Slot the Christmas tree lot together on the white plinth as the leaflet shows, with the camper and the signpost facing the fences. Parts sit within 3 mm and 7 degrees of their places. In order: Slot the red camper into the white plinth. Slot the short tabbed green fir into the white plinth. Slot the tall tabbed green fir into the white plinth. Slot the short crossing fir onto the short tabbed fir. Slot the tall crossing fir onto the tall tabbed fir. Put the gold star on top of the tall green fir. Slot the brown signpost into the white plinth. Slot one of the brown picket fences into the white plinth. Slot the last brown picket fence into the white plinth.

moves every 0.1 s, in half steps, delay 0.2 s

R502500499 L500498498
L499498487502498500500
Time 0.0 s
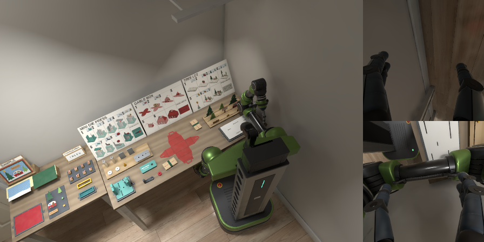C553 R597843507500600500473500596126t500425646i512574647m488574647e583868549 L433999537472588539521545413126t500575645i512426647m488426647e492959459

L499498471503496503500
L496498439505490503500
L492498404507486506500
L492500369509480506500
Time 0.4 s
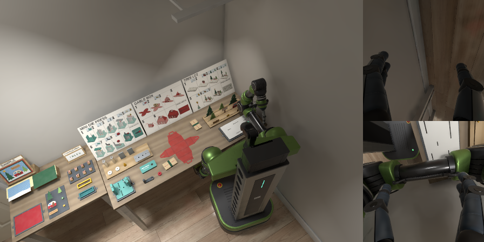C553 R597843507500600500472500596126t500425646i512574647m488574647e583868550 L433999533470587539522546414126t500575645i512426647m488426647e494961456

R500498498 L492500344509474506500
L494502328507468506500
L495502324505466503500
L499504323501462502500
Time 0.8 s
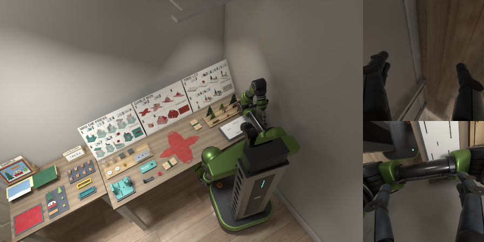C553 R597843507500600500472500596126t500425646i512574647m488574647e583868549 L431999509462584539532551421126t500575645i512426647m488426647e504965439

L502504321500460500500
L505506322500456500500
L507506323498452500500
L509506323499448498500
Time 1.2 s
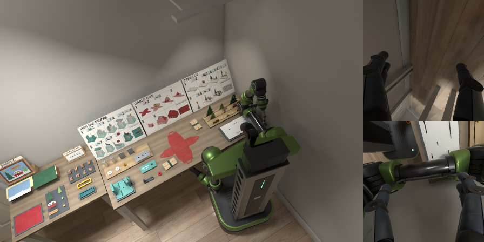C553 R597843507500600500472500596126t500425646i512574647m488574647e583868549 L431999479454583531549553430126t500575645i512426647m488426647e518965426

L512506322499444498500
L514506322499440498500
L516506323498436500500
L518506323498434500500
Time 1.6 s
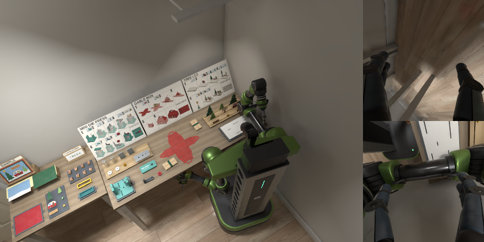C553 R597843507500600500472500596126t500425646i512574647m488574647e583868549 L432999449448584516568552449126t500575645i512426647m488426647e531963425

L518506323498432500500
L518506323498432501500
L520506324498430501500
L520504330497434503500
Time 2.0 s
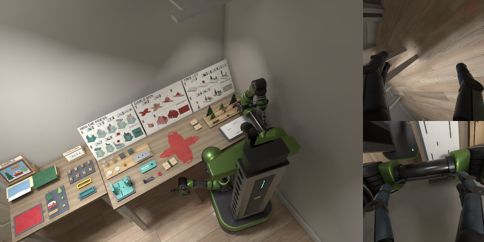C553 R597843507500600500472500596126t500425646i512574647m488574647e583869549 L435999419446584496583552478126t500575645i512426647m488426647e536962434

L519502342497442503500
L515502370497454503500
L511502402498466501500
L507502438498478501500
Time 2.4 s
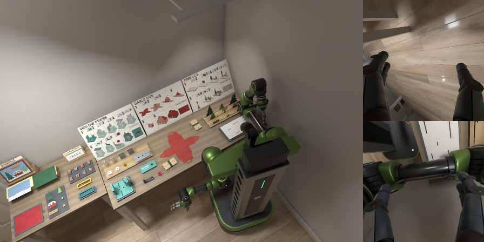C553 R597843507500600500472500596126t500425646i512574647m488574647e583869549 L439999392449583477584554506126t500575645i512426647m488426647e529963440

L504500468
hold
hold
hold
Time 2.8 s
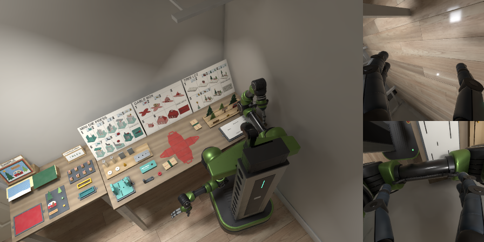C553 R597843507500600500472500596126t500425646i512574647m488574647e583869549 L440999384451582472583554514126t500575645i512426647m488426647e526964440

hold
L500498498
R500494498e500494500 L500494498e498494500
R500486498e500486500 L500486498e498486500
R500476498e500478500 L500476500e500476500
R502468499e500470500 L500468500e500468500
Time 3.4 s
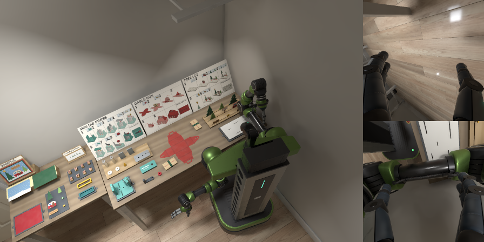C553 R597842507500600500472500596126t500425646i512574647m488574647e583868549 L439999384451582472583554514126t500575645i512426647m488426647e526963440

R502460499e502462500 L500460500e500460500
R502454499e502454500 L500454500e500454500
R500446498e500448500 L500446498e498450500
R500438498e500440500 L500438498e498448500
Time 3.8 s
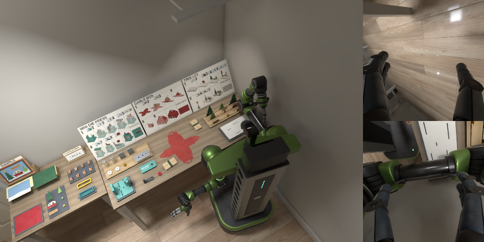C553 R597836507500600500472500596126t500425646i512574647m488574647e583861549 L439999384451582472583554514126t500575645i512426647m488426647e526957440

R500436498e500438500 L500436498e498448500
R502440499e500440500 L500440500e498448500
R502444499e500446500 L500446500e500448500
R502448499e500448500 L500448500e500448500
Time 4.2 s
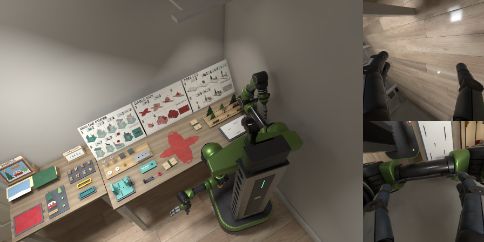C553 R597826507500600500472500596126t500425646i512574647m488574647e583851549 L439990384451582472583554514126t500575645i512426647m488426647e526948440

R500448498e500448500 L500448500e500448500
R501448496e500448500 L502446499e500448500
R501448496e500450500 L502448499e500448500
R502450499e500452500 L502450499e500448500
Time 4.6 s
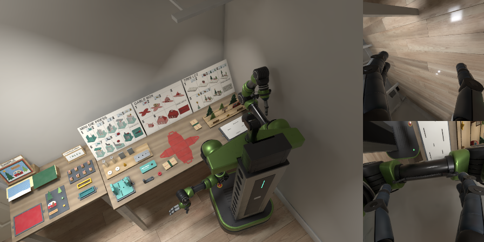C553 R597817507500600500472500596126t500425646i512574647m488574647e583842549 L439981384451582472583554514126t500575645i512426647m488426647e525939440

R502448499e500450500 L500448500e500448500
R502448499e500450500 L500448500e500448500
R500448498e500450500 L500448500e500448500
R500450498e500450500 L500450498e500448500
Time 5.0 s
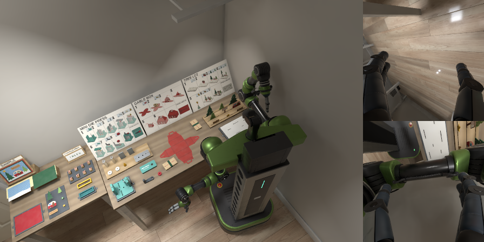C553 R597808507500600500472500596126t500425646i512574647m488574647e583834549 L439972384451582472583554514126t500575645i512426647m488426647e526931440

R500446498e500448500 L500446498e500448500
R502446499e500446500 L500446498e500448500
R502446499e500446500 L500446500e500448500
R502448499e500448500 L500448500e500448500
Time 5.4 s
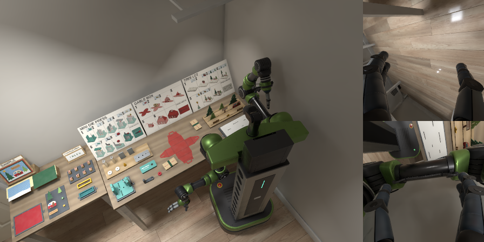C553 R597799507500600500472500596126t500425646i512574647m488574647e583825549 L439963384451582472583554514126t500575645i512426647m488426647e526922440

R500448498e500450500 L500448500e500448500
R500448498e500450500 L502448499e500448500
R501448496e500450500 L502448499e500448500
R503448497e500450500 L500448498e500448500
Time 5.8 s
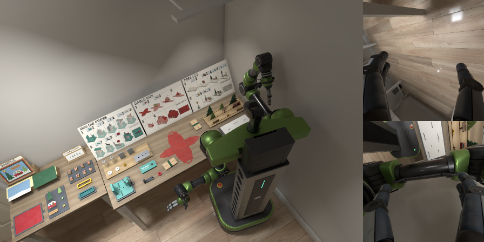C553 R597791507500600500472500596126t500425646i512574647m488574647e583816549 L439954384451582472583554514126t500575645i512426647m488426647e526913440

R503448497e500450500 L500448498e500448500
R502450499e500450500 L500450500e500448500
R500450498e500452500 L500450500e500448500
R500448498e500448500 L500448500e500448500
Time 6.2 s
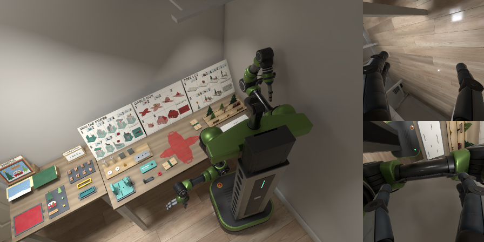C553 R597782507500600500472500596126t500425646i512574647m488574647e583807549 L439946384451582472583554514126t500575645i512426647m488426647e525905440

R500448498e500448500 L500448498e500448500
R502446499e502448500 L502446499e500448500
R502448499e502450500 L502448499e500448500
R502448499e502450500 L502448499e500448500
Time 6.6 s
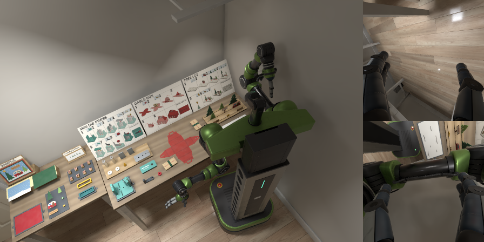C553 R597773507500600500472500596126t500425646i512574647m488574647e583799549 L439937384451582472583554514126t500575645i512426647m488426647e526896440

R502448499e500450500 L500448498e500448500
R501446496e500448500 L500446498e500448500
R501446496e500448500 L500448500e500448500
R501446496e500448500 L500448500e500448500
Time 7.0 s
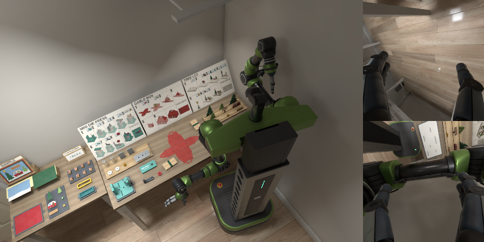C553 R597765507500600500472500596126t500425646i512574647m488574647e583790549 L439928384451582472583554514126t500575645i512426647m488426647e526887440

R502448499e500450500 L500448500e500448500
R502448499e500450500 L500448498e500448500
R502450499e500452500 L502448499e500448500
R502448499e500450500 L502448499e500448500
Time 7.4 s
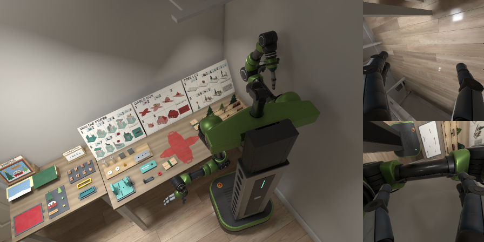C553 R597756507500600500472500596126t500425646i512574647m488574647e583781549 L439920384451582472583554514126t500575645i512426647m488426647e526878440

R500450498e500452500 L502450499e500448500
R501454496e500454500 L500454498e500448500
R501462496e500462500 L500460498e502448500
R503468497e500470500 L500468498e502458500
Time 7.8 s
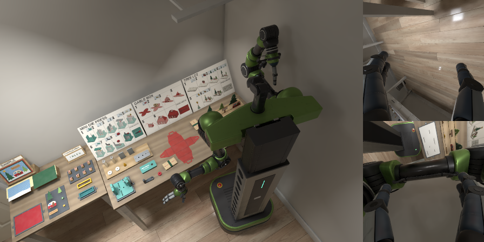C553 R597748507500600500472500596126t500425646i512574647m488574647e583773549 L439911384451582472583554514126t500575645i512426647m488426647e526870440

R502478499 L502478500e502472500
R502486499 Le500486500
L500492500
hold
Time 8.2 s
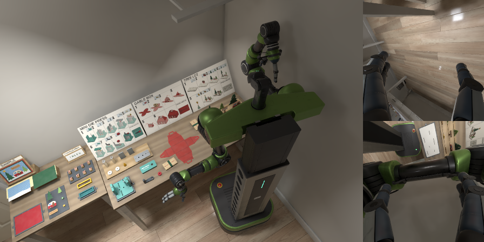C553 R597744507500600500472500596126t500425646i512574647m488574647e583769549 L439907384451582472583554514126t500575645i512426647m488426647e526864440

hold
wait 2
R502496499 L502496499
R502490499e500492500 L502490499e500490500
R502480499e500482500 L502480499e500480500
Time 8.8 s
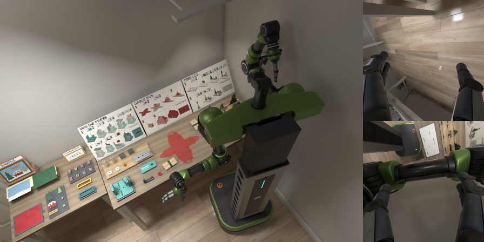C553 R597743507500600500472500596126t500425646i512574647m488574647e583769549 L439907384451582472583554514126t500575645i512426647m488426647e526864440

R501468496e500470500 L500470498e500468500
R501458496e500460500 L500460498e500458500
R501448496e500450500 L500448498e498452500
R503440497e500442500 L500438498e498448500
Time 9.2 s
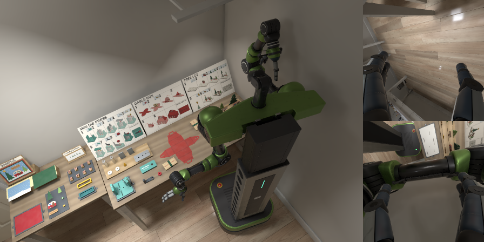C553 R597739507500600500472500596126t500425646i512574647m488574647e583764549 L439903384451582472583554514126t500575645i512426647m488426647e526860440

R502436499e500438500 L500434498e498448500
R502440499e500442500 L502440499e498448500
R502444499e500446500 L502446499e500448500
R502446499e500448500 L502448499e500448500
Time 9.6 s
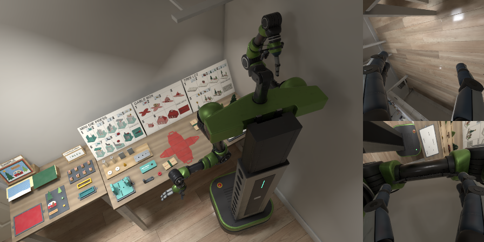C553 R597730507500600500472500596126t500425646i512574647m488574647e583754549 L439893384451582472583554514126t500575645i512426647m488426647e526851440

R503448497e500450500 L500448498e500448500
R501448496e500448500 L500446498e500448500
R501448496e500450500 L500448498e500448500
R500446498e500448500 L500446498e500448500
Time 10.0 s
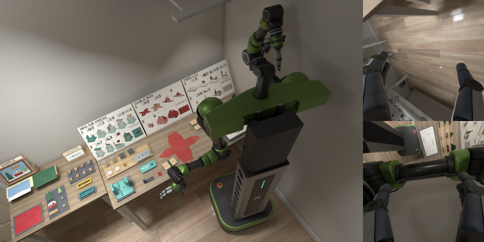C553 R597721507500600500472500596126t500425646i512574647m488574647e583745549 L439885384451582472583554514126t500575645i512426647m488426647e526842440

R502446499e500448500 L500448498e500448500
R502448499e500450500 L500448500e500448500
R503450497e500452500 L502450500e500448500
R503452497e500452500 L502450499e500448500
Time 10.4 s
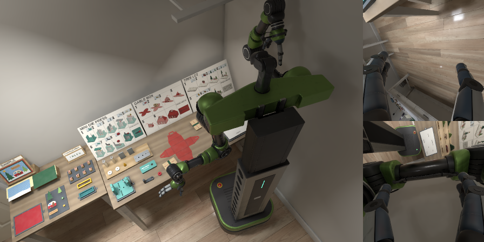C553 R597712507500600500472500596126t500425646i512574647m488574647e583736549 L439876384451582472583554514126t500575645i512426647m488426647e525833440

R503448497e500450500 L502448499e500448500
R503448497e500450500 L500448498e500448500
R500446498e500448500 L500446498e500448500
R500448498e500450500 L500448498e500448500
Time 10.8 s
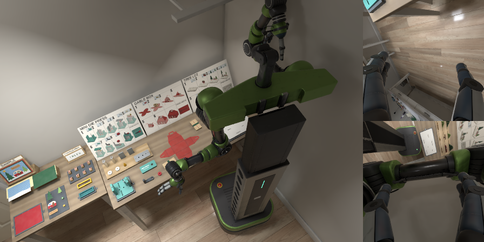C553 R597703507500600500472500596126t500425646i512574647m488574647e583728549 L439867384451582472583554514126t500575645i512426647m488426647e526825440

R500448498e500450500 L502448499e500448500
R503448497e500450500 L502448499e500448500
R503448497e500450500 L502448499e500448500
R503448497e502448500 L500448498e500448500
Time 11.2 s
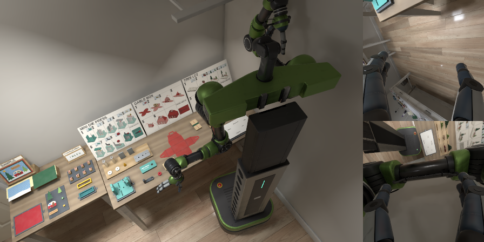C553 R597695507500600500472500596126t500425646i512574647m488574647e583719549 L439859384451582472583554514126t500575645i512426647m488426647e526816440

R503448497e500450500 L500448498e500448500
R503448497e500450500 L500448498e500448500
R502448499e500450500 L500448498e500448500
R502448499e500450500 L502450499e500448500
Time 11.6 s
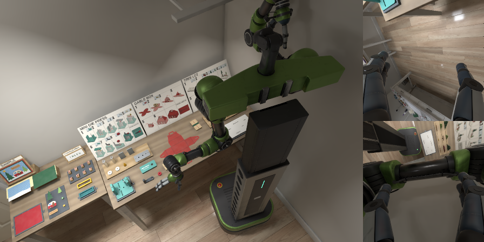C553 R597686507500600500472500596126t500425646i512574647m488574647e583710549 L439850384451582472583554514126t500575645i512426647m488426647e526807440

R502454499e500456500 L502454499e502448500
R501462496e500464500 L502462499e502450500
R501474496 L500474498e502462500
L500486498
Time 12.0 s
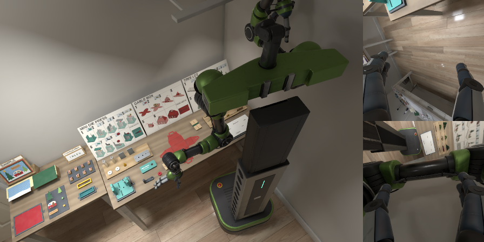C553 R597678507500600500472500596126t500425646i512574647m488574647e583703549 L439842384451582472583554514126t500575645i512426647m488426647e526799440

hold
hold
hold
E499507
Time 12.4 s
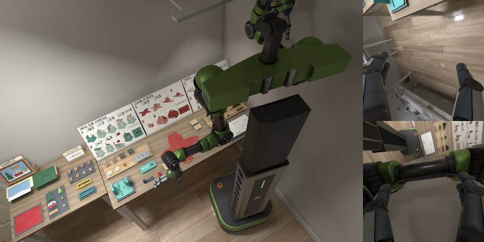C553 R597676507500600500472500596126t500425646i512574647m488574647e583701549 L439840384451582472583554514126t500575645i512426647m488426647e526796440

E497530
E494560
R503498497 E491585
L502498498 E490592
E492576
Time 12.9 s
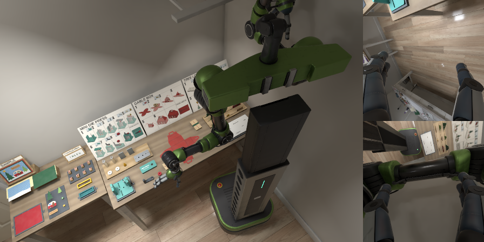C553 R597675507500600500472500596126t500425646i512574647m488574647e583701549 L439839384451582472583554514126t500575645i512426647m488426647e526796440

hold
hold
hold
hold
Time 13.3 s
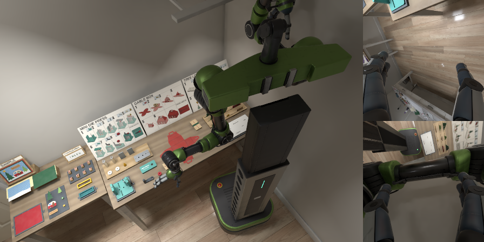C553 R597675507500600500472500596126t500425646i512574647m488574647e583701549 L439839384451582472583554514126t500575645i512426647m488426647e526796440

hold
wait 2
R503512494494500499500t500506500i500494500m500494500
R504528491485498495500t500512500i500488500m500488500
R503552482468498488500t500511500i500489500m500489500
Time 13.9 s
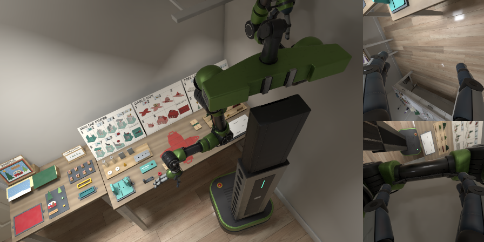C553 R597676507500600499472501596126t500426646i512572647m488572647e583701549 L439839384451582472583554514126t500575645i512426647m488426647e526796440

R504570476452496483500t500511499i500490499m500490499
R506582469437496478500t500511500i500489500m500489500
R509584461426496474500t500511500i500489500m500489500
R512578457418496470500t500512500i500488500m500488500
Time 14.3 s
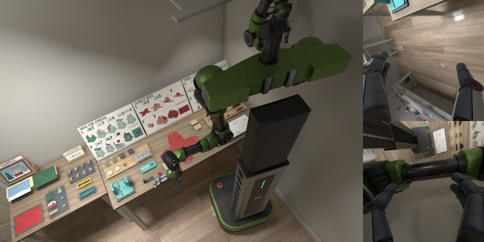C553 R598686503509597476472526592098t500442646i512557647m488557647e582721548 L439839384451582472583554514126t500575645i512426647m488426647e526796440

R512566456413496467500t500511500i500489500m500489500
R512552457409496467500t500511500i500489500m500489500
R511538463407498466500t500512500i500488500m500488500
R507522473407498464500t500512500i500488500m500488500
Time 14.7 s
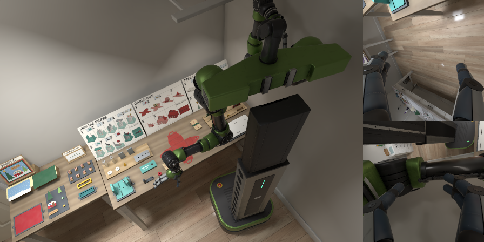C553 R600698496526570434479571567071t500455646i512544647m488544647e586756534 L439839384451582472583554514126t500575645i512426647m488426647e526796440

R503510484407498464500t500508500i500493500m500493500
R496500499407498464500t500506499i500495499m500495499
R489492514405500464500t500503500i500497500m500497500
R482488531405500462500t500506499i500495499m500495499
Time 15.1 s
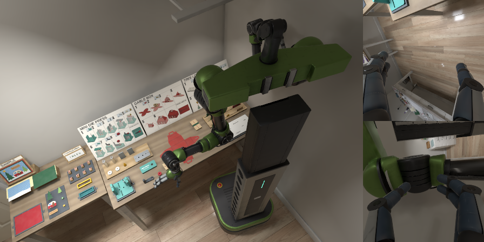C553 R600699492536519409497598519049t500467646i512533647m488533647e596782510 L439839384451582472583554514126t500575645i512426647m488426647e526796440

R475486548407500462500t500513497i500490498m500490498
R465488569407500462500t500503500i500498500m500498500
R457494590407502462500t500497501
R447506610406502460500
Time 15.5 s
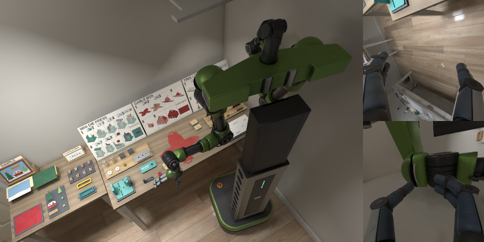C553 R596695499534461414518592466033t500476644i512526645m488526645e606794486 L439839384451582472583554514126t500575645i512426647m488426647e526796440

R440518625408502460500
R433536638408502460500
R428552647410502461500
R427570651412502461500
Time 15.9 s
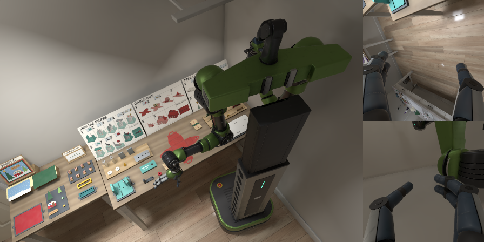C553 R586696521519417448535555424041t500470645i512529646m488529646e613797470 L439839384451582472583554514126t500575645i512426647m488426647e526796440

R427584649416502462500
R432598644420504462500
R435610638423504463500
R439622631425504464500
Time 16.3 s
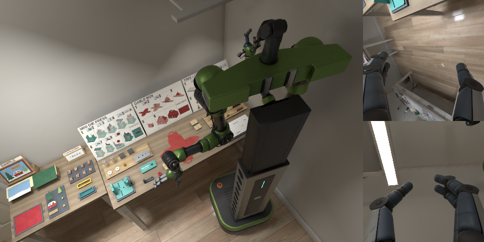C553 R573709547498400494540504409041t500470646i512529646m488529646e616798462 L439839384451582472583554514126t500575645i512426647m488426647e526796440

R443630621427502464500
R448640612429502466500
R454648603431502467500
R460656594431502467500
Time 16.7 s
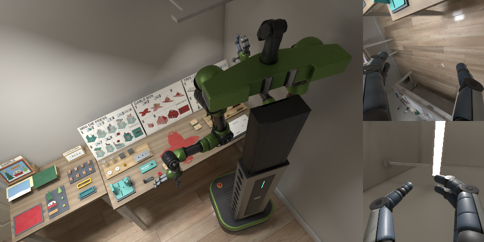C553 R562731570478409535535459416041t500470646i512529646m488529646e617798460 L439839384451582472583554514126t500575645i512426647m488426647e526796440

R464662583431502465500
R470670572431502465500
R477676559431502465500
R485680546429504464500
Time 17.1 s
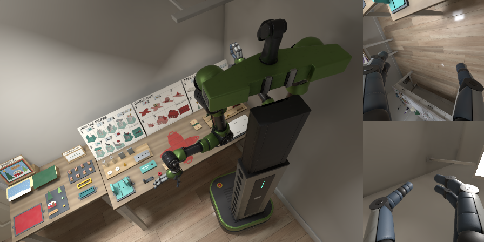C553 R555759585463436567522424439041t500470646i512529646m488529646e617798461 L439839384451582472583554514126t500575645i512426647m488426647e526796440

R492684533429504464500
R501686518427502464500
R509686506427502466500
R516686491425502466500
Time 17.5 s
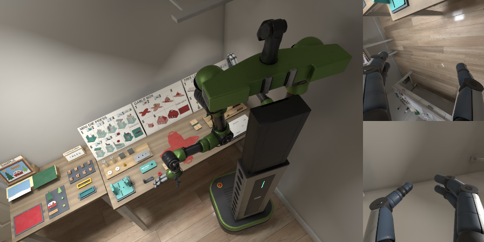C553 R553791593455476586503403474041t500470646i512529646m488529646e616798463 L439839384451582472583554514126t500575645i512426647m488426647e526796440

R523684476423502463500
R532680459420502462500
R541674445418502462500
R548664428416504462500
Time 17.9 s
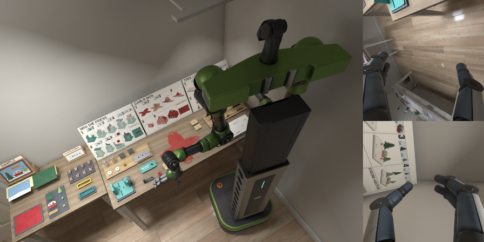C553 R556824590456523587483403518042t500470646i512529646m488529646e614798467 L439839384451582472583554514126t500575645i512426647m488426647e526796440

R555652413414502461500
R556628407418502462500
R554604410423502465500
R542574427440502474500
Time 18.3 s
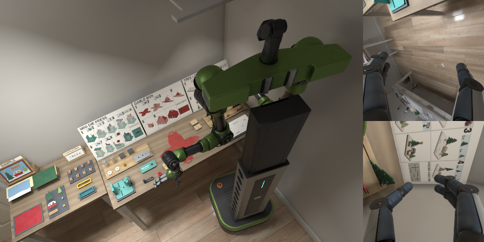C553 R565852577467569564465428560042t500470646i512529646m488529646e612797472 L439839384451582472583554514126t500575645i512426647m488426647e526796440

R530548447457502482500
R518524469474502489500
hold
hold
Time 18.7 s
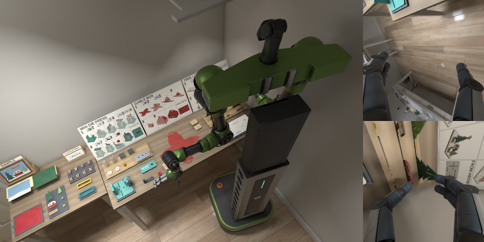C553 R571862566478588542458453578042t500470646i512529646m488529646e610796477 L439839384451582472583554514126t500575645i512426647m488426647e526796440

R503500496
hold
hold
hold
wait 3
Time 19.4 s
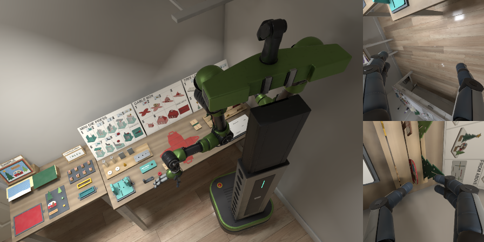C553 R571863565479589540458455579042t500470646i512529646m488529646e610796478 L439839384451582472583554514126t500575645i512426647m488426647e526796440

Rt500510501i500502500m500502500
hold
Rt500511501
Rt500512499
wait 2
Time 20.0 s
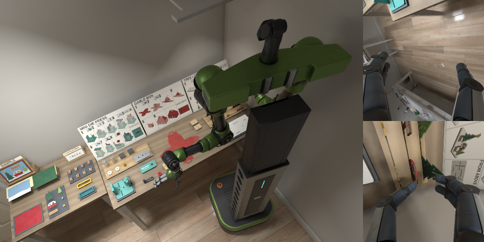C553 R571863565479589540458455579032t500481647i512530646m488530646e609796478 L439839384451582472583554514126t500575645i512426647m488426647e526796440

hold
hold
Rt500501500
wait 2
R501512496
R500528498
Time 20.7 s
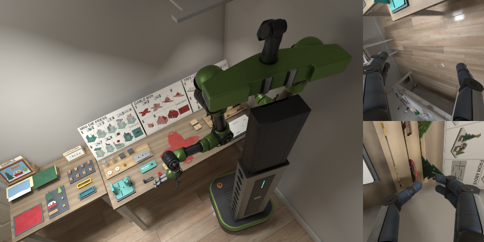C553 R571863565479589540458455579024t500489645i512531646m488531646e610796478 L439839384451582472583554514126t500575645i512426647m488426647e526796440

R500552498
R500570498
R500576498502498500500
R500572498
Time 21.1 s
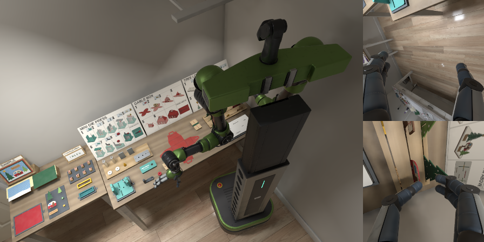C553 R571870565479589540458455579024t500489645i512531646m488531646e609796479 L439839384451582472583554514126t500575645i512426647m488426647e526796440

R502556498
R502538498
R502520498
R500508498
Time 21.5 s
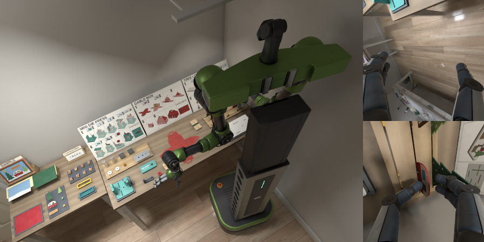C553 R571881565478589540457455578024t500489645i512531646m488531646e608795482 L439839384451582472583554514126t500575645i512426647m488426647e526796440

hold
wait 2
Rt500509496i500491500m500491500
Rt500516492i500489499m500489499
Ri500488498m500488498
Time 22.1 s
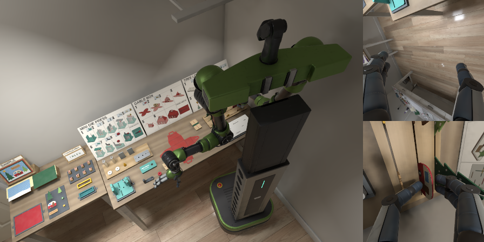C553 R571882565478589540457454578024t500490645i512530646m488530646e608795482 L439839384451582472583554514126t500575645i512426647m488426647e526796440

Ri500488498m500488498
Ri500489498m500489498
Rt500504498i500489498m500489498
Rt500507496i500488496m500488496
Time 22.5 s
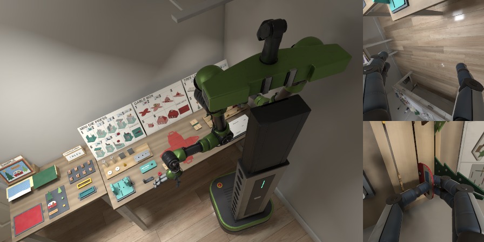C553 R571882565478589540457454578000t500503639i512518645m488518645e608795482 L439839384451582472583554514126t500575645i512426647m488426647e526796440

Rt500510495
Rt500513493
Rt500514492
Rt500515491
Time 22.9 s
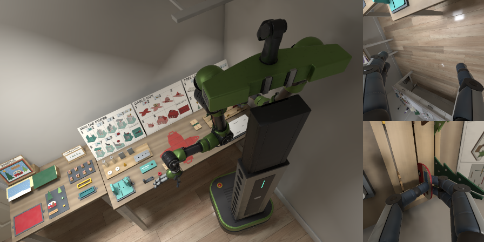C553 R571882565478589540457454578000t500503639i512516646m488516646e608795482 L439839384451582472583554514126t500575645i512426647m488426647e526796440

hold
hold
R502488498
R500476498
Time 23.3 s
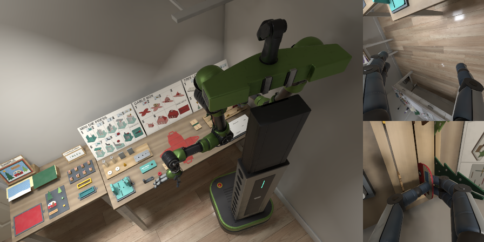C553 R571882565478589540457455578000t500505639i512518646m488518646e608795482 L439839384451582472583554514126t500575645i512426647m488426647e526796440

R501458496
R500446492
R498434477
R495430460
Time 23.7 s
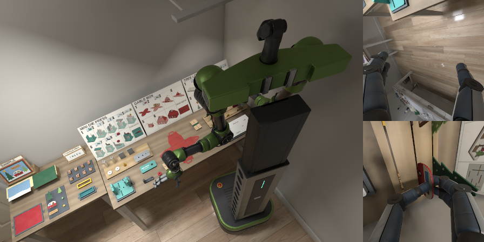C553 R571878565478589540457454578000t500505639i512518646m488518646e609796480 L439839384451582472583554514126t500575645i512426647m488426647e526796440

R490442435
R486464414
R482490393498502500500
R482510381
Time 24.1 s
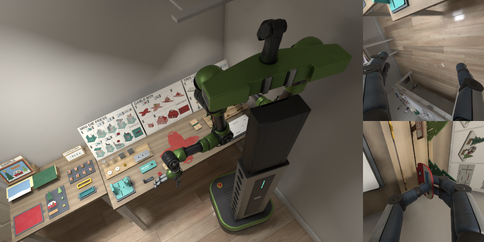C553 R570867558479589540457454578000t500505639i512518646m488518646e612797471 L439839384451582472583554514126t500575645i512426647m488426647e526796440

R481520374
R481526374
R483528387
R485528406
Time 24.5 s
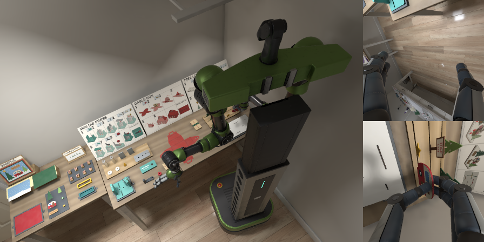C553 R566868538479589540458455579000t500507637i512519646m488519646e619798458 L439839384451582472583554514126t500575645i512426647m488426647e526796440

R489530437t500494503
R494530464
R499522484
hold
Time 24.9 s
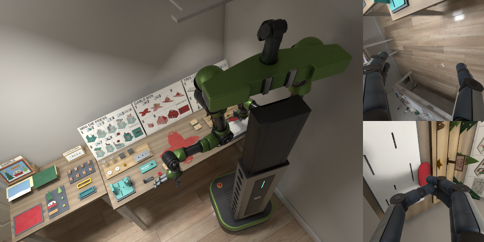C553 R564873524479589540458455579000t500509636i512512644m488512644e625797453 L439839384451582472583554514126t500575645i512426647m488426647e526796440

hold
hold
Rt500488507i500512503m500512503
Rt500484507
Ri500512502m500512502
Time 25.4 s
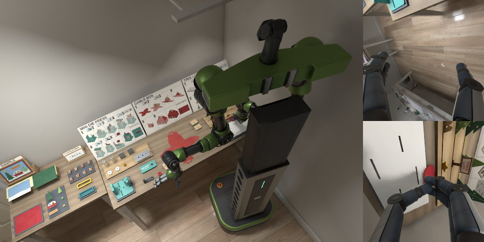C553 R564876522479589540458455579000t500507636i512510644m488510644e625797453 L439839384451582472583554514126t500575645i512426647m488426647e526796440

Rt500487503i500511501m500511501
Rt500487502i500510500m500510500
Rt500486502i500508500m500508500
Rt500487501i500505500m500505500
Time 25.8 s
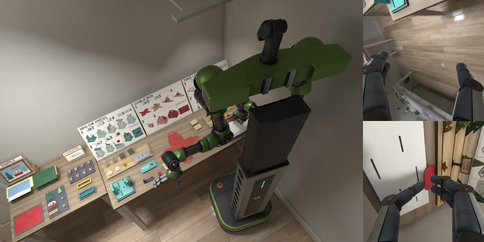C553 R564876522479589540458455579018t500489644i512525646m488524646e625797453 L439839384451582472583554514126t500575645i512426647m488426647e526796440

Rt500492501
hold
hold
R500506510498500500500
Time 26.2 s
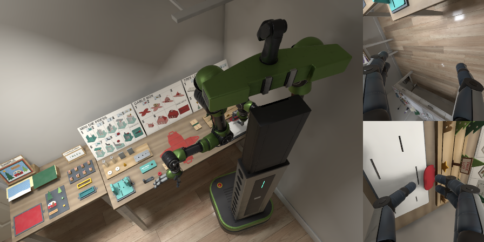C553 R564876522479589540458455579039t500475645i512531646m488531646e625797453 L439839384451582472583554514126t500575645i512426647m488426647e526796440

R500512520496502497500
R499516528487506493500
R498516530478510490500
R498516530470512486500
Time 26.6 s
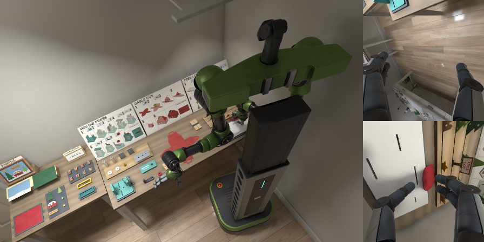C553 R564877525481591538458458580039t500475646i512531646m488531646e622797455 L439839384451582472583554514126t500575645i512426647m488426647e526796440

R498514530466512484500
R499514528468510486500
R499516526474508489500
R500522520483506493500
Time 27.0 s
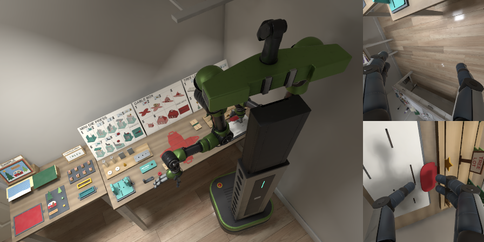C553 R563880530490597522461476589039t500475646i512531646m488531646e612797467 L439839384451582472583554514126t500575645i512426647m488426647e526796440

R501528514
R501522506
hold
hold
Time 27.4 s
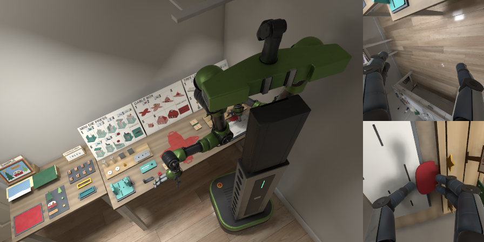C553 R563884533494599514463484591039t500475646i512531646m488531646e607796475 L439839384451582472583554514126t500575645i512426647m488426647e526796440

hold
hold
Rt500501500
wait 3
Rt500501500
hold
hold
Rt500501500
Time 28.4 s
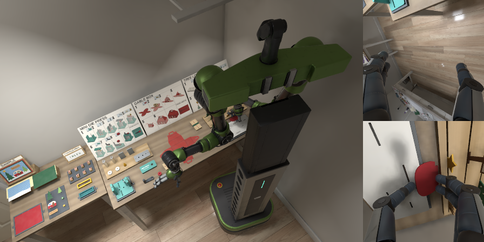C553 R563885533494599515463484591038t500476646i512531646m488531646e607796475 L439839384451582472583554514126t500575645i512426647m488426647e526796440

hold
hold
Rt500501500
hold
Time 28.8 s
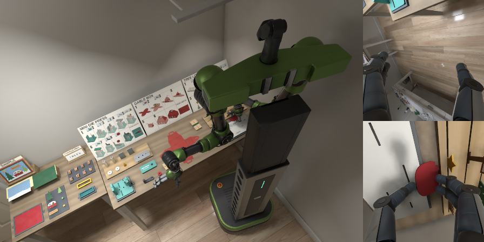C553 R563885533494599515463484591037t500477646i512531646m488531646e607796475 L439839384451582472583554514126t500575645i512426647m488426647e526796440

R500498500502500500500
R500496500506498501500t500501500
R500492500511498504500
R500490502515498505500
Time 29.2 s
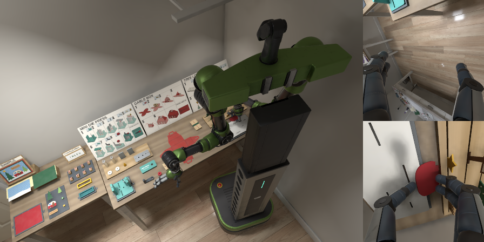C553 R563885533494599515463484591036t500478645i512531646m488531646e607796475 L439839384451582472583554514126t500575645i512426647m488426647e526796440

R500488502517500507500
R499488504519500508500t500501500
R500488502519498508500
R499486504519498508500
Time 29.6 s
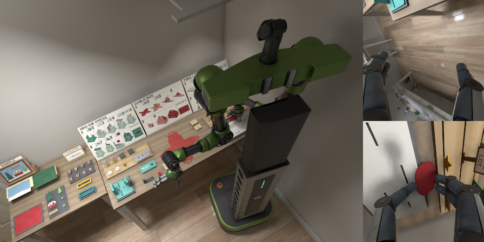C553 R563883534491597523463475589036t500478646i512531646m488531646e610797470 L439839384451582472583554514126t500575645i512426647m488426647e526796440

R499486504517498507500
R499488506517498507500
R497488506515498507500
R497488507513498507500
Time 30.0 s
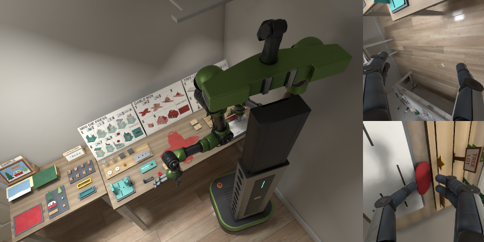C553 R562881535486593533463464586035t500479646i512531646m488531646e614798465 L439839384451582472583554514126t500575645i512426647m488426647e526796440

R497490507511498506500
R497492507
R496492509506500503500
R496492511504500501500
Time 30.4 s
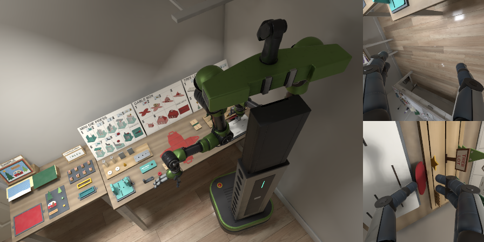C553 R562879536483590539463457582035t500479646i512531646m488531646e616798463 L439839384451582472583554514126t500575645i512426647m488426647e526796440

R496496511
R496500511502498500500
R496504509
R498506510
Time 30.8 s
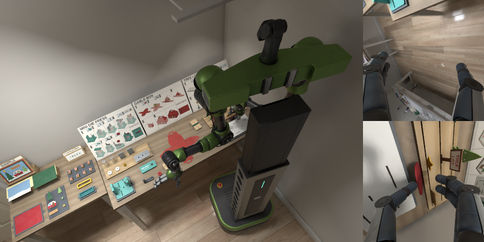C553 R561878538482589541463455582035t500479646i512531646m488531646e615798464 L439839384451582472583554514126t500575645i512426647m488426647e526796440

R499510506
R499512504
hold
R500504502
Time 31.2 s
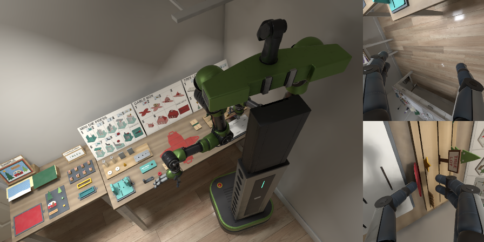C553 R560880540482589541463455581035t500479646i512531646m488531646e614798465 L439839384451582472583554514126t500575645i512426647m488426647e526796440

hold
hold
hold
R502504500500496500500
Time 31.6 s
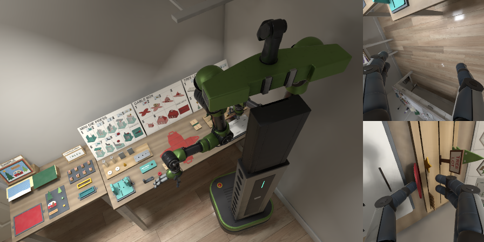C553 R560881540482589541463455581035t500479646i512531646m488531646e613798466 L439839384451582472583554514126t500575645i512426647m488426647e526796440

R502510500500492500500
R502514502500490500500
R502514502500490502500
hold
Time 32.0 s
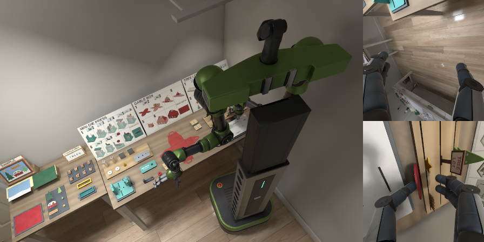C553 R560882541480589541460455580035t500479646i512531646m488531646e613798466 L439839384451582472583554514126t500575645i512426647m488426647e526796440

R502504498500496500500
R500500498500498500500
hold
hold
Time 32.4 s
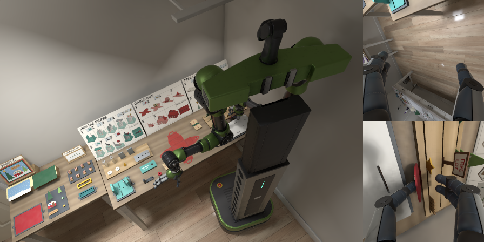C553 R560883541479589540458455579035t500479646i512531646m488531646e613798467 L439839384451582472583554514126t500575645i512426647m488426647e526796440

hold
Rt500512499
hold
Rt500513498
Rt500510498
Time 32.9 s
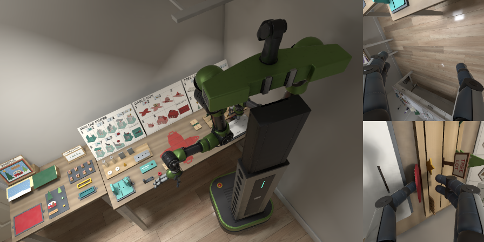C553 R560883541479589540458455579029t500484645i512531646m488531646e613798467 L439839384451582472583554514126t500575645i512426647m488426647e526796440

hold
hold
hold
hold
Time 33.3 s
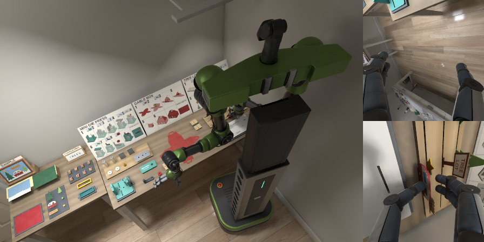C553 R560883541479589540458455579018t500496643i512531646m488531646e613798467 L439839384451582472583554514126t500575645i512426647m488426647e526796440

hold
Rt500508495i500493502m500493502
Ri500488499m500488499
Ri500487498m500487498
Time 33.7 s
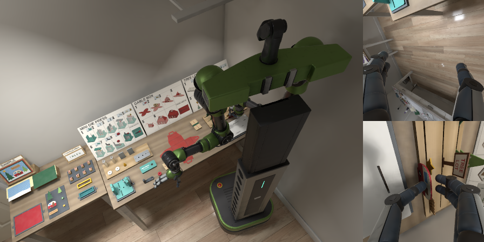C553 R560883541479589540458455579017t500497643i512531647m488531647e613798467 L439839384451582472583554514126t500575645i512426647m488426647e526796440

Ri500486496m500486496
Ri500488497m500488497
Rt500503498i500487496m500487496
R502500498t500505497i500486495m500486495
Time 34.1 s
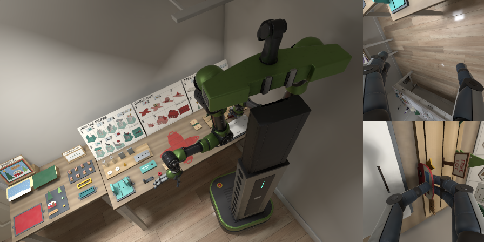C553 R560883541479589540458455579000t500503639i512518645m488518645e613797467 L439839384451582472583554514126t500575645i512426647m488426647e526796440

Rt500508495i500486494m500486494
Rt500511494
Rt500513493
Rt500514492
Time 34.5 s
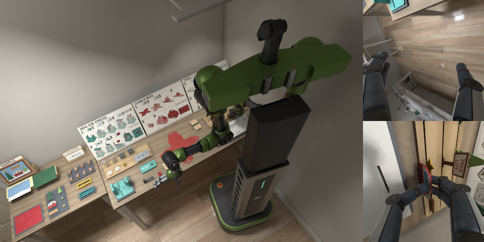C553 R560883541479589540458455579000t500502639i512516645m488516645e613798467 L439839384451582472583554514126t500575645i512426647m488426647e526796440

hold
hold
R502488500
R502474498
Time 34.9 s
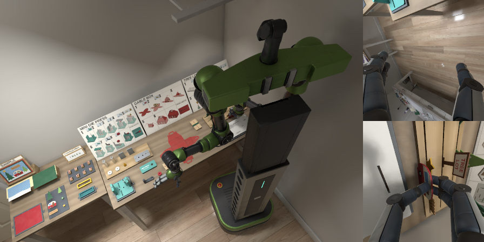C553 R560883541479589540458455579000t500504639i512517645m488517645e613798467 L439839384451582472583554514126t500575645i512426647m488426647e526796440

R502456490498500500500
R504444476
R509448451496500497500
R516460428494500497500
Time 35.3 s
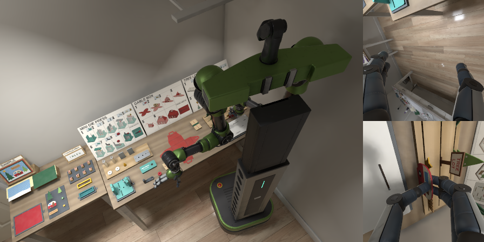C553 R560879540479590539458455579000t500504639i512517645m488517645e614798465 L439839384451582472583554514126t500575645i512426647m488426647e526796440

R518480416494500497500
R519496420494500497500
R513512441
R509520465
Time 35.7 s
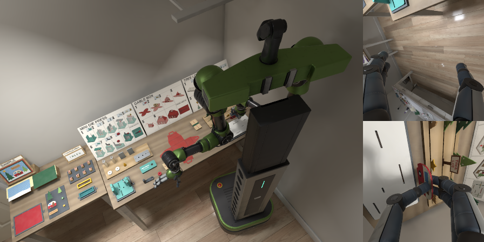C553 R562873529480591537457458580000t500504639i512517645m488517645e621797457 L439839384451582472583554514126t500575645i512426647m488426647e526796440

R503518484
hold
hold
hold
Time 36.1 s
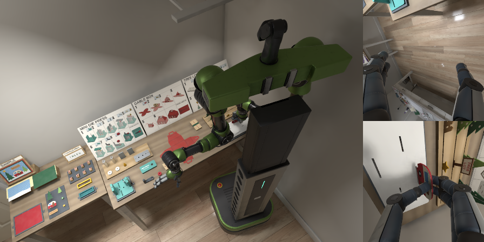C553 R564875523481591536457459580000t500504639i512517645m488517645e623797455 L439839384451582472583554514126t500575645i512426647m488426647e526796440

hold
R502500500
R500502502
R500504502
R500506502
R500508500
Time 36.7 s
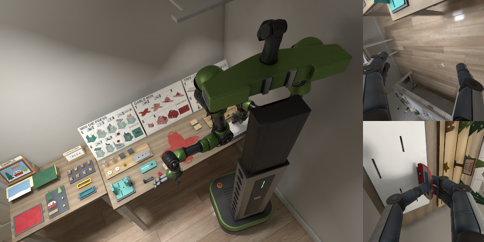C553 R563876523481591536457460580000t500504639i512517645m488517645e623797455 L439839384451582472583554514126t500575645i512426647m488426647e526796440

R502510498
R502512498
R502512498
R500512498
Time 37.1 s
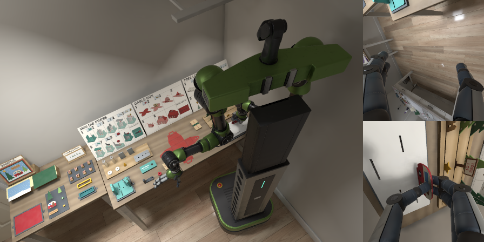C553 R563878523481591536457460581000t500504639i512517645m488517645e622797455 L439839384451582472583554514126t500575645i512426647m488426647e526796440

R500510498
R500508498
hold
hold
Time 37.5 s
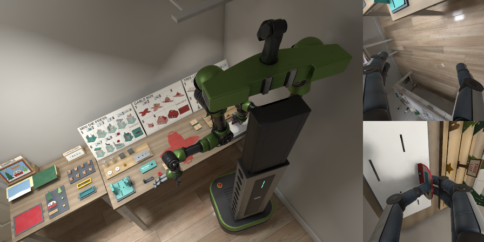C553 R563880523481591536457460581000t500504639i512517645m488517645e622797456 L439839384451582472583554514126t500575645i512426647m488426647e526796440

hold
R502502500t500482508i500508500m500508500
Rt500480509i500506498m500506498
Rt500479509i500506498m500506498
Rt500486504i500510500m500510500
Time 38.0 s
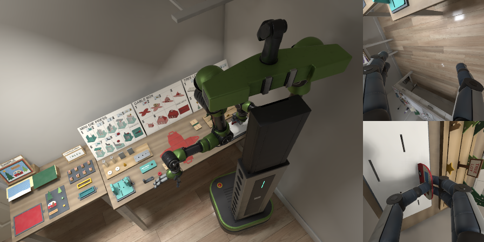C553 R564880523481591536457460580004t500498642i512519645m488519645e622797456 L439839384451582472583554514126t500575645i512426647m488426647e526796440

Rt500499500i500510502m500510502
Rt500505498
Rt500507498i500503502m500503502
hold
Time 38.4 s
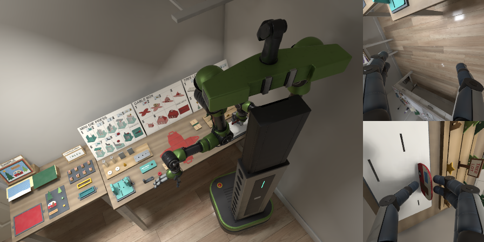C553 R564880523481591536457460581029t500483647i512530645m488530645e622797456 L439839384451582472583554514126t500575645i512426647m488426647e526796440

hold
hold
hold
R500488498
R500476498
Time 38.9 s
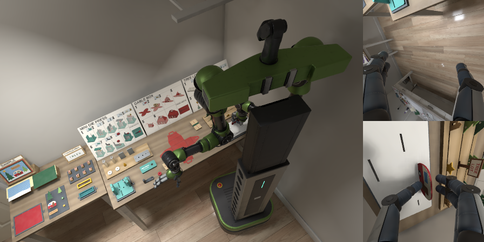C553 R564880523481591536457460580025t500489646i512531646m488531646e622797456 L439839384451582472583554514126t500575645i512426647m488426647e526796440

R498458500
R496446501
R480432506502500500500
R463426511
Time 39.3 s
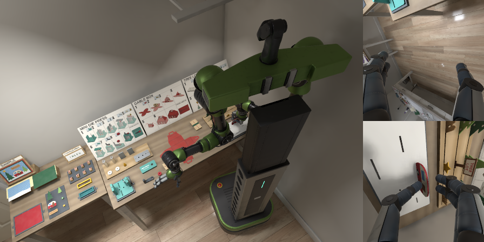C553 R563874523481591536457459580025t500489646i512531646m488531646e623797455 L439839384451582472583554514126t500575645i512426647m488426647e526796440

R437436521
R415456529502500502500
R395478537504500503500
R384498541504500503500
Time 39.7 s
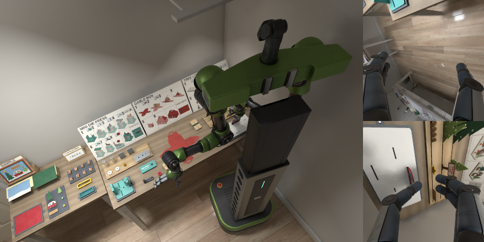C553 R554864526480591537457458580025t500489646i512531646m488531646e619798460 L439839384451582472583554514126t500575645i512426647m488426647e526796440

R380510543504500503500
R380520541504500503500
R391536537
R409552530
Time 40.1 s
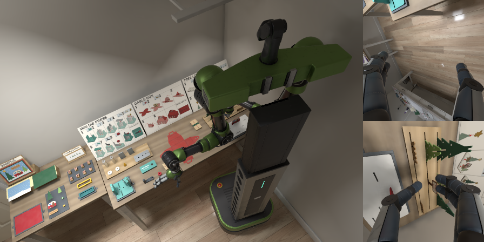C553 R534865533480590539457456579025t500489646i512531646m488531646e605796471 L439839384451582472583554514126t500575645i512426647m488426647e526796440

R435564520502500502500
R461568511
R483558505
R496544501
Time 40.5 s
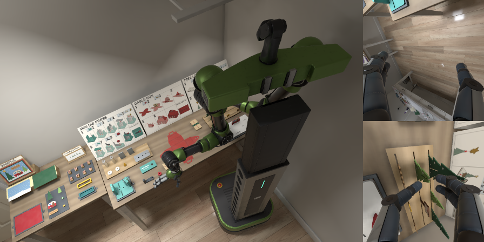C553 R521875538479589540458455579025t500489646i512531646m488531646e592793480 L439839384451582472583554514126t500575645i512426647m488426647e526796440

R502524498
R502510498
R502502498
hold
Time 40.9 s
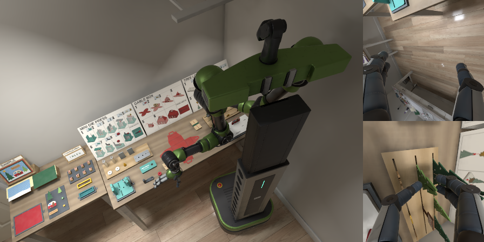C553 R520881538479589540458455579025t500489646i512531646m488531646e589791482 L439839384451582472583554514126t500575645i512426647m488426647e526796440

hold
Rt500517492i500493502m500493502
Ri500488499m500488499
Ri500487498m500487498
Ri500486496m500486496
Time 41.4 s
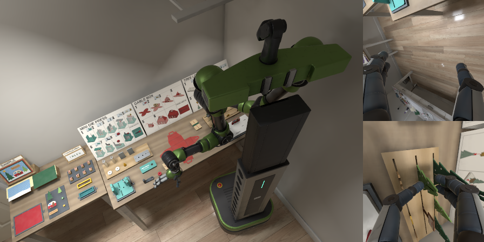C553 R520881538479589540458455579008t500501641i512526647m488526647e589791482 L439839384451582472583554514126t500575645i512426647m488426647e526796440

Ri500488497m500488497
Rt500502498i500487496m500487496
Rt500504496i500487495m500486495
Rt500507494i500486494m500486494
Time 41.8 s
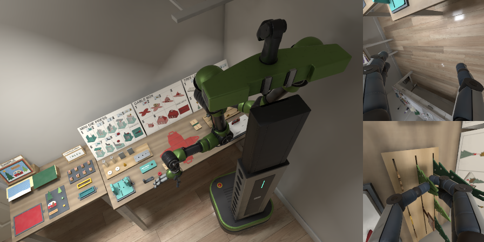C553 R520880538479589540458455579000t500503639i512517645m488517645e589791482 L439839384451582472583554514126t500575645i512426647m488426647e526796440

Rt500510493i500486494m500486494
Rt500513493i500486494
Rt500512495
hold
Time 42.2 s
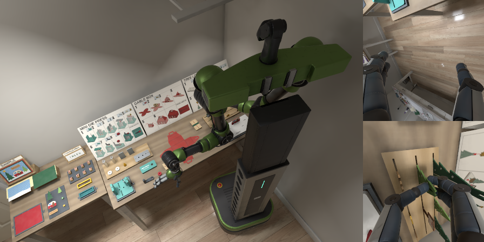C553 R520881538479589540458455579000t500502638i512515645m488515645e589791482 L439839384451582472583554514126t500575645i512426647m488426647e526796440

hold
hold
R502488498
R504476499
R513460498
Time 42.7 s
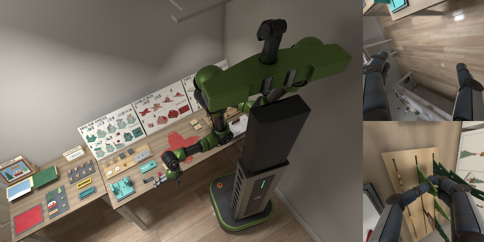C553 R520880538479589540458455579000t500503639i512516645m488516645e590791482 L439839384451582472583554514126t500575645i512426647m488426647e526796440

R527452495
R559446489
R588446484
R614450481
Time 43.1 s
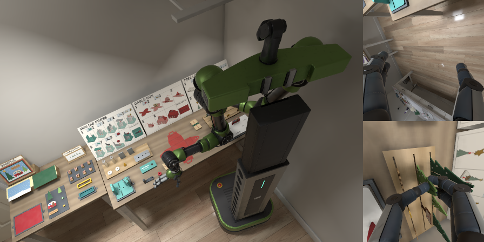C553 R523874538479589540458455579000t500503639i512516645m488516645e595794478 L439839384451582472583554514126t500575645i512426647m488426647e526796440

R626454481
R630458480
R630460480
R630460478
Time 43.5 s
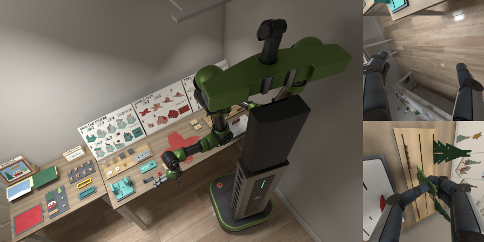C553 R541866535478589539458455579000t500503639i512516645m488516645e610797468 L439839384451582472583554514126t500575645i512426647m488426647e526796440

R630462478
R626470479
R620484480
R601512482
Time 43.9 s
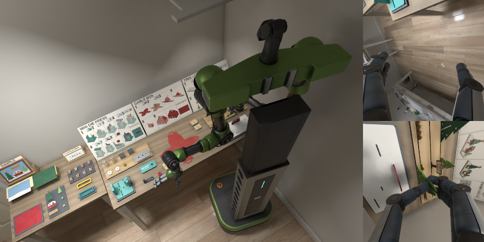C553 R562859532478589539458455579000t500503639i512516645m488516645e622797455 L439839384451582472583554514126t500575645i512426647m488426647e526796440

R580540487
R554568492
R534582494
R517574497
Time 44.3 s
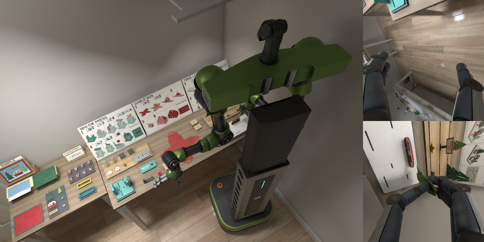C553 R579862529478589539458455579000t500503639i512516645m488516645e625796446 L440839384451582472583554514126t500575645i512426647m488426647e526796440

R507556497
R502530498
R500514498
hold
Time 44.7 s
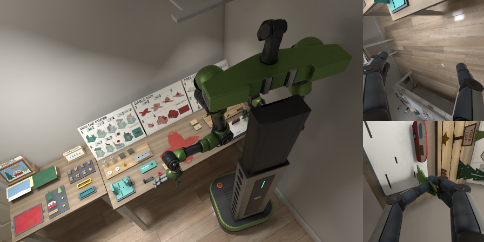C553 R582874529479589540458455579000t500503639i512516645m488516645e625796446 L439839384451582472583554514126t500575645i512426647m488426647e526796440

R500500500500498500500
hold
hold
hold
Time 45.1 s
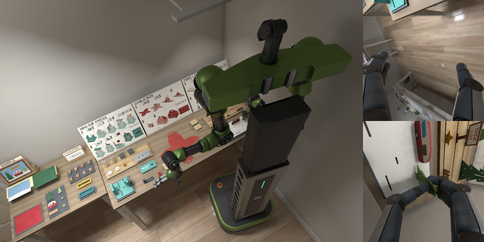C553 R582875529479589540458455579000t500503639i512516645m488516645e625796446 L439839384451582472583554514126t500575645i512426647m488426647e526796440

R502500498
R503500494
R503502494
R501504496
R500506498
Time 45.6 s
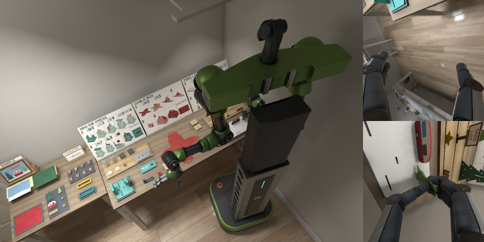C553 R582875528478589539457455578000t500503639i512516645m488516645e625796446 L439839384451582472583554514126t500575645i512426647m488426647e526796440

R500510498
R500512498
R500512498
R500512500
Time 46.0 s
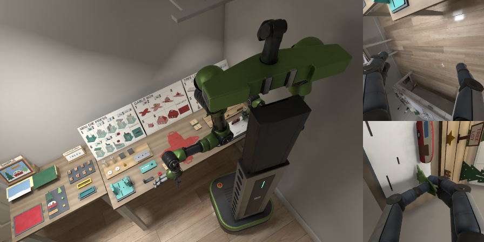C553 R582876528478589539457455578000t500503639i512516645m488516645e625796446 L439839384451582472583554514126t500575645i512426647m488426647e526796440

R502512500
hold
hold
R500502498
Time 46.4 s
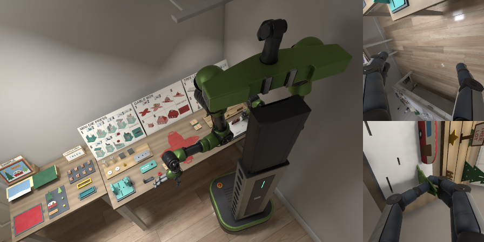C553 R582878528478589539457455578000t500503639i512516645m488516645e624796447 L439839384451582472583554514126t500575645i512426647m488426647e526796440

hold
hold
Rt500483508i500508500m500508500
Rt500479509i500507499m500507499
Rt500479508i500506498m500506498
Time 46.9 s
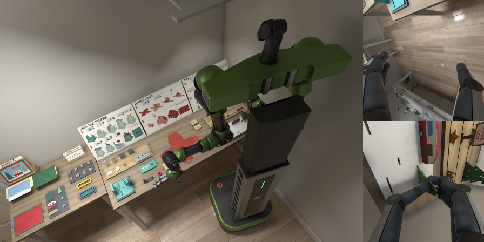C553 R582878528478589540457455578000t500502640i512517645m488517645e624796446 L439839384451582472583554514126t500575645i512426647m488426647e526796440

Rt500488503i500509500m500509500
Rt500501500i500510502m500510502
Rt500506498
Ri500504502m500504502
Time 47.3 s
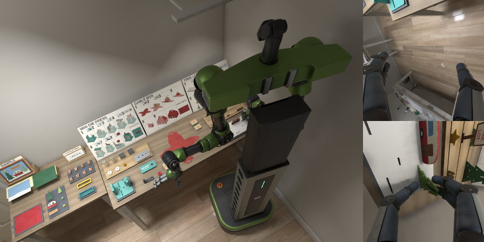C553 R582879528478589539457455578028t500482648i512527645m488527645e624796447 L439839384451582472583554514126t500575645i512426647m488426647e526796440

hold
Rt500502499
hold
hold
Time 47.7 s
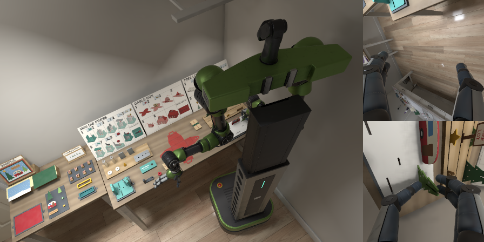C553 R582879528478589539457455578026t500488646i512531647m488531647e624796447 L439839384451582472583554514126t500575645i512426647m488426647e526796440

hold
hold
hold
R502498500
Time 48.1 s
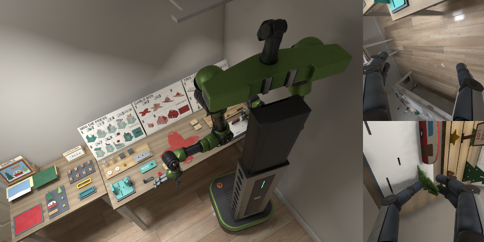C553 R582879528478589539457455578025t500489645i512531647m488531647e624796447 L439839384451582472583554514126t500575645i512426647m488426647e526796440

R502488500
R502476500
R500460498
R500444500
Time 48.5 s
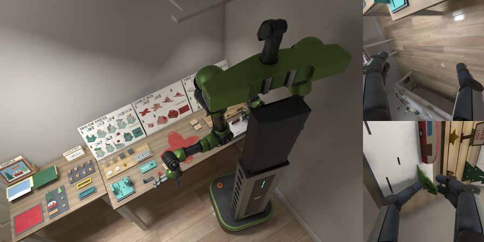C553 R582877528478589539457455578025t500489645i512531647m488531647e625796446 L439839384451582472583554514126t500575645i512426647m488426647e526796440

R496424509
R491410525
R484412550
R476426575
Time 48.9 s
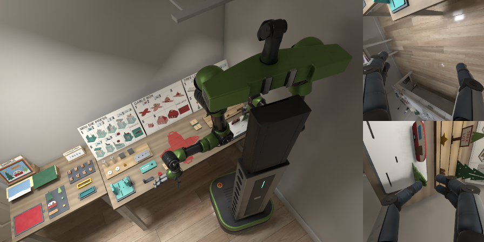C553 R581866529478589539457455578025t500489645i512531647m488531647e625796445 L439839384451582472583554514126t500575645i512426647m488426647e526796440

R470452596
R463472611500502500500
R461488621
R461496623
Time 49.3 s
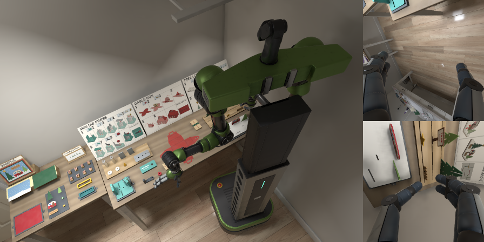C553 R576856544478589539457455578025t500489645i512531647m488531647e618798458 L439839384451582472583554514126t500575645i512426647m488426647e526796440

R461506621
R462518615
R467538598
R475558577
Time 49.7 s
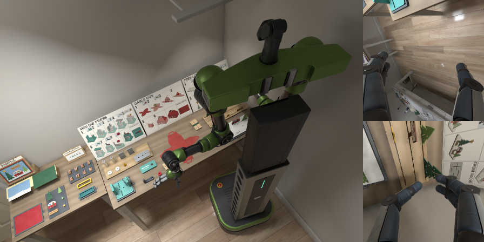C553 R570857565479589539458455579025t500489645i512531647m488531647e609796478 L439839384451582472583554514126t500575645i512426647m488426647e526796440

R484572550502500500500
R493574527
R498562510
R502546500
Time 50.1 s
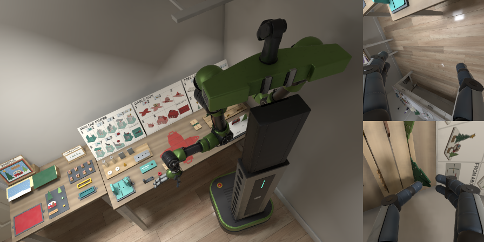C553 R566868576479589540458455579025t500489645i512531647m488531647e604793490 L439839384451582472583554514126t500575645i512426647m488426647e526796440

hold
hold
R500502498
hold
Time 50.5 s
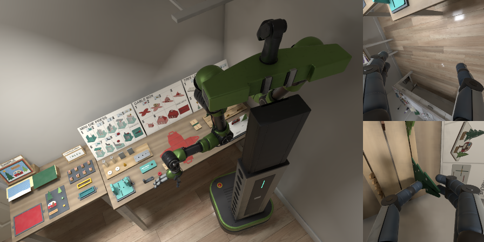C553 R566874576478589540458455578025t500489645i512531647m488531647e604792491 L439839384451582472583554514126t500575645i512426647m488426647e526796440

R500500498
hold
Rt500516492i500492501m500492501
Ri500488498m500487498
Rt500513494i500487498m500487498
Ri500487497m500487497
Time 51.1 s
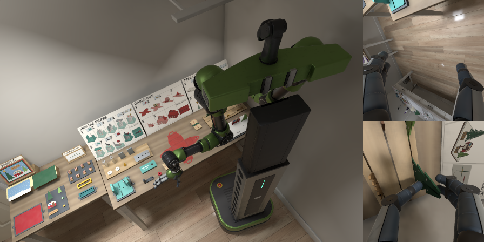C553 R566874576479589540458455578014t500497642i512528647m488528647e604792491 L439839384451582472583554514126t500575645i512426647m488426647e526796440

Ri500489498m500488497
Rt500503498i500488497m500488496
Rt500505497i500487496m500487495
Rt500508496m500487495
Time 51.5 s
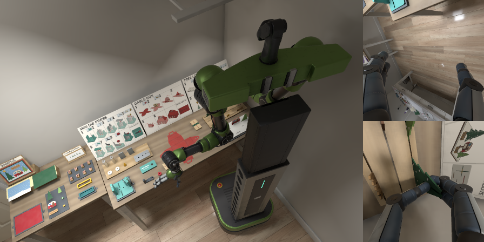C553 R566874576478589540458454578000t500503639i512517645m488517645e604792491 L439839384451582472583554514126t500575645i512426647m488426647e526796440

Rt500510494
Rt500512493
Rt500514492
hold
hold
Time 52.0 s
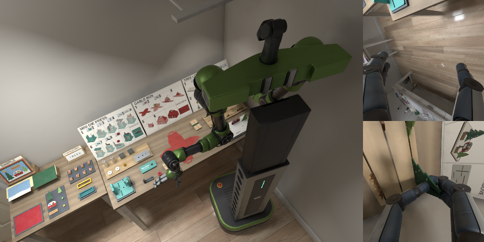C553 R566874576478589540458455578000t500504639i512517646m488516645e604792491 L439839384451582472583554514126t500575645i512426647m488426647e526796440

R502488498
R501476496
R502462480
R500458457
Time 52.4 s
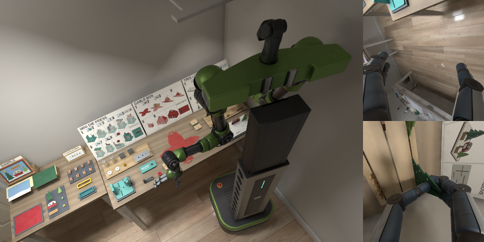C553 R566873576479589540458455579000t500504639i512517646m488517645e604792491 L439839384451582472583554514126t500575645i512426647m488426647e526796440

R498456422
R498456394
R497456373
R495454365
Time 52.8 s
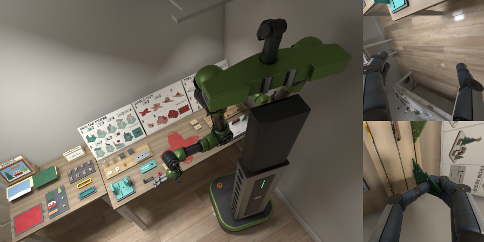C553 R566866565479589540458455579000t500504639i512517646m488517645e608796480 L439839384451582472583554514126t500575645i512426647m488426647e526796440

R487456363
R479456364
R468456366
R460456368
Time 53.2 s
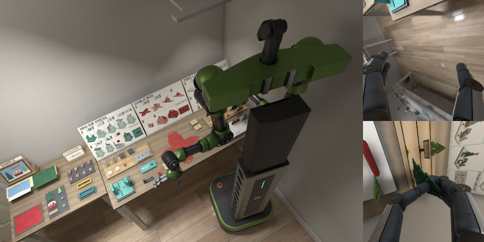C553 R564858543479589540458454578000t500504639i512517646m488517645e616798463 L439839384451582472583554514126t500575645i512426647m488426647e526796440

R451462373
R448474378
R453500393
R460528411
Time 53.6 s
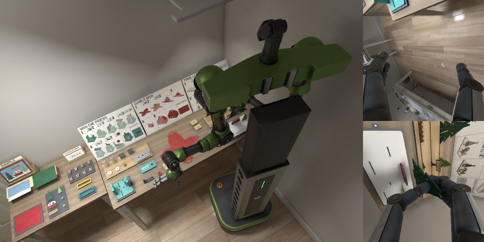C553 R556852521479589541458454578000t500504639i512517646m488517645e624797455 L439839384451582472583554514126t500575645i512426647m488426647e526796440

R473564438
R483584460
R492580480
R498562491
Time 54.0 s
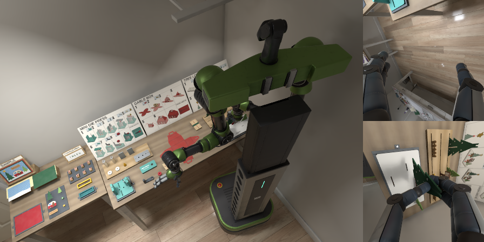C553 R551860509479589541458454578000t500504639i512517646m488517645e628797455 L439839384451582472583554514126t500575645i512426647m488426647e526796440

R500536498
hold
hold
hold
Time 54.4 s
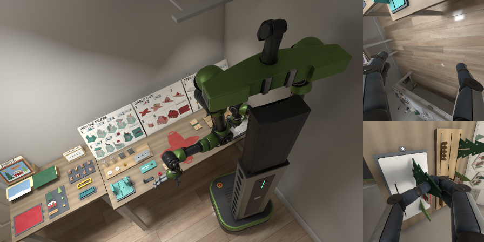C553 R550868509479589540458455578000t500504639i512517646m488517645e627797455 L439839384451582472583554514126t500575645i512426647m488426647e526796440

hold
R500500498
R498500498
R499502496
R498504498
R500506498
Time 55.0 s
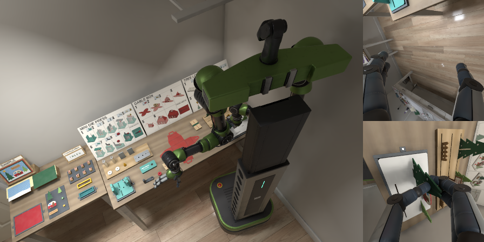C553 R550868508479589540458455578000t500504639i512517646m488517645e627797455 L439839384451582472583554514126t500575645i512426647m488426647e526796440

R500510498
R502512498
R502512498
R502512500
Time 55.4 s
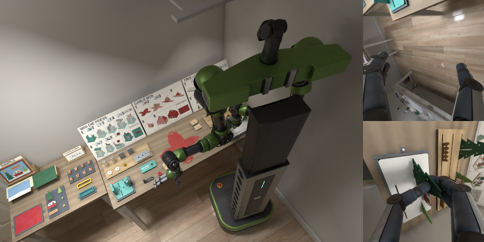C553 R550870508479589540458455578000t500504639i512517646m488517645e627797455 L439839384451582472583554514126t500575645i512426647m488426647e526796440

R500510500
R500508500
R502506498
hold
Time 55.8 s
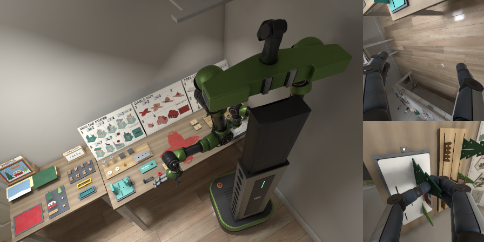C553 R550871508479589540458455578000t500504639i512517646m488517645e626797456 L439839384451582472583554514126t500575645i512426647m488426647e526796440

R502502498
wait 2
Rt500484508i500509500m500508500
Rt500480509
Rt500479509i500508499m500507499
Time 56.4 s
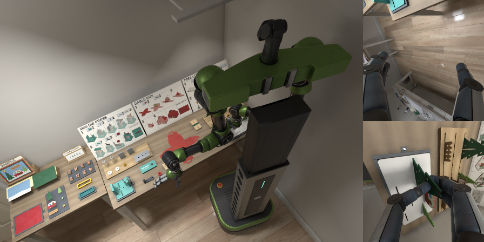C553 R550872508478589540458454578000t500505639i512518646m488518646e627797455 L439839384451582472583554514126t500575645i512426647m488426647e526796440

Ri500510500m500504500
Rt500501500i500512501m500500501
Rt500506498m500498501
Ri500505501m500498501
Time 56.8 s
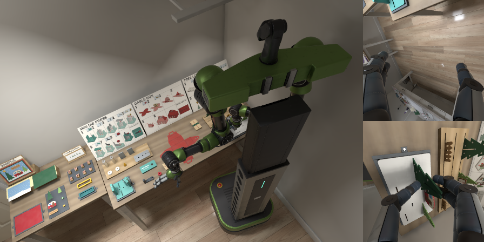C553 R550872508479589540458455578026t500484648i512529646m488525645e627797456 L439839384451582472583554514126t500575645i512426647m488426647e526796440

hold
hold
R500490502
R499476504
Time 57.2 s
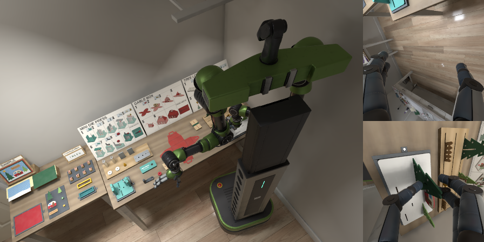C553 R550872508479589540458455578022t500490646i512536647m488523646e627797456 L439839384451582472583554514126t500575645i512426647m488426647e526796440

R499458504498498500500
R500442502498496500500
R500418502498492500500
R499400506498490502500
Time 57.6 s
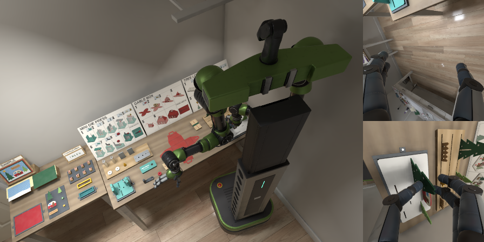C553 R550866509478589539457455578022t500490646i512536647m488523646e627797455 L439839384451582472583554514126t500575645i512426647m488426647e526796440

R497402518499488504500
R491416535501488506500
R484438562502486509500
R479460590504484509500
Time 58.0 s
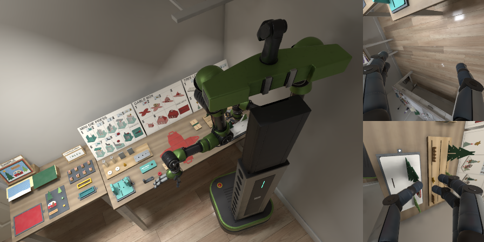C553 R549850511474589537453455576022t500490646i512536647m488523646e626797455 L439839384451582472583554514126t500575645i512426647m488426647e526796440

R481486610503480507500
R487508622499476504500
R494522627496472501500
R500532630492470499500
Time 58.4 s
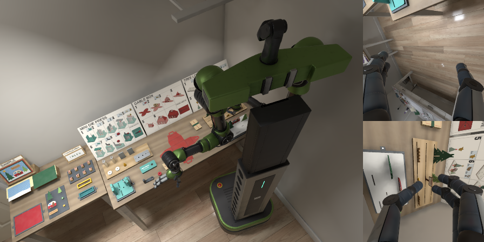C553 R545846528466588534447452570022t500490646i512536647m488523646e617798462 L439839384451582472583554514126t500575645i512426647m488426647e526796440

R502538629491470496500
R501544622488470498500
R499558612492472499500
R496576595494476501500
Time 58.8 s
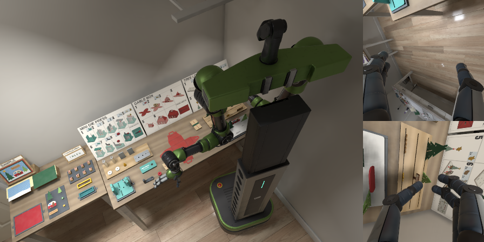C553 R545853549462589523435456562022t500490646i512536647m488523646e605796478 L439839384451582472583554514126t500575645i512426647m488426647e526796440

R497596571496478501500
R500610545497482504500
R500608522500486502500
R501596506500490502500
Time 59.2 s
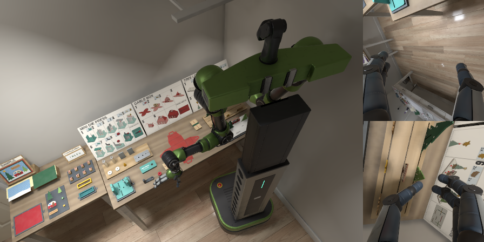C553 R544868563458590513427458554022t500490646i512536647m488523646e598790493 L439839384451582472583554514126t500575645i512426647m488426647e526796440

R502572498
R503548496
R503526496
hold
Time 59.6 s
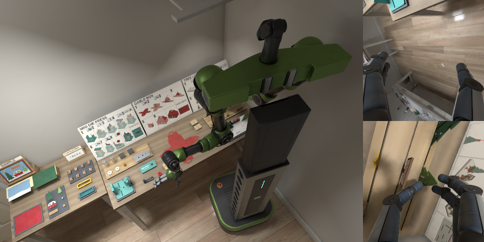C553 R544882564457590511425458551022t500490646i512536647m488523646e594787500 L439839384451582472583554514126t500575645i512426647m488426647e526796440

hold
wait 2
R499498496
R495498495
hold
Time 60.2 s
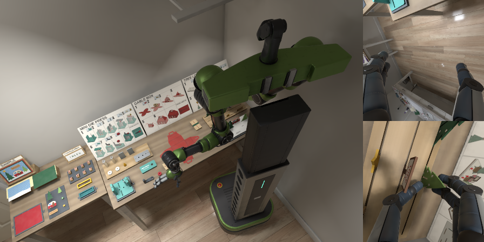C553 R544883564457590511425458551022t500490646i512536647m488523646e594786501 L439839384451582472583554514126t500575645i512426647m488426647e526796440

hold
R500498498
hold
hold
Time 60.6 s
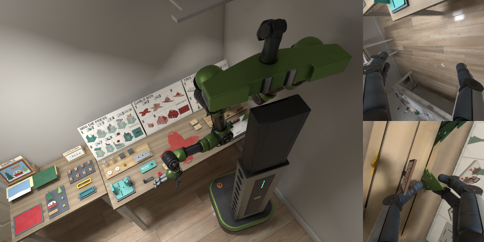C553 R543883564457590511425458551022t500490646i512536647m488523646e593786501 L439839384451582472583554514126t500575645i512426647m488426647e526796440

Rt500511494i500490500m500492501
hold
R502498498m500491501
Rm500491499
Rt500502499i500497499
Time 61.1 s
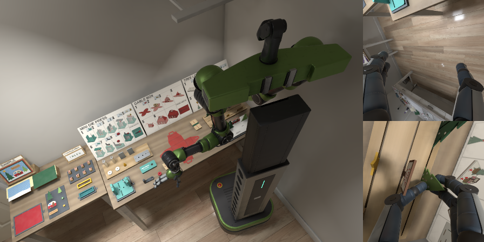C553 R543883564457590511425458551005t500500641i512528647m488516648e593786500 L439839384451582472583554514126t500575645i512426647m488426647e526796440

Rt500503499i500496499
Rt500505498i500495499m500495499
Rm500494499
Rt500506498i500495499m500492498
Rt500506497m500490497
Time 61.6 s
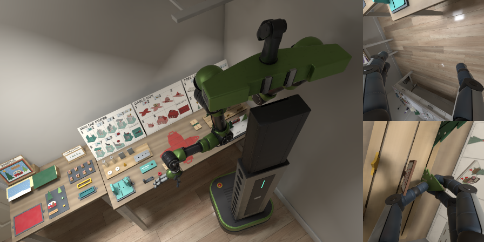C553 R543883564457590511425458551000t500501641i512526647m488511648e593786500 L439839384451582472583554514126t500575645i512426647m488426647e526796440

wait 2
R504488499
R506474501t500500499i500499500m500499499
R506452501500494500500m500498497
R506434501500484500500t500501498m500498497
R509414496500462500500t500502498m500497497
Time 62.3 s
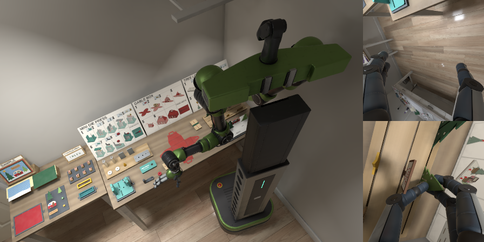C553 R543881564457590511425458551002t500500641i512526647m488511648e595787499 L439839384451582472583554514126t500575645i512426647m488426647e526796440

R516400491500442500500t500503498m500495497
R533406478500424500500t500504499m500493498
R552420463500414500500
R569444448500406500500
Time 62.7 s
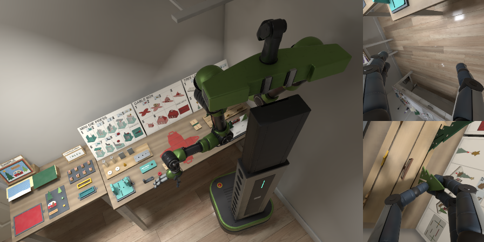C553 R545866563456590501415458532001t500501640i512526647m488511646e598790495 L439839384451582472583554514126t500575645i512426647m488426647e526796440

R579462439500400500500
R586478435500398500500
R588486433500398500500
R593488428500398500500
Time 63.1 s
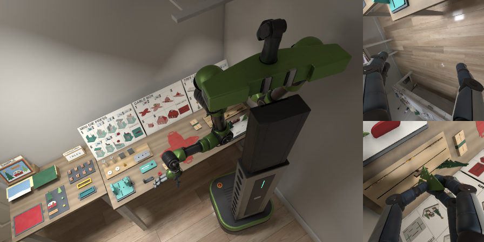C553 R556857555461589478411457484001t500501640i512526647m488511647e603793487 L439839384451582472583554514126t500575645i512426647m488426647e526796440

R596488424500402500500
R591492426500418500500
R582498434500438498500
R558508454500464498500
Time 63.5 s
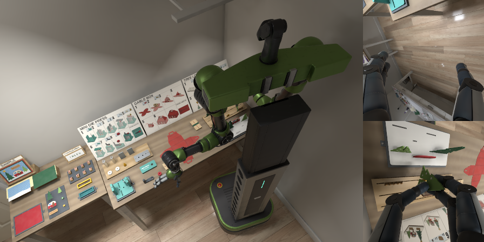C553 R572855542479589460435457438001t500501640i512526647m488511647e611797474 L439839384451582472583554514126t500575645i512426647m488426647e526796440

R534518472500482500500
R515516486
hold
R502504498
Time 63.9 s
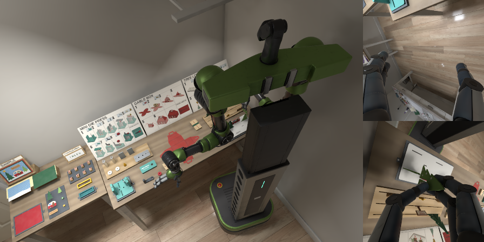C553 R581857535488590457449457425001t500501640i512526647m488511647e614798467 L439839384451582472583554514126t500575645i512426647m488426647e526796440

hold
hold
hold
R502500498498504500500
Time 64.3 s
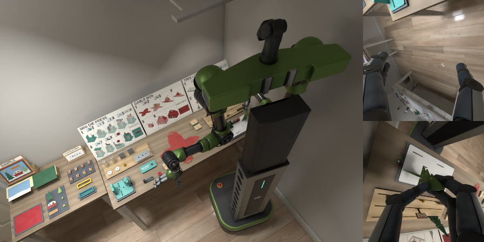C553 R581858535488589457450457425001t500501640i512526647m488511647e614798467 L439839384451582472583554514126t500575645i512426647m488426647e526796440

R503506496493508497500
R503508496491508496500
R502510498
R502510498
R502510498500502500500
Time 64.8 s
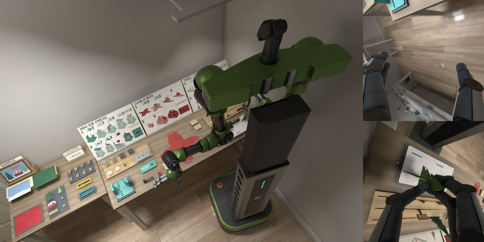C553 R582859534488588454446455429001t500501640i512526647m488511647e614797469 L439839384451582472583554514126t500575645i512426647m488426647e526796440

R502512498
R502512498
R500510498
R500506498
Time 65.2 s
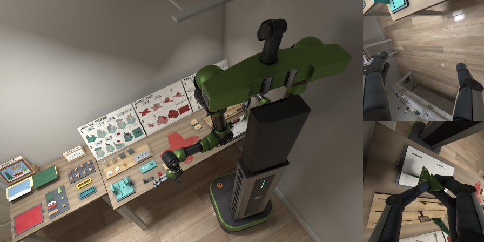C553 R582861534487588454445455429001t500501640i512526647m488511647e613797469 L439839384451582472583554514126t500575645i512426647m488426647e526796440

hold
hold
hold
R500500498
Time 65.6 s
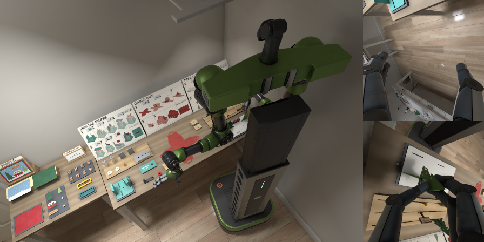C553 R582862534487588454445455429001t500501640i512526647m488511647e613797469 L439839384451582472583554514126t500575645i512426647m488426647e526796440

R500504498
R500510498
R500512500
R500514500
R500514498
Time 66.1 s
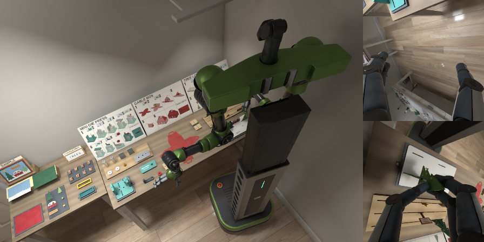C553 R582863534487588454445455429001t500501640i512526647m488511647e613797469 L439839384451582472583554514126t500575645i512426647m488426647e526796440

R500514498
R500514498
R502514498
R502514498
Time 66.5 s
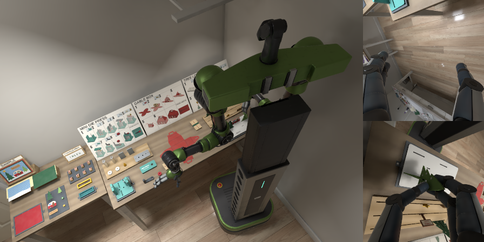C553 R581866534487588454445455429001t500501640i512526647m488511647e613797469 L439839384451582472583554514126t500575645i512426647m488426647e526796440

R502514498
R500512498
R500514498
R500514498
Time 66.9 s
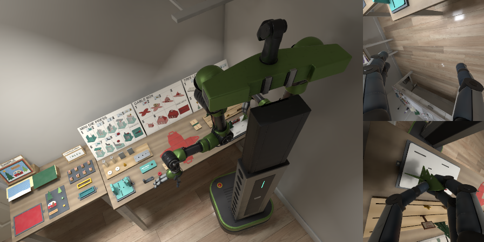C553 R582868534487588454445455429001t500501640i512526647m488511647e613797470 L439839384451582472583554514126t500575645i512426647m488426647e526796440

R500514498
R500514498
R502514498
R502514498
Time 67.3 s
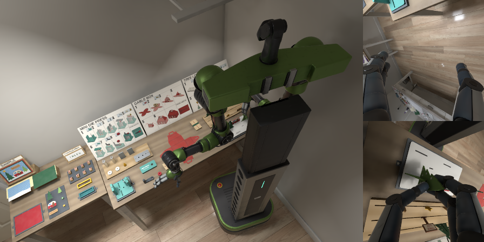C553 R581871534487588454445455429001t500501640i512526647m488511647e613797470 L439839384451582472583554514126t500575645i512426647m488426647e526796440

R502514498
R500514498
R500514498
R500512498
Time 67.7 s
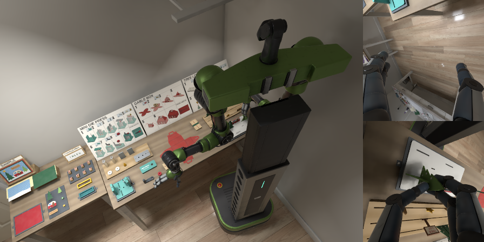C553 R582873534487588454445455429001t500501640i512526647m488511647e613797471 L439839384451582472583554514126t500575645i512426647m488426647e526796440

R500512498
R500514498
R500514498
R502514500
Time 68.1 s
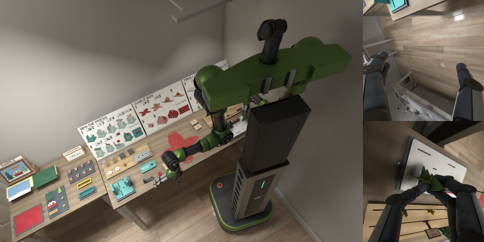C553 R581876534487588454445455429001t500501640i512526647m488511647e612797471 L439839384451582472583554514126t500575645i512426647m488426647e526796440

R502514500
R502514498
R500510498
hold
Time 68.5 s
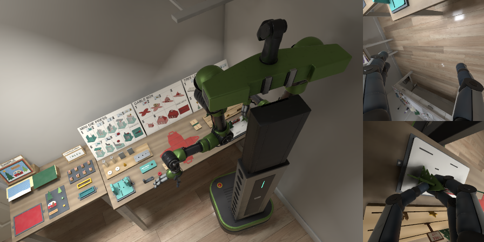C553 R582878534487588453445455429001t500501640i512526647m488511647e612797472 L439839384451582472583554514126t500575645i512426647m488426647e526796440

hold
Rt500496502i500503500m500503500
Rt500483508i500513500m500509500
Rt500475509i500513500m500508498
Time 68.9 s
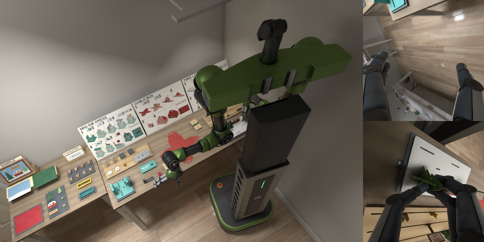C553 R581879534487588454445455429002t500501640i512527647m488512647e612797472 L439839384451582472583554514126t500575645i512426647m488426647e526796440

Rt500480507m500508499
Rt500499500i500502500m500506500
Rt500509497i500498500m500504501
Rt500511497
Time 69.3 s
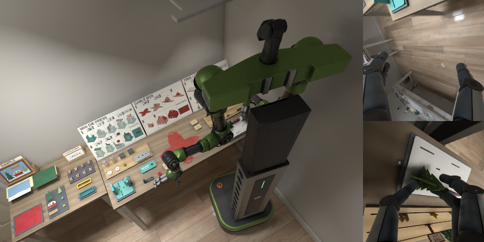C553 R581879534487588454445455429033t500480649i512539647m488521646e612797472 L439839384451582472583554514126t500575645i512426647m488426647e526796440

hold
Rt500503499
hold
hold
R502488498
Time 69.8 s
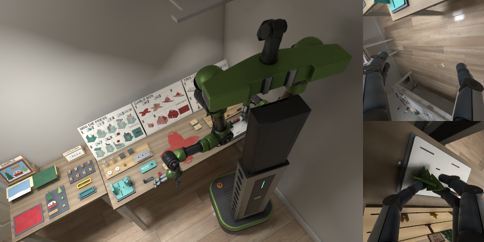C553 R581879534487588454445455429022t500491646i512537647m488523646e612797472 L439839384451582472583554514126t500575645i512426647m488426647e526796440

R500474498
R500454500500504500500
R494440501502510500500
R470432507502522500500
R441430511502534498500
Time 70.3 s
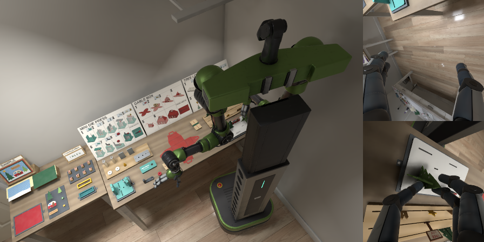C553 R581874534487588454445455430022t500491646i512537647m488523646e613797471 L439839384451582472583554514126t500575645i512426647m488426647e526796440

R409436519504548499500
R387444526507562497500
R376452530507572497500
R372456529507580497500
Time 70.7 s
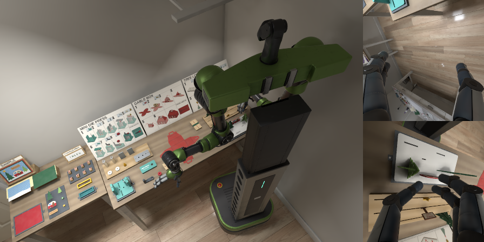C553 R571863537478589460431457442022t500491646i512537647m488523646e610797474 L439839384451582472583554514126t500575645i512426647m488426647e526796440

R370458529509586498500
R370460529509588498500
R370462529509588498500
R373466527509586498500
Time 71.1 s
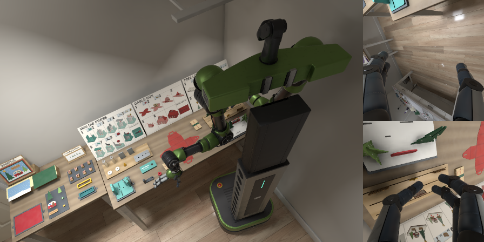C553 R548856543466591478411461478022t500491646i512537647m488523646e601794482 L439839384451582472583554514126t500575645i512426647m488426647e526796440

R383486525509576498500
R396512521507568497500
R422550516506560499500
R447578510506554499500
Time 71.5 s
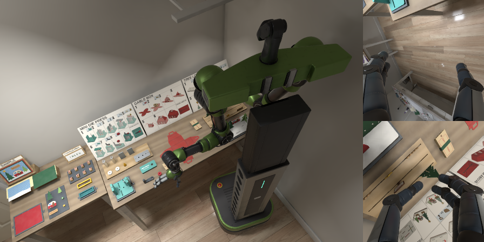C553 R527852548462593500409463519022t500491646i512537647m488523646e590790489 L439839384451582472583554514126t500575645i512426647m488426647e526796440

R473596505504542499500
R490596500504532501500
R498578498
R502554498502510500500
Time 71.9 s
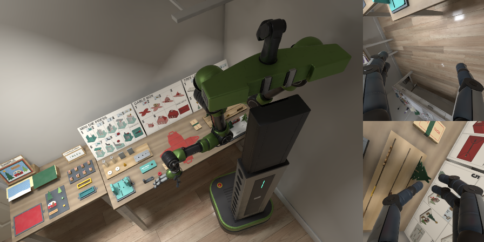C553 R518865550466593514418463544022t500491646i512537647m488523646e583786493 L439839384451582472583554514126t500575645i512426647m488426647e526796440

R504530499
hold
hold
hold
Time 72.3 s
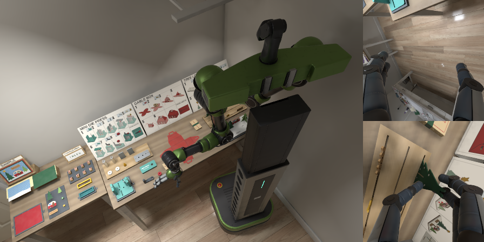C553 R518874550467593517421463549022t500491646i512537647m488523646e582785494 L439839384451582472583554514126t500575645i512426647m488426647e526796440

R502498498
hold
Rt500510495i500490500m500492502
hold
Rm500490500
Rm500491499
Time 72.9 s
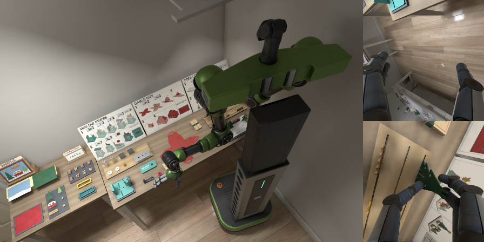C553 R518874550467593517421463549014t500495643i512532647m488520648e582785494 L439839384451582472583554514126t500575645i512426647m488426647e526796440

Rt500502499
Rt500503498i500496499m500496499
Rt500504497i500497499m500494498
Rt500505497m500493497
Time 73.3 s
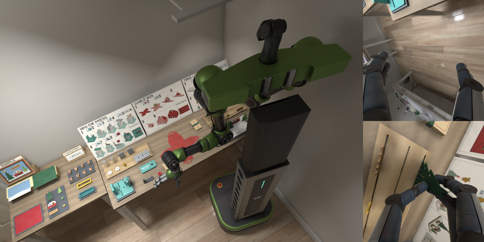C553 R518874550467593517421463549002t500500641i512527647m488512648e582785494 L439839384451582472583554514126t500575645i512426647m488426647e526796440

Rt500506497i500497499m500491496
Rm500490495
Rt500506497i500497499m500489495
hold
hold
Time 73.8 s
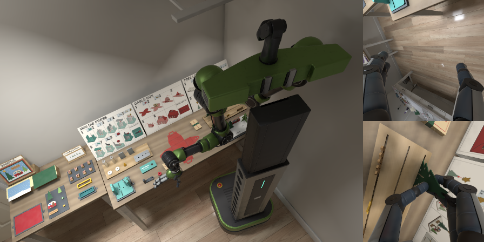C553 R518874550467593517421463549000t500501640i512526646m488511647e582785494 L439839384451582472583554514126t500575645i512426647m488426647e526796440

R502488498
R503476496500498500500
R509460485500494500500
R516450470500484500500
R526442446500460502500
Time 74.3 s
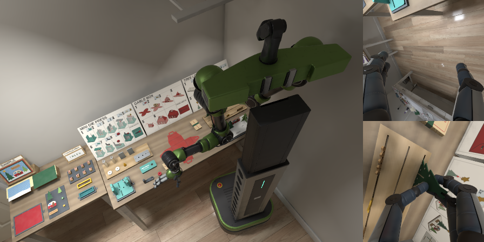C553 R518872550466593517421463548000t500501640i512526646m488510647e583786493 L439839384451582472583554514126t500575645i512426647m488426647e526796440

R536436427500434502500
R544436419502416500500
R546438419502406500500
R548442428500402500500
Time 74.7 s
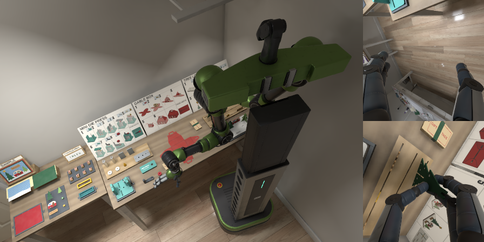C553 R522862541463592508412462527000t500501640i512526646m488510647e592792483 L439839384451582472583554514126t500575645i512426647m488426647e526796440

R551444434500400500500
R558444440500400498500
R564442443502400498500
R572440444500400498500
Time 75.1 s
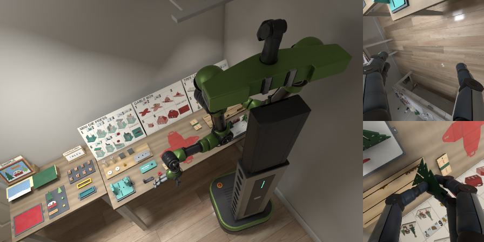C553 R530853528464592487411462476000t500501640i512526646m488510647e601795475 L439839384451582472583554514126t500575645i512426647m488426647e526796440

R577438445500406500500
R576446451500424500500
R567458460500444500500
R548480472500468500500
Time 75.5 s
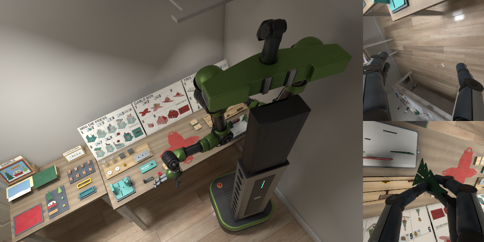C553 R541842519476593470438462432000t500501640i512526646m488510647e610797467 L439839384451582472583554514126t500575645i512426647m488426647e526796440

R530500483
R514508490
hold
hold
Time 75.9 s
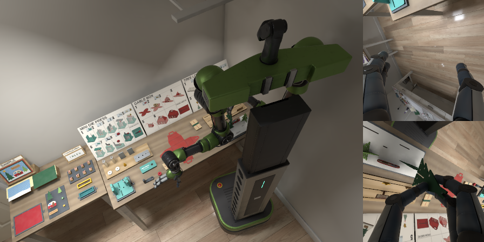C553 R549839514482593467452462421000t500501640i512526646m488510647e615798463 L439839384451582472583554514126t500575645i512426647m488426647e526796440

hold
R502500498
R502504498498502498500
R502508498497504495500
R502510500
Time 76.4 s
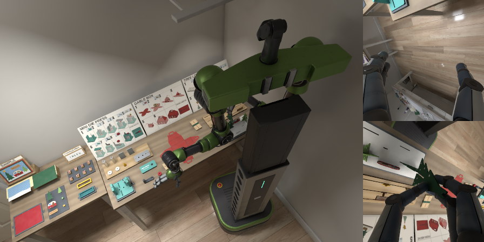C553 R549840514482593467452462421000t500501640i512526646m488510647e615798463 L439839384451582472583554514126t500575645i512426647m488426647e526796440

R502510500
R502510500
R500510498
R502512498
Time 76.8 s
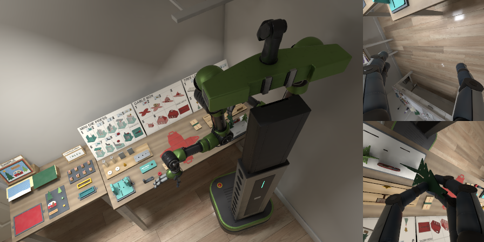C553 R550842514484592465450462422000t500501640i512526646m488510647e614798464 L439839384451582472583554514126t500575645i512426647m488426647e526796440

R502512498
R502510498
hold
hold
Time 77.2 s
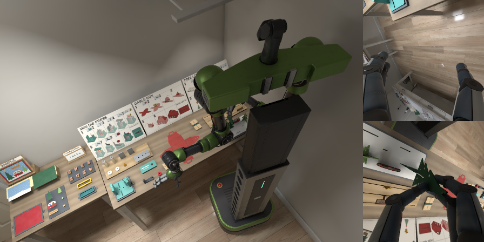C553 R550844514484592465450462422000t500501640i512526646m488510647e614798464 L439839384451582472583554514126t500575645i512426647m488426647e526796440

hold
hold
R500504498
R500508498
R500512498
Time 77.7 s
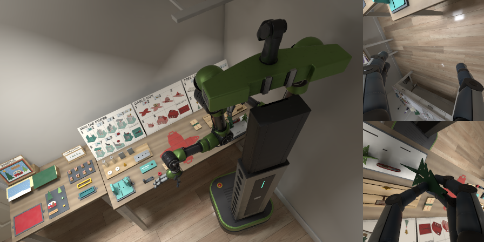C553 R549844514484592466450462422000t500501640i512526646m488510647e614798464 L439839384451582472583554514126t500575645i512426647m488426647e526796440

R502514498
R502514498
R502514498
R500514498
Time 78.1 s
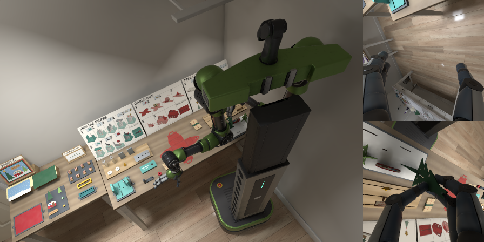C553 R549847514484592465450462422000t500501640i512526646m488510647e614798463 L439839384451582472583554514126t500575645i512426647m488426647e526796440

R500514500
R500514500
R502514498
R502514498
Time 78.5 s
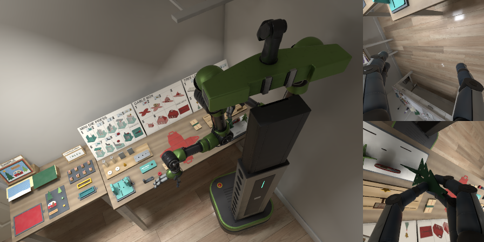C553 R549849514484592465450462422000t500501640i512526646m488510647e614798463 L439839384451582472583554514126t500575645i512426647m488426647e526796440

R502514498
R502512498
R502514498
R502514498
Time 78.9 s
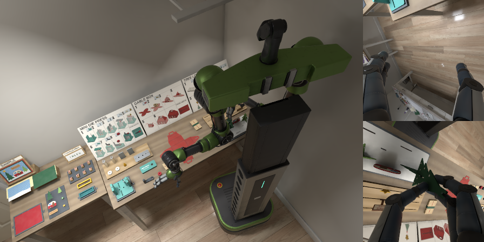C553 R549852514484592465450462422000t500501640i512526646m488510647e615798463 L439839384451582472583554514126t500575645i512426647m488426647e526796440

R500514500
R500512500
R500514500
R502514498
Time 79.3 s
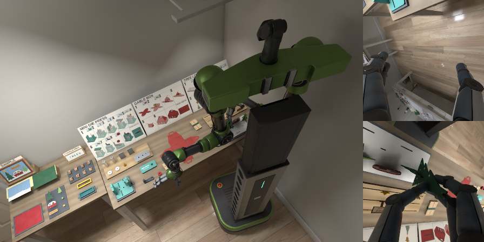C553 R549854514484592465450462422000t500501640i512526646m488510647e615798463 L439839384451582472583554514126t500575645i512426647m488426647e526796440

R502514498
R502514498
R502514498
R500514498
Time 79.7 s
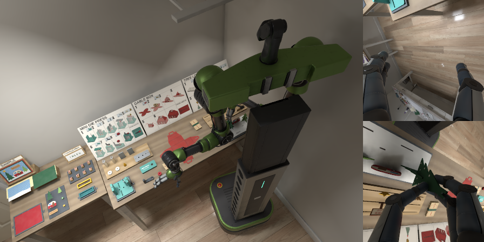C553 R549857514484592465450462422000t500501640i512526646m488510647e615798463 L439839384451582472583554514126t500575645i512426647m488426647e526796440

R500514498
R500512500
R502512500
R502514498
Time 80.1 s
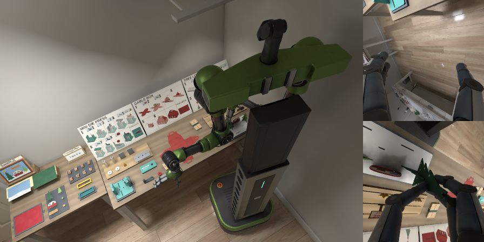C553 R549859514484592465450462422000t500501640i512526646m488510647e615798463 L439839384451582472583554514126t500575645i512426647m488426647e526796440

R502514498
R502514498
R502514498
R500514498
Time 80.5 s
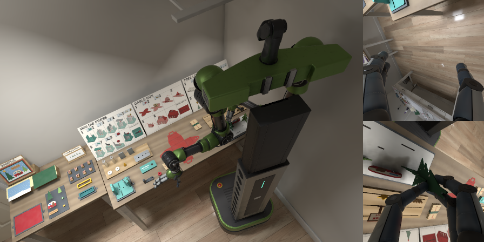C553 R549862514484592465450462422000t500501640i512526646m488510647e615798463 L439839384451582472583554514126t500575645i512426647m488426647e526796440

R500514498
R500512500
R502512500
R502514498
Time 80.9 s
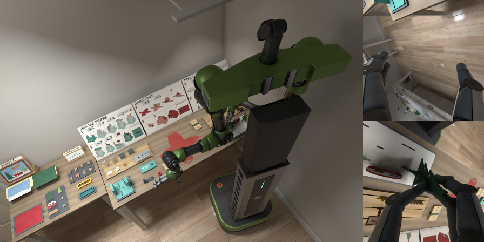C553 R549864514484592465450462422000t500501640i512526646m488510647e614798463 L439839384451582472583554514126t500575645i512426647m488426647e526796440

R502514498
R502514498
R502514498
R502514498
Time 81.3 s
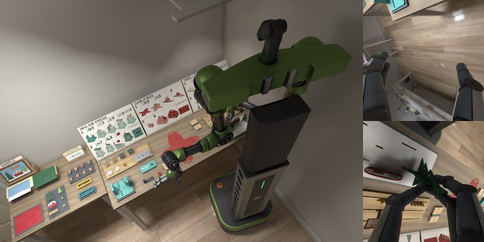C553 R549867514484592465450462422000t500501640i512526646m488510647e614798464 L439839384451582472583554514126t500575645i512426647m488426647e526796440

R500514500
R500514500
hold
R502506498
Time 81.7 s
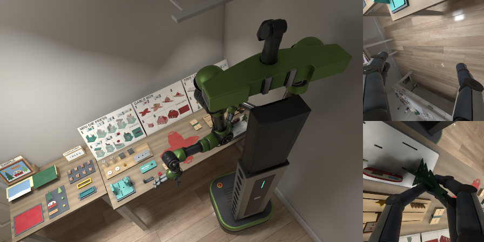C553 R549869514484592465450462422000t500501640i512526646m488510647e614798464 L439839384451582472583554514126t500575645i512426647m488426647e526796440

hold
hold
Rt500493504i500512500m500509500
Rt500489506i500513500m500508499
Rt500485507i500513500m500508499
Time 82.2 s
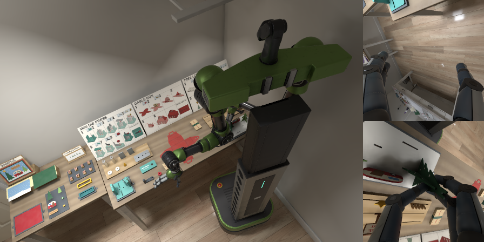C553 R549870514484592466450462422002t500501641i512528646m488512647e614798464 L439839384451582472583554514126t500575645i512426647m488426647e526796440

Rt500494502i500506500m500510499
Rt500503498i500500501m500506501
Rt500507496i500497500
Rt500506497
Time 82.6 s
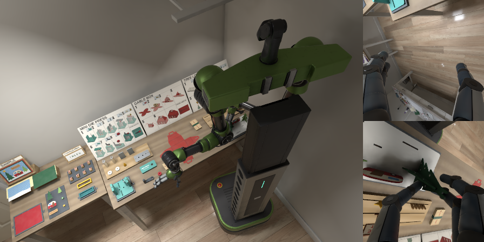C553 R549870514484592465450462422024t500490645i512539646m488522646e614798464 L439839384451582472583554514126t500575645i512426647m488426647e526796440

Rt500504499
Rm500499500
Rt500501500
hold
hold
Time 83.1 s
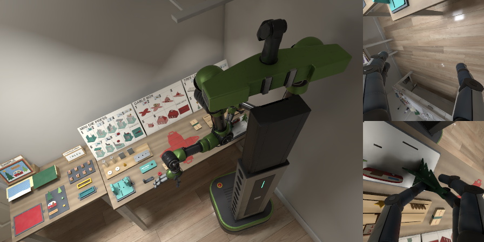C553 R549870514484592466450462422016t500497643i512536646m488523647e614798464 L439839384451582472583554514126t500575645i512426647m488426647e526796440

R502488498
R504476501
R502464502500506500500
R497460507500514500500
R485472517502530502500
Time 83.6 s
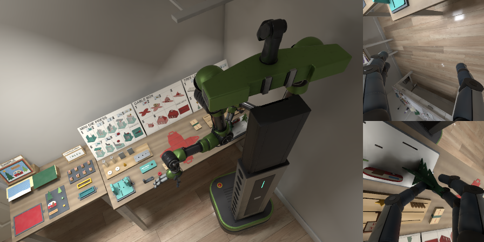C553 R550867515483592466449462423016t500497643i512536646m488523647e614798464 L439839384451582472583554514126t500575645i512426647m488426647e526796440

R474492528502548502500
R467512535501570504500
R464522538503586505500
R468528539503594505500
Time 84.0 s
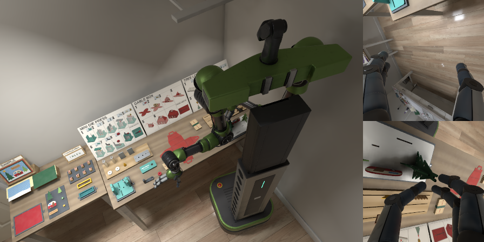C553 R546864519474592472432462437016t500497643i512536646m488523647e612798466 L439839384451582472583554514126t500575645i512426647m488426647e526796440

R473532538503596505500
R481532535503598505500
R491534535503598505500
R501534537503600505500
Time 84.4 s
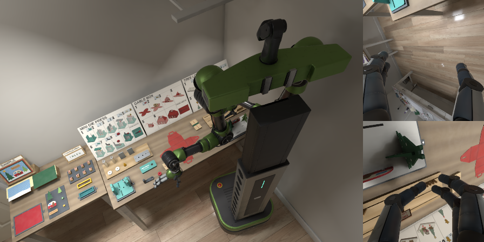C553 R540870525461592491410460481016t500497643i512536646m488523647e608797469 L439839384451582472583554514126t500575645i512426647m488426647e526796440

R511534537501600504500
R522534535501598504500
R531534532503598505500
R538534534503598505500
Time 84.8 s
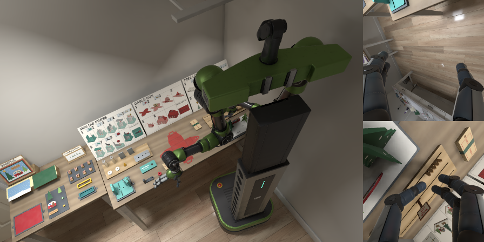C553 R541876532461591516415458533016t500497643i512536646m488523647e607797471 L439839384451582472583554514126t500575645i512426647m488426647e526796440

R544536535503596505500
R545540533501580504500
R541544530502560502500
R528542522502536502500
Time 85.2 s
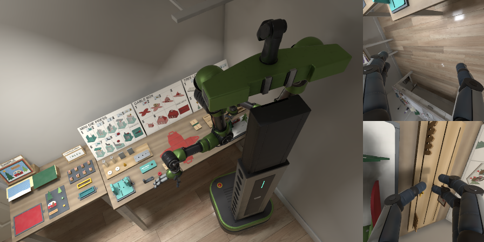C553 R547882539473590536445455571016t500497643i512536646m488523647e608797471 L439839384451582472583554514126t500575645i512426647m488426647e526796440

R516536511
R507522503
hold
hold
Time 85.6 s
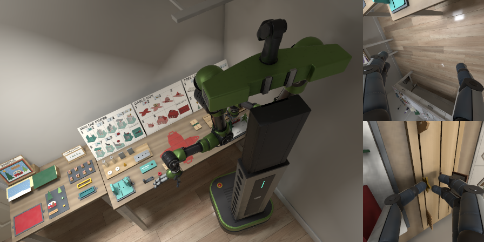C553 R551888542478589540458455578016t500497643i512536646m488523647e607797473 L439839384451582472583554514126t500575645i512426647m488426647e526796440

hold
Rt500508495i500491500m500492500
Ri500494503m500487497
Rt500507496i500488499m500487497
Rt500506497i500487498m500486495
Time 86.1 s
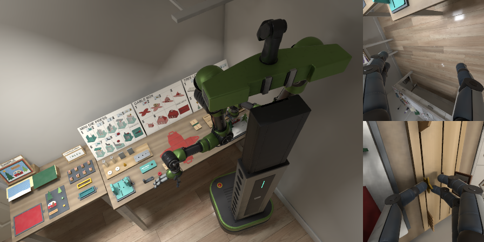C553 R551889542478589540458454578006t500502640i512531647m488518646e607797473 L439839384451582472583554514126t500575645i512426647m488426647e526796440

Rt500508495i500485496m500486494
Rt500511493i500488497
Rt500512492i500489498
Rt500514491i500489498
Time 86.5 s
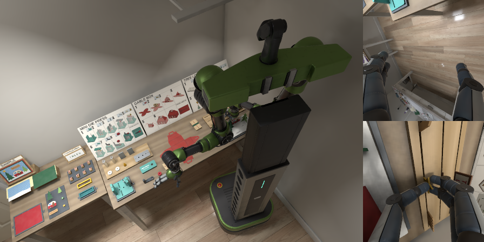C553 R551889542478589540458455578000t500503639i512518645m488516646e607797473 L439839384451582472583554514126t500575645i512426647m488426647e526796440

Rt500515490
hold
hold
hold
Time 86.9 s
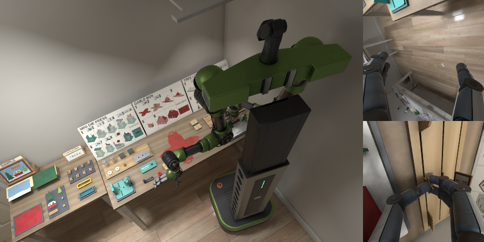C553 R551889542478589540458455578000t500505638i512518646m488517646e607797473 L439839384451582472583554514126t500575645i512426647m488426647e526796440

R500488500
R500474500
R499452494
R499434484
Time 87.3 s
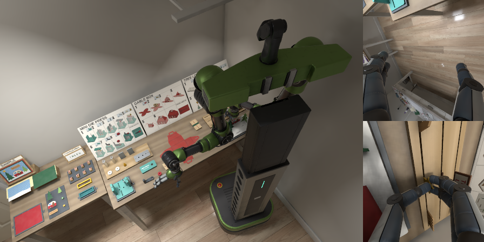C553 R551887542478589540458455578000t500505638i512518646m488517646e608797472 L439839384451582472583554514126t500575645i512426647m488426647e526796440

R500414459
R500400435
R498396414
R496398402
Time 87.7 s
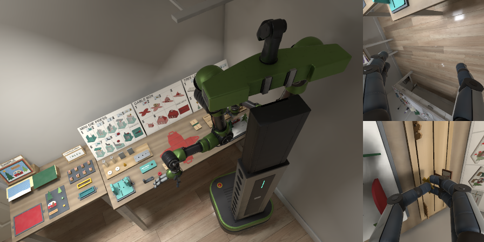C553 R551874537478589540458454578000t500505638i512518646m488517646e613798466 L439839384451582471583554514126t500575645i512426647m488426647e526796440

R498402394
R498406394498500500500
R498420404
R497438420
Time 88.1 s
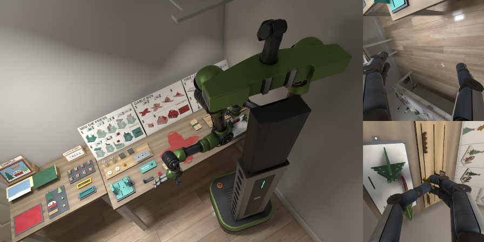C553 R550857520478589540458454578000t500505638i512518646m488517646e622797457 L439839384451582472583554514126t500575645i512426647m488426647e526796440

R498468445
R498494465
hold
R501506492
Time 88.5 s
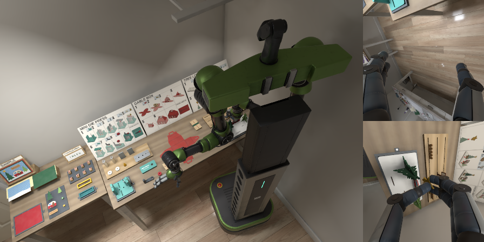C553 R549850509479589540458455578000t500505638i512518646m488517646e627797455 L439839384451582472583554514126t500575645i512426647m488426647e526796440

hold
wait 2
R502500498500498502500
R504502499500496508500
R505506497500494510500
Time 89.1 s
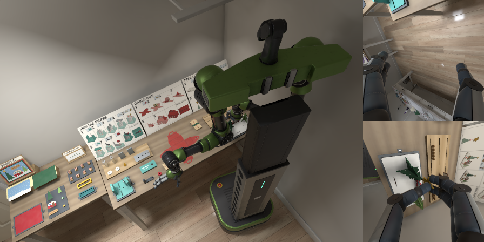C553 R550851508478589539458455579000t500505638i512518646m488517646e628797455 L439839384451582472583554514126t500575645i512426647m488426647e526796440

R505508497
R502508498
R502510500
R502512500
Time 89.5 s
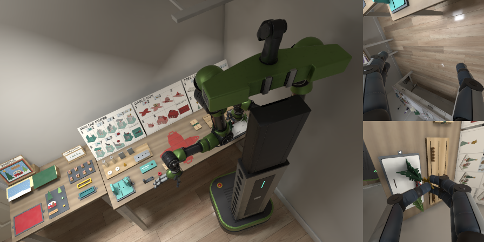C553 R550852508474588539458453578000t500505638i512518646m488517646e630796453 L439839384451582472583554514126t500575645i512426647m488426647e526796440

R500514500
R500514498
R500512498
R502510498
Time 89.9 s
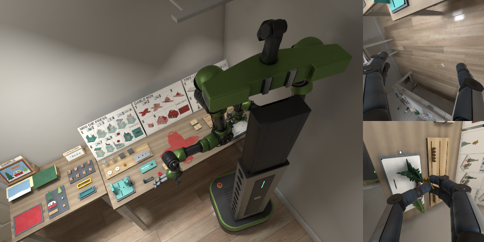C553 R550854508473588539457453577000t500505638i512518646m488517646e630796453 L439839384451582472583554514126t500575645i512426647m488426647e526796440

hold
hold
hold
hold
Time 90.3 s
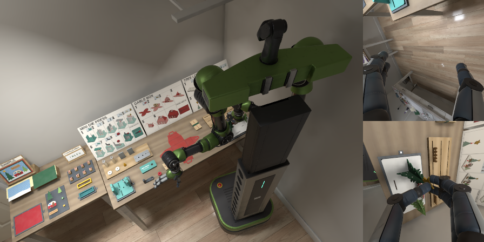C553 R550856508473588539457453577000t500505638i512518647m488517646e630796453 L439839384451582472583554514126t500575645i512426647m488426647e526796440

hold
Rt500482508i500509500m500509500
Rt500480509i500508499m500507499
Rt500480509
Rt500485505i500510500m500510500
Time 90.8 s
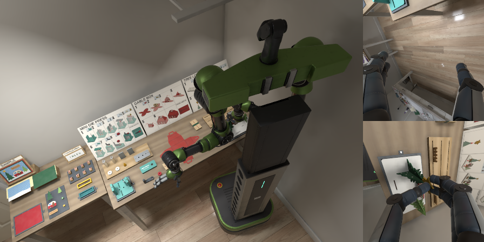C553 R550856508473588539457453577011t500494643i512523646m488521646e630796453 L439839384451582472583554514126t500575645i512426647m488426647e526796440

Rt500498501i500507501m500509501
Rt500504499i500504501m500506501
Rt500506498
Rt500504498
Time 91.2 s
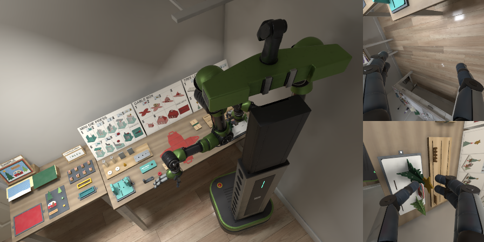C553 R550856508473588539457453577029t500485647i512531647m488531646e630796453 L439839384451582472583554514126t500575645i512426647m488426647e526796440

hold
hold
R500488500
R500476500
R500458500
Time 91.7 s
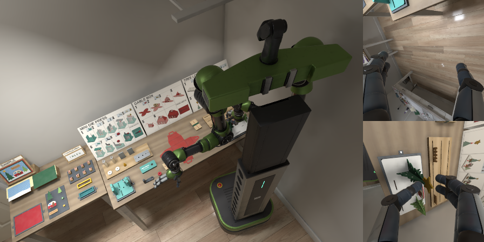C553 R550856508473588539457453577025t500489645i512531647m488531646e630796453 L439839384451582472583554514126t500575645i512426647m488426647e526796440

R501448504
R495442515502500500500
R490446531504502503500
R489466547504502503500
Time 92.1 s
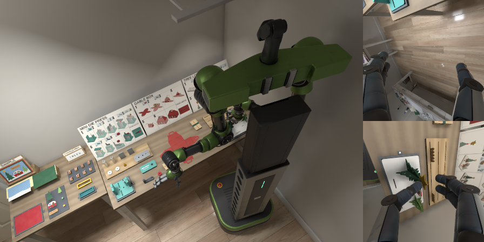C553 R550849508473588539458453577025t500489645i512531647m488531646e629797453 L439839384451582472583554514126t500575645i512426647m488426647e526796440

R493494560
R497526571501500496500
R502552576497502493500
R501568584497502493500
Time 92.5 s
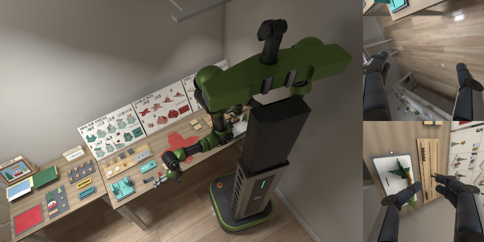C553 R548844516473587540459452577025t500489645i512531647m488531646e623797456 L439839384451582472583554514126t500575645i512426647m488426647e526796440

R497576591499502494500
R494580597501502496500
R492582598501502496500
R494584597
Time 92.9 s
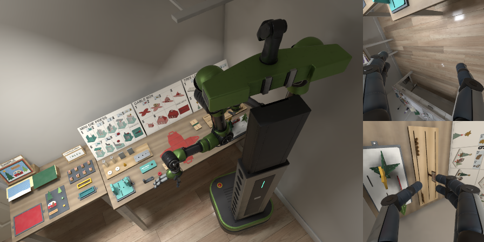C553 R548856531476589539457454578025t500489645i512531647m488531646e614798464 L439839384451582472583554514126t500575645i512426647m488426647e526796440

R494586588503502496500
R497582571
R497574550
R501558529
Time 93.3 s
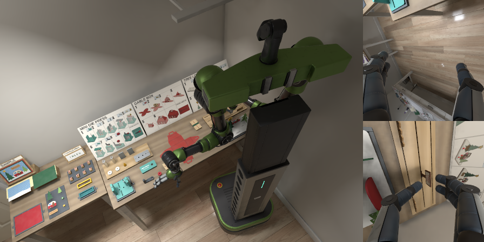C553 R546870547478589540457455578025t500489645i512531647m488531646e605796475 L439839384451582472583554514126t500575645i512426647m488426647e526796440

R500542510
R502524500
hold
hold
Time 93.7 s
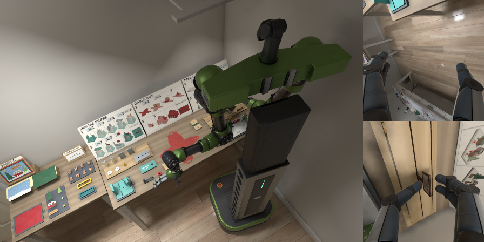C553 R546880552479589540457455578025t500489645i512531647m488531646e602795480 L439839384451582472583554514126t500575645i512426647m488426647e526796440

hold
Rt500509497i500490500m500491501
Rt500516492i500489499m500490499
Ri500487498m500488498
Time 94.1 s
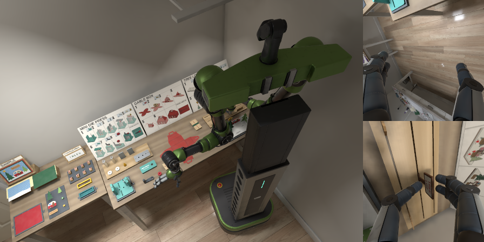C553 R546881552479589540457454578022t500491645i512529647m488530647e602795480 L439839384451582472583554514126t500575645i512426647m488426647e526796440

Ri500487497m500487497
Ri500488498m500489498
Rt500504499i500488497m500489498
Rt500507497i500487495m500488497
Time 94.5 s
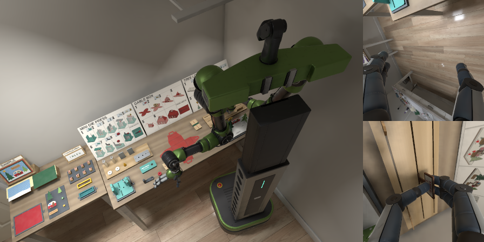C553 R546881552479589540457454578000t500502639i512517645m488518645e602795480 L439839384451582472583554514126t500575645i512426647m488426647e526796440

Rt500510495i500487494
Rt500513493m500489496
Rt500514492
Rt500515491
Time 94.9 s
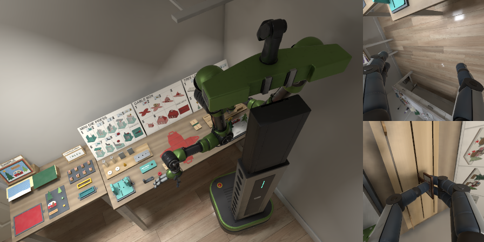C553 R546881552479589540457454578000t500503639i512516645m488516646e602795480 L439839384451582472583554514126t500575645i512426647m488426647e526796440

hold
hold
R500488500
R502474498
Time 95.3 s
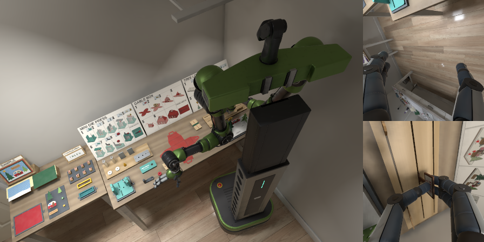C553 R546881552479589540457454578000t500505639i512517646m488518646e602795480 L439839384451582472583554514126t500575645i512426647m488426647e526796440

R503454496
R510440490
R523426474
R539420452
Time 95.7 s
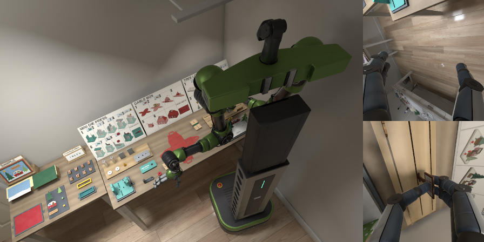C553 R546875552479589540457454578000t500505639i512517646m488518646e603795478 L439839384451582472583554514126t500575645i512426647m488426647e526796440

R558426430
R572438412498502500500
R580452399
R585462396
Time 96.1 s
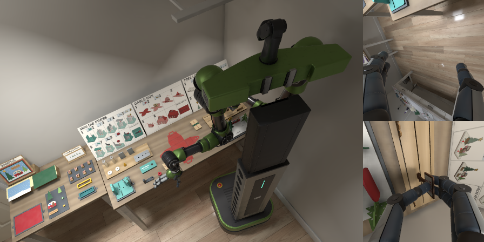C553 R554863542479589540458454578000t500505639i512517646m488518646e613798466 L439839384451582472583554514126t500575645i512426647m488426647e526796440

R585474396
R582488399
R569514413
R556540429
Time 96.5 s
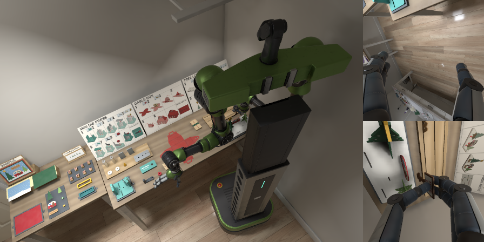C553 R568857525479589540458455579000t500505639i512517646m488518646e626796449 L439839384451582472583554514126t500575645i512426647m488426647e526796440

R538568452
R524584472
R513578486
R505558493
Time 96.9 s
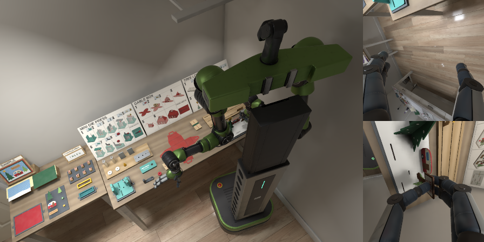C553 R575867515479589540458455579000t500505639i512517646m488518646e633794441 L440839384451582472583554514126t500575645i512426647m488426647e526796440

R502532498
hold
hold
hold
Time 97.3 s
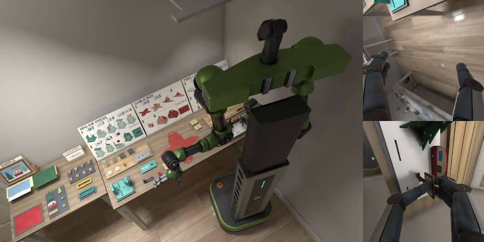C553 R576874515479589540458455579000t500505639i512517646m488518646e633794442 L439839384451582472583554514126t500575645i512426647m488426647e526796440

R500500498
hold
R500502500
R500504500500500498500
R500506500503500496500
R500506498
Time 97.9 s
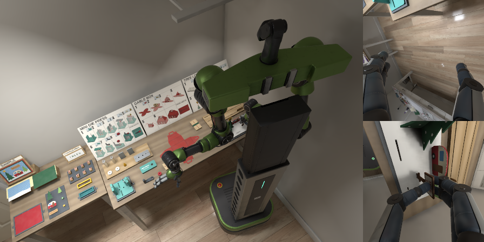C553 R576875515479589540458455579000t500505639i512517646m488518646e633794442 L439839384451582472583554514126t500575645i512426647m488426647e526796440

R500508498
R500510498
R500512500
R500512500
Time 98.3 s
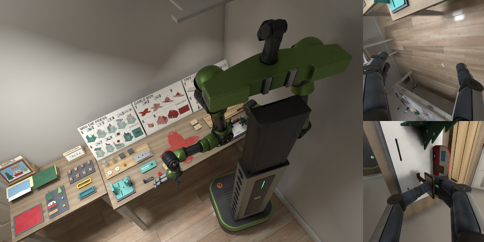C553 R576876514481589541457455578000t500505639i512517646m488518646e633794442 L439839384451582472583554514126t500575645i512426647m488426647e526796440

R500512500
R500512500
R500510500
hold
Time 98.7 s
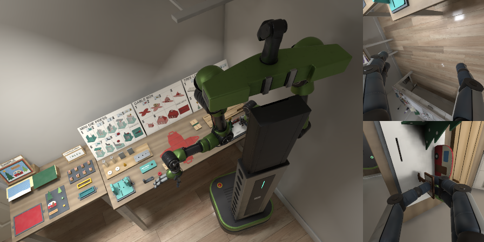C553 R576878514481589541457455578000t500505639i512517646m488518646e632794443 L439839384451582472583554514126t500575645i512426647m488426647e526796440

hold
hold
Rt500495503i500509500m500509500
Rt500492504i500507499m500507499
Rt500490505i500507498m500507498
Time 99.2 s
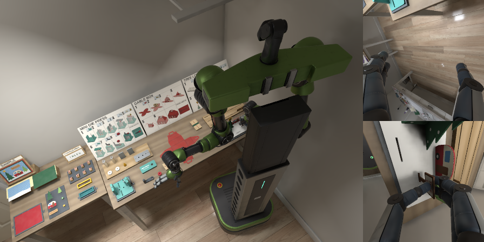C553 R576879514481589541457455578000t500505639i512518646m488518646e632795443 L439839384451582472583554514126t500575645i512426647m488426647e526796440

Rt500493503i500509499m500509499
Rt500501500i500510501m500510501
Rt500503498i500507502m500507502
hold
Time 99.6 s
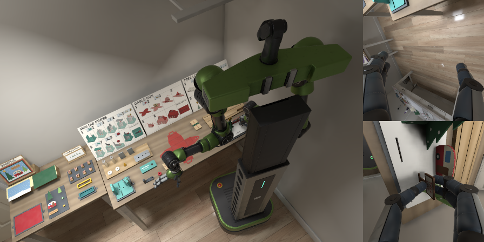C553 R576879515481589541457455578015t500496643i512528644m488528645e632795443 L439839384451582472583554514126t500575645i512426647m488426647e526796440

Rm500500501
hold
hold
R503490494
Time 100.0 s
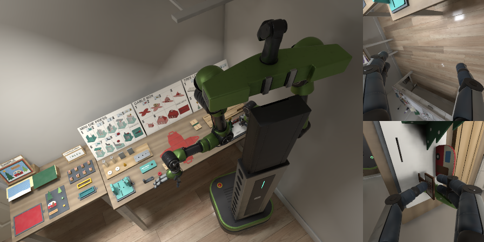C553 R576879515481589541457455578017t500499641i512533646m488533647e632795443 L439839384451582472583554514126t500575645i512426647m488426647e526796440

R506478491
R506458491
R500444498
R483436517
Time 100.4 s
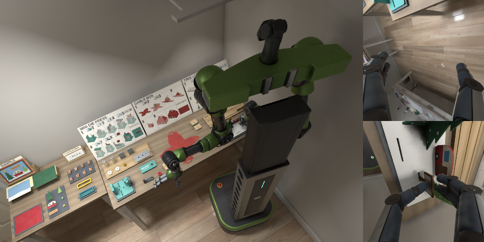C553 R576876514481589541457455578016t500499641i512533646m488533647e634794442 L439839384451582472583554514126t500575645i512426647m488426647e526796440

R462436538
R435446563
R416456580
R397466580498498502500
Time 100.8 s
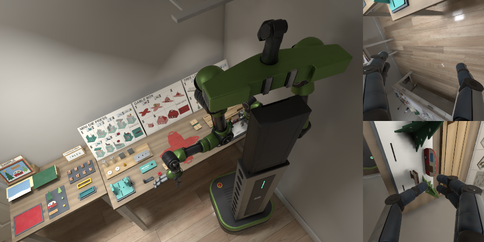C553 R571865519481589541457455578016t500499641i512533646m488533647e631795445 L440839384451582472583554514126t500575645i512426647m488426647e526796440

R385468568
R374470541
R369472514
R374484490500500502500
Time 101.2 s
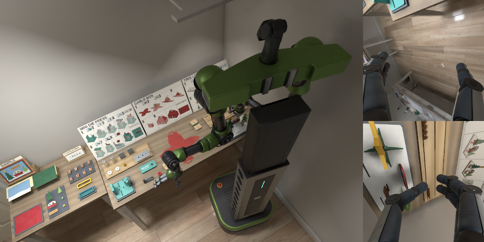C553 R553860531480589540457455578016t500499641i512533646m488533647e617798461 L439839384451582472583554514126t500575645i512426647m488426647e526796440

R382500478
R405530474
R429560478
R458594486
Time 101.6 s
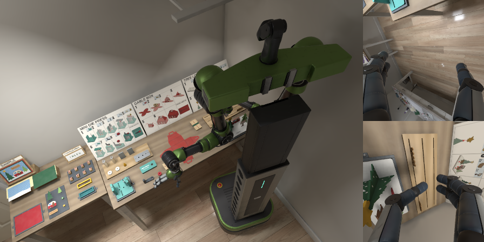C553 R532860529480589540457455578016t500499641i512533646m488533647e606797469 L439839384451582472583554514126t500575645i512426647m488426647e526796440

R479616492
R493618495
R500608498
R502578502
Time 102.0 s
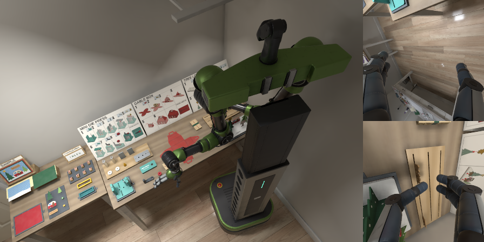C553 R526877527480590540457455579016t500499641i512533646m488533647e599795473 L439839384451582472583554514126t500575645i512426647m488426647e526796440

R501552506
R499524506
R499510504500500502500
hold
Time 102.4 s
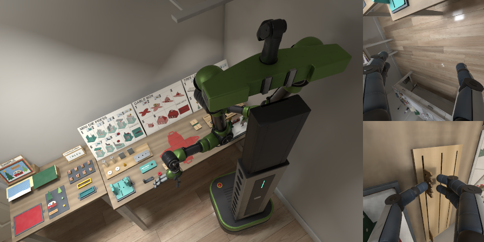C553 R526888528479589540457455579016t500499641i512533646m488533647e595794476 L439839384451582472583554514126t500575645i512426647m488426647e526796440

hold
hold
Rt500506496i500493501m500492501
Rt500506497i500488499m500487498
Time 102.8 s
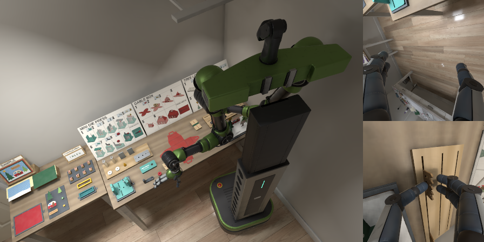C553 R526889528479589540458455579016t500499641i512533646m488533647e595794476 L439839384451582472583554514126t500575645i512426647m488426647e526796440

Ri500488499m500487498
Rt500504498i500488498m500487497
Rt500505497i500489498m500489498
Rt500506496i500489498m500488497
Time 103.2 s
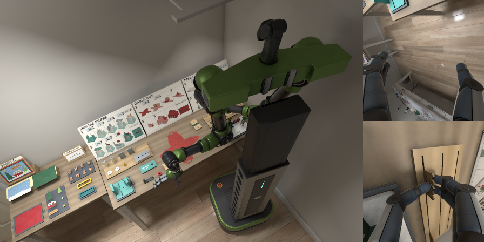C553 R526889528479589540458455579000t500504639i512521646m488520645e595794476 L439839384451582472583554514126t500575645i512426647m488426647e526796440

Rt500507495i500488497m500487496
Rt500508494
Rt500509493i500489496
Rt500511492
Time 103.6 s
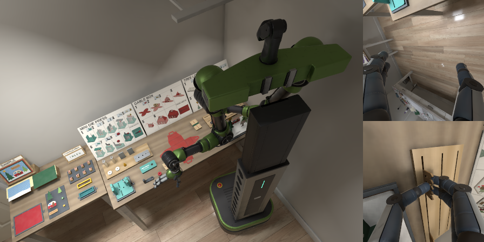C553 R526889528479589540458455579000t500504639i512517646m488517645e595794476 L439839384451582472583554514126t500575645i512426647m488426647e526796440

Rt500512491
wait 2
R502488498
R502474498
R502456498
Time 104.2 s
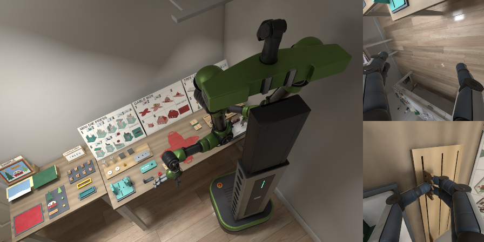C553 R526888528479589540458455579000t500504638i512517645m488517645e595794476 L439839384451582472583554514126t500575645i512426647m488426647e526796440

R502440498
R502416498
R502394498
R507376497
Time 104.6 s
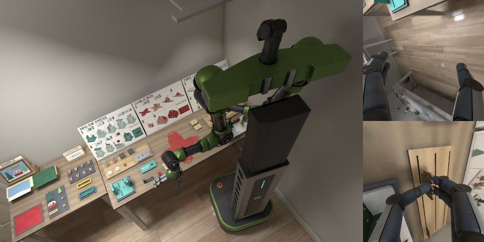C553 R526879528479589539458455579000t500504638i512517645m488517645e598795474 L439839384451582472583554514126t500575645i512426647m488426647e526796440

R515372495
R532380490
R550394483
R567416480502500502500
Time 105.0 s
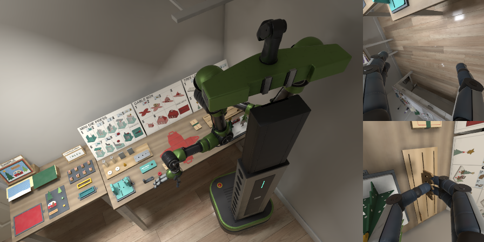C553 R528859527478589539458455579000t500504638i512517645m488517645e604796471 L439839384451582472583554514126t500575645i512426647m488426647e526796440

R578438476505500505500
R592452464507502507500
R601458450507502507500
R601462429505502507500
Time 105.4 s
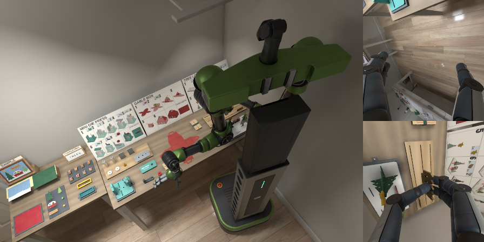C553 R540847524476588541459453578000t500504638i512517645m488517645e615798463 L439839384451582472583554514126t500575645i512426647m488426647e526796440

R595470416
R588488411498500498500
R579510415495498493500
R564534431494498491500
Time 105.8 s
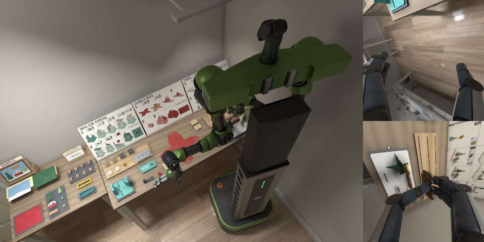C553 R556841511474587543461450577000t500504638i512517645m488517645e632796450 L439839384451582472583554514126t500575645i512426647m488426647e526796440

R548556448494500491500
R531582467
R516606481
R508622489
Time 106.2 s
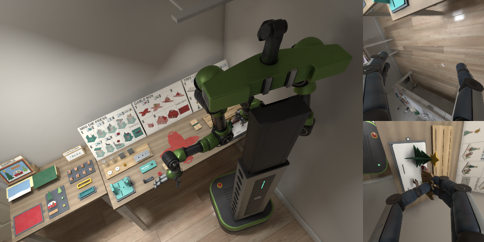C553 R565849501478589540458455579000t500504638i512517645m488517645e641793445 L439839384451582472583554514126t500575645i512426647m488426647e526796440

R503628494
R502622498
R500608498
R502584498
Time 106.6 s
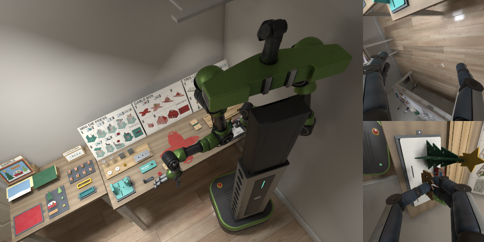C553 R566870500479589540458455579000t500504637i512517645m488517645e641793446 L439839384451582472583554514126t500575645i512426647m488426647e526796440

R500558498
R500532500
hold
hold
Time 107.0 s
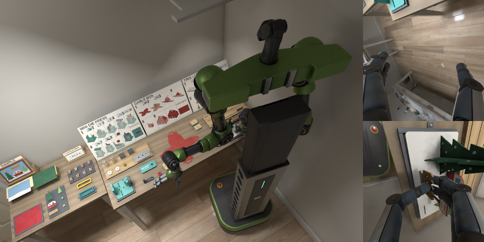C553 R566882500479589540458455579000t500504637i512517645m488517645e638794448 L439839384451582472583554514126t500575645i512426647m488426647e526796440

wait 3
R500500500
R500502502
R500506502
R500508500
R500508500
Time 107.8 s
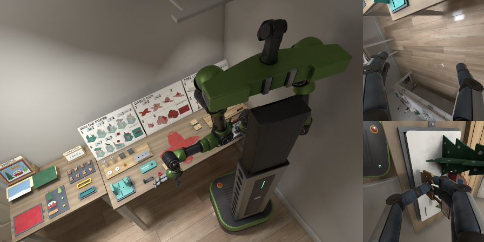C553 R566883500479589540458455579000t500504637i512517645m488517645e637794448 L439839384451582472583554514126t500575645i512426647m488426647e526796440

R500506500
R500506500
R502508500
R502510500
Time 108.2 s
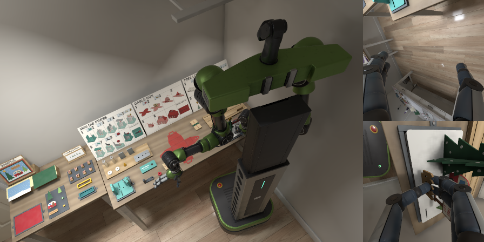C553 R565884500479589540458455579000t500504637i512517645m488517645e637795448 L439839384451582472583554514126t500575645i512426647m488426647e526796440

R502510500
R500510498
R500508498
hold
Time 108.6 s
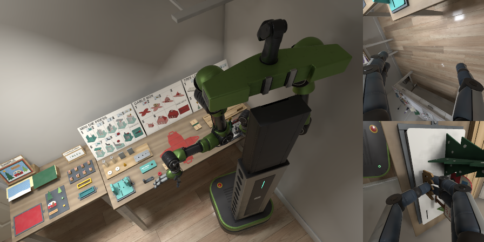C553 R566886500479589540458455579000t500504637i512517645m488517645e636795449 L439839384451582472583554514126t500575645i512426647m488426647e526796440

hold
hold
Rt500487507i500509500m500509500
Rt500480509i500508499m500508499
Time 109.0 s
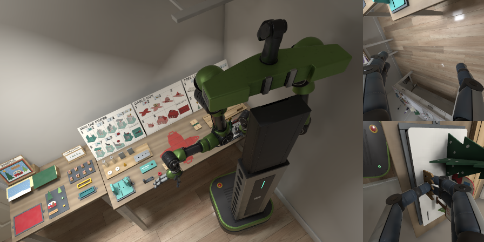C553 R566887500479589540458455579000t500504637i512517645m488517645e636795449 L439839384451582472583554514126t500575645i512426647m488426647e526796440

Rt500480509
Rt500492503i500510500m500510500
Rt500498502i500509501m500509501
R502504498t500502501
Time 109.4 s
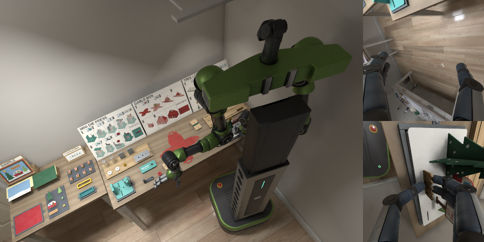C553 R565886500479589540458455579015t500493643i512525645m488524645e636795449 L439839384451582472583554514126t500575645i512426647m488426647e526796440

Rt500505500i500503501m500503501
Rt500507498
Rt500507496
Rt500503497
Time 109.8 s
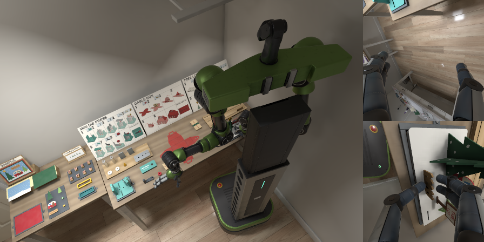C553 R566887500479589540458455579018t500497643i512532646m488532646e636795449 L439839384451582472583554514126t500575645i512426647m488426647e526796440

Rt500499499
Rt500496501
Rt500496501
Rt500499501
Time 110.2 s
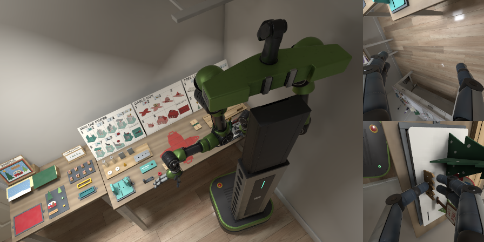C553 R566887500479589540458455579015t500500641i512533646m488532646e636795449 L439839384451582472583554514126t500575645i512426647m488426647e526796440

Rt500501500
R502494498
R505486493
R506470491t500501500
R503452493
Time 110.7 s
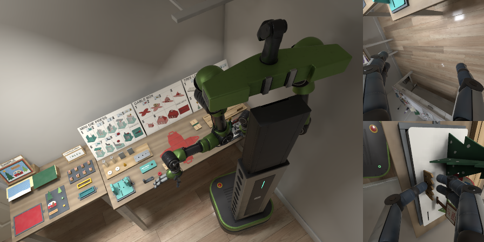C553 R566886500479589540458455579017t500499641i512533646m488532646e637795448 L439839384451582472583554514126t500575645i512426647m488426647e526796440

R504434501
R504420509
R508418532
R513428561
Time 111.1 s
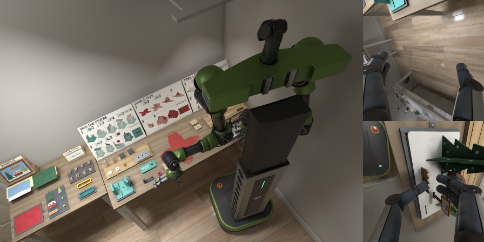C553 R566878499479589540458455579016t500500641i512533646m488532646e640793446 L439839384451582472583554514126t500575645i512426647m488426647e526796440

R519448593
R521468616
R525484629
R526492633
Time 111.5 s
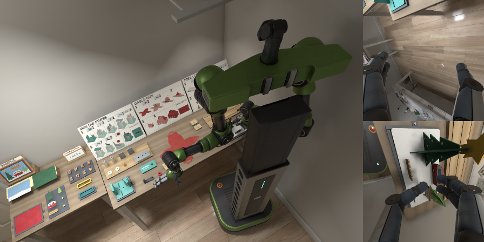C553 R568867510478589539458455579016t500500641i512533646m488532646e634795444 L439839384451582472583554514126t500575645i512426647m488426647e526796440

R527498635
R527500635
R527510629
R524524619502500498500
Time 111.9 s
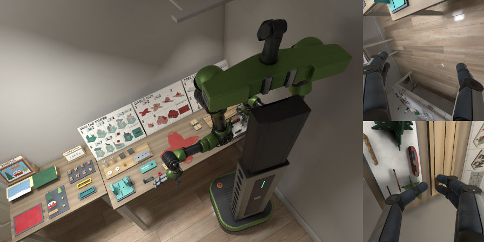C553 R573865532478589539458455579016t500500641i512533646m488532646e621797453 L439839384451582472583554514126t500575645i512426647m488426647e526796440

R521548595
R514572564
R510588534
R504592513
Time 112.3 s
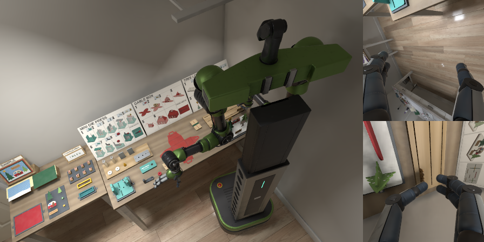C553 R576871551478589539458455579016t500500641i512533646m488532646e614798467 L439839384451582472583554514126t500575645i512426647m488426647e526796440

R501580504
R497558506
R497534507
hold
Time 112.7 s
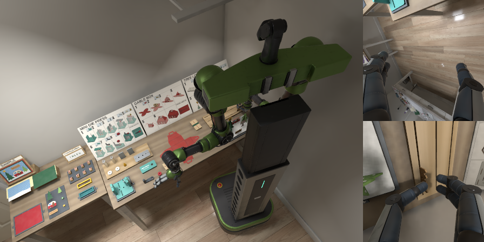C553 R577885555479589540458455579016t500500641i512533646m488532646e612797473 L439839384451582472583554514126t500575645i512426647m488426647e526796440

hold
hold
hold
Ri500493502m500493502
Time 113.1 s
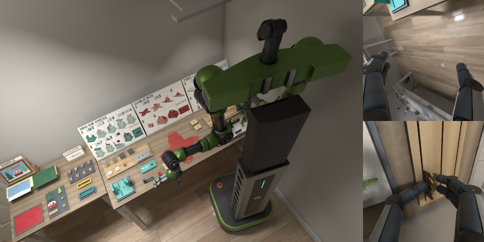C553 R576889556479589540458455579016t500500641i512533646m488532646e611797474 L439839384451582472583554514126t500575645i512426647m488426647e526796440

Rt500504497i500489499m500489499
Rt500510493i500488499m500488499
Rt500514489i500487497m500487497
Rt500516488i500488498m500489498
Rt500514490i500489498m500489498
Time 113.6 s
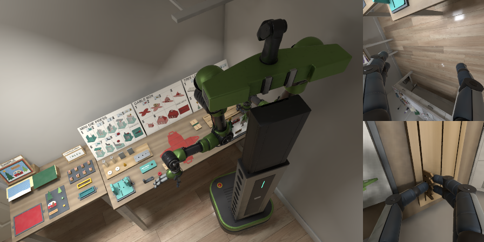C553 R576889555479589540458455579001t500503638i512522646m488522646e611797474 L439839384451582472583554514126t500575645i512426647m488426647e526796440

Rt500512492i500488497m500488497
Rt500511494
Rt500510495
Rt500510497
Rt500509497
Rt500507498
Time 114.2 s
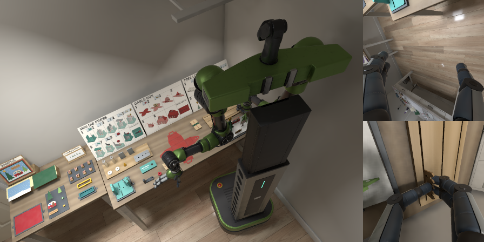C553 R577889555479589540458455579000t500507637i512519646m488519646e611797474 L439839384451582472583554514126t500575645i512426647m488426647e526796440

hold
hold
R497490504
R497476504
R497456504
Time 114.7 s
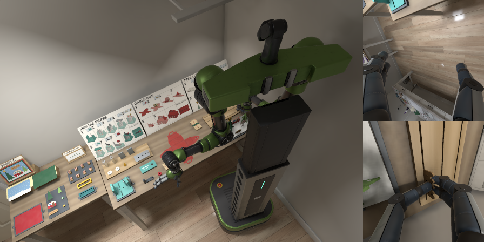C553 R577888555479589540458455579000t500507639i512519647m488519647e612797474 L439839384451582472583554514126t500575645i512426647m488426647e526796440

R500436502
R503412494
R507392483
R514388460
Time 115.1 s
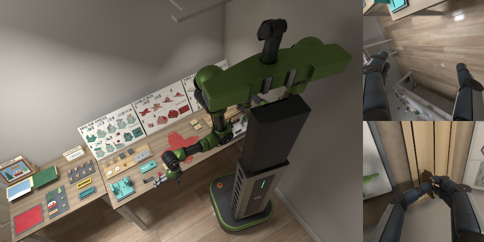C553 R576879556479589540458455579000t500507639i512519647m488519647e613797471 L439839384451582471583554514126t500575645i512426647m488426647e526796440

R522400437
R532426408
R537448389
R540468375
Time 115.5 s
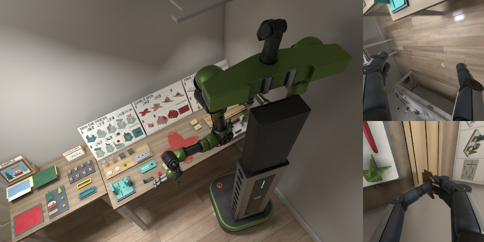C553 R579862547479589540458455578000t500507639i512519647m488519647e617798459 L439839384451582472583554514126t500575645i512426647m488426647e526796440

R542484372500498502500
R541504378
R537526389
R529556412500500500500
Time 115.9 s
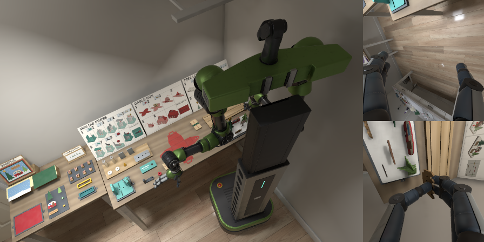C553 R586858526478589540457454578000t500507639i512519647m488519647e627795440 L439839384451582472583554514126t500575645i512426647m488426647e526796440

R520582437
R513600462
R508602481
R503584493
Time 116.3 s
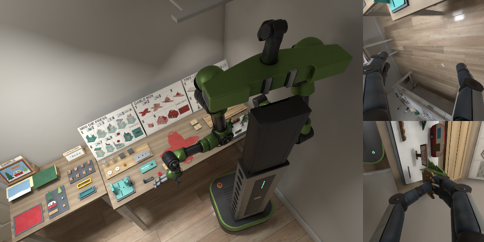C553 R590870514478589540457454578000t500507639i512519647m488519647e632791431 L440839384451582472583554514126t500575645i512426647m488426647e526796440

R500560498
R500534500
hold
hold
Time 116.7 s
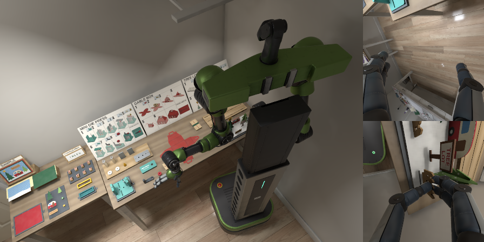C553 R590882514478589540457454578000t500507639i512519647m488519647e631792433 L439839384451582472583554514126t500575645i512426647m488426647e526796440

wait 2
R500500498
R501500494
hold
R503502494
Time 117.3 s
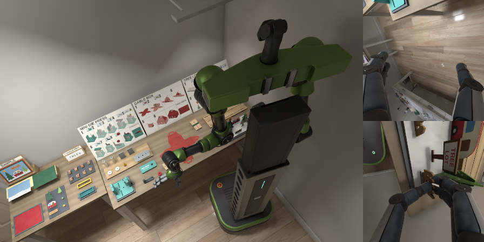C553 R590883513478589540457454578000t500507639i512519647m488519647e631792433 L439839384451582472583554514126t500575645i512426647m488426647e526796440

R502504498
R500506498
R500506500
R500506500
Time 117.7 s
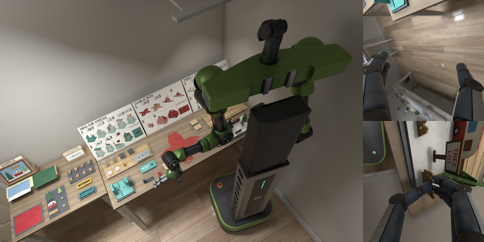C553 R590883512478589540457454578000t500507639i512519647m488519647e631792433 L439839384451582472583554514126t500575645i512426647m488426647e526796440

R500508500
R500510500
R500510498
R500510498
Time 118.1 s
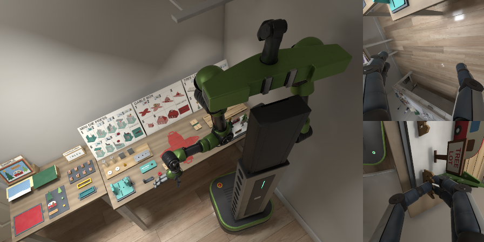C553 R590885513478589540457454578000t500507639i512519647m488519647e631792434 L439839384451582472583554514126t500575645i512426647m488426647e526796440

R500508500
R500506500
hold
hold
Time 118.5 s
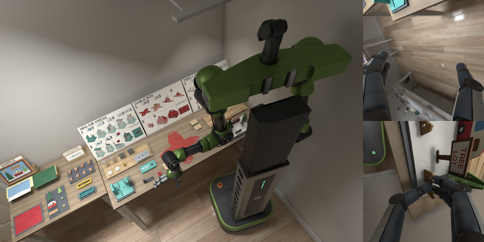C553 R590886513478589540457454578000t500507639i512519647m488519647e630793434 L439839384451582472583554514126t500575645i512426647m488426647e526796440

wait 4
R500502500
hold
hold
Rt500492502i500510500m500510500
Rt500488503i500509500m500509500
Ri500509500m500509500
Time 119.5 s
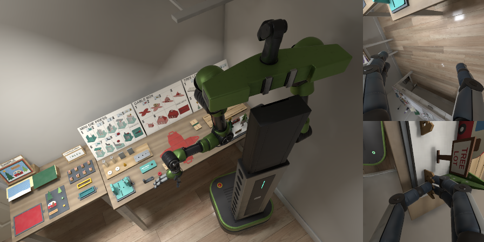C553 R590886513478589540457454578000t500507639i512520647m488520647e630793434 L439839384451582472583554514126t500575645i512426647m488426647e526796440

Rt500492503i500510500m500510500
Rt500500501i500506500m500506500
Rt500503500i500503500m500503500
Rt500504499
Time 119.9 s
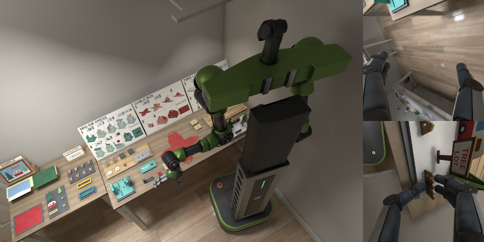C553 R590886513478589540457454578019t500495642i512531647m488531647e630793434 L439839384451582472583554514126t500575645i512426647m488426647e526796440

Rt500503499
hold
hold
R503488496
R503476493
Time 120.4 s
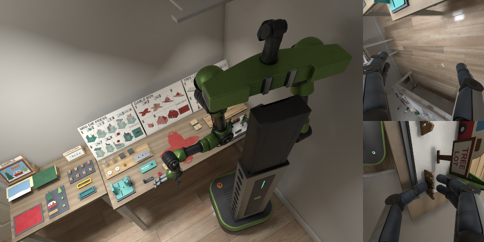C553 R590886513478589540457454578016t500499641i512533647m488533647e630793434 L439839384451582472583554514126t500575645i512426647m488426647e526796440

R507460487
R512446480
R522428461
R531414441
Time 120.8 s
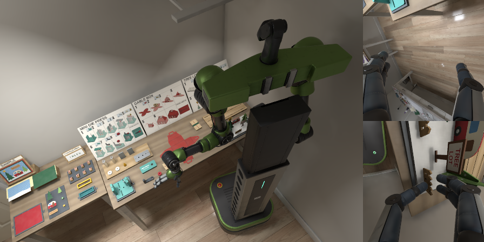C553 R591881511478589540457454578016t500499641i512533647m488533647e632791431 L439839384451582472583554514126t500575645i512426647m488426647e526796440

R538408430
R540412428
R534428439
R525448456
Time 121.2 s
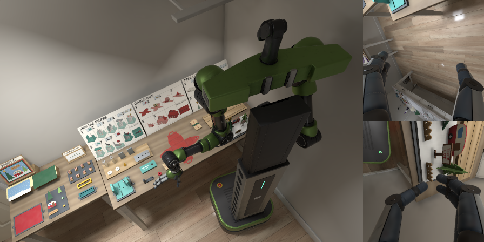C553 R597866501478589540457454578016t500500641i512533647m488533647e638784418 L439839384451582472583554514126t500575645i512426647m488426647e526796440

R513470476
R506486491
hold
hold
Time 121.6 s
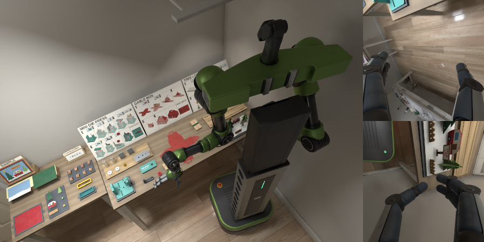C553 R600859495478589540457454578016t500500641i512533647m488533647e641780412 L440839384451582472583554514126t500575645i512426647m488426647e526796440

hold
hold
hold
hold
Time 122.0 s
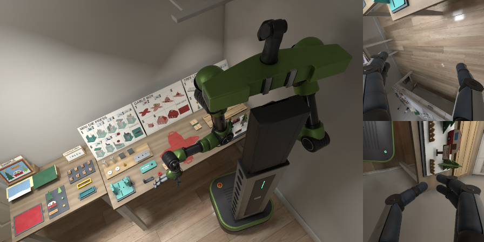C553 R600859495478589540457454578016t500500641i512533647m488533647e641779411 L439839384451582472583554514126t500575645i512426647m488426647e526796440

R500500500
hold
hold
hold
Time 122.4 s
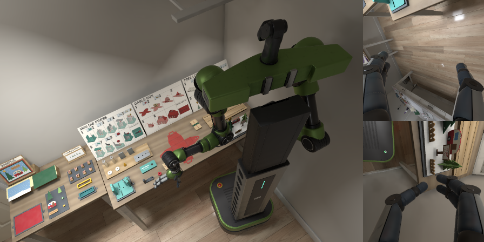C553 R600859495478589540457454578016t500500641i512533647m488533647e641779411 L439839384451582472583554514126t500575645i512426647m488426647e526796440

hold
hold
hold
hold
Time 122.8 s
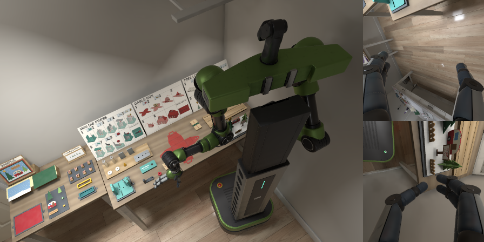C553 R600859495478589540457454578016t500500641i512533647m488533647e641779411 L439839384451582472583554514126t500575645i512426647m488426647e526796440

done
